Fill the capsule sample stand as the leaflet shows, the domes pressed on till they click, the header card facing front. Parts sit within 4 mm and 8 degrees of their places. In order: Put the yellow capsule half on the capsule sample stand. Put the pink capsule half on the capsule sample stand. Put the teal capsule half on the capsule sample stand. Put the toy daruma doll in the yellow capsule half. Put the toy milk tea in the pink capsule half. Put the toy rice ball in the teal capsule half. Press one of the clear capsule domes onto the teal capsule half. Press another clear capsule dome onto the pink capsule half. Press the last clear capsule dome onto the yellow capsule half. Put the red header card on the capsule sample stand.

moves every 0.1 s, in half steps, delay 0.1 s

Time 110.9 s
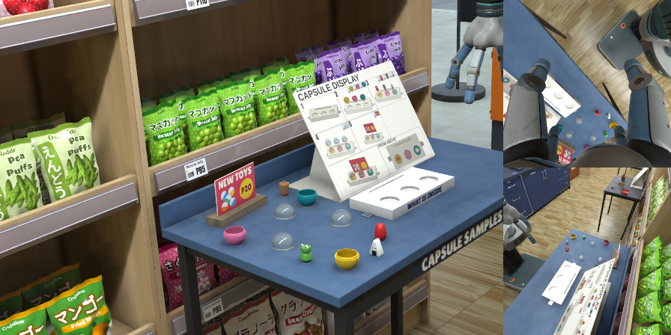C520 R623619689500600500436500424160t500407658i593500658m500593658r407500658e667580639

hold
R500494500
R500482500e500482500
R500470500e502466499
R500468500e502462499
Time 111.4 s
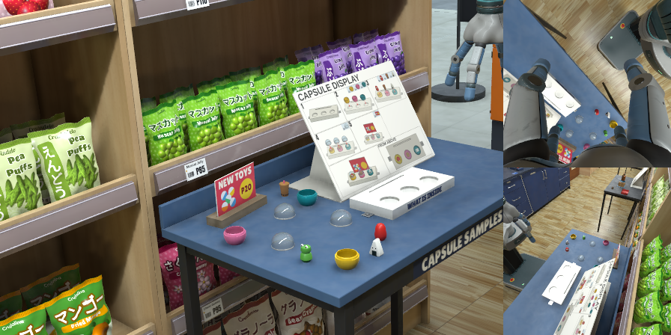C520 R623617689500600500436500424160t500407658i593500658m500593658r407500658e667579639

R500480500e500478500
hold
hold
hold
hold
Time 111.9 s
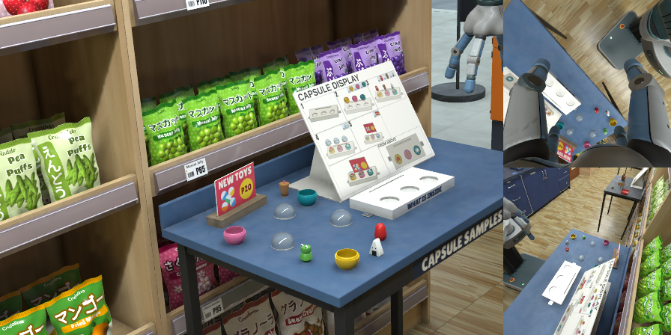C520 R623613689500600500435500424160t500407658i593500658m500593658r407500658e667574639

B501500500
B508500502
B519500505
B532500508
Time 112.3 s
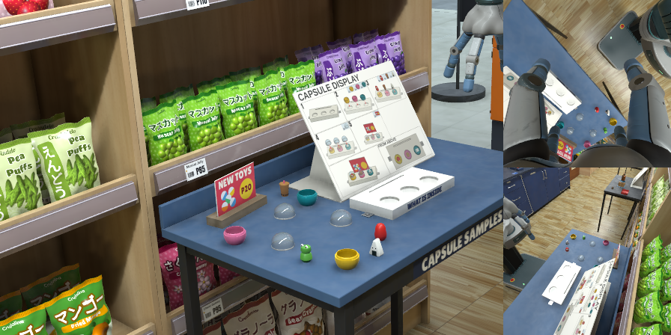C520 R621613690500600500436500423160t500407658i593500658m500593658r407500658e666574640

B544500510
B553501512
B558501514
B562501514
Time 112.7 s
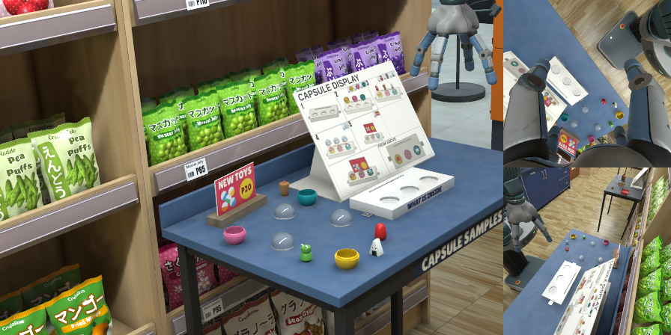C520 R601613701500600500438500421160t500407658i593500658m500593658r407500658e651574651

B563501514
B560501514
B554501512
B546500509
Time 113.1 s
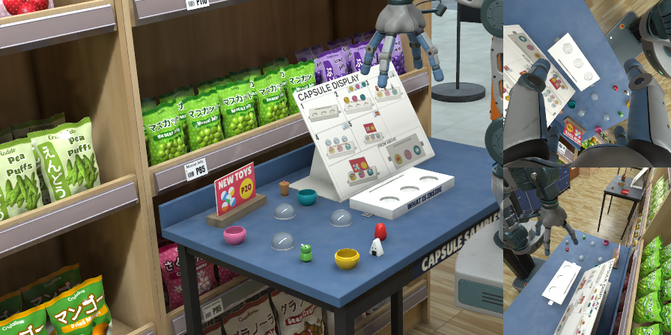C520 R576613715500600500442500419160t500407658i593500658m500593658r407500658e627574666

B535500507
B523500505
B511500503
hold
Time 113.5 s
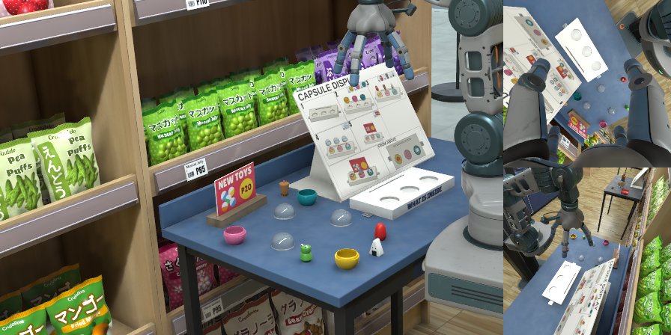C520 R563613721500600500443500418160t500407658i593500658m500593658r407500658e613574675

hold
hold
hold
hold
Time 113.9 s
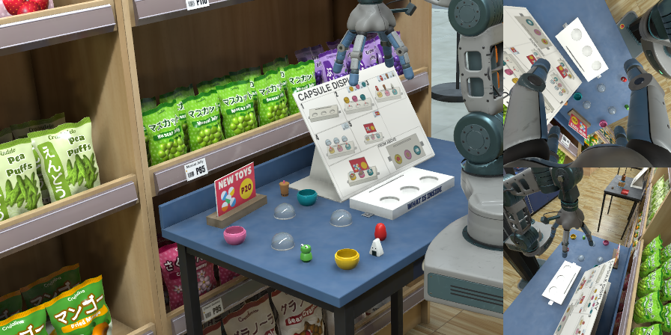C520 R563613721500600500443500418160t500407658i593500658m500593658r407500658e612574676

hold
R496500486500502500500t500511500i490500500m500490500r510500500
R491500469500504500500t500512500i488500500m500488500r512500500
R481500441500510500500t500511500i489500500m500489500r511500500
R475500415500514500500t500510499i490500499m500490499r510500499
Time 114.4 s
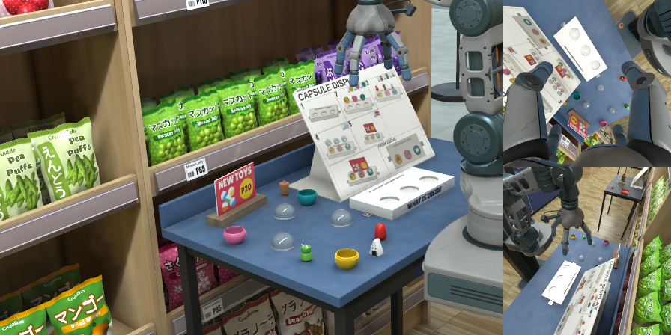C520 R562613718500600500442500418151t500416658i586500658m500586658r414500658e613574674

R468504394500520500500t500511500i489500500m500490500r511500500
R464508385500524500500t500511500i489500500m500489500r511500500
R463512383498528501500t500512500i489500500m500489500r511500500
R464518385498530501500t500511500i489500500m500489500r511500500
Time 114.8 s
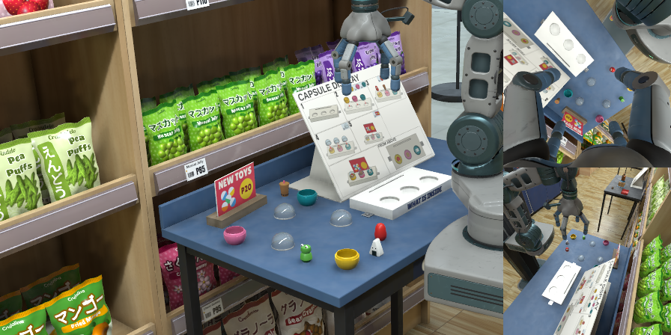C520 R556614698500600501431501427126t500428658i573500658m500574658r427500658e617574668

R466528386498532501500t500511500i489500500m500489500r511500500
R465536389497532499500t500512500i489500500m500489500r511500500
R467546392496534500500t500512500i489500500m500489500r511500500
R467554397496536502500t500511500i488500500m500489500r512500500
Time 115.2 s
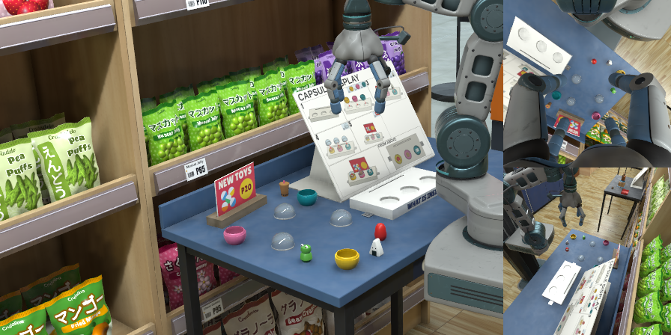C520 R549620675500600501417501445099t500442658i561500658m500561658r439500658e617576667

R472566403498534501500t500505500i489500500m500489500r511500500e476500521
R472576410498534501500t500504500i495500500m500495500r505500500
R475588421498534501500i496500500m500495500r504500500
R478596429501532502500t500505499i494500499m500494499r506500499
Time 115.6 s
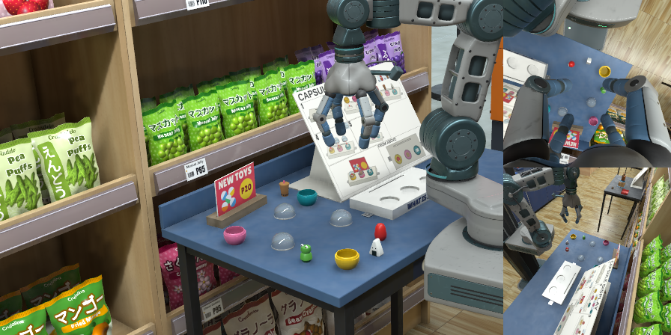C520 R542633655500600500405500468078t500452658i549500658m500549658r451500658e612576670

R483606440498530501500t500501500i498500500m500497500r502500500
R487612455498528501500t500499500
R490616465498524501500i501500500m500501500r499500500
R491616473498520501500
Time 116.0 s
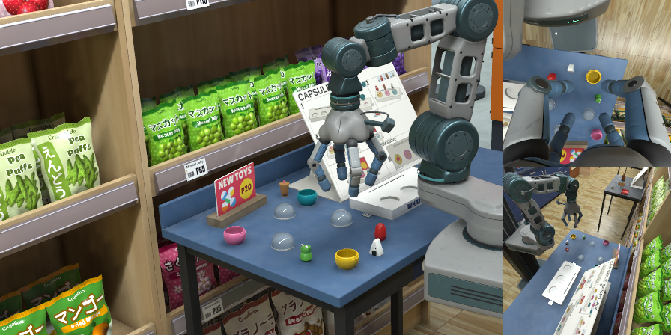C520 R538655642501600501401501489072t500455658i546500658m500546658r454500658e603575669

R496606485496514502500
R499588492
R501562497
R500538500
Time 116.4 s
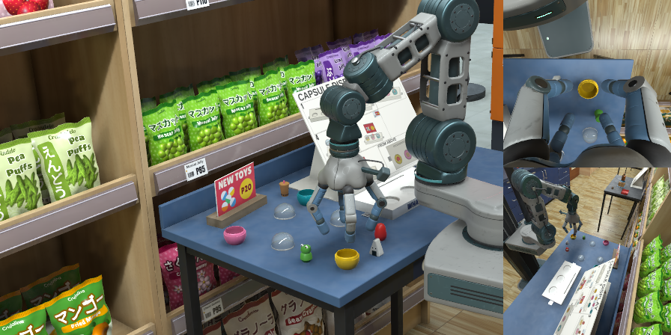C520 R537677638501600500400501499074t500453658i546500658m500547658r454500658e593574664

R498518501
R500508500
hold
hold
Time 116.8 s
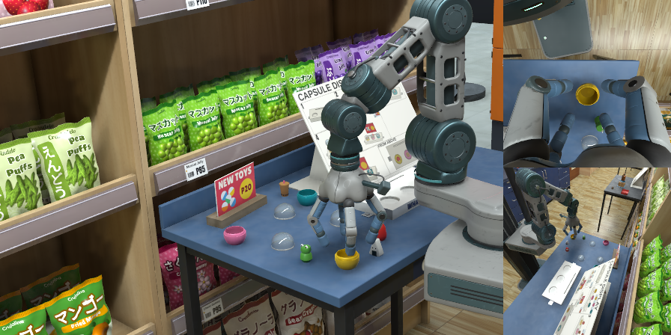C520 R537682638500600500400500499074t500453658i546500658m500547658r454500658e590574662

hold
R498514501500502500500
R498528501
R498534501
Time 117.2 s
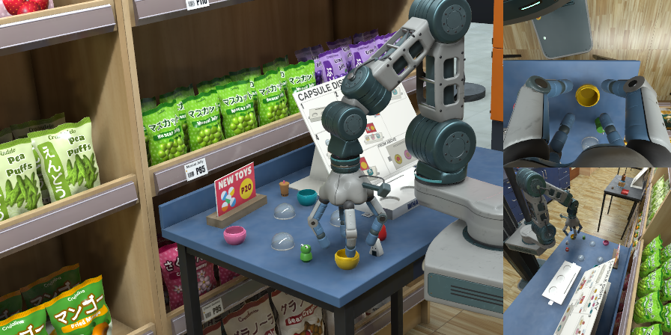C520 R537684638500600500400500500074t500453658i546500658m500547658r454500658e589574662

R500534500
R500528500e479508496
R500520500e487508499
R503512501e496506502
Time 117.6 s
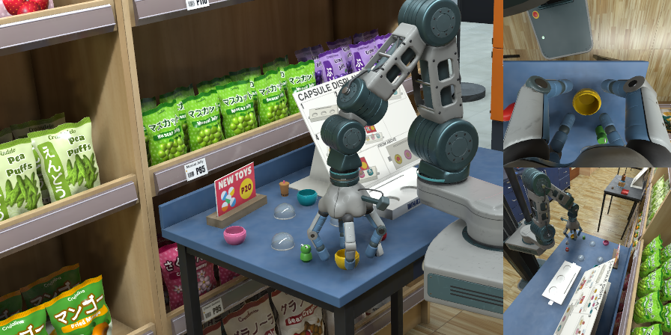C520 R537691638500600500400500500074t500453658i546500658m500547658r454500658e584575660

R499506498
hold
hold
Rt500506500i494500500m500494500r506500500
Rt500512500i488500500m500488500r512500500
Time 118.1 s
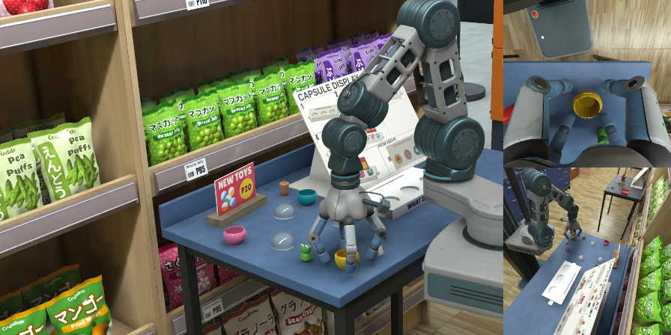C520 R537692638500600500400500500074t500453658i546500658m500547658r454500658e583575660

Rt500512500i488500500m500488500r512500500
Rt500512500i488500500m500488500r512500500
Rt500502499i497500499m500497499r503500499
Rt500504499i493500498m500493498r507500498
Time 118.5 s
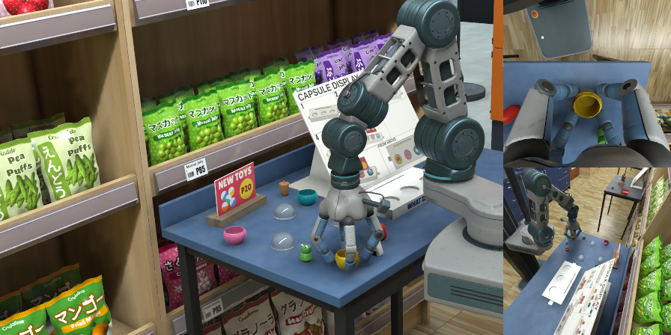C520 R537692638500600500400500500050t500466658i535500658m500535658r465500658e583575660

Rt500507497i489500496m500488496r511500496
Ri488500496m500487496r512500496
R500498500t500507497
R501488502
R502472506
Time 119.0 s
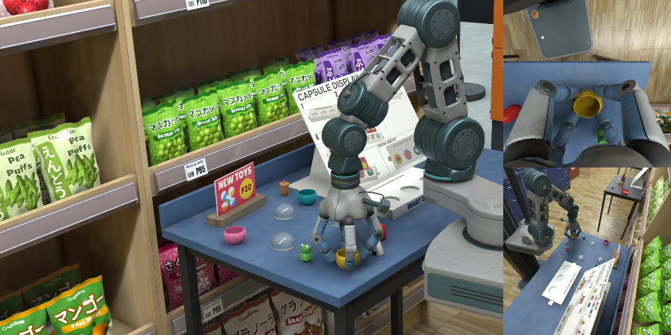C520 R537691638500600500400500500047t500467657i533500657m500534657r467500657e583575660

R509452522
R520438541
R533440571
R543454595
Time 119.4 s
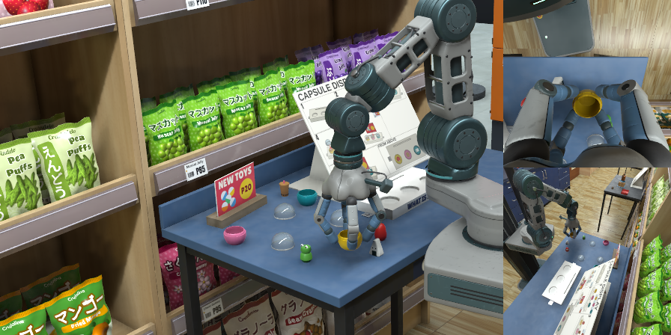C520 R540681644499600500400499500047t500467657i533500657m500534657r467500657e593574665

R548470608
R552482611
R552492612
R552498612e552498504
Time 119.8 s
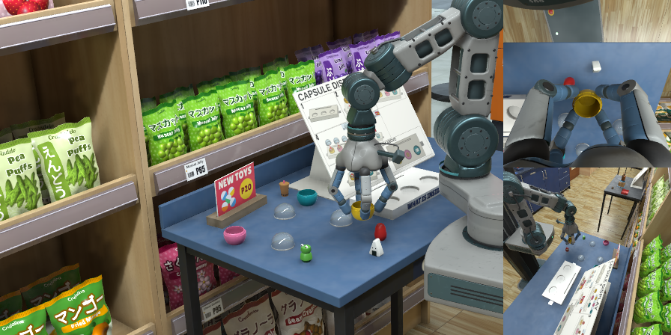C520 R550675666500600499400500500047t500467657i533500657m500534657r467500657e611574670

R552500612502500499500
R554502612
R549504610
R546506607
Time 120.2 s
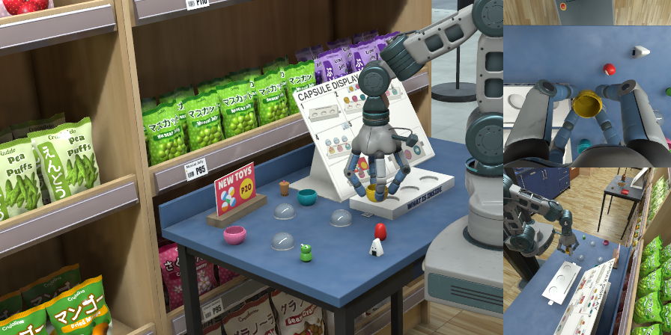C520 R561675689500600499400500500047t500467657i533500657m500534657r467500657e620574670

R542506593
R534510575
R522512551
R513512531
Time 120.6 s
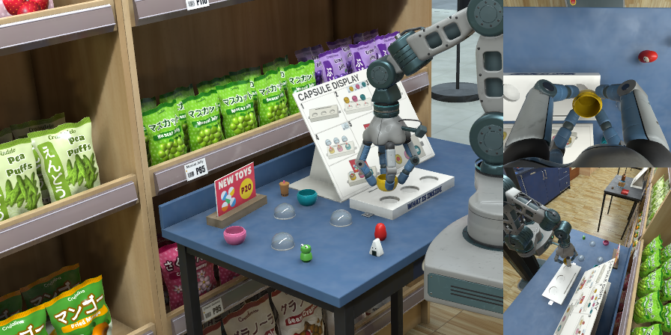C520 R569677707500600499400500500047t500467657i533500657m500534657r467500657e620574672

R506508515
hold
R500502500502500499500
hold
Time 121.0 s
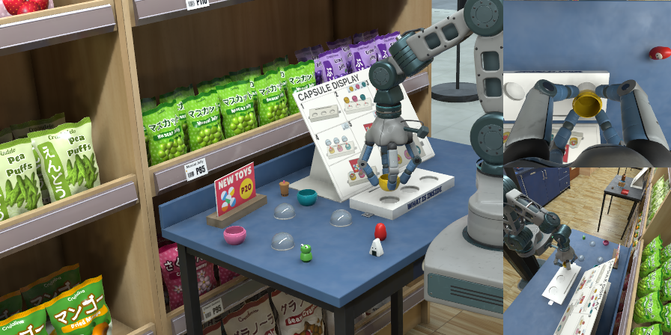C520 R570678710500600500400500500047t500467657i533500657m500534657r467500657e619574674

hold
hold
R500512500
R503524501
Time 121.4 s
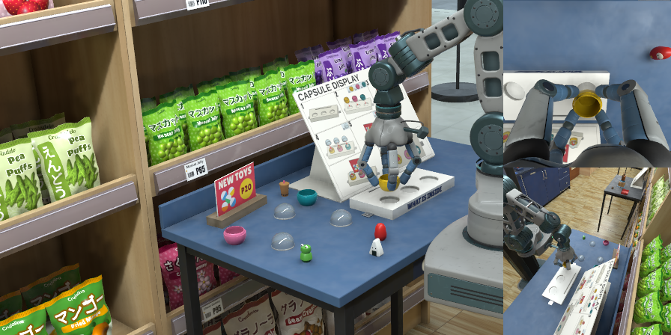C520 R570679710500600500400500500047t500467657i533500657m500534657r467500657e619574674

R503530501
R503530501
R500526500
R500518500
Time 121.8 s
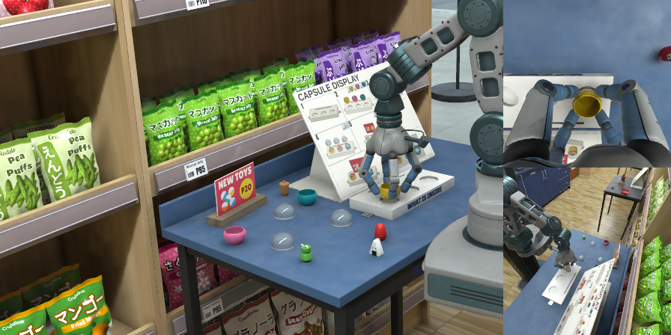C520 R571685710500600500400500500047t500467657i533500657m500534657r467500657e616575676

R500512500
R500508500
hold
hold
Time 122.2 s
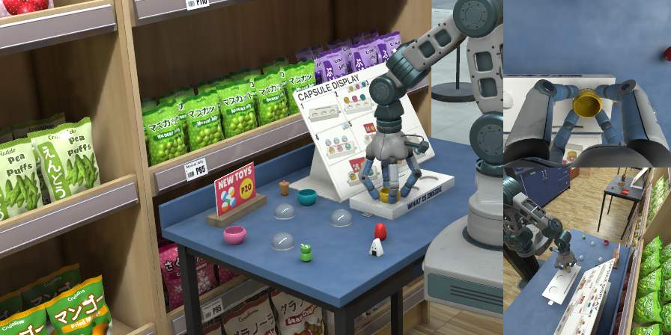C520 R571687710500600500400500500047t500467657i533500657m500534657r467500657e615575677

Rt500506499m500488495r512500496
hold
hold
R500498500t500503499i494500498m500494498r506500498
Rt500500499i499500500m500500501r499500500
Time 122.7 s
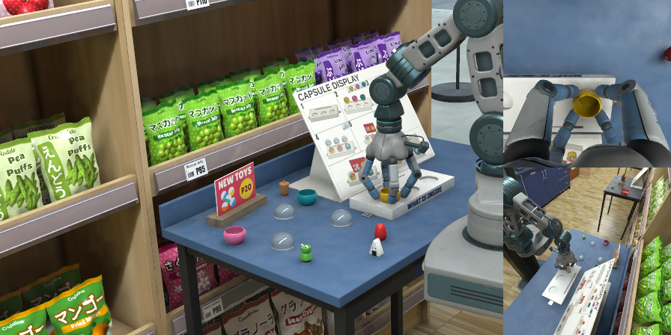C520 R571687710500600500400500500047t500467657i533500657m500533657r467500657e615575677

R500496500t500498499i502500500m500502500r498500500
R500494500t500496500i504500500m500504500r496500500
R500484500t500489500i511500500m500511500r489500500
R495474498t500489501i512500500m500511500r489500500
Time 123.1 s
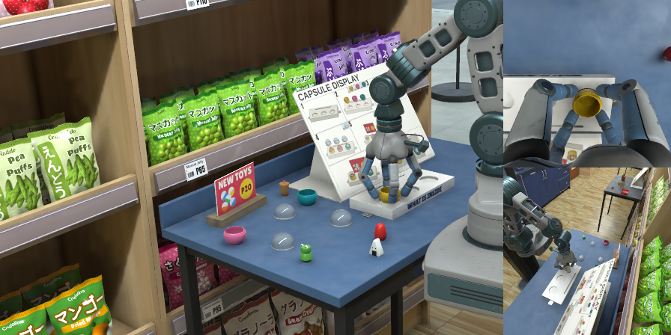C520 R571687710500600500400500500052t500465657i535500657m500536657r464500657e615575677

R471466488i509500500
R443468479
R410478469m500501500
R392488461
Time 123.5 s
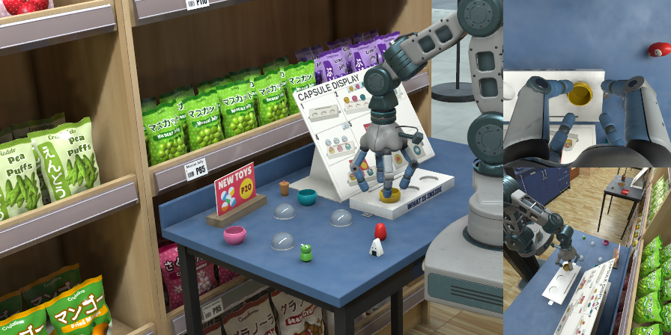C520 R565680708500600500400500500073t500454658i546500657m500546657r454500657e615575675

R382496457
R379500456
R379500456
R381500455
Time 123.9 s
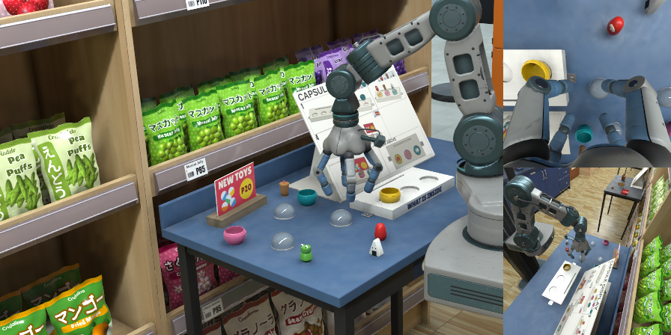C520 R541679700501600500400501500073t500454658i546500657m500546657r453500657e598576677

R381502455
R381502455
R379502456
R379504456e405534486
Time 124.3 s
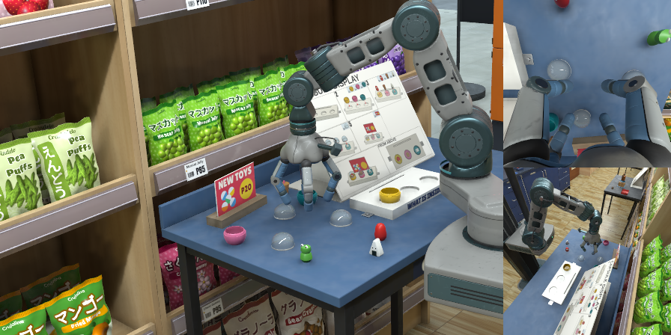C520 R516679691501600500400501500073t500454658i546500657m500546657r453500657e578580676

R381506455e407542486
R386506457e409540480
R399508463
R415510469
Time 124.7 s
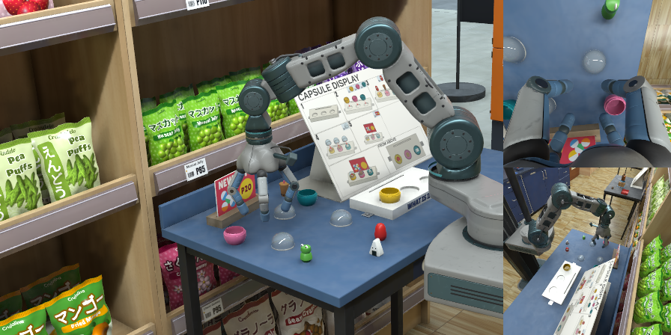C520 R492680682501600500400501500073t500454658i546500657m500546657r453500657e557588672

R444508481
R467508490
R485506496
R493502499
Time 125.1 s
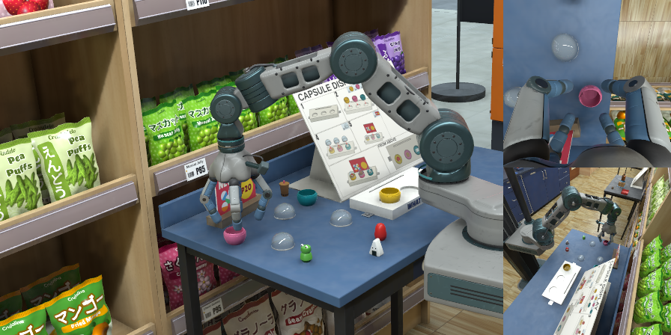C520 R478682677501600500400501500073t500454658i546500657m500546657r453500657e546594669

hold
R500500500
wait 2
R498514501
R495526504
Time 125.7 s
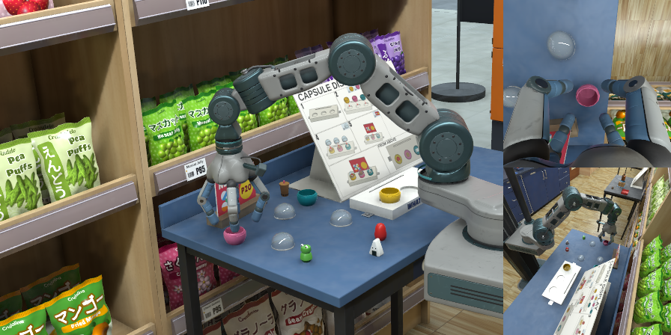C520 R477682677500600500400500500073t500454658i546500657m500546657r453500657e545594669

R495536504
R496534502
R500528500
R500520500
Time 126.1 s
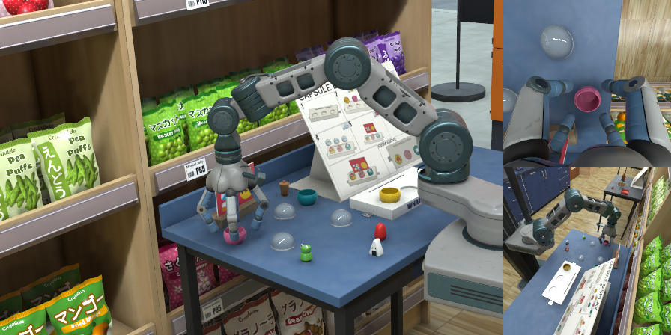C520 R476689677500600500400500500073t500454658i546500657m500546657r453500657e543596669

R500512500
R500506500
R500502500
hold
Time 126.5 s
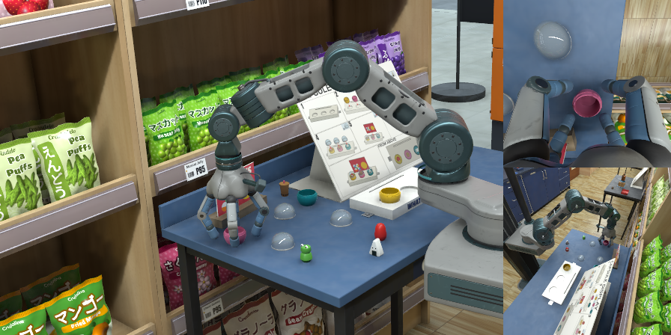C520 R476692677500600500400500500073t500454658i546500657m500546657r453500657e542597670

hold
Rt500512500i488500500m500488500r512500500
hold
Rt500513500i488500500m500488500r512500500
Rt500506500i489500500m500489500r512500500
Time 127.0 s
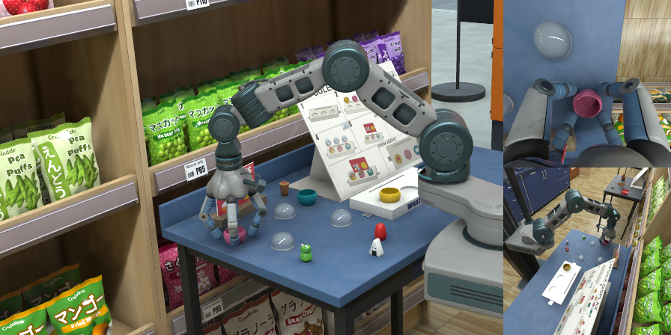C520 R476692677500600500400500500053t500464658i537500658m500537658r463500658e542597670

Rt500506500i495500500m500495500r505500500
Rt500502499i499500499m500498499r501500499
Rt500505498i494500497m500493497r506500497
Rt500508496i489500495m500488495r511500495
Rt500509496i487500495m500486494r513500495
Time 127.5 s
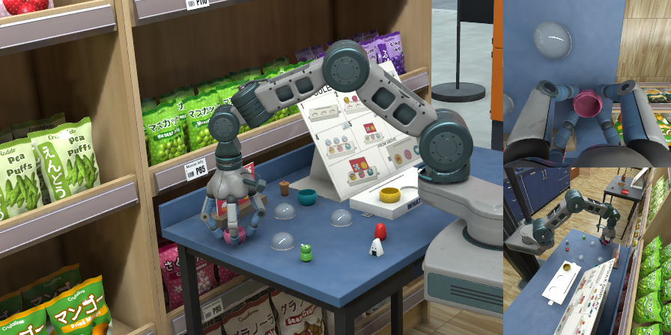C520 R476692677500600500400500500048t500468658i533500657m500534658r466500658e542597670

Ri488500496m500487495
R500494500t500508497
R501480502
R516462506
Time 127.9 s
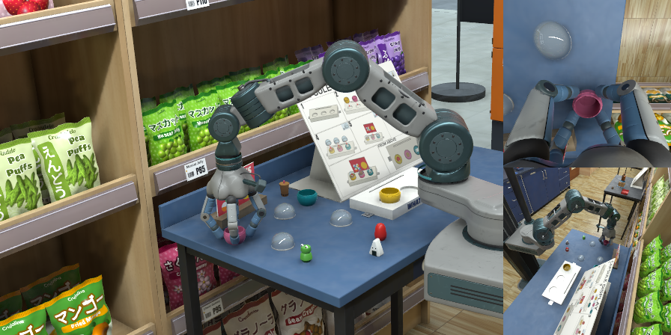C520 R476691677500600500400500500046t500468657i532500657m500534657r467500657e542597670

R538446517
R565442531
R590450542
R605466547
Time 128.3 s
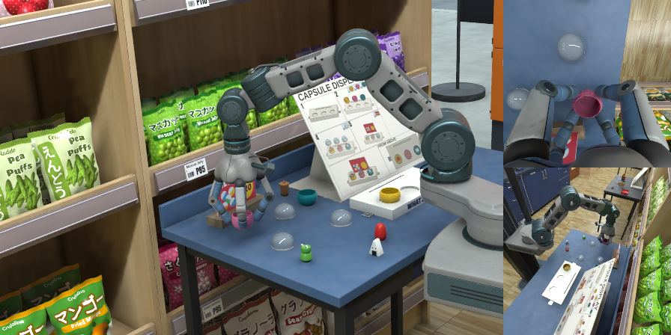C520 R484682680500600501400500500046t500468657i532500657m500533657r467500657e551591671

R610476549
R613484550
R613488550
R613492550
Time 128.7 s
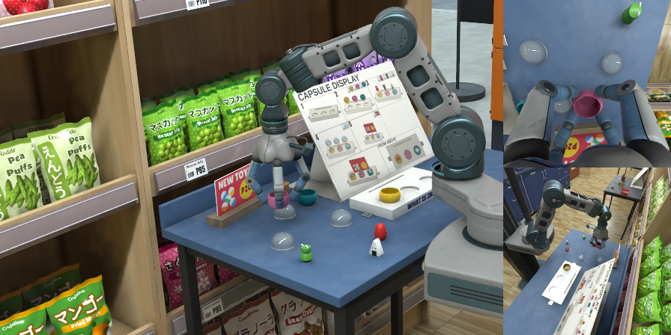C520 R506676690499600501400499500046t500468657i532500657m500533657r467500657e571582675

R613494550
R613498552
R613498552
R613500550499500498500e586492507
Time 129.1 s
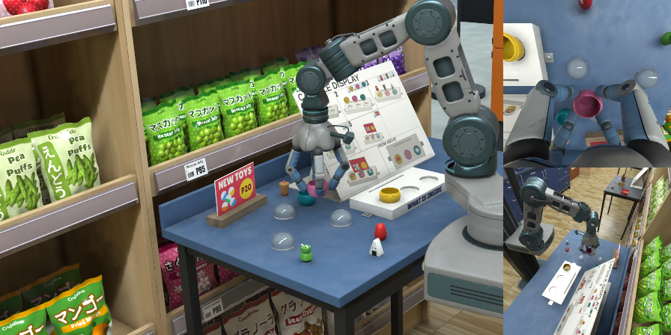C520 R530675701499600500400499500046t500468657i532500657m500533657r467500657e590577678

R613500550
R613500552
R611500550
R611500550
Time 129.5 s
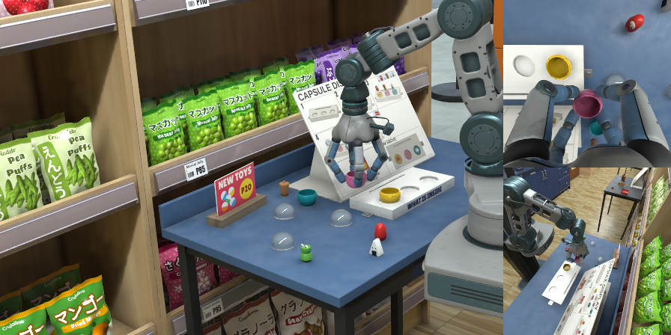C520 R553675711499600500400499499046t500468657i532500657m500533657r467500657e608575678

R611500550
R600504544
R584510538
R562512528
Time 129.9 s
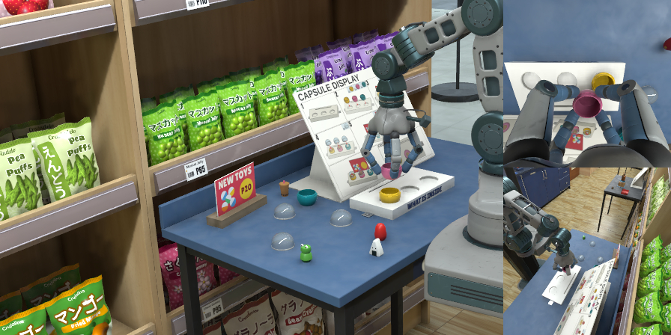C520 R576675721499600500400499499046t500468657i532500657m500533657r467500657e620575676

R538514518
R519512509
R508508503
hold
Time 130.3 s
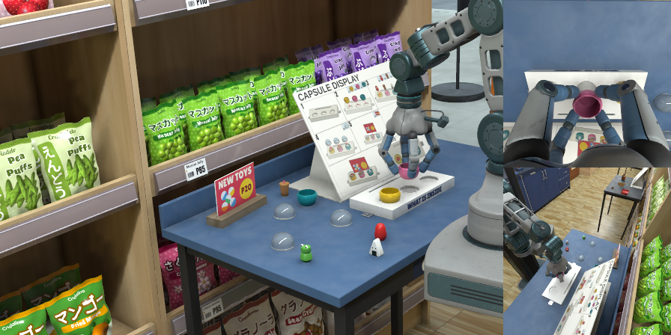C520 R585678725500600500400500499046t500468657i532500657m500533657r467500657e623575677

hold
hold
hold
R500512500
R502526499
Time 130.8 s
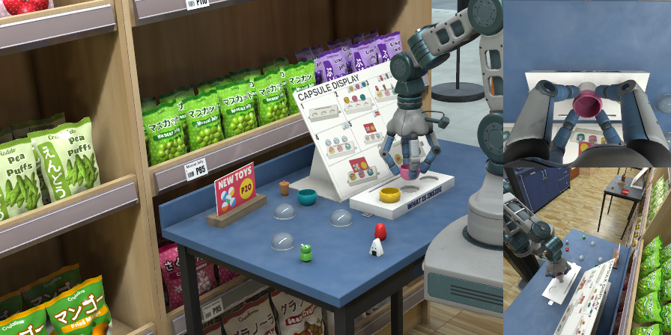C520 R586678726500600500400500500046t500468657i532500657m500533657r467500657e623575677

R501532497
R499530498
R500526500
R500520500
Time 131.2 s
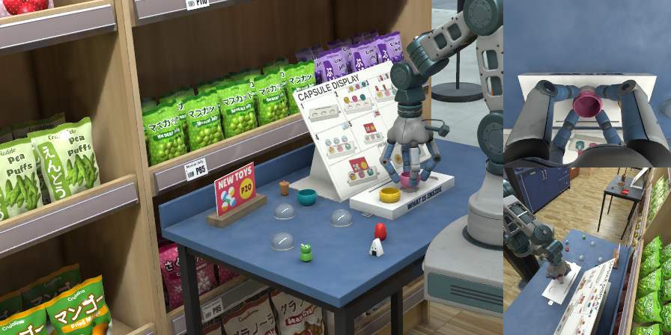C520 R586684725500600500400500500046t500468657i532500657m500533657r467500657e621576680

R500512500
R500506500
hold
hold
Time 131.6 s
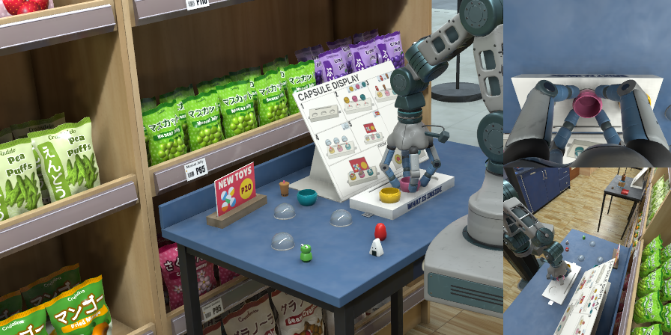C520 R586687725500600500400500500046t500468657i532500657m500533657r467500657e620576681

hold
Rt500504499i494500498m500493498r506500498
R500498500t500501500i499500500m500501500r499500500
Rt500498500i502500500m500502500r498500500
R500494500t500496500i504500500m500504500r496500500
R497482499t500489500i511500500m500510500r490500500
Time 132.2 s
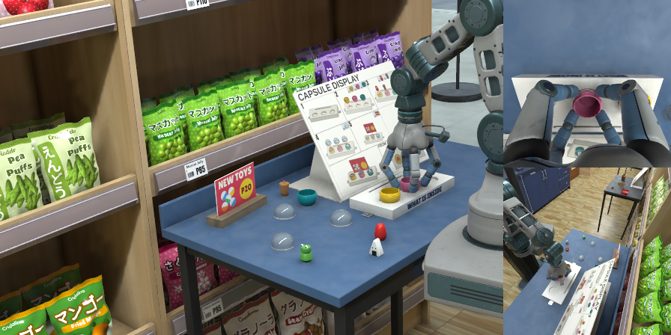C520 R586687725500600500400500500050t500467657i534500657m500536657r465500657e620576681

R492470497t500487500i512500500m500511500r488500500
R468462487m500508500r491500500
R438458477500502500500t500496500
R404466465t500499500
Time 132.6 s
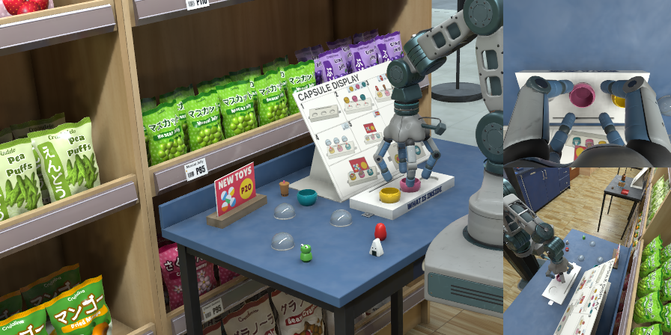C520 R582680724500600500400500500073t500454657i545500657m500546658r454500657e621575678

R386478457500504500500
R378490454498504501500
R376494453498504501500
R376496453500506500500e424512511
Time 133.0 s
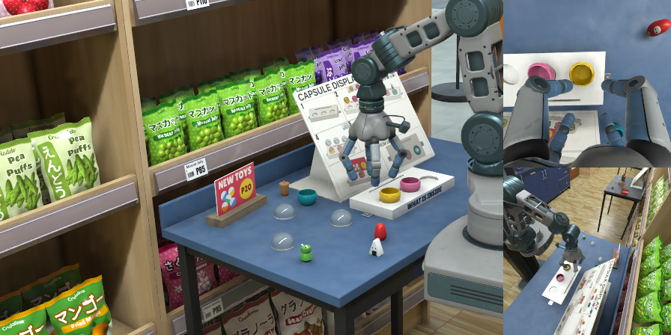C520 R558676715500600500400500503073t500454657i546500657m500546658r453500657e611575678

R375500458500506500500
R376502470
R379504487499504503500
R397508518501504502500
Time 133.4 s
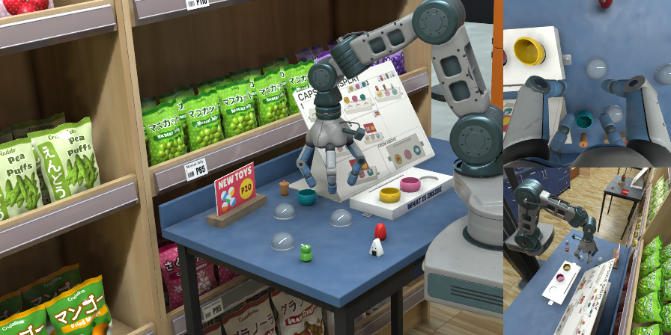C520 R532676708501600500400501506073t500454657i546500657m500546658r453500657e593578680

R424510550501504502500
R458514575
R484520581
R500522561
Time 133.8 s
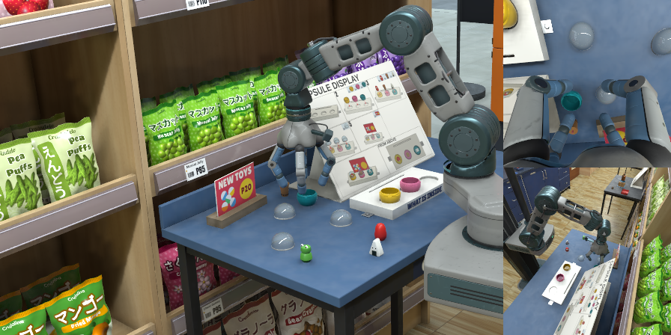C520 R518679718501600499400501509073t500454657i547500657m500546658r453500657e577584686

R502520536
R501514517
hold
hold
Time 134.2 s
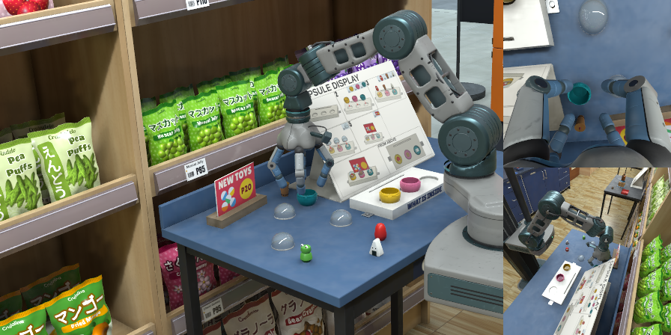C520 R518682725500600500400500509073t500454657i547500657m500546658r453500657e574587691

hold
hold
hold
R505514502
R511528504
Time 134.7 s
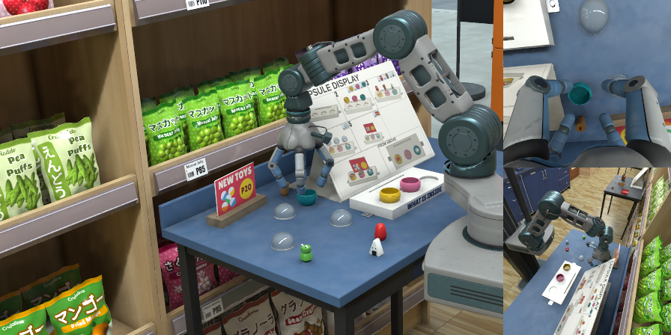C520 R518682725500600500400500509073t500454657i547500657m500546658r453500657e574587691

R509536505
R506534504
R503528501
R500520500
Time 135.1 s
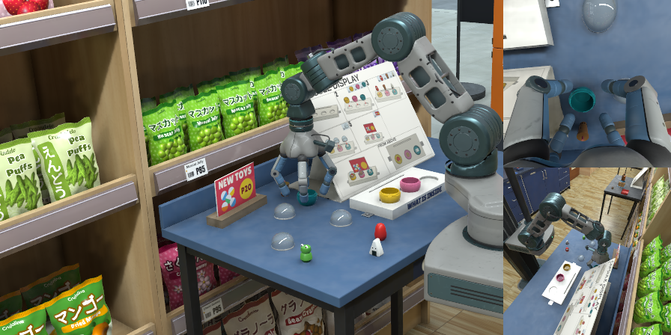C520 R520689726500600500400500509073t500454657i547500657m500546658r453500657e573589692

R500512500
R500506500
hold
hold
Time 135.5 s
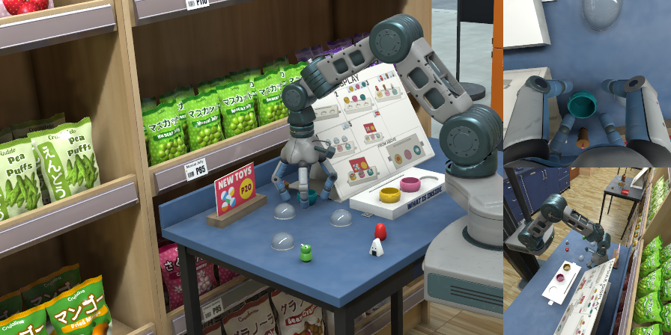C520 R520692726500600500400500509073t500454657i547500657m500546658r453500657e572590693

Rt500505500i495500500m500494500r506500500
Rt500512500i489500500m500488500r512500500
Ri489500500m500488500
Rt500512500i489500500m500488500r512500500
Rt500504500i492500500m500497500
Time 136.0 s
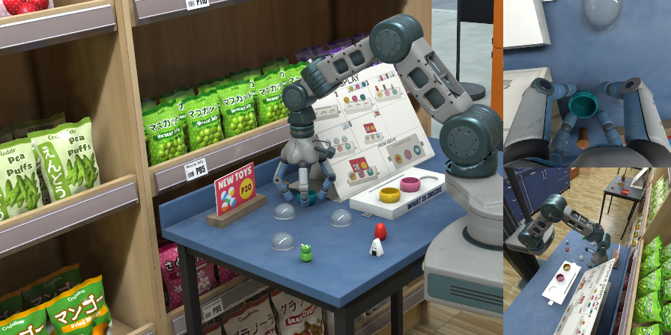C520 R520692726500600500400500509055t500463657i538500657m500537658r462500657e573590693

Rt500503499i495500499m500495498r505500499
Rt500505498i493500497m500490496r508500497
Rt500507497i491500496m500487495r511500495
R500498500
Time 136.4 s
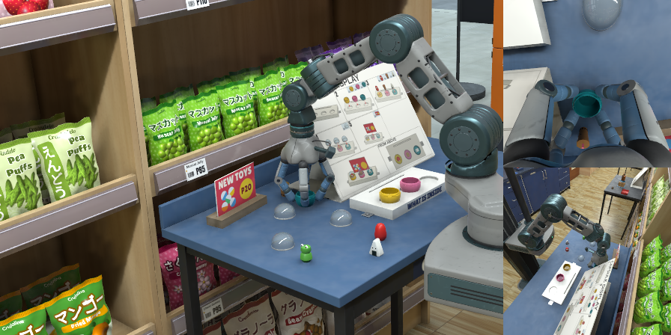C520 R520692726500600500400500509046t500467657i533500657m500533657r467500658e573590693

R499486498
R500472496
R504450479
R509434459
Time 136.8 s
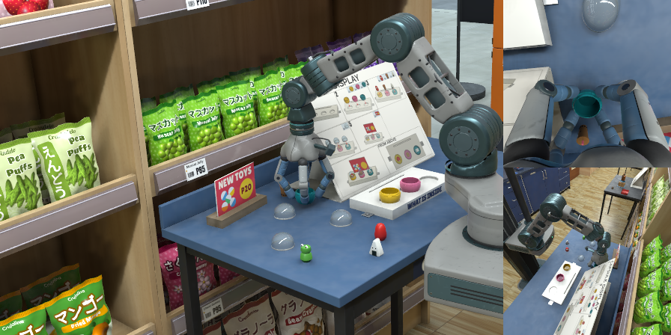C520 R520689726500600500400500509045t500468657i532500656m500532657r468500657e573589692

R521434437500498500500
R537448423
R564462440499496498500
R588474467
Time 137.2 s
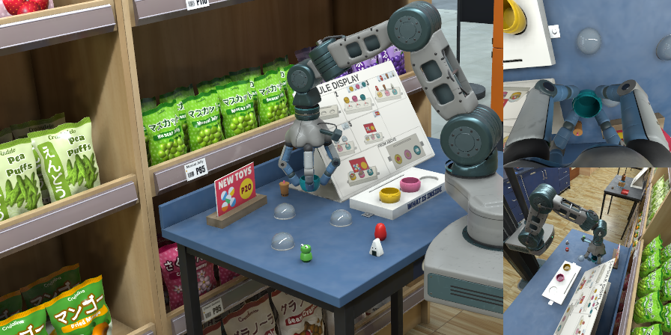C520 R524677714499600501400499508045t500468657i532500656m500532657r468500657e583581684

R606482503497496499500
R614488527497496499500e592488496
R615494544499496498500
R612496552499496498500
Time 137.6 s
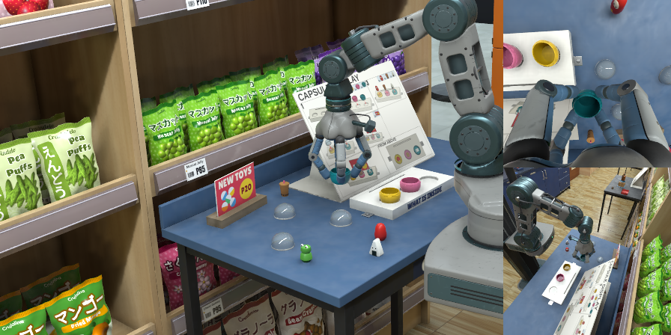C520 R544672712499600500400499505045t500468657i532500656m500532657r468500657e601576679

R609498556499496498500
R609502556499496498500
R609504558
R607506556500498500500
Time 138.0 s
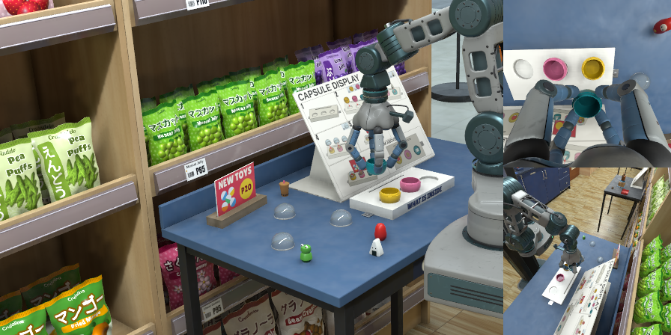C520 R567672723500600500400500502045t500468657i532500656m500532657r468500657e615575679

R604508555500498500500
R603510552
R590516547501498497500
R570520537
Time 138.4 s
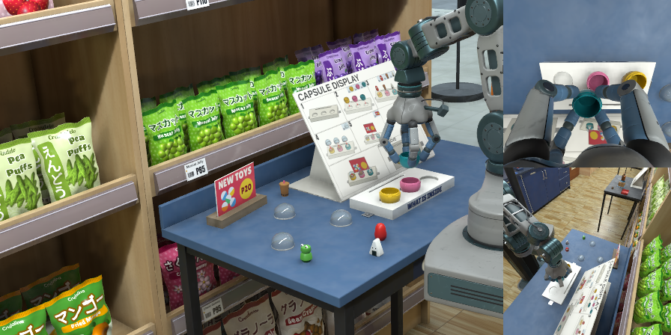C520 R589674735499600499400499500045t500468657i532500656m500532657r468500657e623576680

R545520524
R525516513
R509510505
R503506501
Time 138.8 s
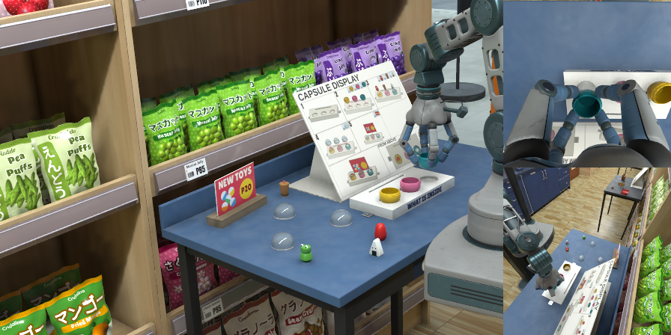C520 R600678740500600500400500499045t500468657i532500656m500532657r468500657e626577683

hold
hold
hold
R500512500
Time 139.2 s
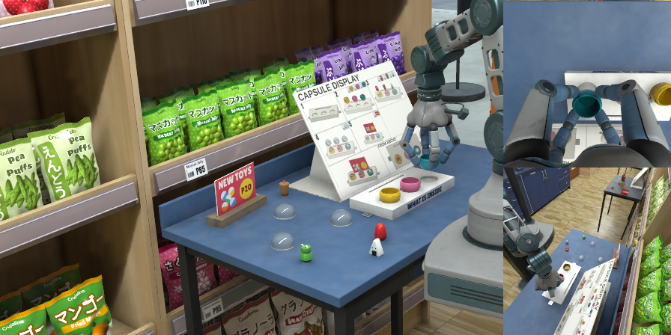C520 R601678740500600500400500500045t500468657i532500656m500532657r468500657e626577684

R500526500
R500532500
R499532498
R499524498501500502500
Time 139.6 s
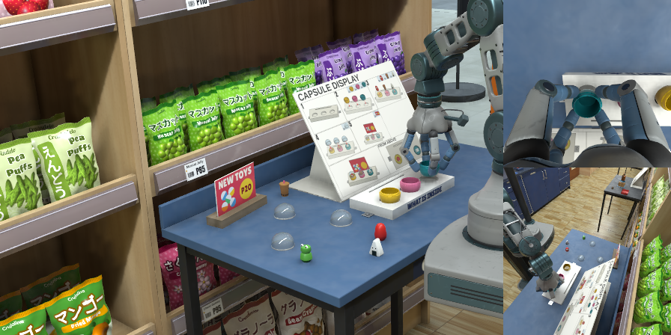C520 R601683741500600500400500500045t500468657i532500656m500532657r468500657e625577686

R500518500
R501512502
R500508500
hold
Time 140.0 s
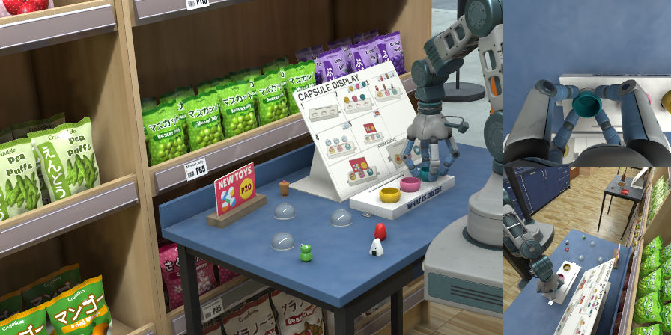C520 R601687741500600500400500500045t500468657i532500656m500532657r468500657e624578688

hold
R500500500
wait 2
Rt500503499i496500498m500494498r505500498
R500498500t500501500i499500500m500501500r499500500
R500496500t500498500i502500500m500502500r498500500
R500494500t500496500i504500500m500504500r496500500
R500486500t500492500i508500500m500508500r492500500
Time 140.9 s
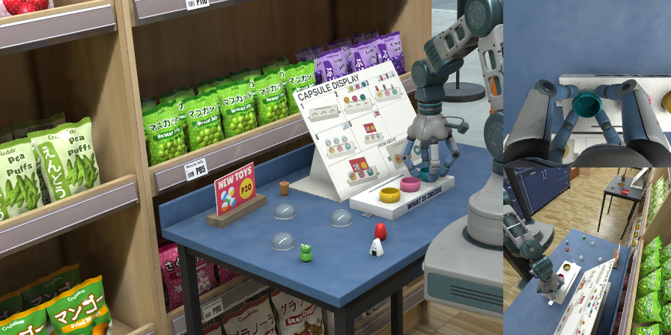C520 R601687740500600500400500500048t500467657i533500657m500534657r466500657e624578688

R498474496500496500500t500492500i508500500
R490462481500484500500i506500501
R477456462500470500500t500497501
R463466440500456500500r499500501
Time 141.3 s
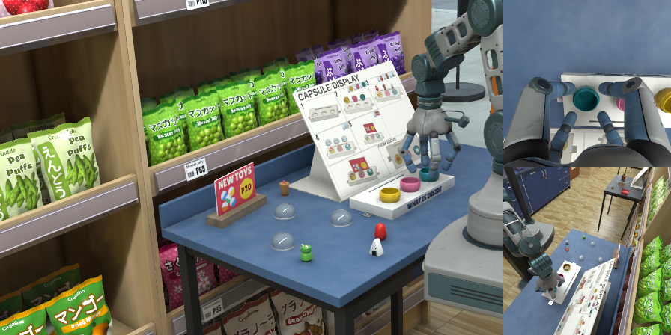C520 R600682739500600500400500495064t500458657i541500657m500541657r459500657e625577684

R456480423499444498500
R454490418499434498500
R455496419498428501500
R455500421498426501500
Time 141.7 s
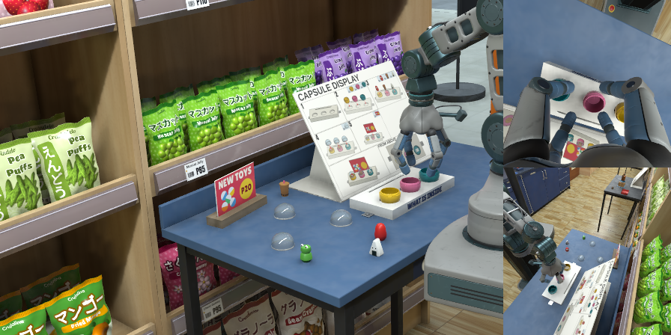C520 R591677725500600501409501458066t500457658i542500657m500542657r457500658e627574674

R454500424498426501500
R455500426499426498500
R457502425499426498500
R457502425498426501500
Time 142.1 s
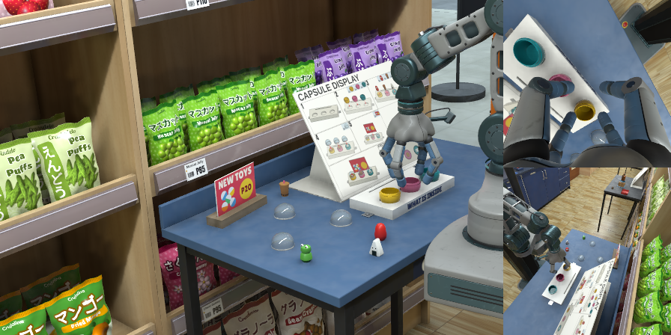C520 R582677709500600501444501417066t500457658i542500658m500542657r457500658e629574668

R456502423498426501500
R455502421498428501500
R455502419497430499500
R452504418498436501500
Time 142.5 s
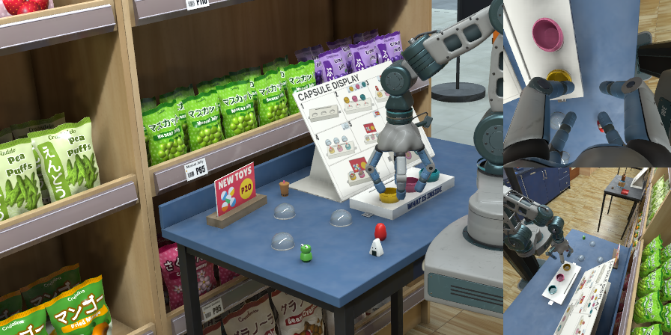C520 R573677693500600501495501400066t500457658i542500658m500542657r457500658e629574668

R451506416500444500500
R456506423500460500500
R464508435498476501500
R476510454498488501500
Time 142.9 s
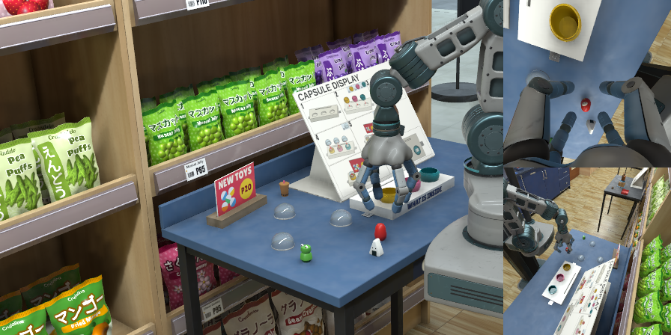C520 R563678676500600501534501406066t500457658i542500658m500542657r457500658e623574670

R486510471
R492506486
R496504495
hold
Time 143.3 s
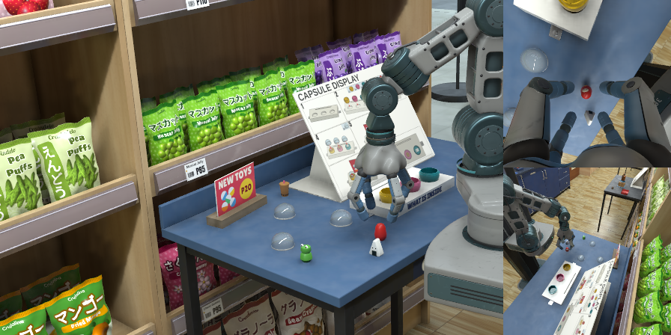C520 R559680669500600500539500408066t500457658i542500658m500542657r457500658e619574671

R500500500
hold
hold
hold
R500512500t500506500i495500500m500496501r506500500
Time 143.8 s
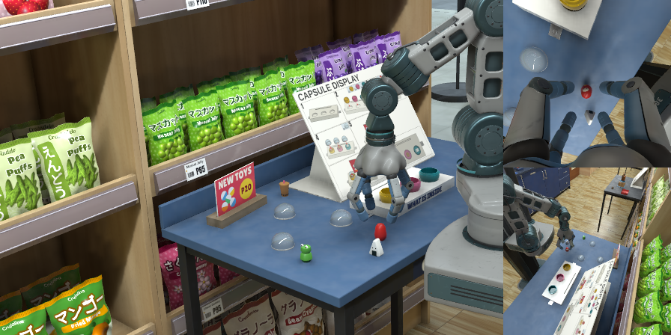C520 R559680669500600500539500408066t500457658i542500658m500542657r457500658e618574671

R500524500
R498532501t500506500i495500500m500496500r506500500
R498532501t500505500i495500500m500494500r505500500
R501528502t500503499i497500499m500496499r504500499
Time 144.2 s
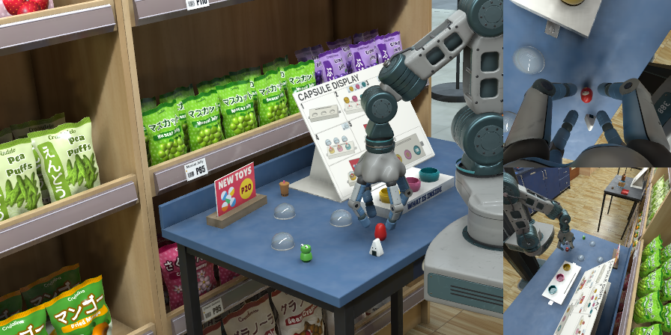C520 R559685669500600500539500408056t500463658i537500657m500538658r463500658e615574671

R501520502t500506498i492500498m500491498r509500497
R500510500t500502499i498500499m500498499r503500499e496506495
R500506500t500504499i494500498m500494498r506500498e502506495
Rt500498501i501500501m500502501r497500501
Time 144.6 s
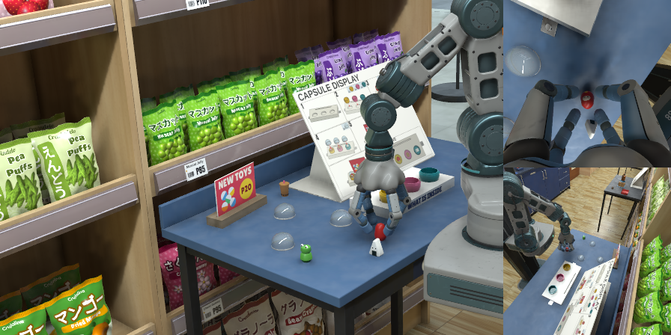C520 R559689669500600500539500408044t500468656i532500656m500532656r469500656e611574670

hold
hold
Rr498500501
hold
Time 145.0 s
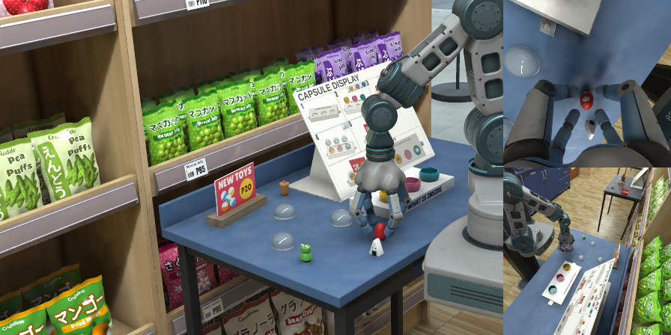C520 R559689669500600500539500408047t500467657i533500657m500533657r467500657e612575670

Rt500511500i489500500m500489500r511500500
Rm500488500
Rt500512500i489500500m500488500r512500500
Rt500512500i488500500m500488500r512500500
Rt500502499i498500499m500497499r502500499
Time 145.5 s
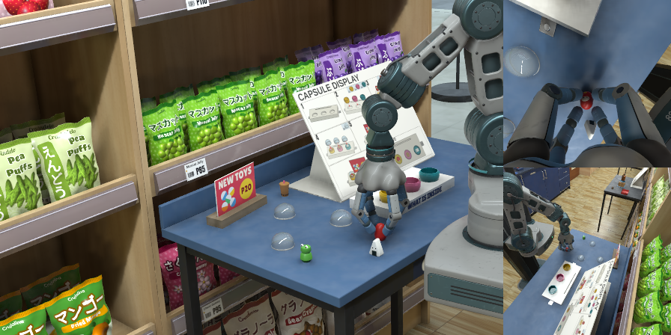C520 R559689669500600500539500408027t500477657i523500657m500523657r477500657e612575670

Rt500504498i493500497m500493497r507500497
Rt500506496i490500494m500488494r511500494
Rt500507497i489500495m500488494
R500494500500502500500
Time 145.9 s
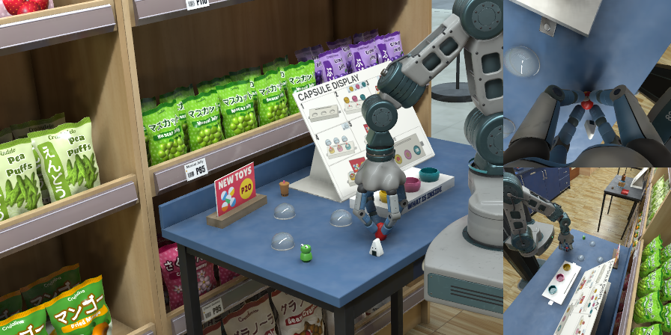C520 R559689669500600500539500408018t500481657i519500656m500519657r481500657e612575670

R500482500500508500500
R502464504500522500500i491500496
R503450512500544500500m500490495
R506444524500566500500
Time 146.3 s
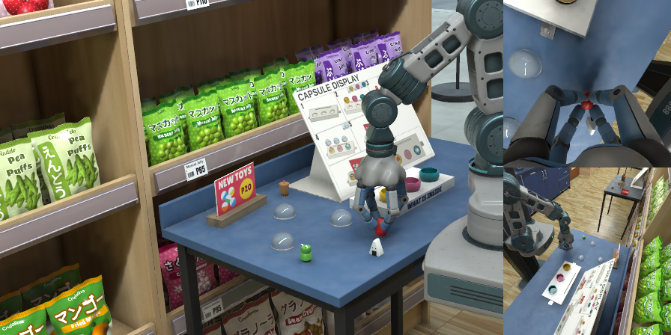C520 R559686669500600500532500405018t500482657i518500656m500519657r481500657e615574670

R509448537499582498500
R514460548499590498500
R515472555500594500500
R515482556500596500500
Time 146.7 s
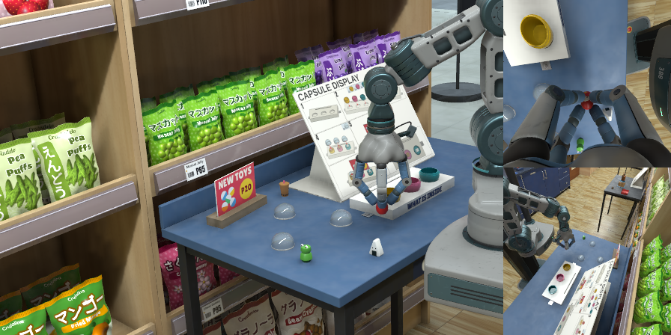C520 R561675676500600500478500402018t500482657i518500656m500519657r481500657e623574670

R515490556500596500500
R516494558500596500500
R517498560500596500500
R518500562500594500500
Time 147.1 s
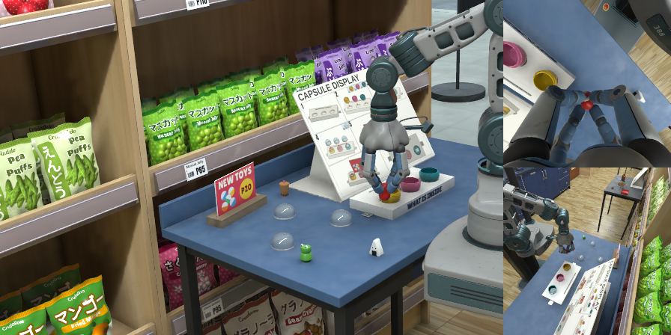C520 R564672688500600500420500439018t500482657i518500656m500519657r481500657e626574669

R518502566500590500500
R518502566502580499500
R518502562502562499500
R513504551500540500500e496506517
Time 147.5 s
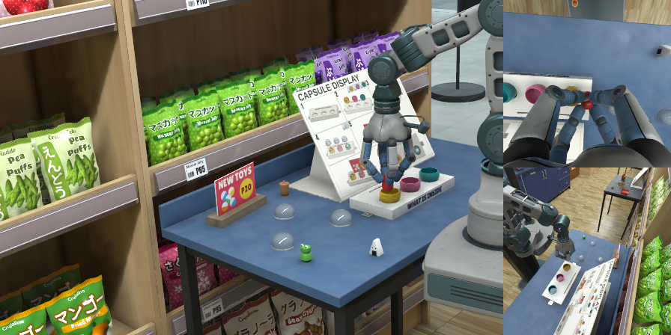C520 R568673702500600500400500500018t500482657i518500656m500519657r481500657e624574671

R511506537500518500500
R509506522
R500504511
hold
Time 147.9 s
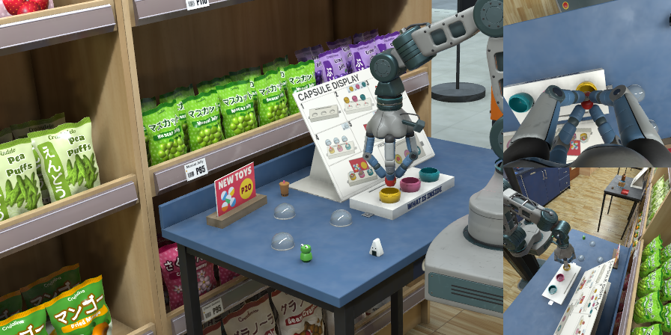C520 R571673710500600500402500518018t500482657i518500656m500519657r481500657e623575673

hold
hold
hold
R500512500
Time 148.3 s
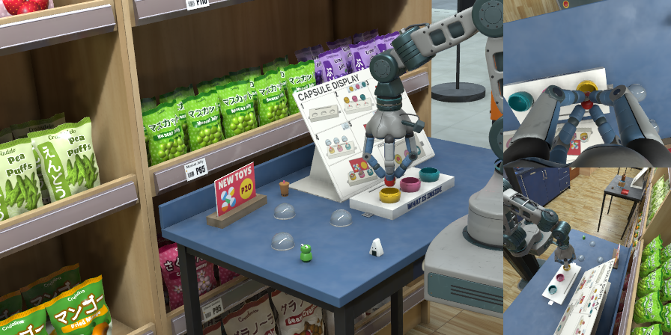C520 R571674710500600500402500518018t500482657i518500656m500519657r481500657e623575674

R500524500
R500532500
R500528500
R500522500
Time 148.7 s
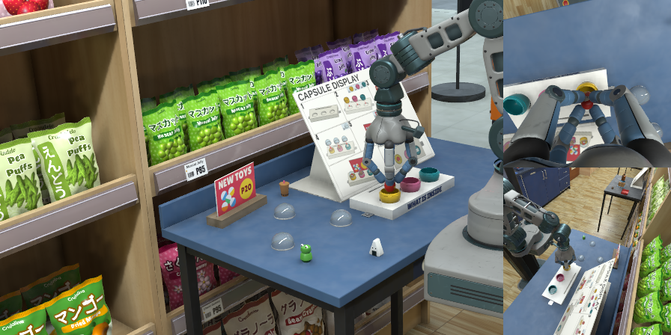C520 R571678710500600500402500518018t500482657i518500656m500519657r481500657e621576675

R500516500
R500510500
R500504500
R500502500
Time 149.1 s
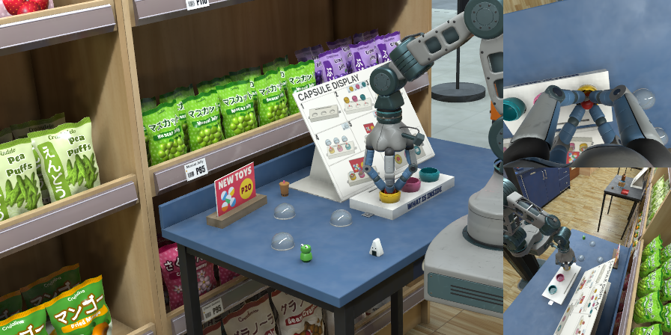C520 R571682710500600500402500518018t500482657i518500656m500519657r481500657e620576676

hold
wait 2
Rt500503498i496499498m500495497r505499497
R499498498t500501500i499500500m500501500r499500500
Rt500498500i502500500m500502500r498500500
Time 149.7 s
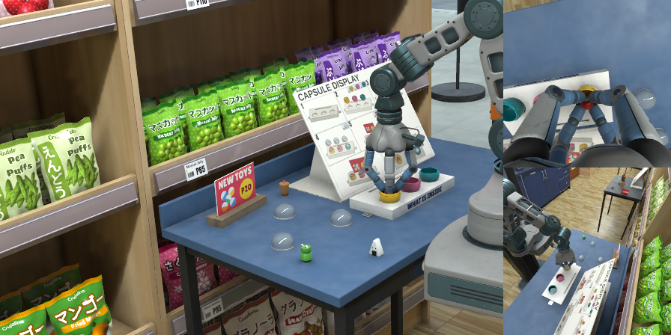C520 R571682710500600500402500518018t500482657i518500656m500519657r481500657e620576676

Rt500496500i504500500m500504500r496500500
Rt500490500i509500500m500509500r491500500
Ri509500500
Ri507500501
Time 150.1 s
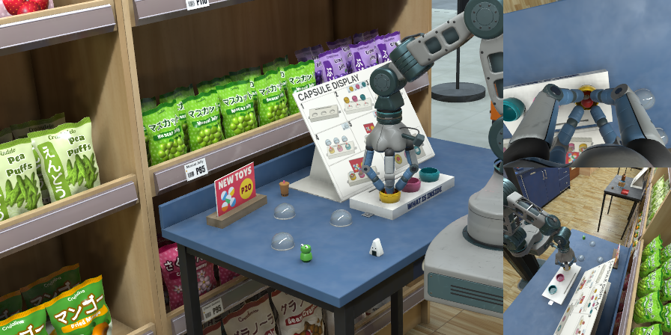C520 R571682710500600500402500518027t500477657i523500657m500523657r477500657e620576676

Rr497500501
hold
R500498500
R500496500
hold
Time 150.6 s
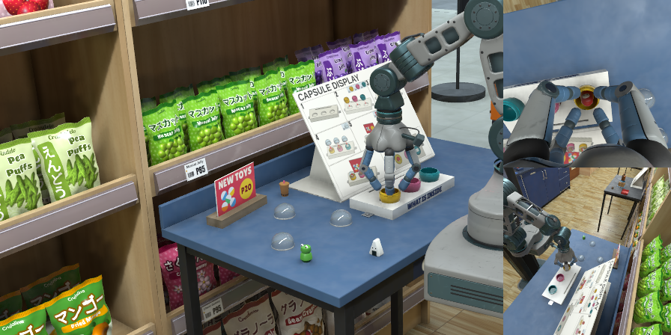C520 R571682710500600500402500518039t500471657i529500657m500529657r470500658e620576676

hold
hold
R498486501t500497501i503500500m500503501r497500500
R492472501
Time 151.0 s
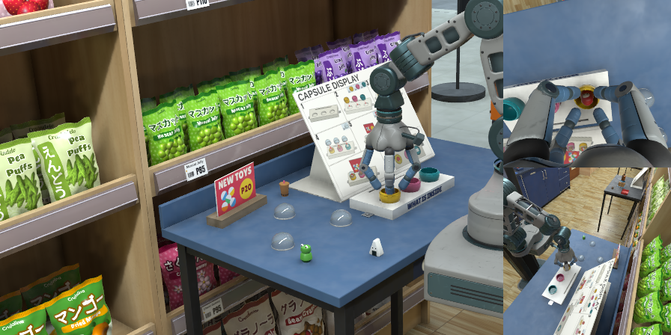C520 R571681710500600500402500518039t500471657i529500657m500529657r470500658e620576676

R468456501m500503500
R442448501500498500500
R416452501500494500500
R400466499500492500500
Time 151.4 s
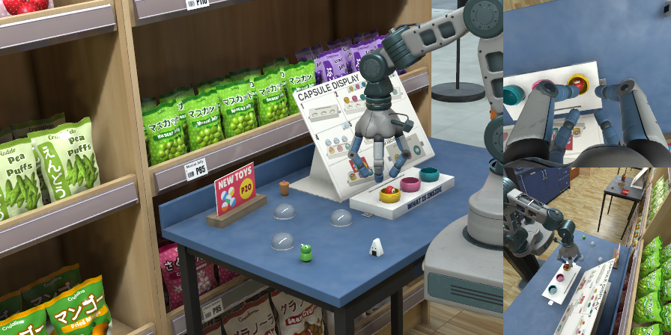C520 R562672710499600500401499517045t500468658i532500658m500532657r467500658e619576675

R389480500500490500500
R385490501500490500500
R387498505500490500500
R387504511500492500500
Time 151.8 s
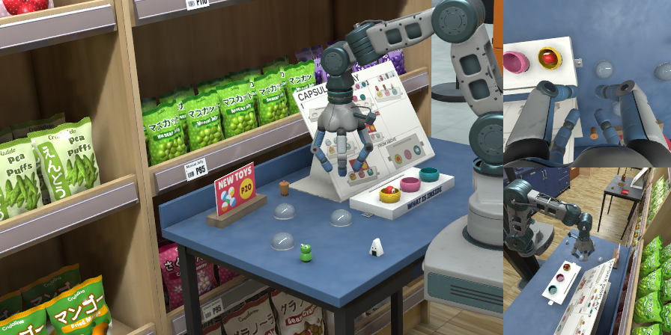C520 R540668711500600500400500510045t500468658i532500658m500533657r467500658e603578680

R390508523
R398510535501502502500
R416514558503512501500
R434518578503520501500e427550542
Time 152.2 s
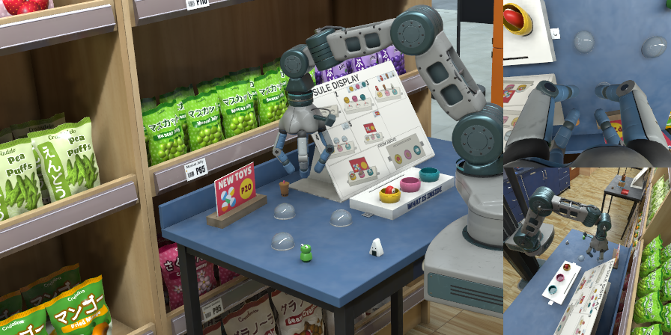C520 R517669716500600499400501508045t500468658i532500658m500533657r467500658e582584686

R450528591501526502500
R462536595501524502500
R471538580501506502500
R480536561503486503500
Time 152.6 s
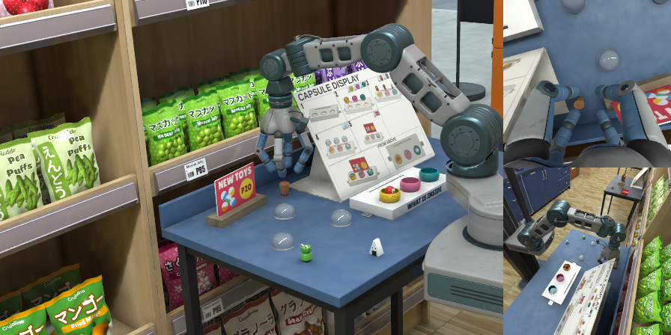C520 R507675735501600499403501524045t500468658i532500658m500533657r467500658e568595696

R492526538503478503500
R499516522503480501500
R500506511501488502500
R500502504500494500500
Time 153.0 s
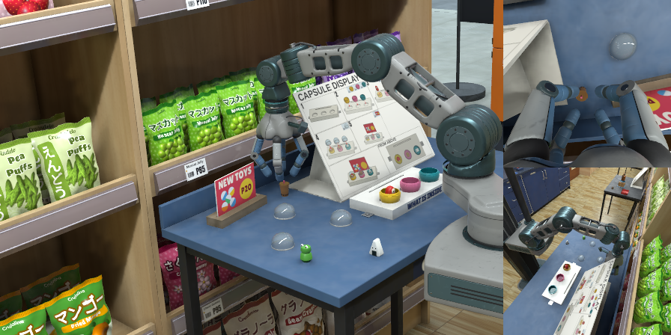C520 R505680742500600500401500510045t500468658i532500658m500533657r467500658e563601701

R503500503
hold
hold
hold
R505510507501492502500
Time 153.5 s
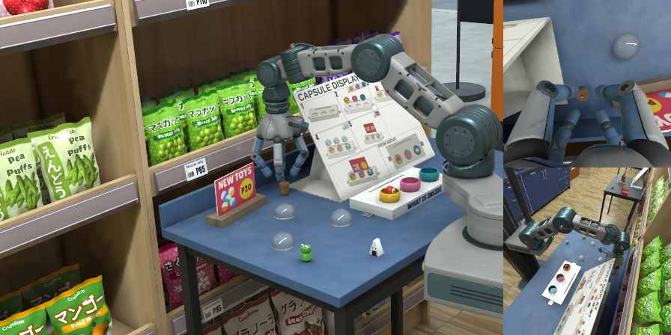C520 R506680742500600500400500509045t500468658i532500658m500533657r467500658e563602701

R511522511500486500500
R511530511500488500500
R507530506500492500500
R503524501
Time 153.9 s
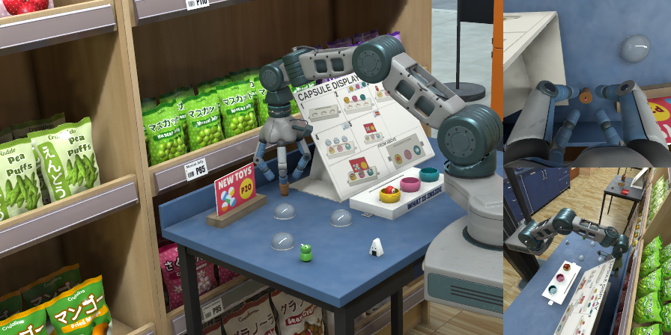C520 R507684744500600500400500502045t500468658i532500658m500533657r467500658e564603702

R501516502
R500510500
R500506500
hold
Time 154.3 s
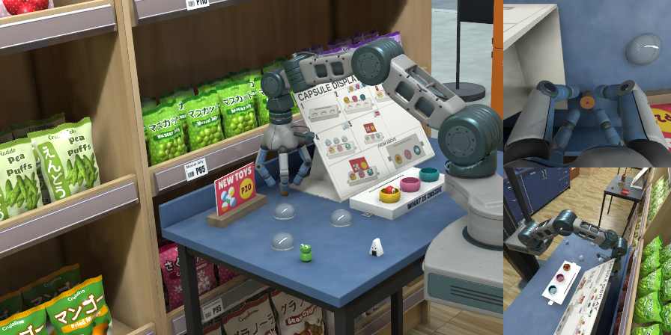C520 R508688744500600500400500500045t500468658i532500658m500533657r467500658e564604703

hold
hold
Rt500513500i488500500m500489500r513500500
hold
Rt500514499i488500500m500488500r513500499
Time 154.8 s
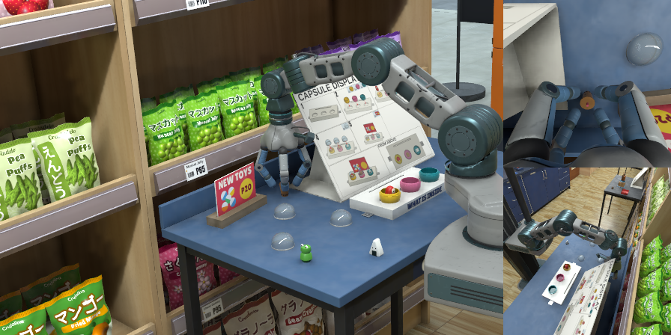C520 R508688744500600500400500500035t500474658i527500658m500528657r472500658e564604703

Ri494500500m500489500
Rt500502499i498500499m500499499r502500499
Rt500504498i494500497m500494497r507500497
Rt500508496i489500495m500490494r511500495
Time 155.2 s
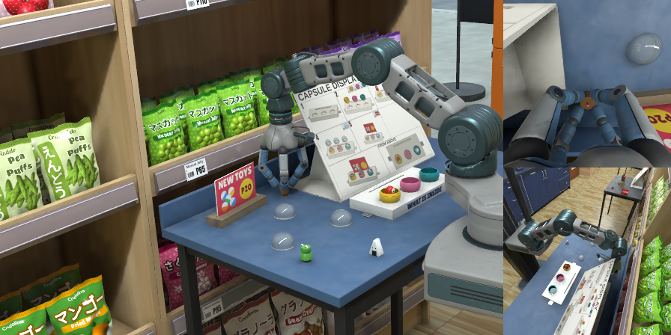C520 R507688744500600500400500500023t500480658i522500658m500523659r479500658e564604703

Rt500509495i487500493m500486493r514500493
R499494498500502500500i488500494m500487494r513500494
R498482494500506500500t500508496
R495468483500520500500
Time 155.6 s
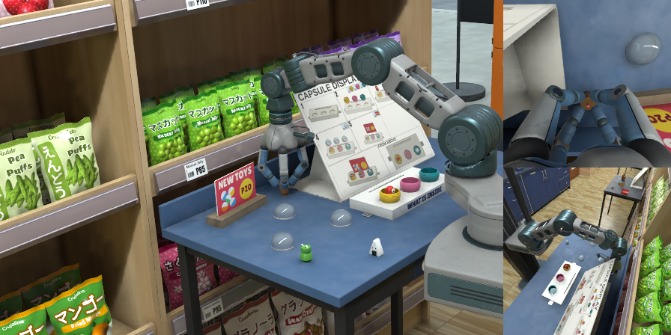C520 R507687744500600500400500501021t500482657i520500657m500522658r480500657e564604703

R492454466500538500500
R490444452500554500500
R490442441500562500500e512468467
R497446436500566500500
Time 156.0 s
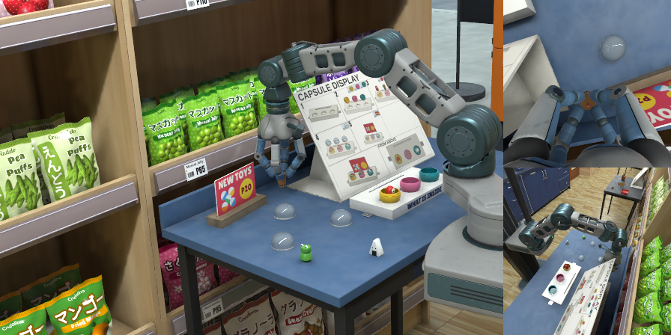C520 R506678736499600500405499531021t500482657i520500657m500522658r480500657e565598699

R510448433500566500500
R533452434499552498500
R564460440497532499500
R590474455497510499500
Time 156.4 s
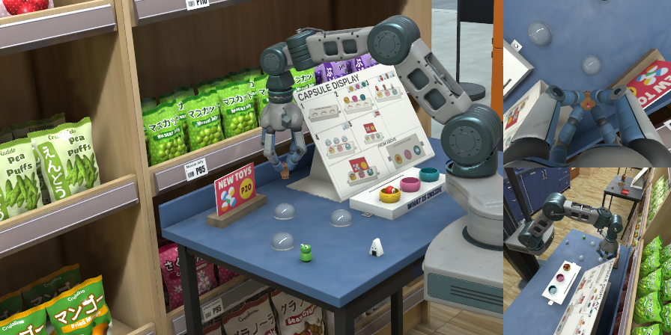C520 R509667722500600501425499566021t500482657i520500657m500522658r480500657e571590690

R607486471498490501500
R611496485499486498500
R613502500
R613506510
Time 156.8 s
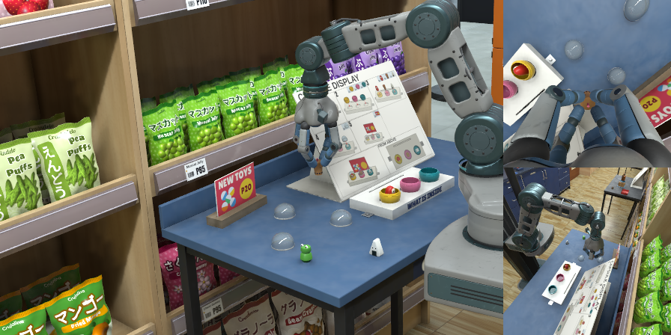C520 R531665717500600501423499564021t500482657i520500657m500522658r480500657e590581684

R614508517497500499500
R614508518497502499500
R613510519500504500500
R613512519500506500500
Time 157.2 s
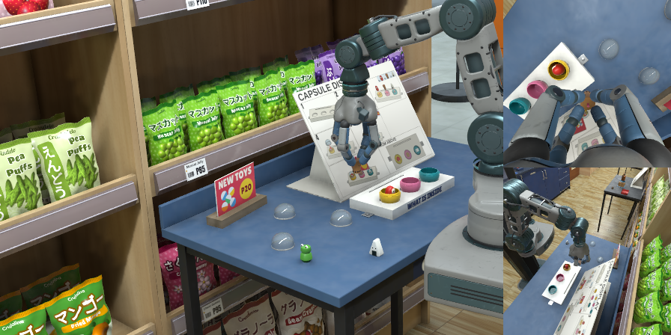C520 R555667720500600500424499565021t500482657i520500657m500522658r480500657e608577681

R613512521499506498500t500507497m500486493r512501494
R605514521499506498500
R590516516499506498500
R567516510
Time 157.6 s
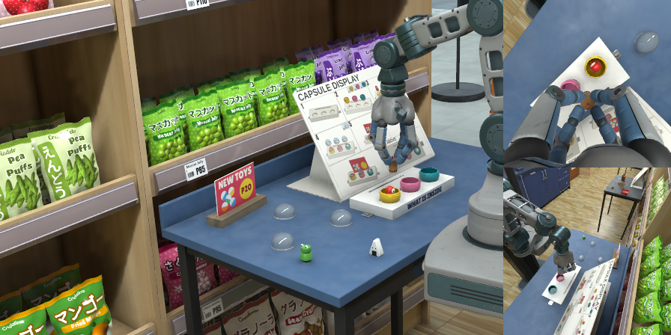C520 R577670724499600500427499568021t500481657i520500657m500522657r480500657e622575676

R543516508
R521514504500502500500
R510508502
hold
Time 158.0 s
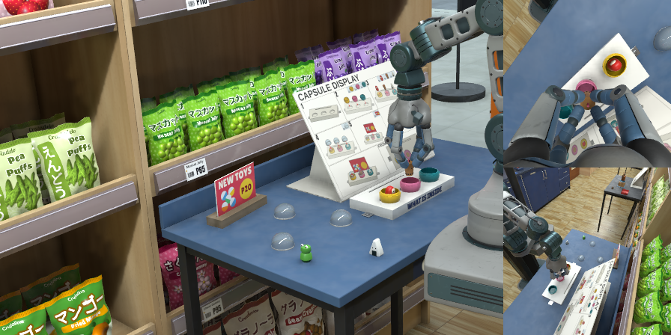C520 R585673725500600500428500569021t500481657i520500657m500522657r480500657e626575675

hold
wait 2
R500514500
R500528500e497506512
R500536500e494508516
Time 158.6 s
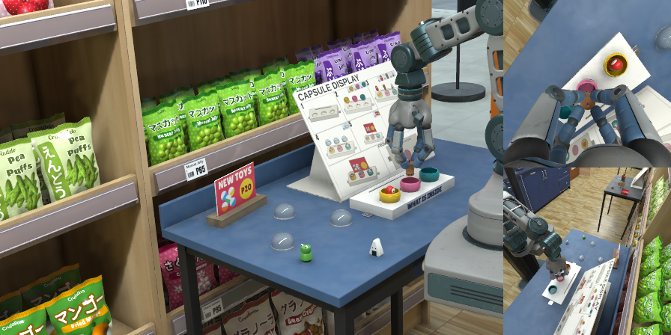C520 R586674725500600500428500569021t500481657i520500657m500522657r480500657e626575676

R500532500e493506514
R500524500
R500516500
R500510500
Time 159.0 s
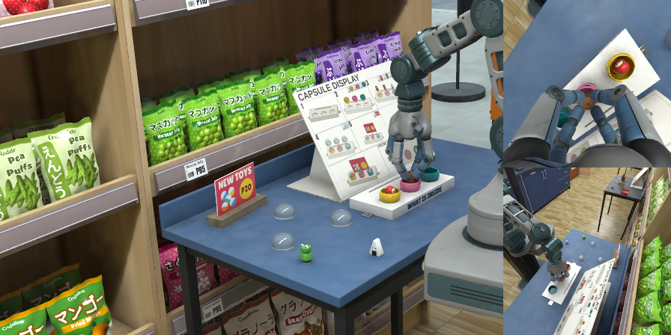C520 R586680726500600500428500569021t500481657i520500657m500522657r480500657e625576679

R500506500
hold
hold
hold
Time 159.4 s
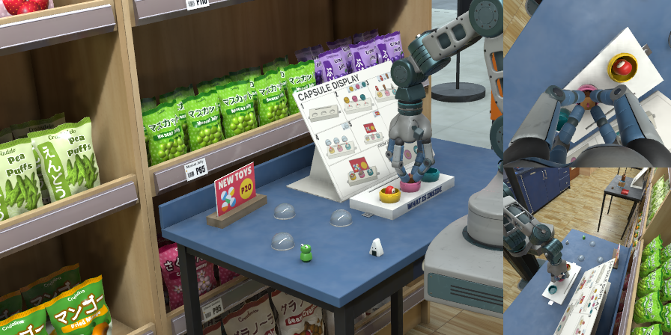C520 R586682725500600500428500569021t500481657i520500657m500522657r480500657e624577679

Rt500503499i494501498m500493497r506501498
Rt500499500i500500501m500499500r499500500
Rt500498500i502500500m500502500r498500500
Rt500496500i504500500m500504500r496500500
Rt500489500i510500499m500510500r490500500
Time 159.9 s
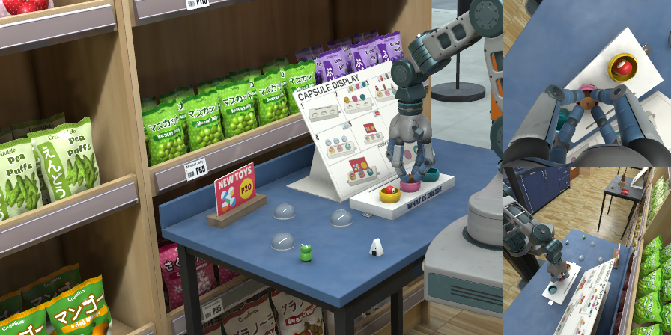C520 R586682725500600500428500569025t500480657i522500658m500524658r478500658e624577679

Rt500487500i512500500m500512500r488500500
Ri509500500m500507500r491500500
Rt500496500
Ri501500500
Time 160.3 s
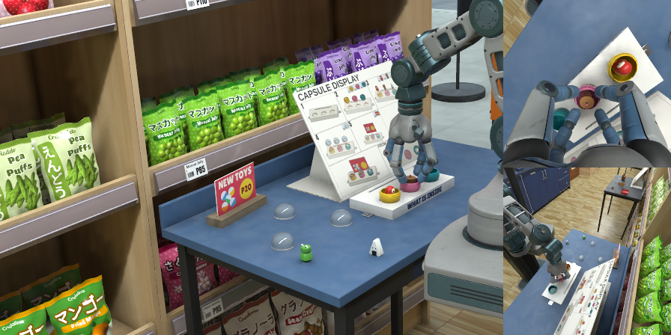C520 R586682725500600500428500569047t500467657i532500658m500534658r468500658e624577679

hold
R500498500
hold
R500496500
hold
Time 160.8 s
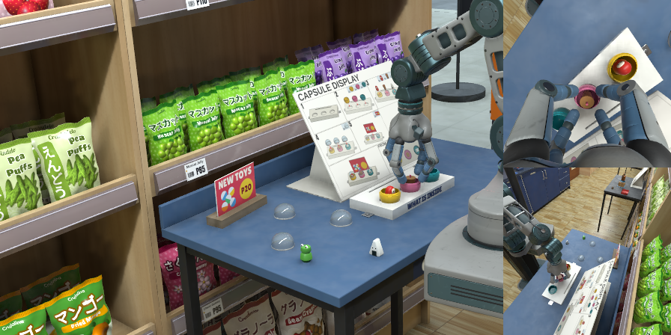C520 R586681725500600500428500569048t500467657i534500658m500534658r466500658e624576679

hold
hold
R499488498
R497474493
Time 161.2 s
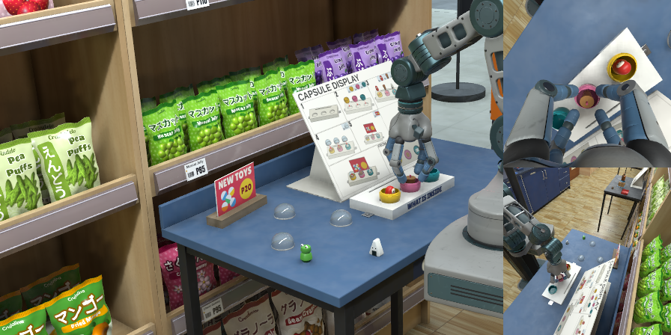C520 R586681725500600500428500569048t500467657i534500658m500534658r466500658e624576679

R488470472
R477476447500498500500
R465484417499494498500
R456488397499492498500
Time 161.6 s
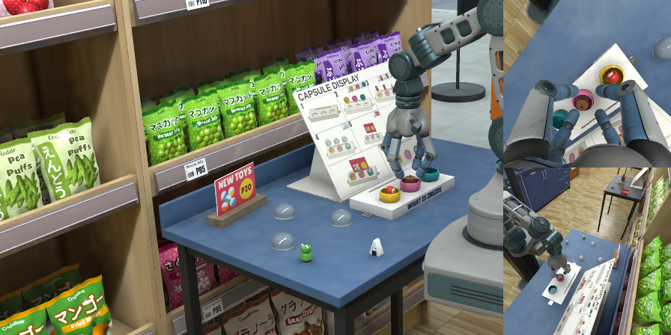C520 R582676718500600500427499569048t500467657i534500658m500534658r466500658e627575674

R452492388500492500500
R453496385498492501500
R453498385498490501500
R451500386497490499500
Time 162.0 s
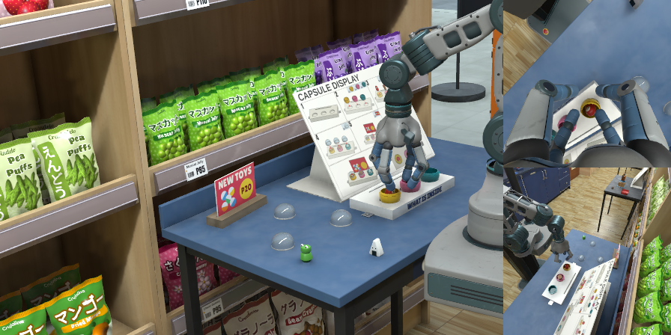C520 R573674695500600501423499564048t500467657i534500658m500534658r466500658e630574668

R451502386497490499500
R451504386498492501500
R453508385498492501500
R455510389498492501500e444500500
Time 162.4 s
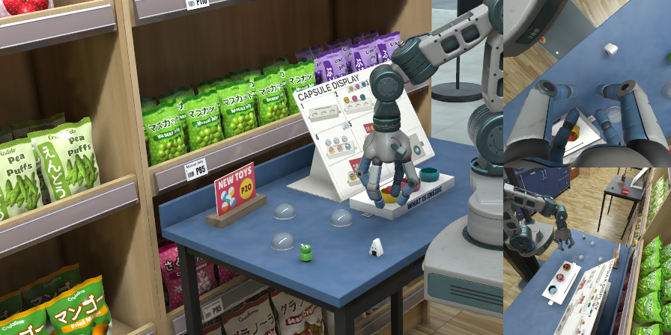C520 R563675671500600501419499559048t500467657i534500658m500534658r466500658e627574670

R459514404
R470518424
R479520450497498499500
R486518473
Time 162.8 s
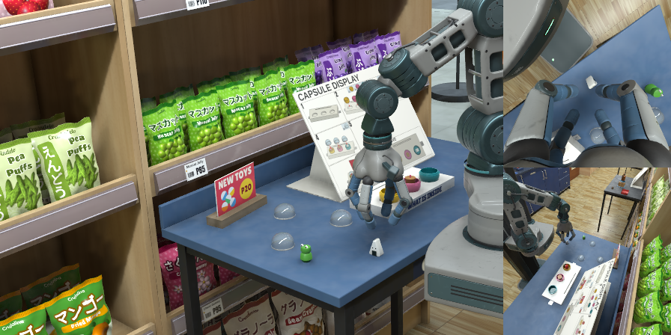C520 R555678653500600501418499557048t500467657i534500658m500534658r466500658e615574669

R495512489
R498506496
hold
hold
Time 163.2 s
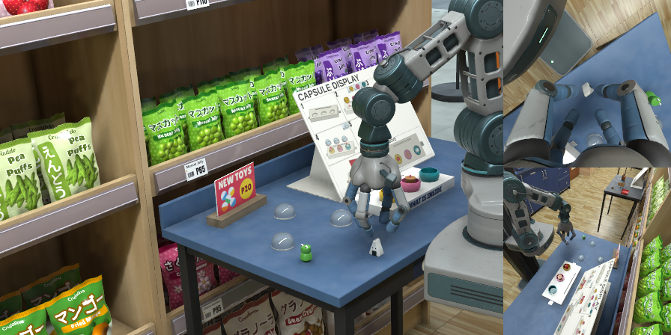C520 R554680651501600500417500556048t500467657i534500658m500534658r466500658e610574668

hold
R499512498499508503500
R498522496499516503500
R498528496500514500500
R499528498500508500500
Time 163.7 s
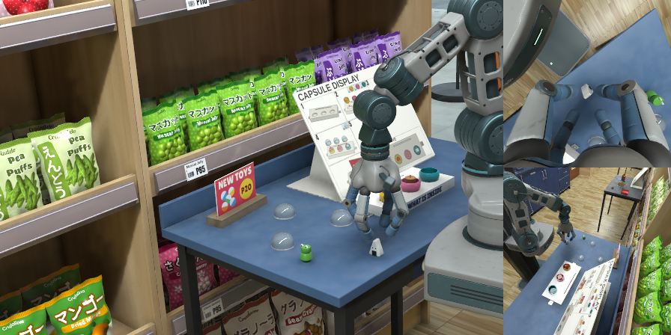C520 R554682650499600500421500561048t500467657i534500658m500534658r466500658e609574668

R500526500500504500500
R500518500
R500510500
hold
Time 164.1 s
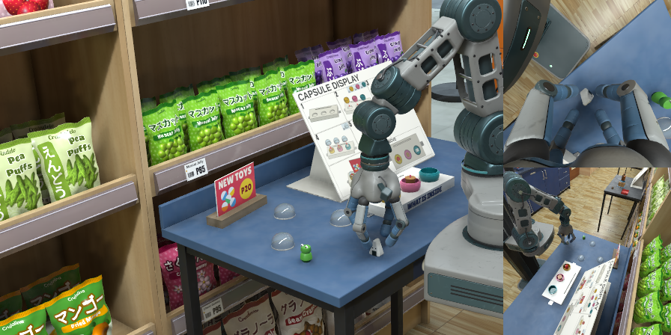C520 R554688650500600500423500564048t500467657i534500658m500534658r466500658e605575667

R500502500
hold
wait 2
Rt500505500i494500500m500494500r506500500
hold
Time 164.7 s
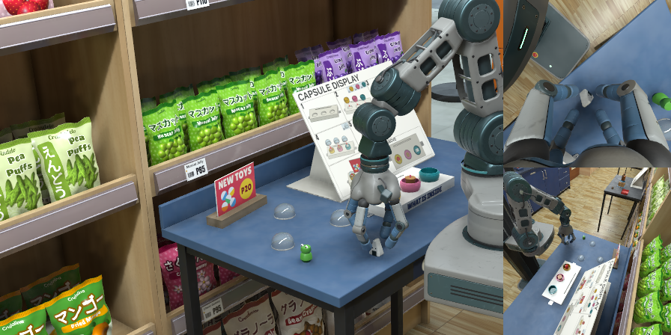C520 R553688650500600500423500564048t500467657i534500658m500534658r466500658e605575666

Rt500505500i494500500m500494500
Rt500505500i494500500m500494500r506500500
Rt500505500i494500500m500494500r506500500
Rt500505500i494500500m500494500r506500500
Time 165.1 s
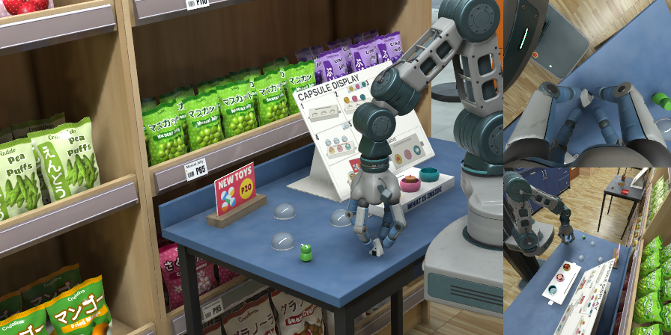C520 R553688650500600500423500564035t500473657i527500658m500527658r472500658e605575666

Rt500505500i494500500m500494500r506500500
Rt500505500i494500500m500494500r506500500
Rt500505500i494500500m500494500r506500500
Rt500505500i494500500m500494500r506500500
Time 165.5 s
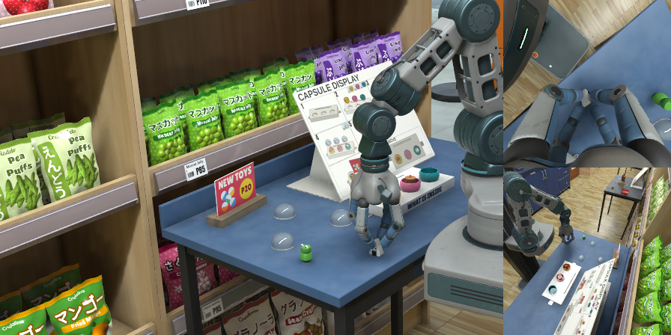C520 R553688650500600500423500564022t500479658i520500658m500520658r480500658e605575666

Rt500505500i494500500m500494500r506500500
Rt500505500i499500500m500494500r501500500
Rt500505500i500500499m500494500r500500499
Rt500505500m500494500
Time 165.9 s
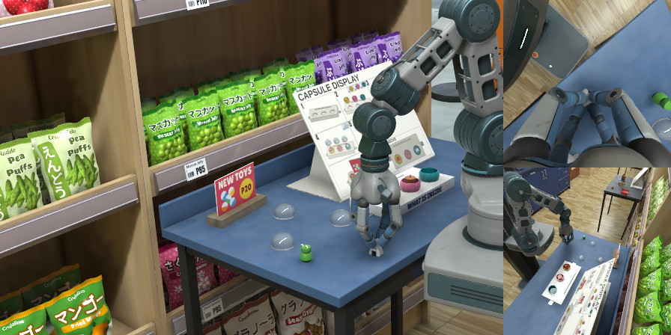C520 R553688650500600500423500564009t500485658i517500659m500514658r483500659e605575666

Rt500505500m500499499
Rt500502498i494500497m500495497r507500497
Rt500505496i489500495m500490494r511500495
Rt500507495i485500493m500485492r515500493
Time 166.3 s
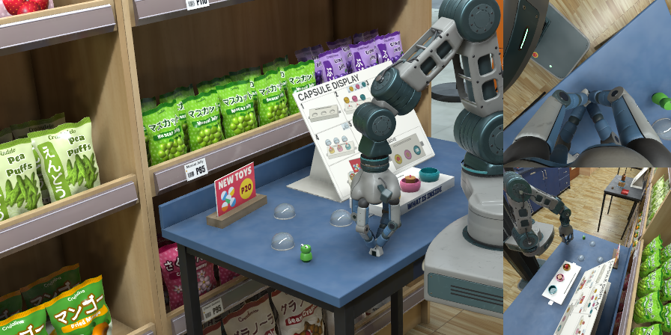C520 R553688650500600500423500564005t500489658i517500658m500512658r482500658e605575666

R500492500
R501478502500498500500
R507456512500490500500
R516434532500480500500
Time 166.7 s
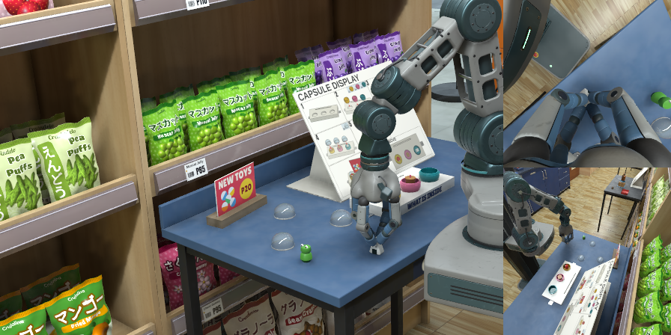C520 R554686650500600500423500563003t500489657i515500657m500511658r484500658e607575667

R528428555500468500500
R540438579500460500500
R549454594501454497500
R552468602501448497500
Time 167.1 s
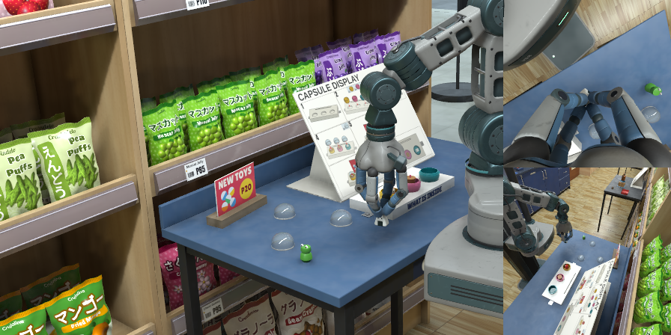C520 R559673660499600500411499546003t500489657i515500657m500511658r484500658e623574671

R553480603502444499500
R553488603502444499500
R555492603502442499500
R553496603502442499500
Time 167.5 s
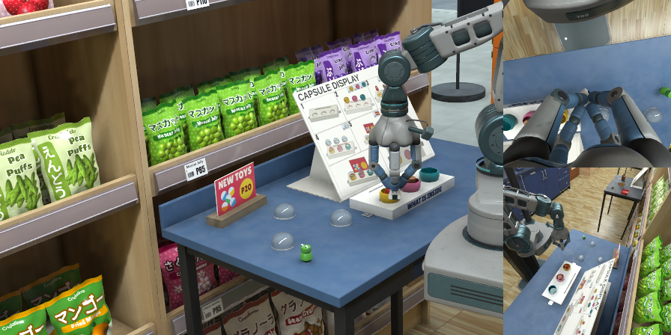C520 R570668681499600499400499509003t500489657i515500657m500511658r484500658e635574667

R553500603502442499500
R554502605504444498500
R554502605504446498500
R555504607502448499500
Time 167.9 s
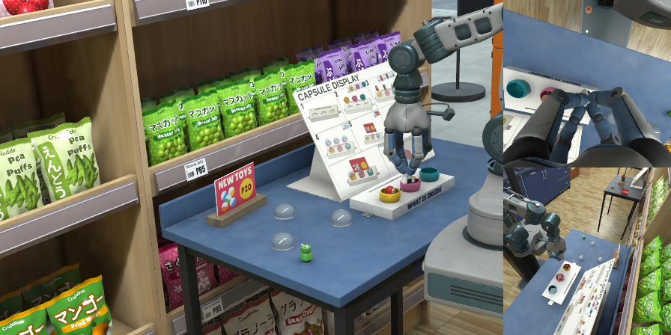C520 R581667703499600499405499468003t500489657i515500657m500511658r484500658e635574664

R555506609502450499500
R556508611502456499500
R553512603504466498500
R548516591504478500500e494514553
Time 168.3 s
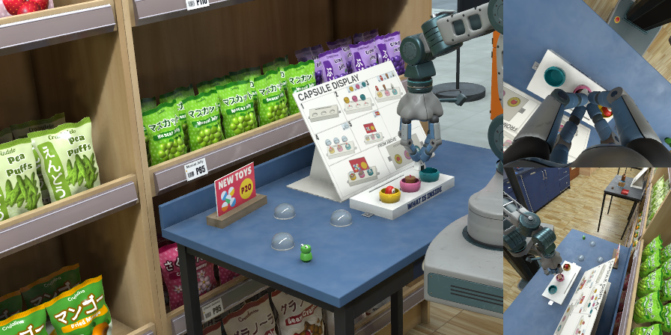C520 R592668725500600499422499438003t500489657i515500657m500511658r484500658e631574672

R536518569503488501500
R523518544
R510516524
R504510509
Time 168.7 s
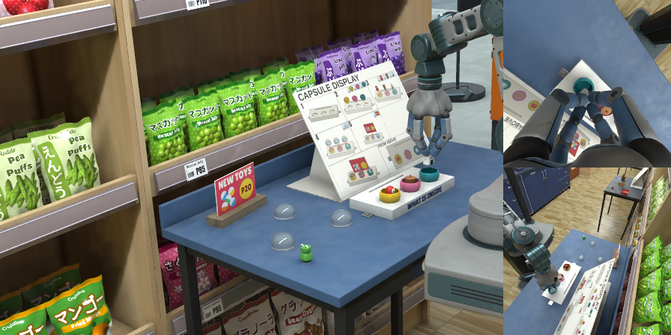C520 R600671739499600499429499429003t500489657i515500657m500511658r484500658e630577681

R502504504502500499500
hold
hold
Ri487501494m500486492r513501494
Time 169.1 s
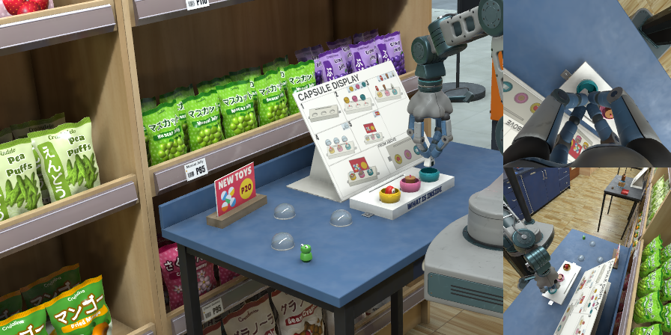C520 R601673741500600500429500429003t500489657i515500657m500511658r484500658e630577682

hold
R500502500
R499514498
R501526497
R501534497
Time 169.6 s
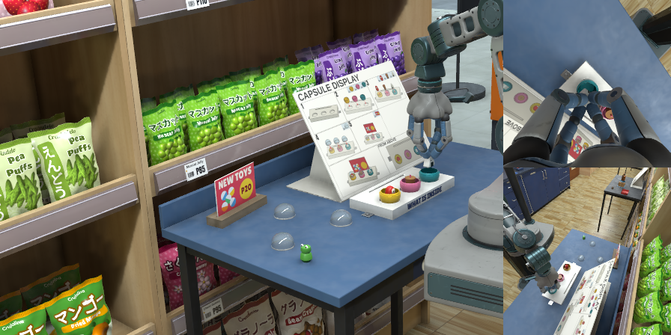C520 R600674741500600500429500429003t500489657i515500658m500511658r484500658e629577682

R502532499
R500524500
R500518500
R500512500
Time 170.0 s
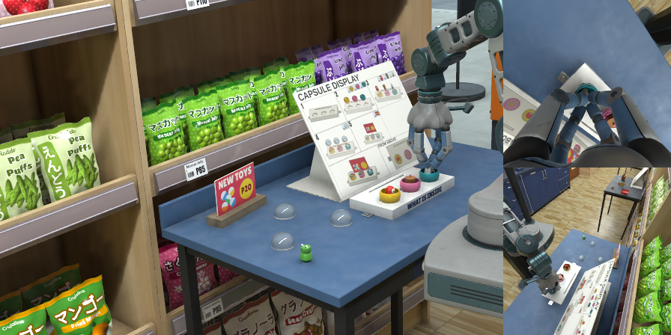C520 R601680740500600500429500429003t500489657i515500658m500511658r484500658e628578685

R500506500
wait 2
Rt500505497i490501495m500489494r510501495
Rt500502499i497500498m500496498r503500498
Rt500499500i501500500m500501500r499500500
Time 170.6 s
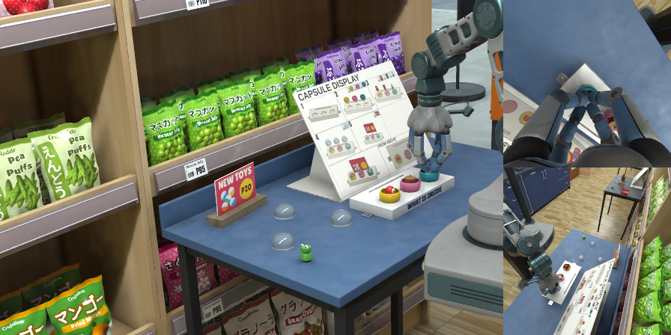C520 R601682740500600500429500429004t500488657i516500658m500511658r483500658e628579685

R500498500t500497500i503500500m500503500r497500500
Rt500495500i505500500m500505500r495500500
Rt500484500i514500499m500517499r486500499
Rt500487501i510500500m500515500r490500500
Ri506500500m500510500r495500500
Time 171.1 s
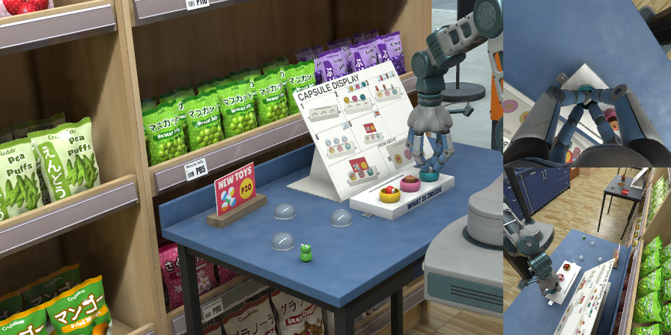C520 R601682740500600500429500429024t500478657i525500658m500521658r475500658e628579685

hold
Rt500499500
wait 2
R500498500
R500496500
hold
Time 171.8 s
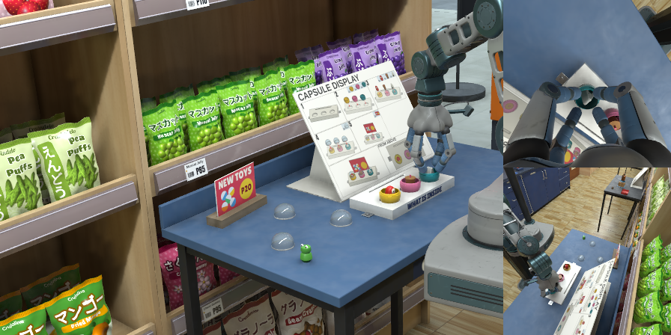C520 R601681740500600500429500429035t500473658i528500658m500527658r472500658e628579685

hold
hold
R499488498t500489500i511500500m500512500r489500500
R494476496500502500500t500481500i519500500m500519500r481500500
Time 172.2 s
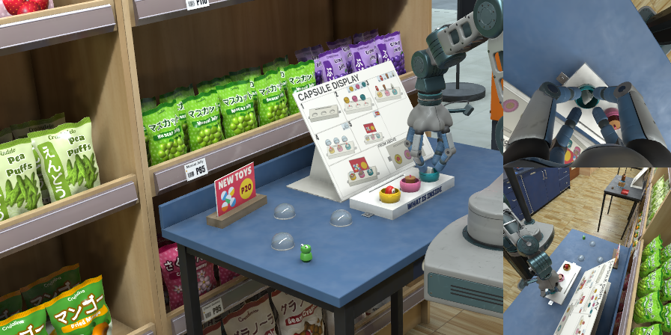C520 R601681740500600500429500429036t500472658i528500658m500527658r472500658e628578685

R475470482500506500500
R453474466500512500500
R431482447500522500500
R416490436500530500500
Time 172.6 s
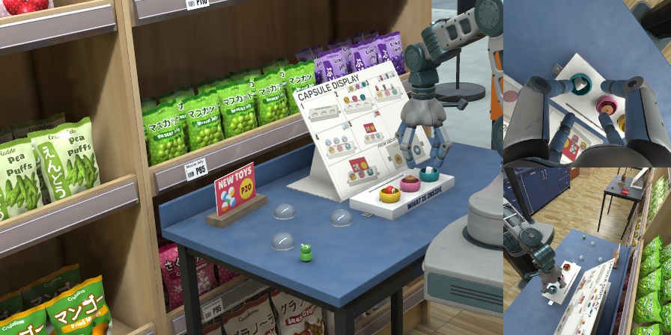C520 R594675736500600500425500434072t500454658i546500658m500545658r454500658e628577681

R408494433500536500500
R408496433498540501500
R410498432498542501500
R410500432498542501500
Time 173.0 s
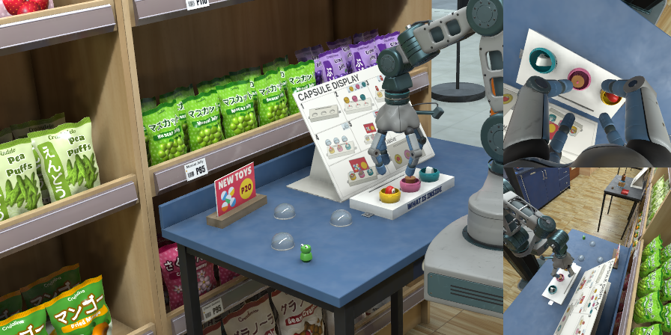C520 R575674722500600501410500457073t500454658i547500658m500546658r453500658e622575677

R407502431498542501500
R407504431498540501500
R410510432498536501500e448508505
R411514434498532501500
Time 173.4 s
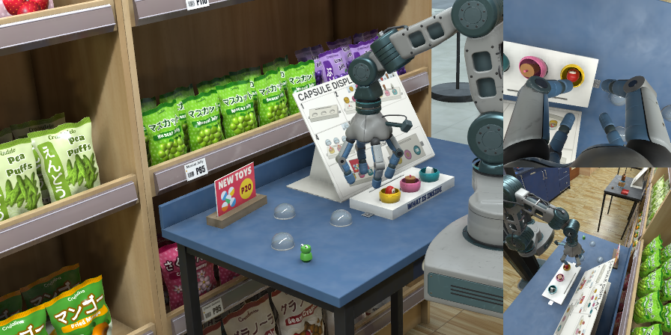C520 R556675707500600500401500485073t500454658i547500658m500546658r453500658e613575676

R425522443500522500500
R439526454500514500500
R461526471
R481522486499502503500
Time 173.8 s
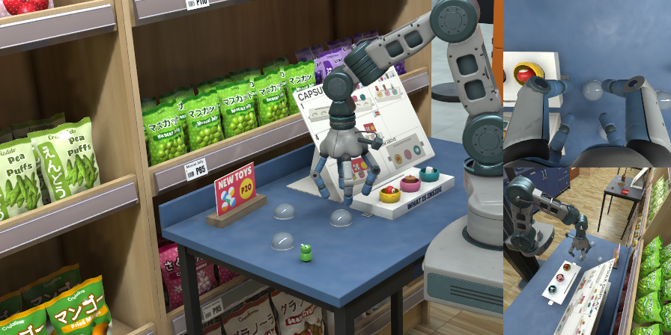C520 R541679696501600500400501500073t500454658i547500658m500546658r453500658e601577677

R494514496
R497508499
hold
hold
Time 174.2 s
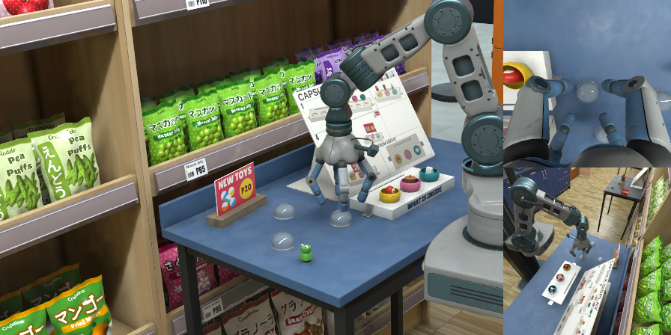C520 R540682695500600500400500500073t500454658i547500658m500546658r453500658e597578677

hold
R500516500
R498532501
R496542502
R496542502
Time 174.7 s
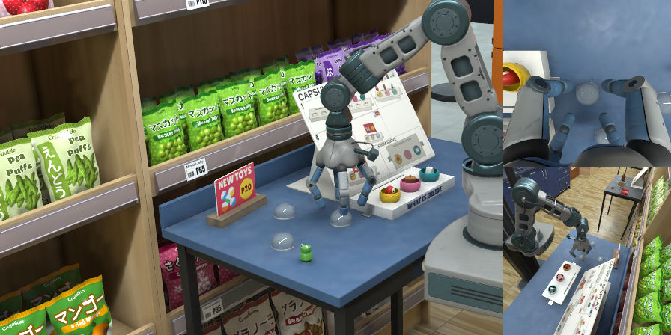C520 R540685695500600500400500500073t500454658i547500658m500546658r453500658e596578678

R498534501
R500524500
R502514499
R500508500
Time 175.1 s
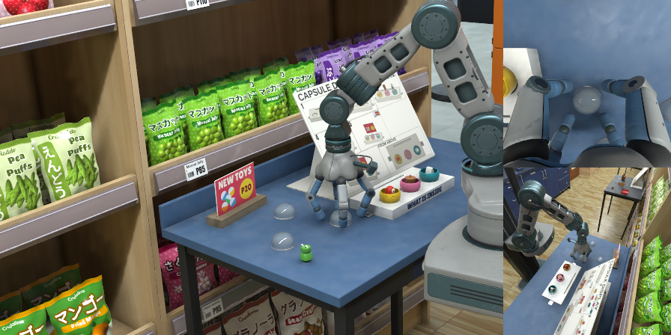C520 R539693695500600500400500500073t500454658i547500658m500546658r453500658e591580679

hold
hold
hold
Rt500512500i488500500m500487500r513500500
hold
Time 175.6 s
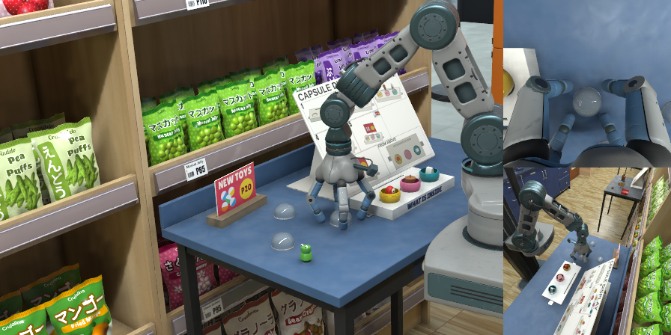C520 R539694695500600500400500500073t500454658i546500658m500546658r454500658e590580679

Rt500512500i487500500m500487500r513500500
Rt500511500i487500500m500492500r512500500
Rt500505500i494500500m500494500r506500500
Rt500503499i496500498m500494498r505500498
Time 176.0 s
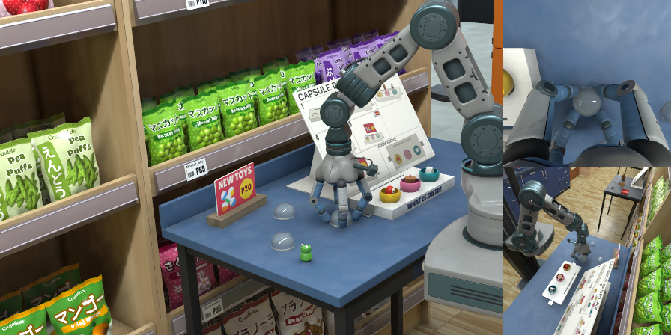C520 R539694695500600500400500500047t500467658i533500659m500534659r467500659e590580679

Rt500508496i488500494m500486494r513500494
Rt500513494i480500491m500478490r521500490
R500494500t500515494i477500491m500477490r523500490
R502480499i478500491
R509458505
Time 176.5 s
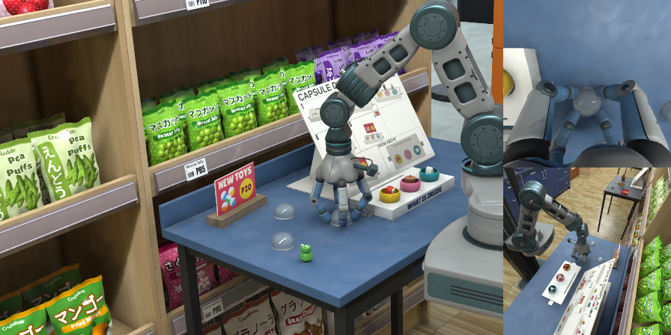C520 R539693695500600500400500500043t500469657i532500657m500531657r468500657e591580679

R519436514
R539426531
R564432549
R583446562
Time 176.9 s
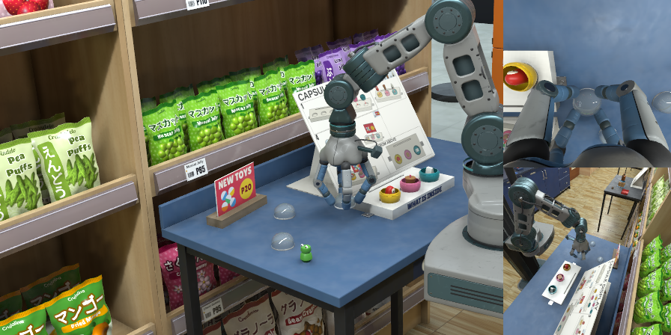C520 R543682698500600500400500500043t500469657i531500657m500531657r469500657e600577677

R593464569
R595480570
R596490572
R597496574
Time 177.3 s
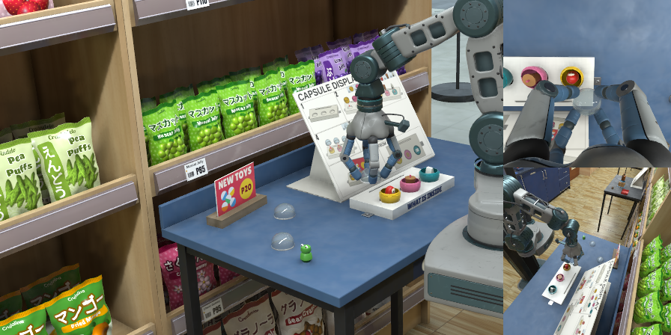C520 R562673712499600500400499500043t500469657i531500657m500531657r469500657e615575676

R599498573
R598500571e538506512
R595502570
R587504565
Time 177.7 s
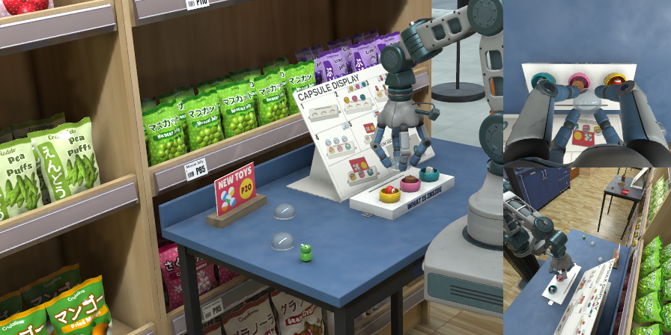C520 R582673727500600500400500500043t500469657i531500657m500531657r469500657e624575677

R572504556
R555504542
R537504525
R519504514
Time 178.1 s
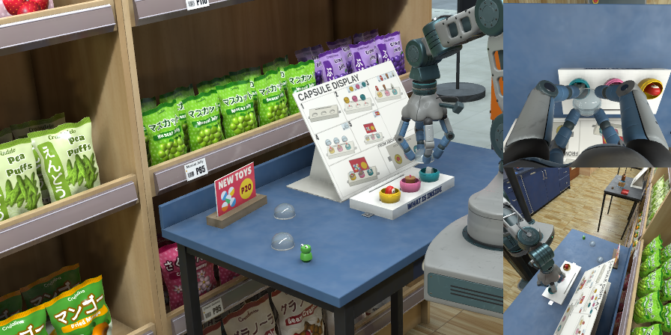C520 R598674739500600499400500500043t500469657i531500657m500531657r469500657e628577681

R508504508
R503502503
hold
hold
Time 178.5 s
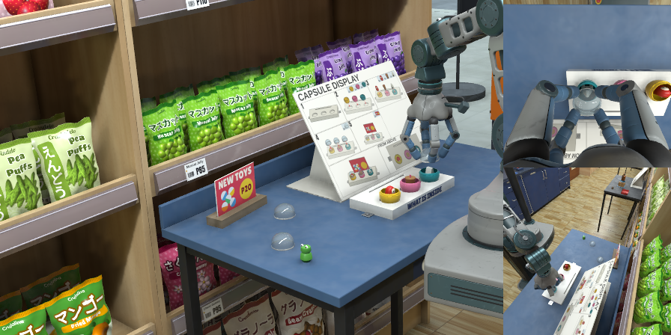C520 R601674741500600500400500500043t500469657i531500657m500531657r469500657e629577682

hold
R499512498
R499522498
R499528498
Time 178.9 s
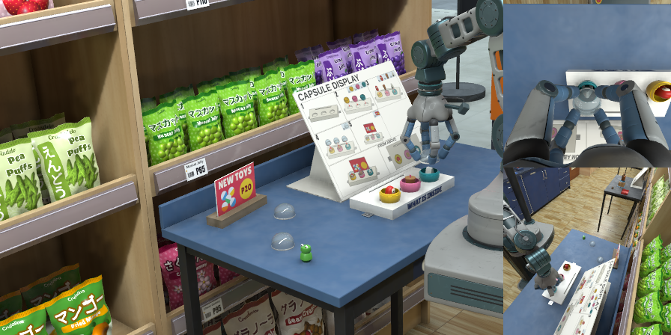C520 R601676740500600500400500500043t500469657i531500657m500531657r469500657e628577682

R500528500
R500524500
R500518500
R500514500
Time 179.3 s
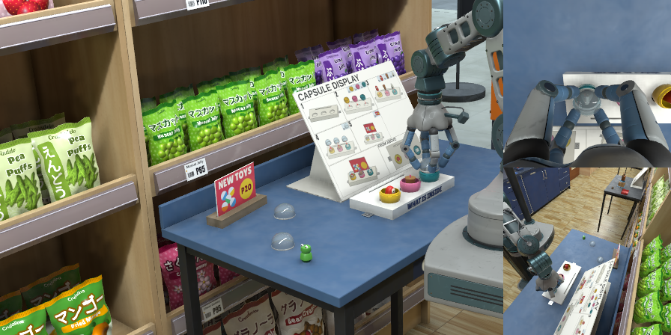C520 R601681740500600500400500500043t500469657i531500657m500531657r469500657e627578685

R500514500
R502516499
R500514500
hold
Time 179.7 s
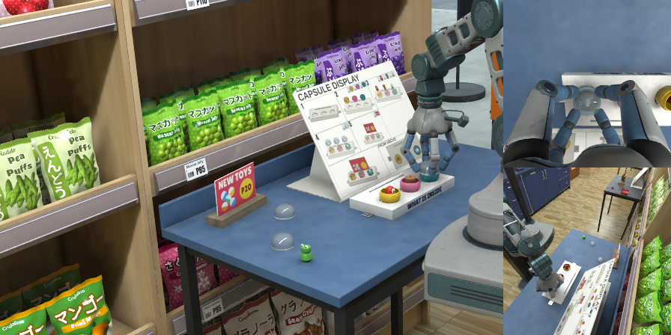C520 R601683740500600500400500500044t500468657i532500657m500532658r468500657e627578686

hold
R500506500
R500500500
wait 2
Rt500510496i484500493m500483493r517500493
Rt500504499i494500498m500494498r506500498
Rt500499500i501500500m500501500r499500500
Rt500497500i503500500m500503500r497500500
Rt500495500i505500500m500505500r495500500
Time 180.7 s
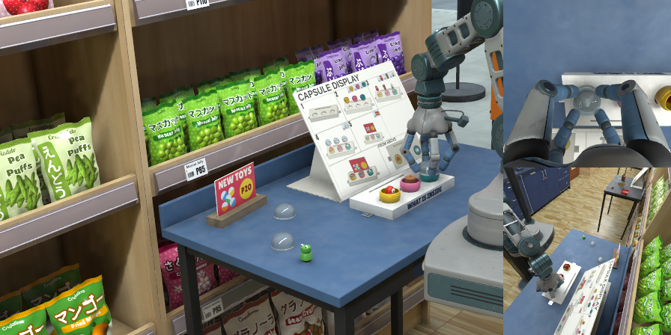C520 R601683740500600500400500500048t500466657i534500657m500534658r467500658e627578686

Rt500486500i514500500m500515500r486500500
Rt500488500i512500500m500513500
Rt500492500i508500500m500508500r491500500
Rr497500500
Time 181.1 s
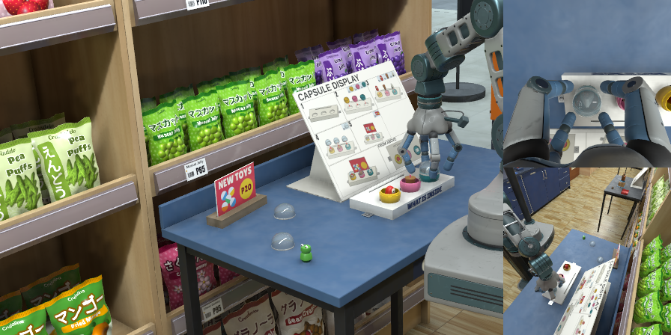C520 R601683740500600500400500500073t500454657i545500658m500546658r455500658e627578686

hold
R500496500
R500486500
R497474497
R478464483
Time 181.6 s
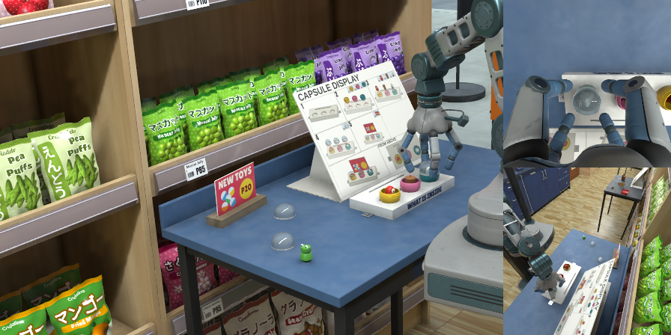C520 R601682740500600500400500500074t500453657i546500658m500547658r453500658e627578685

R455460467
R430470447
R413484433
R401494427
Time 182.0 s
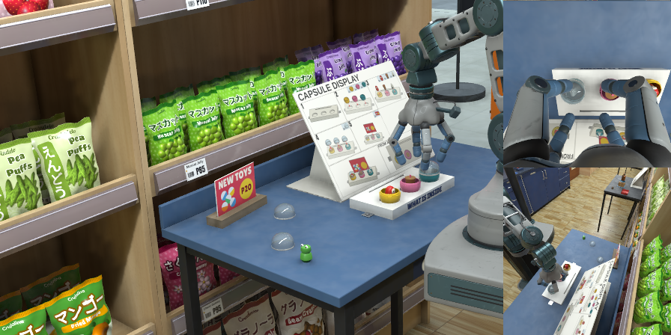C520 R592675734500600500400500500074t500453657i546500658m500547658r453500658e626576680

R400500425
R400502425
R400500425
R400502425
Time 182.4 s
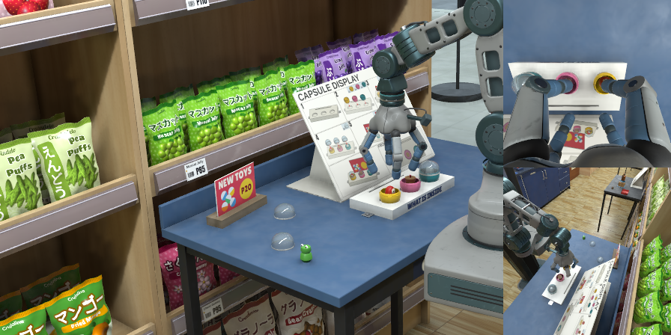C520 R572674719500600501400500500074t500453657i546500658m500547658r453500658e619575676

R400502425e451506503
R400502425
R402502424
R400504425
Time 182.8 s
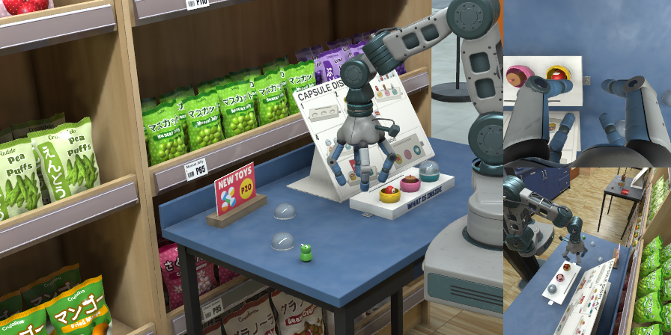C520 R551675703501600501400501500074t500453657i546500658m500547658r453500658e609576676

R400506425
R403508426
R401508427
R401510427
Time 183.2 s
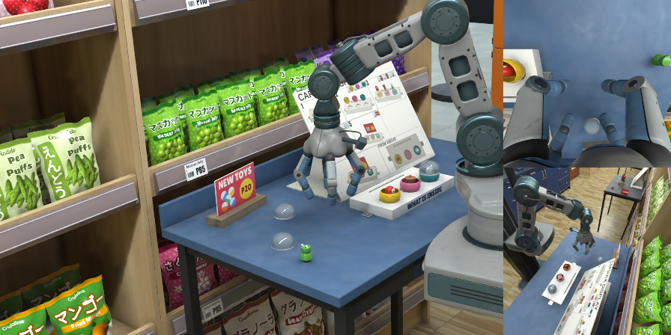C520 R530676688501600500400501500074t500453657i546500658m500547658r453500658e593577675

R407514429
R419518437
R433520450
R456518469
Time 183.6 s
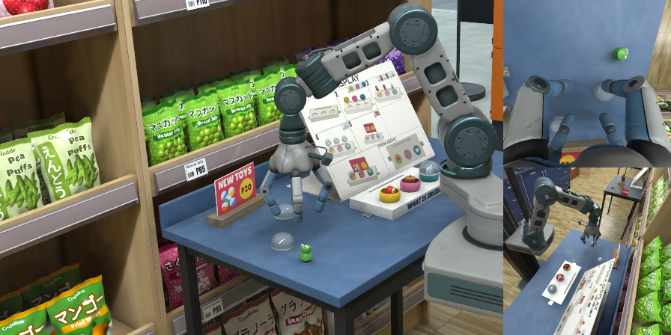C520 R511679673501600500400501500074t500453657i546500658m500547658r453500658e575581671

R478516483
R491510493
hold
hold
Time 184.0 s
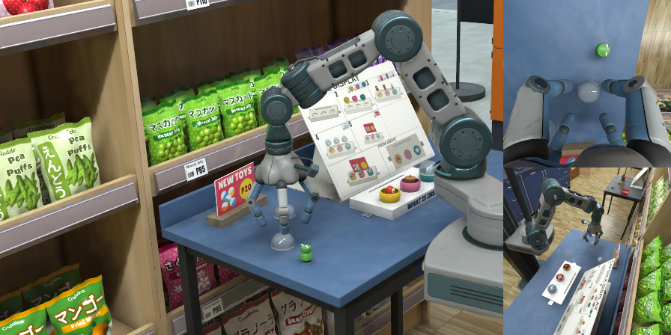C520 R505682669500600500400500500074t500453657i546500658m500547658r453500658e568583669

R500500500
hold
hold
R498516501
R496534502e484518503
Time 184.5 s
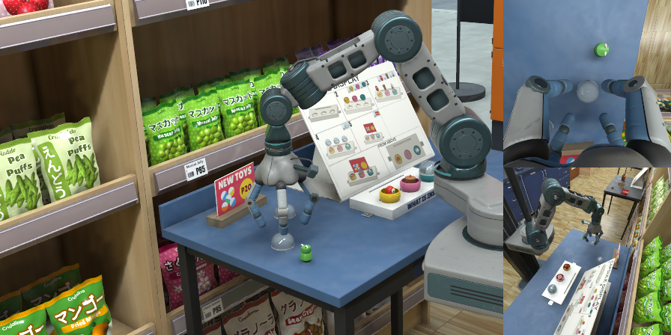C520 R504682668500600500400500500074t500453657i546500658m500547658r453500658e568583669

R496544502
R498542501
R498534501
R500526500
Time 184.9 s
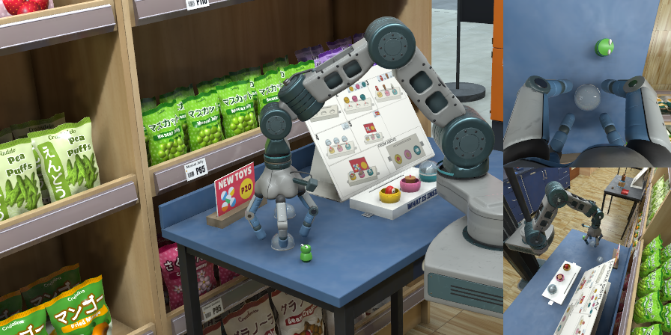C520 R504691669500600500400500500074t500453657i546500658m500547658r453500658e565587669

R500514500
R500508500
hold
hold
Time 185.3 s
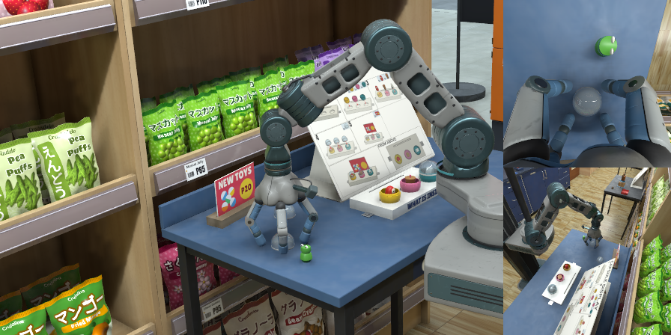C520 R503694669500600500400500500074t500453657i546500658m500547658r453500658e563588669

hold
Rt500512500i488500500m500487500r513500500
hold
Rt500512500i488500500m500487500r513500500
Rt500512500i488500500m500488500r512500500
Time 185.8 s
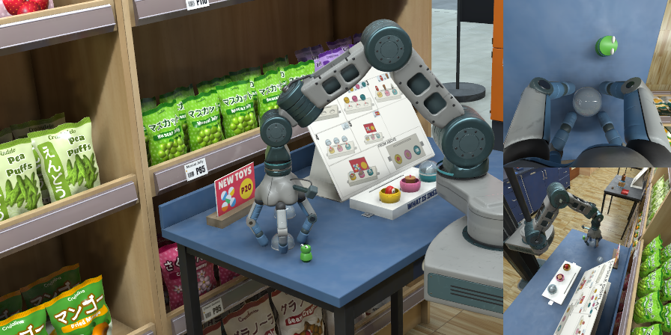C520 R503694669500600500400500500058t500462658i539500658m500538658r461500658e563588669

Rt500504499i494500498m500493498r506500498
Rt500508497i487500495m500486494r513500495
Rt500512494i480500491m500478490r521500490
Rt500513494i479500491m500478490r521500490
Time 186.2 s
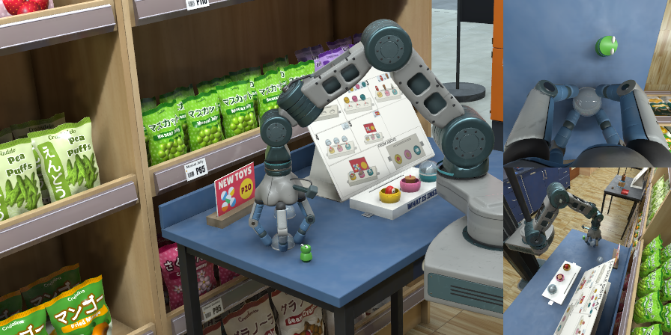C520 R503694669500600500400500500046t500467657i533500657m500532658r468500658e563588669

R502492499m500479491
R503478501r520500492
R512456508r519500492
R529432522
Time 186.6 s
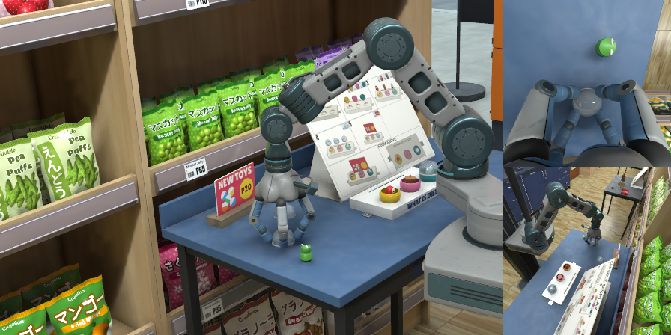C520 R504691669500600500400500500044t500468656i532500657m500531657r469500657e564587669

R556426539
R580434555
R596452568
R603468573
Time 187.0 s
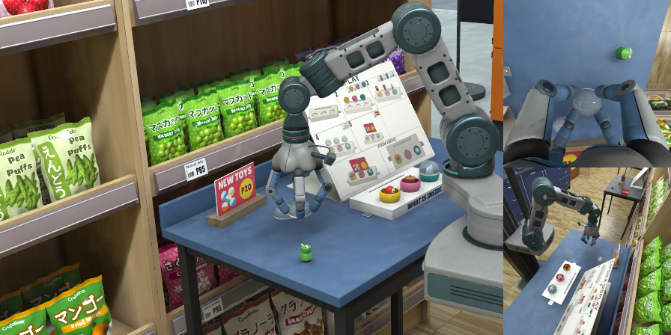C520 R517677678499600500400499500043t500469656i532500657m500531657r469500657e579580672

R606480574
R608488574
R608494575
R608498575
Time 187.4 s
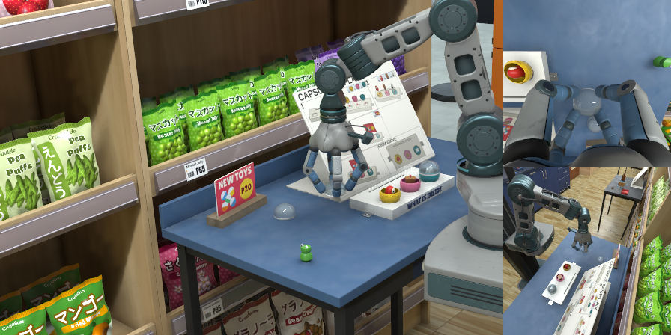C520 R539673693499600500400499500043t500469656i532500657m500531657r469500657e599576675

R607500576
R607500576
R608500574
R608502574
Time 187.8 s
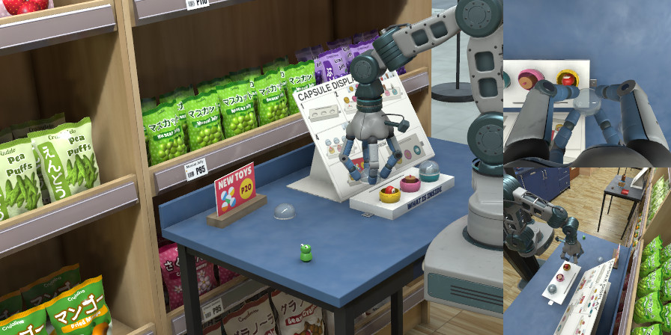C520 R561673709499600500400499500043t500469656i532500657m500531657r469500657e615575675

R599502569e545504504
R585504561
R565504546
R541506530
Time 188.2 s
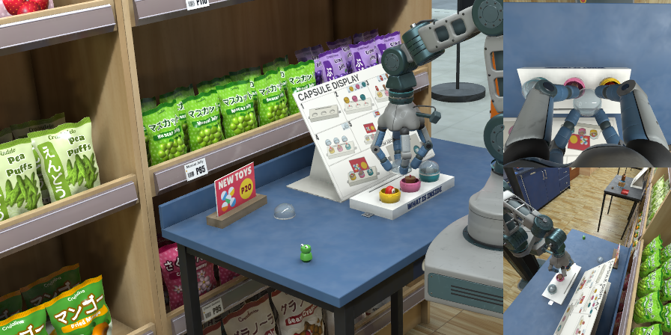C520 R581673722499600500400499500043t500469656i532500657m500531657r469500657e624575675

R522504517
R511502506
R503500503
hold
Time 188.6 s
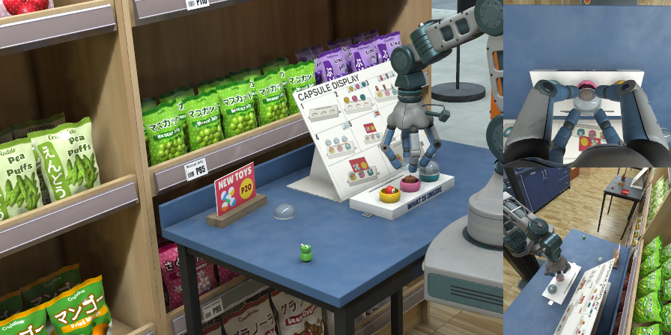C520 R586674725500600500400500500043t500469656i532500657m500531657r469500657e626575676

hold
hold
R500512500
R498524501
R498530501
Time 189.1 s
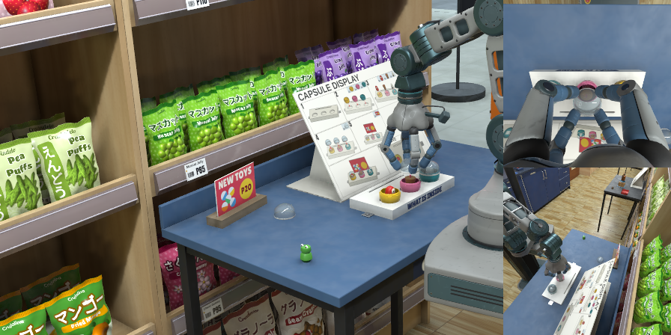C520 R586676726500600500400500500043t500469656i532500657m500531657r469500657e626575676

R500528500
R502524499
R500518500
R500514500
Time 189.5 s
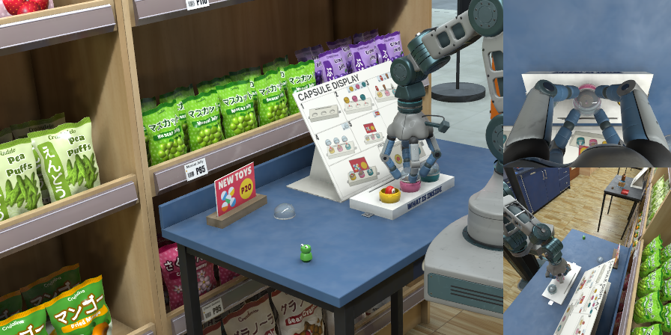C520 R586681726500600500400500500043t500469656i532500657m500531657r469500657e624576679

R500514500
R500516500
R500518500
hold
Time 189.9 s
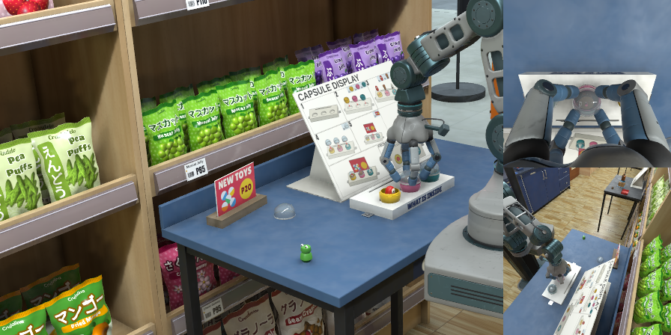C520 R586683726500600500400500500045t500468656i532500657m500532657r468500657e623576680

hold
R500504500
R500500500
R500500500
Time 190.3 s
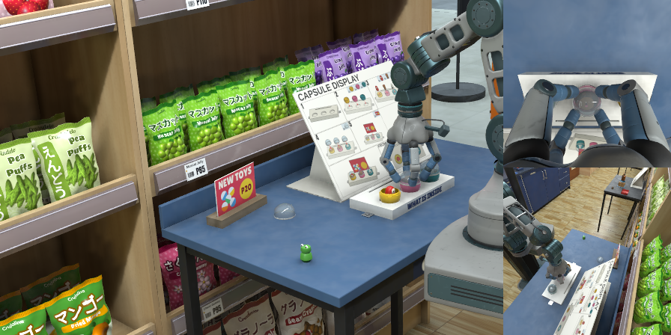C520 R586683726500600500400500500045t500468656i532500657m500532657r468500657e623576680

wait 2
Rt500506499i489500497m500489496r510500497
Rt500501500i499500500m500499500r501500500
Rt500498500i502500500m500502500r498500500
Rt500496500i504500500m500504500r496500500
Rt500489500i511500500m500512500r488500500
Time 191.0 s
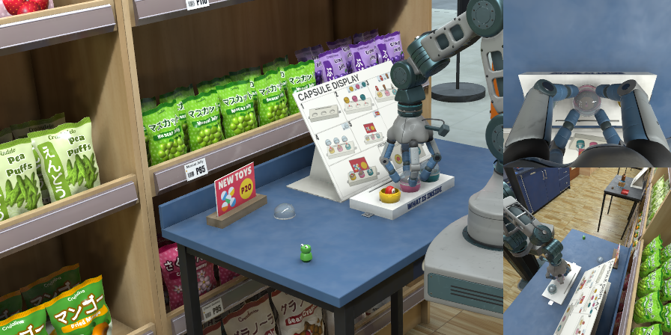C520 R586683726500600500400500500048t500466657i534500657m500534658r466500657e623576680

Rt500487501i513500500m500514500r487500500
Rt500492501i509500500m500510500r490500500
Rr496500500
hold
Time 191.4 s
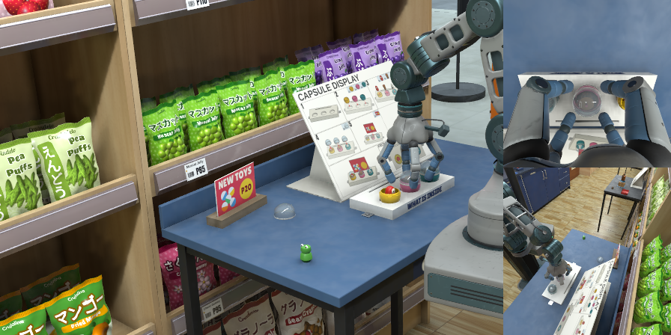C520 R586683726500600500400500500073t500454657i546500657m500546658r455500657e623576680

hold
R499492498
R499478498
R486468488
R465464469
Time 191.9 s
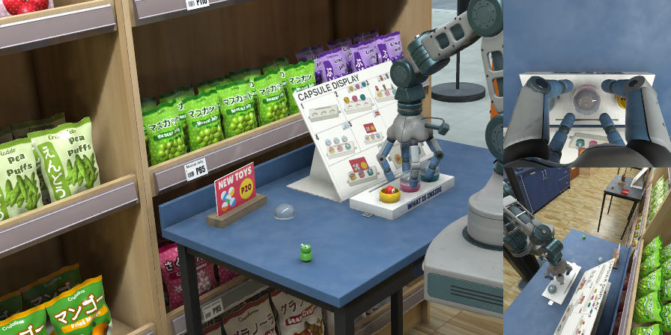C520 R586681725500600500400500500074t500454658i546500657m500547658r454500657e624576679

R437470449
R412478437
R394488441
R384492452
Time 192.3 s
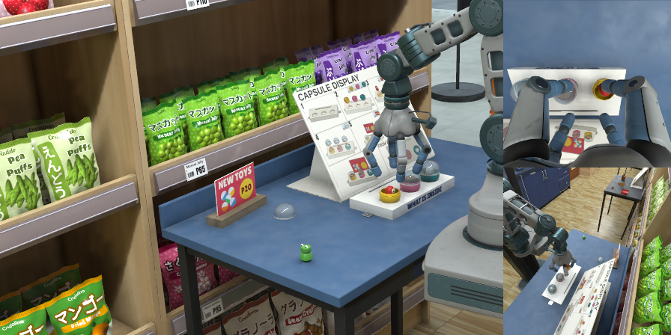C520 R574675716500600501400500500074t500454658i546500657m500547658r454500657e622575675

R377496468
R374500480
R372502492
R372504500
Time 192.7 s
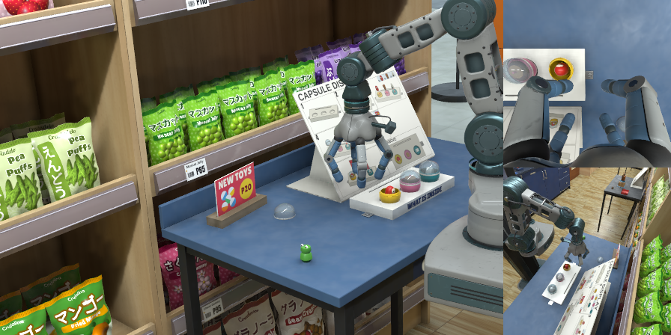C520 R549674709501600500400501500074t500454658i546500657m500547658r454500657e605576679

R372508507e397532524
R373512509e397540523
R387518509
R403524507
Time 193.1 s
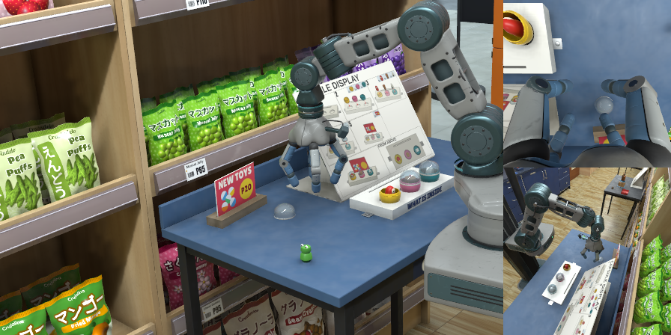C520 R522675710501600500400501500074t500454658i546500657m500547658r454500657e583583684

R431528506
R463526505
R485518504m500499500
R494510502
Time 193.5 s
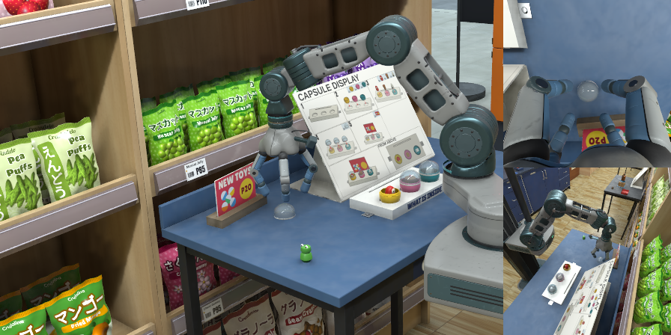C520 R507681711501600500400501500074t500454658i546500657m500547658r454500657e569589686

hold
R502502499
hold
hold
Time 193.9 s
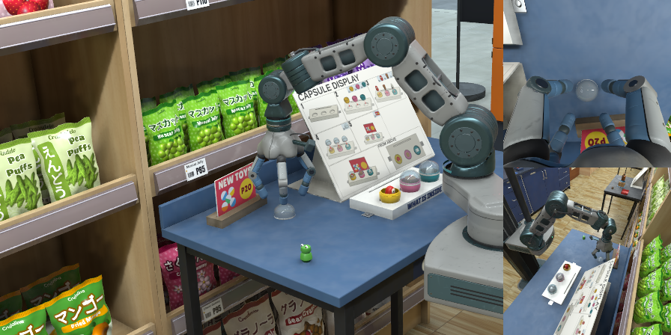C520 R506682711500600500400500500073t500454658i546500657m500546658r454500657e568590686

hold
R500516500
R502532499
R503542501
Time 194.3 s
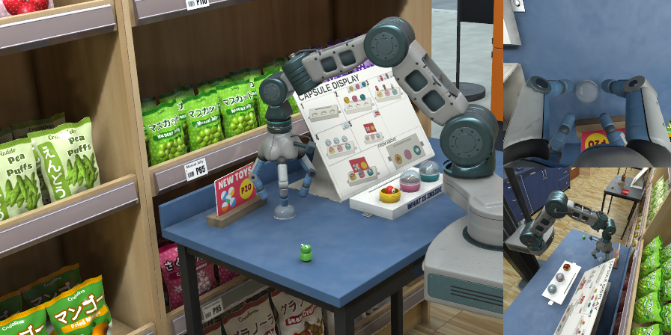C520 R506684711500600500400500500073t500454658i546500657m500546658r454500657e568590686

R501542502
R500534500
R500526500
R500514500
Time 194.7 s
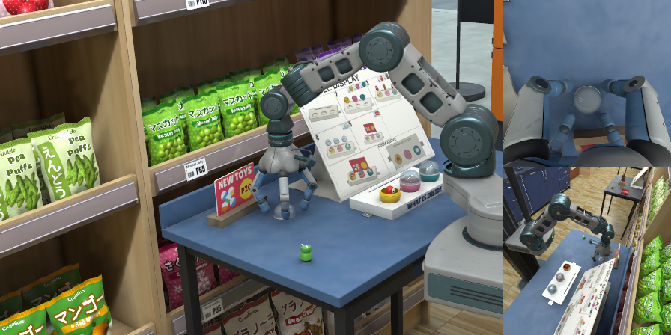C520 R506692711500600500400500500073t500454658i546500657m500546658r454500657e565592687

R500508500
hold
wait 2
Rt500513500i488500500m500488500r512500500
hold
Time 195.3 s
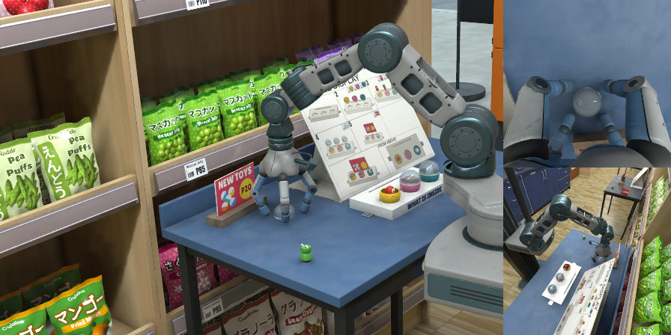C520 R506694711500600500400500500073t500454658i546500657m500546658r454500657e565593687

Rt500513500i488500500m500487500r512500500
Ri488500500m500488500r512500500
Rt500501500i495500500m500499500r505500500
Rt500504499i497500499m500495498r504500499
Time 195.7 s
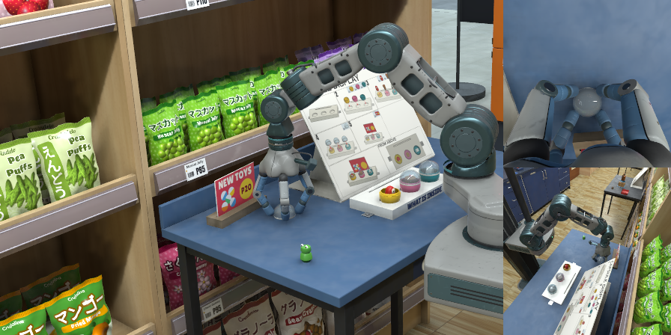C520 R506694711500600500400500500049t500467658i534500658m500535658r466500658e565593687

Rt500510496i489500495m500486494r512500495
Rt500515494i481500492m500478491r520500491
R500494500t500516493i479500491m500476490r522500490
R502480499
R509458501t500514495i479500491
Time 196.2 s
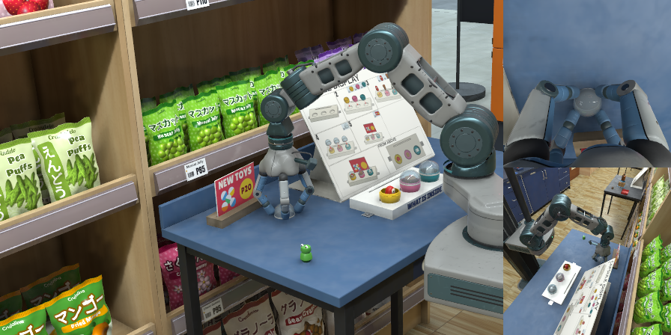C520 R506693711500600500400500500045t500470657i532500657m500533658r468500657e565593687

R524432501t500513495
R548422501
R580428498
R604446499
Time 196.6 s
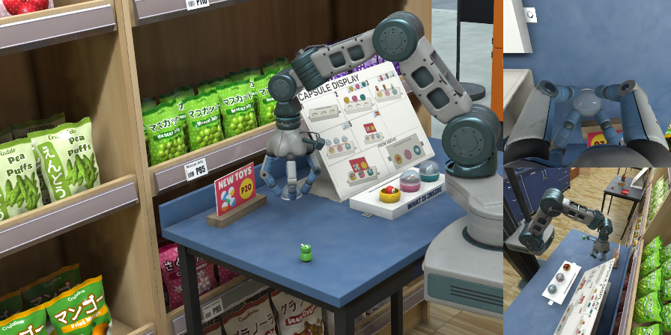C520 R513679711499600500400499500044t500470657i532500657m500533658r468500657e573587685

R617464500
R622482500
R624492499
R624498499
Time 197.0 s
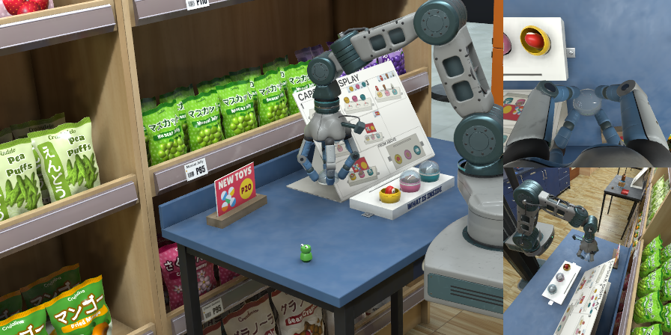C520 R537673711499600501400499500044t500470657i532500657m500533658r468500657e594579681

R623502497
R612504498
R595504498
R572504500
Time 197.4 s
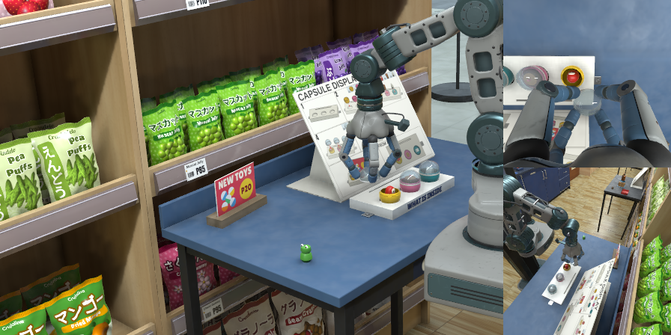C520 R562673710499600501400499500044t500470657i532500657m500533658r468500657e614575676

R546506500
R524506501
R511502500
R504500500
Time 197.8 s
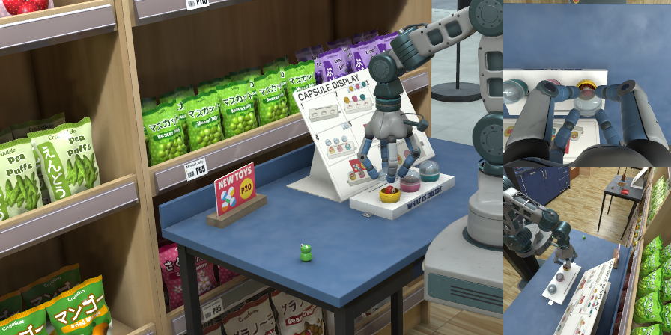C520 R570674710500600500400500500044t500470657i532500657m500533658r468500657e622574673

hold
hold
hold
hold
R502512499
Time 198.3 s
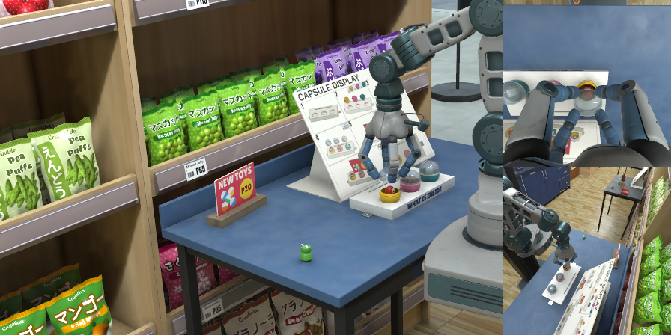C520 R571674710500600500400500500044t500470657i532500657m500533658r468500657e622574673

R502524499
R503530501
R500528500t500512496i480501492r521501491
R500522500i480501492r521501491
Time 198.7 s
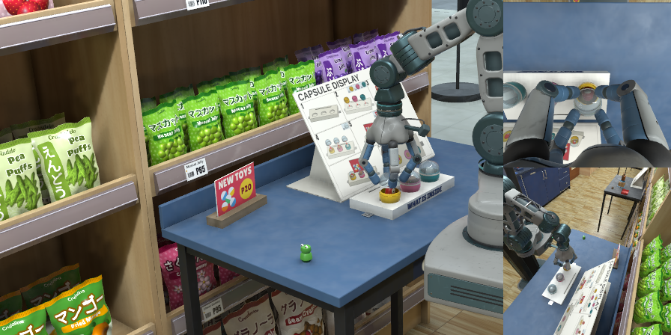C520 R571678710500600500400500500045t500470657i532500657m500533658r468500657e620575674

R500518500i480501492r521501491
R500516500i480501492r521501491e498504510
R500514500i480501491r521501491
R500512500i480501491r521501491
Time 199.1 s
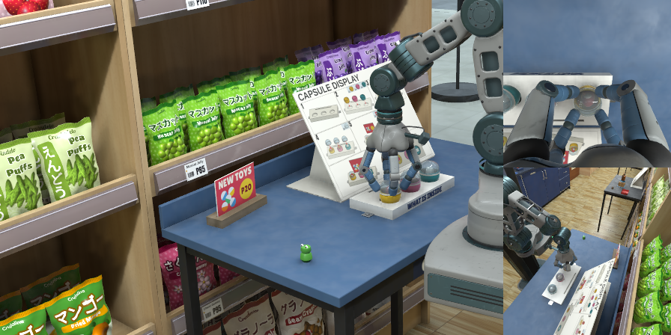C520 R571682710500600500400500500046t500469657i532500657m500534658r468500657e618575676

R500516500i480501491r521501491
Ri480501492r521501491
Rt500515494
R500506500
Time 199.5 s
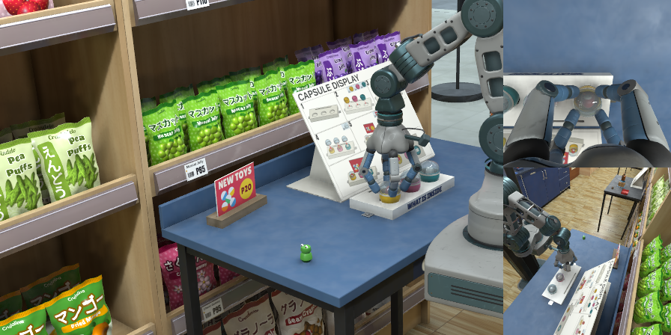C520 R571683710499600500400499500046t500469657i533500657m500534658r467500657e618575676

R500502500
R500502500
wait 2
R500500500500500500500
hold
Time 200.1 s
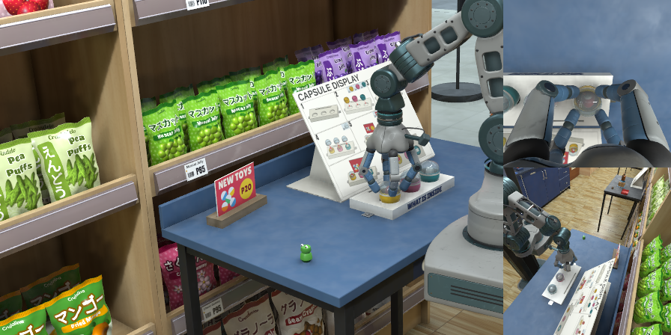C520 R571683710500600500400500500046t500469657i533500657m500534658r467500657e619575676

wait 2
Rt500509497i487500496m500486495r513500496
Rt500502499i498500499m500498499r502500499
Rt500498500i502500500m500502500r498500500
Rt500496500i504500500m500503500r496500500
Rt500491500i508500500m500507500r493500500
Rt500490500i509500500m500509500r491500500
Rt500493500i505500500m500505500r494500500
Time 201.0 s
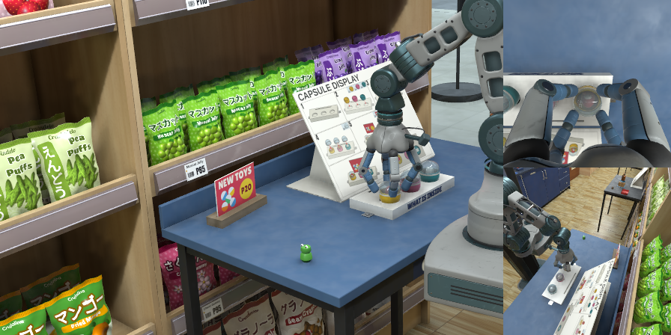C520 R571683710500600500400500500055t500464657i537500657m500538658r463500657e619575676

Rt500498500
R500496500
R500482500
R494462501499498498500
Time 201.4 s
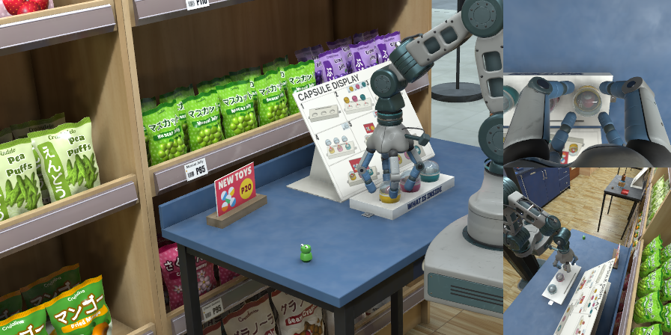C520 R571683710500600500400500500067t500457657i542500657m500543658r457500657e619575676

R477436503
R454422504500498500500
R422426505500496500500
R397440507
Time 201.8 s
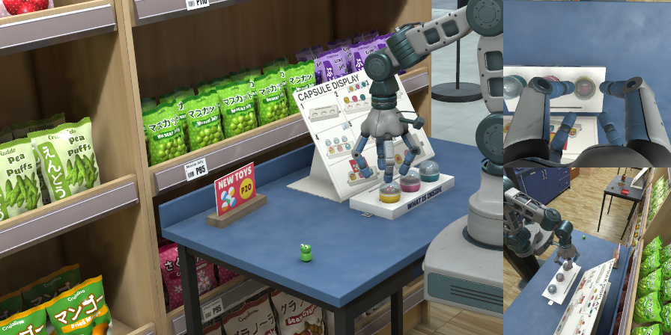C520 R566671711500600500400500499066t500458657i542500657m500543658r457500657e620574674

R378458511499496498500
R374472510500494500500
R371484509500494500500
R369492508501494502500
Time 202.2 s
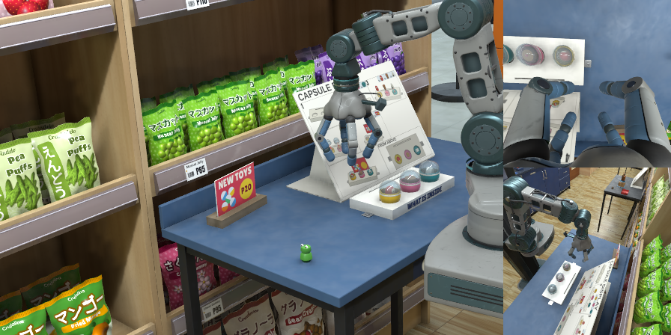C520 R543661713500600500400500495066t500458657i542500657m500543658r457500657e604576679

R367498509501494502500
R369500510501494502500
R369502510503494501500e387548520
R369502510503496501500e384554515
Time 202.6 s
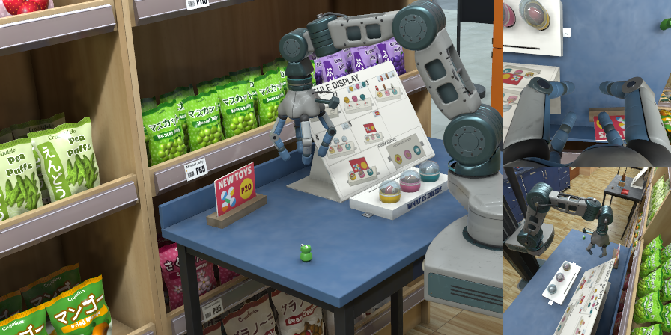C520 R516659715501600499400500491066t500458657i542500657m500543658r457500657e580582685

R371504509501496502500
R378506509501496502500
R394510506
R418512507
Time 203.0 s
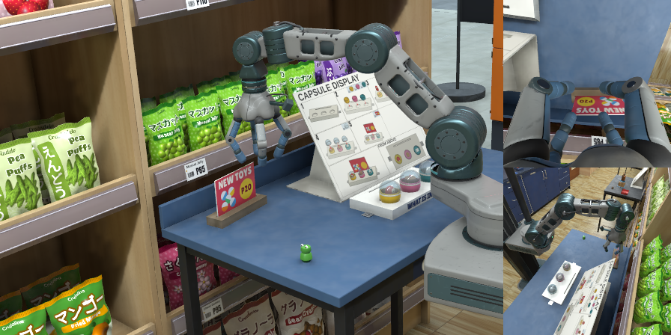C520 R490660717501600499401501488066t500458657i542500657m500543658r457500657e555595688

R446514506
R471514504
R487510501
hold
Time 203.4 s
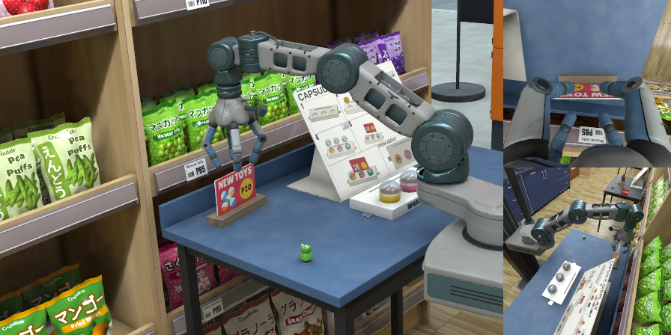C520 R478663718501600500401501488066t500458657i542500657m500543658r457500657e542603688

hold
hold
R498512501t500503500i497500500m500496499r503500500
R498526501t500512500i489500500m500487499r512500500
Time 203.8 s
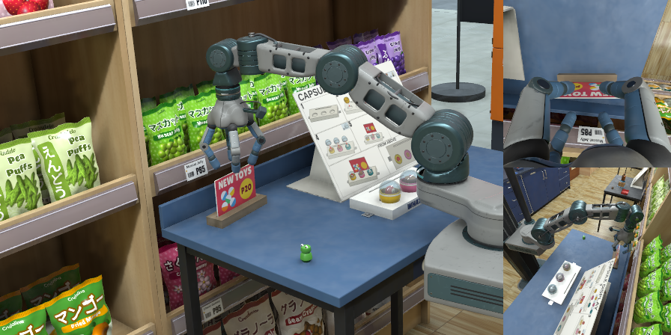C520 R477663718500600500401500488066t500458657i542500657m500543658r457500657e542604687

R498534501m500488500
R500532500t500502499i496500499m500496499r504500499
R500526500t500506498i489500497m500489497r511500497
R500520500t500502499i498500499m500497499r503500499
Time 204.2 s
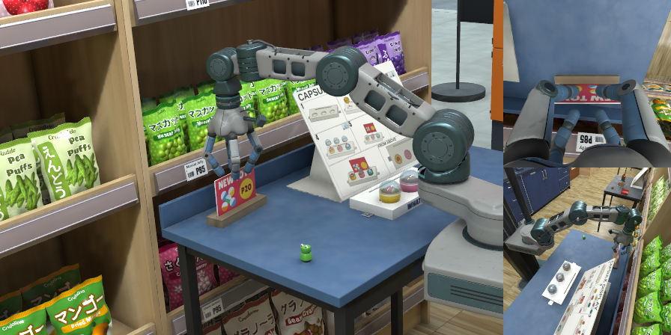C520 R477669718500600500401500488045t500468657i533500657m500533657r467500657e542605688

R500512500t500508498i490500497m500489497r511500497
R500506500t500510497i486500495m500486495r515500495
Rt500498502i502500502m500503502r497500502
Rt500499501i500500501m500500501r500500501
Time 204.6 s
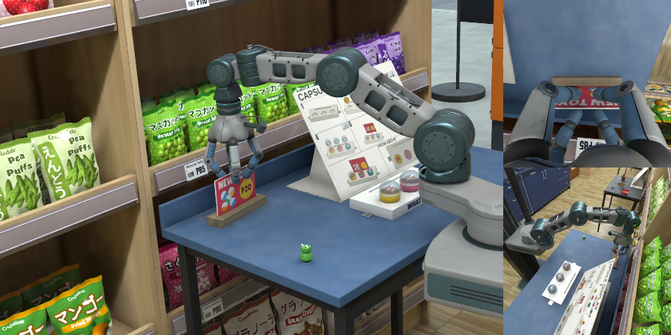C520 R477672718500600500401500488029t500474655i524500654m500523654r477500654e542605688

Rt500493503i510500504m500510504r490500504
Rt500497501r494500502
Ri505500502
R500500500500498500500t500504500i498500501m500497501r503500501
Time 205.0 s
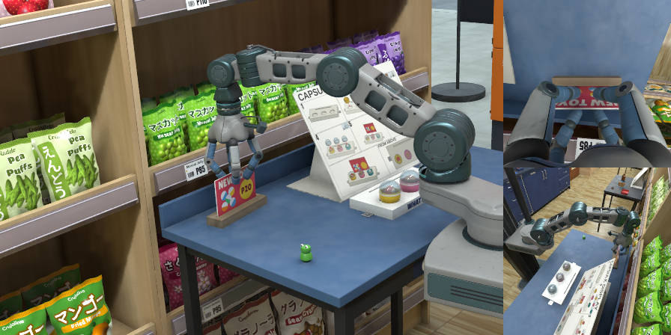C520 R477672718500600500401500488038t500470657i528500656m500528657r472500657e542605688

hold
Rt500505500i496500500r505500500
Rt500504500i495500500m500495500r506500500
Rt500504500i495500500m500495500r506500500
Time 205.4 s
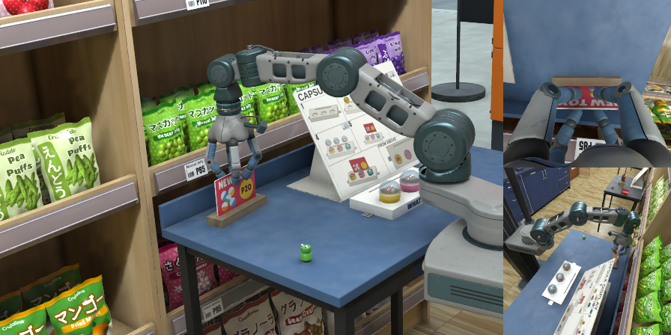C520 R477672718500600500401500487032t500474657i527500657m500526658r475500658e542605688

Rt500505500i495500500m500495500r505500500
Rt500505500i495500500m500495500r506500500
Rt500505500i495500500m500495500r506500500
Rt500505500i495500500m500495500r506500500
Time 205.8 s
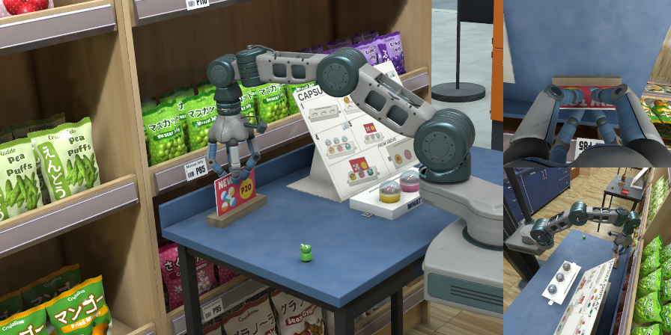C520 R477672718500600500401500487021t500480657i521500657m500520658r481500658e542605688

Rt500505500i495500500m500495500r506500500
Rt500505500i495500500m500495500r506500500
Rt500505500i495500500m500494500r506500500
Rt500499500i495500500m500494500r500500499
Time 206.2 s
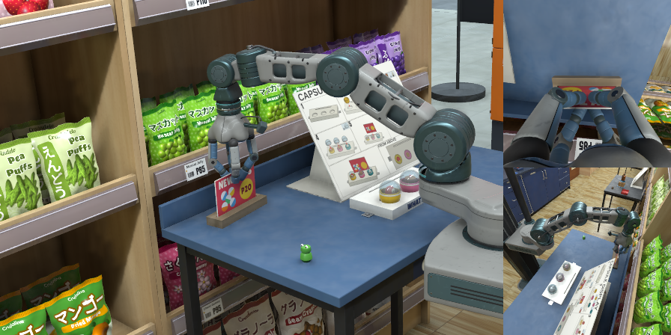C520 R477672718500600500401500487010t500485658i516500657m500515658r487500658e542605688

Rt500504498i495500497m500494497r507500496
Rt500512494i484500491m500484490r519500489
Rt500519489i475500483m500475482r529500482
R500492500t500520488i473500481m500472480r530500479
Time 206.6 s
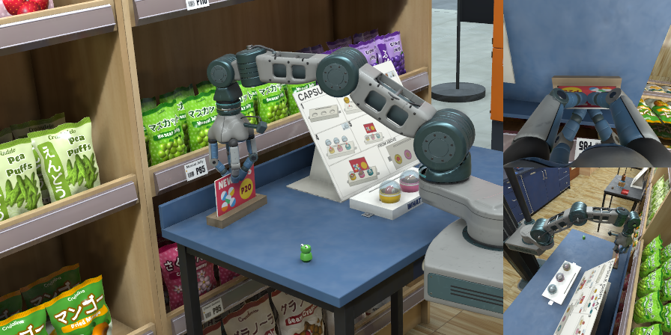C520 R477672718500600500401500487005t500487657i513500657m500512657r489500658e542605688

R500478500t500518488i474500482
R506458499t500518489r529500480
R520436496500502500500
R545430489
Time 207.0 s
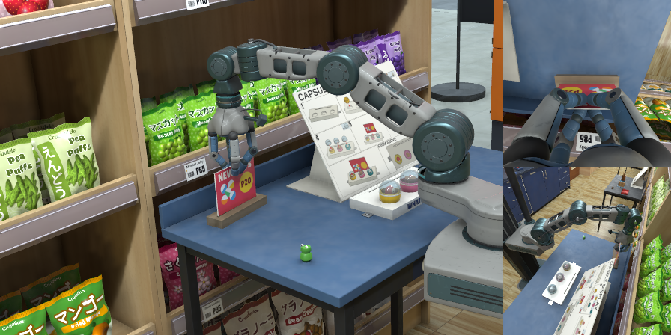C520 R477666718500600500401500487003t500488656i512500656m500511657r490500657e542604688

R579436481500502500500
R607452476500504500500
R620466475
R622480476499504498500
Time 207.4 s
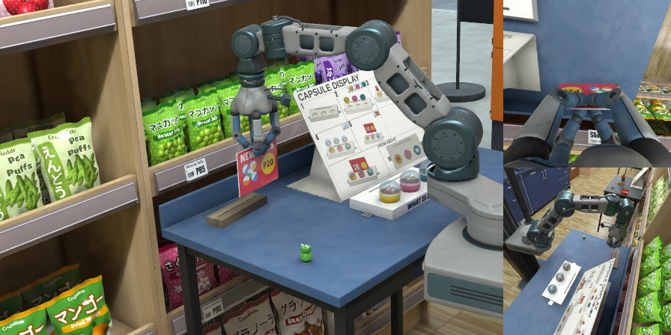C520 R495654714499600501401499489003t500488656i512500656m500511657r490500657e558591685

R626488483497506499500
R628492493497506499500
R629494508497506499500
R624498521498504496500
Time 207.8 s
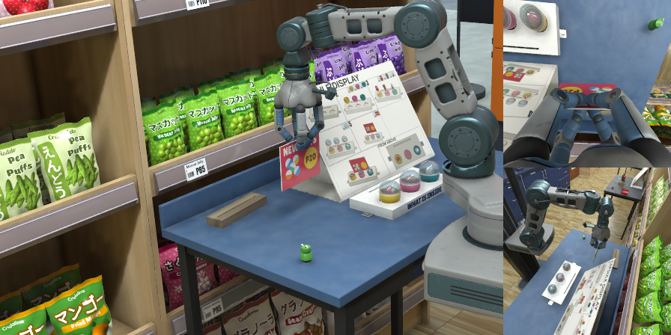C520 R521652712499600501400499493003t500488656i512500656m500511657r490500657e583579681

R621502533500504496500
R616504548502506495500
R612506559502506495500
R607510567502504495500
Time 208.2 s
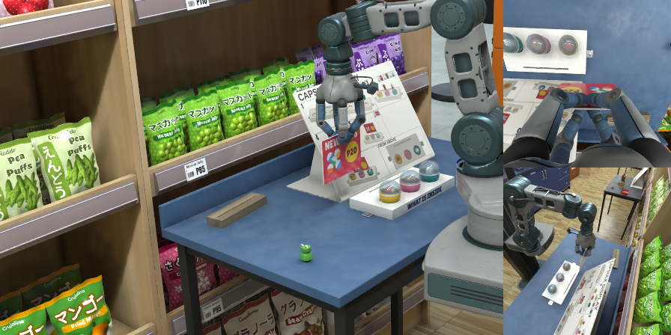C520 R546652719501600502400501497003t500488656i512500656m500511657r490500657e603576678

R601514572504504494500
R589520566
R576528555505502496500e526504515
R554530540
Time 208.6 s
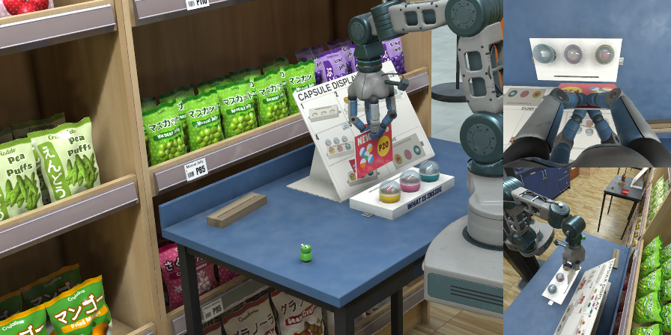C520 R566656733503600503400503499003t500488656i512500656m500511657r490500657e611575679

R531526522
R510520509
R503510503
hold
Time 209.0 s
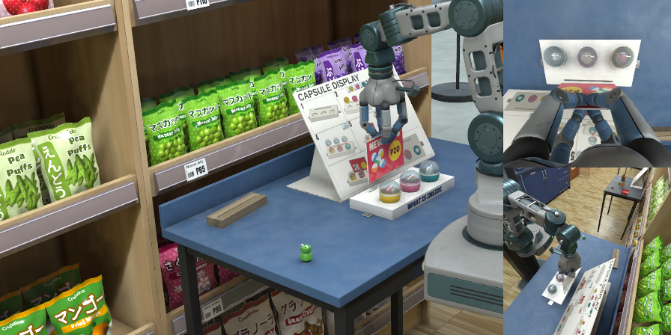C520 R572661737504600505400504499003t500488656i512500656m500511657r490500657e614576682

R500500500i475499483m499473481r529499480
Ri475499483m499473480r529499480
Ri475499483m499473480r529499480
Ri475499483m499473481r529499480
R500502500502500499500i475499483m499473481r529499480
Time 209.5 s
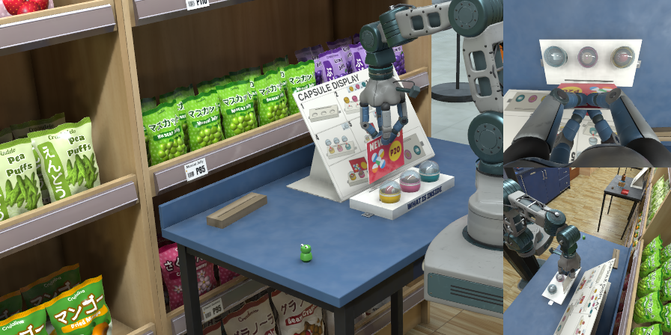C520 R572661738504600505400504499003t500488656i512500656m500511657r490500657e614576682

R502512499504500498500i475499483m498473481r529499480
R503522497504500500500i475499483m498473481r529499480
R503524497504500500500i475499483m498473481r529499480
R502518499i475499483m498473481r529499480
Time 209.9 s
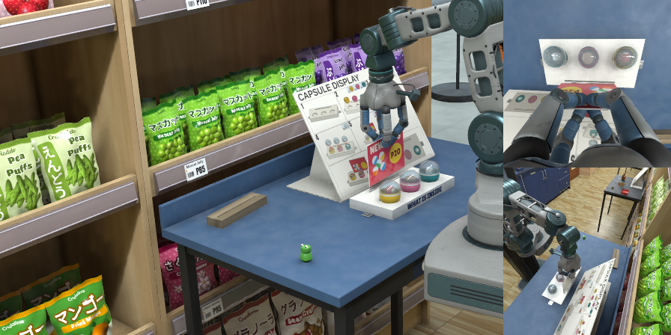C520 R572663737505600507400505499003t500488656i512500656m500511657r490500657e614576681

R498512501i475499483m498473481r529499480
R497510499i475499483m498473481r529499480
R497508497498500501500i475499483m498473481r529499480
R497508497497500503500i475499483m498473481r529499480
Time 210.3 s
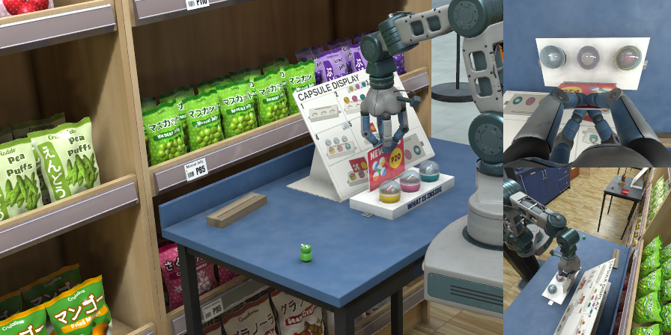C520 R572667737505600508400505500003t500488656i512500656m500511657r490500657e613576682

R501510502494500507500t499517490i475499483m498473481r529499480
R509512505492500508500i475499483m498473481r529499480
R509512505t499517490i475499483m498473481r529499480
R504512505497500503500t499517490i475499483m498473481r529499480
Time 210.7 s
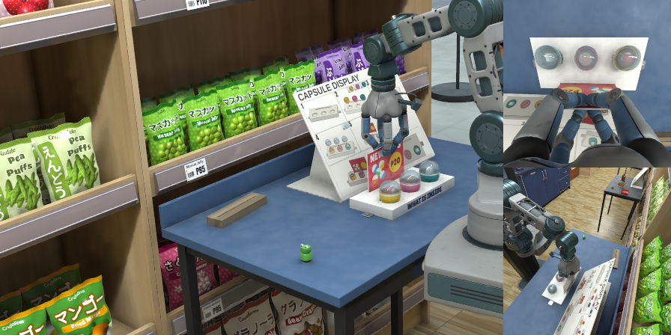C520 R572669737501600504400501499003t500488656i512500656m500511657r490500657e614577683

R501510502t499517490i475499483m498473481r529499480
R501508502t499517490i475499483m498473481r529499480
Rt499517490i475499484m498473481r529499480
Rt499517490i475499484m498473481r529499480
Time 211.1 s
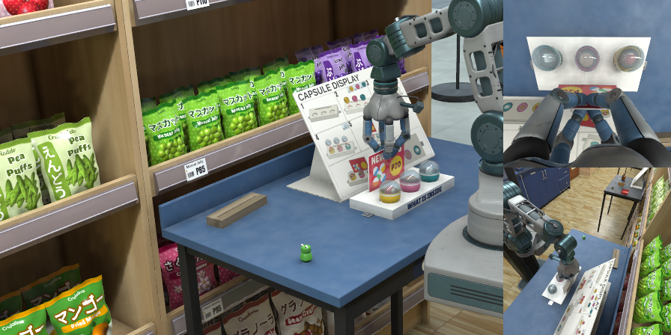C520 R573671738500600503400500499003t500488656i512500656m500511657r490500657e614577684

Rt499517490i475498484m498473481r529499480
Rt499517490i475498483m498473481r529498480
Rt499517490i475498483m498473481r529498480
R500500500497500499500t500509495i487499492m499485491r515499491
R500498500496500500500t500499500i500500501m500500501r499500500
R500498500496500500500t500498500i502500500m500502500r498500500
R500498500t500496500i504500500m500504500r496500500
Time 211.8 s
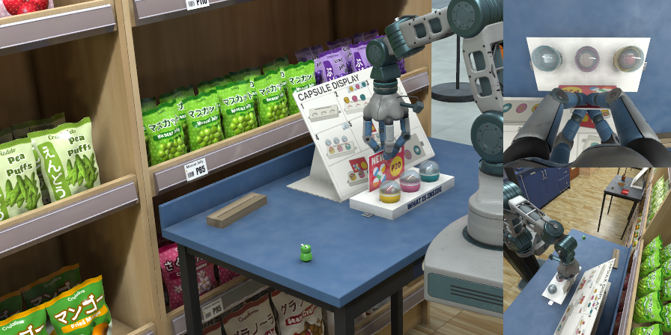C520 R573671738500600501400500499005t500487657i513500657m500512657r489500658e614577685

R500496500t500490500i511500499m500511499r488500499
Rt500480500i525500500m500526499r473500499
R500488500t500471500i534500500m500533499r467500499
R500474500t500469501i538500501m500538500r462500500
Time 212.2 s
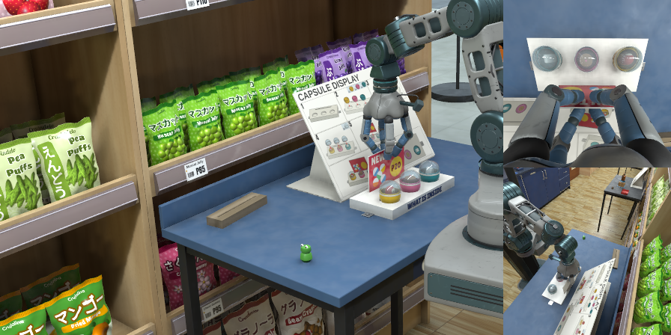C520 R573670738500600500400500499027t500476657i523500657m500523657r477500657e614577685

R501448497t500464501i538500500m500538500r462500500
R506416493t500463500i539500500m500539500r461500500
R518402481t500461500i532500501m500537500r463500500
R539410464t500474499
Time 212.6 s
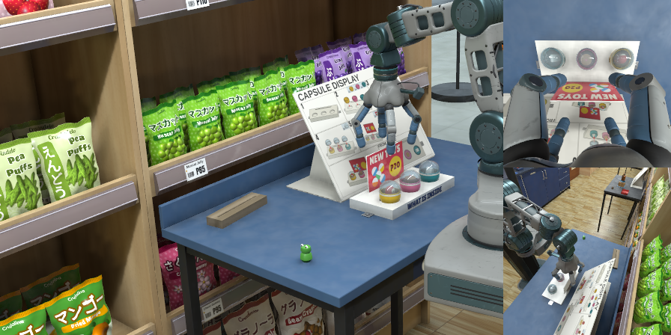C520 R573660737500600501400500499115t500433659i568500658m500568658r432500658e616576682

R556438448i514500499m500514499
R565470438t500496499
R556492443
R542500460
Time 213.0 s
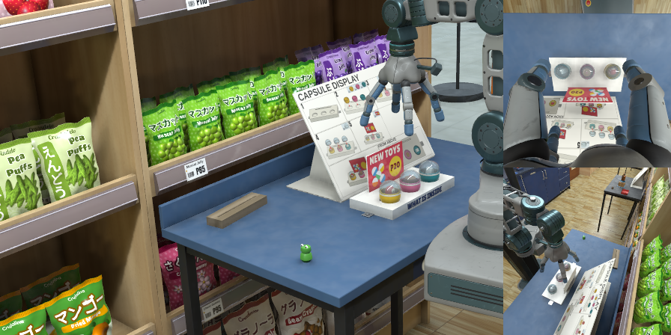C520 R583646728500600501400500499160t500407658i592500658m500593657r407500658e627574670

R524502479
R509500492
R501500497
hold
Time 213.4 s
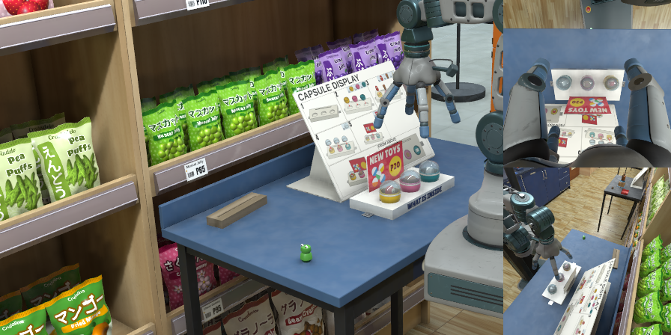C520 R589646722500600501400500499160t500406657i594500658m500593657r407500658e632574664

hold
hold
hold
hold
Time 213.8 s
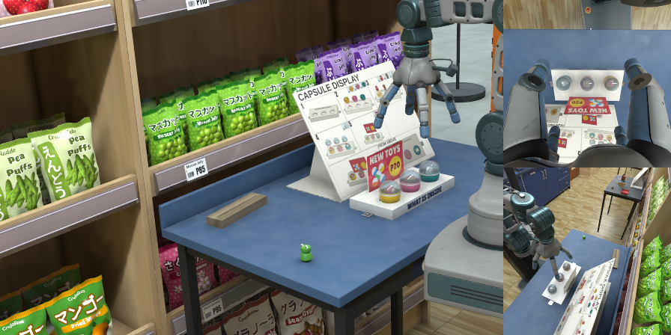C520 R589646722500600500400500499160t500406657i594500658m500593657r407500658e632574664

hold
hold
hold
hold
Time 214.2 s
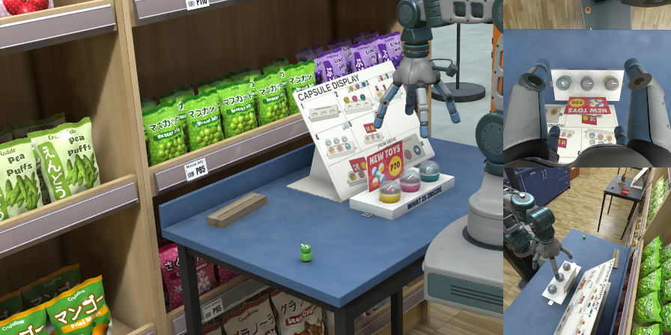C520 R589646722500600500400500499160t500406657i594500658m500593657r407500658e632574664

done
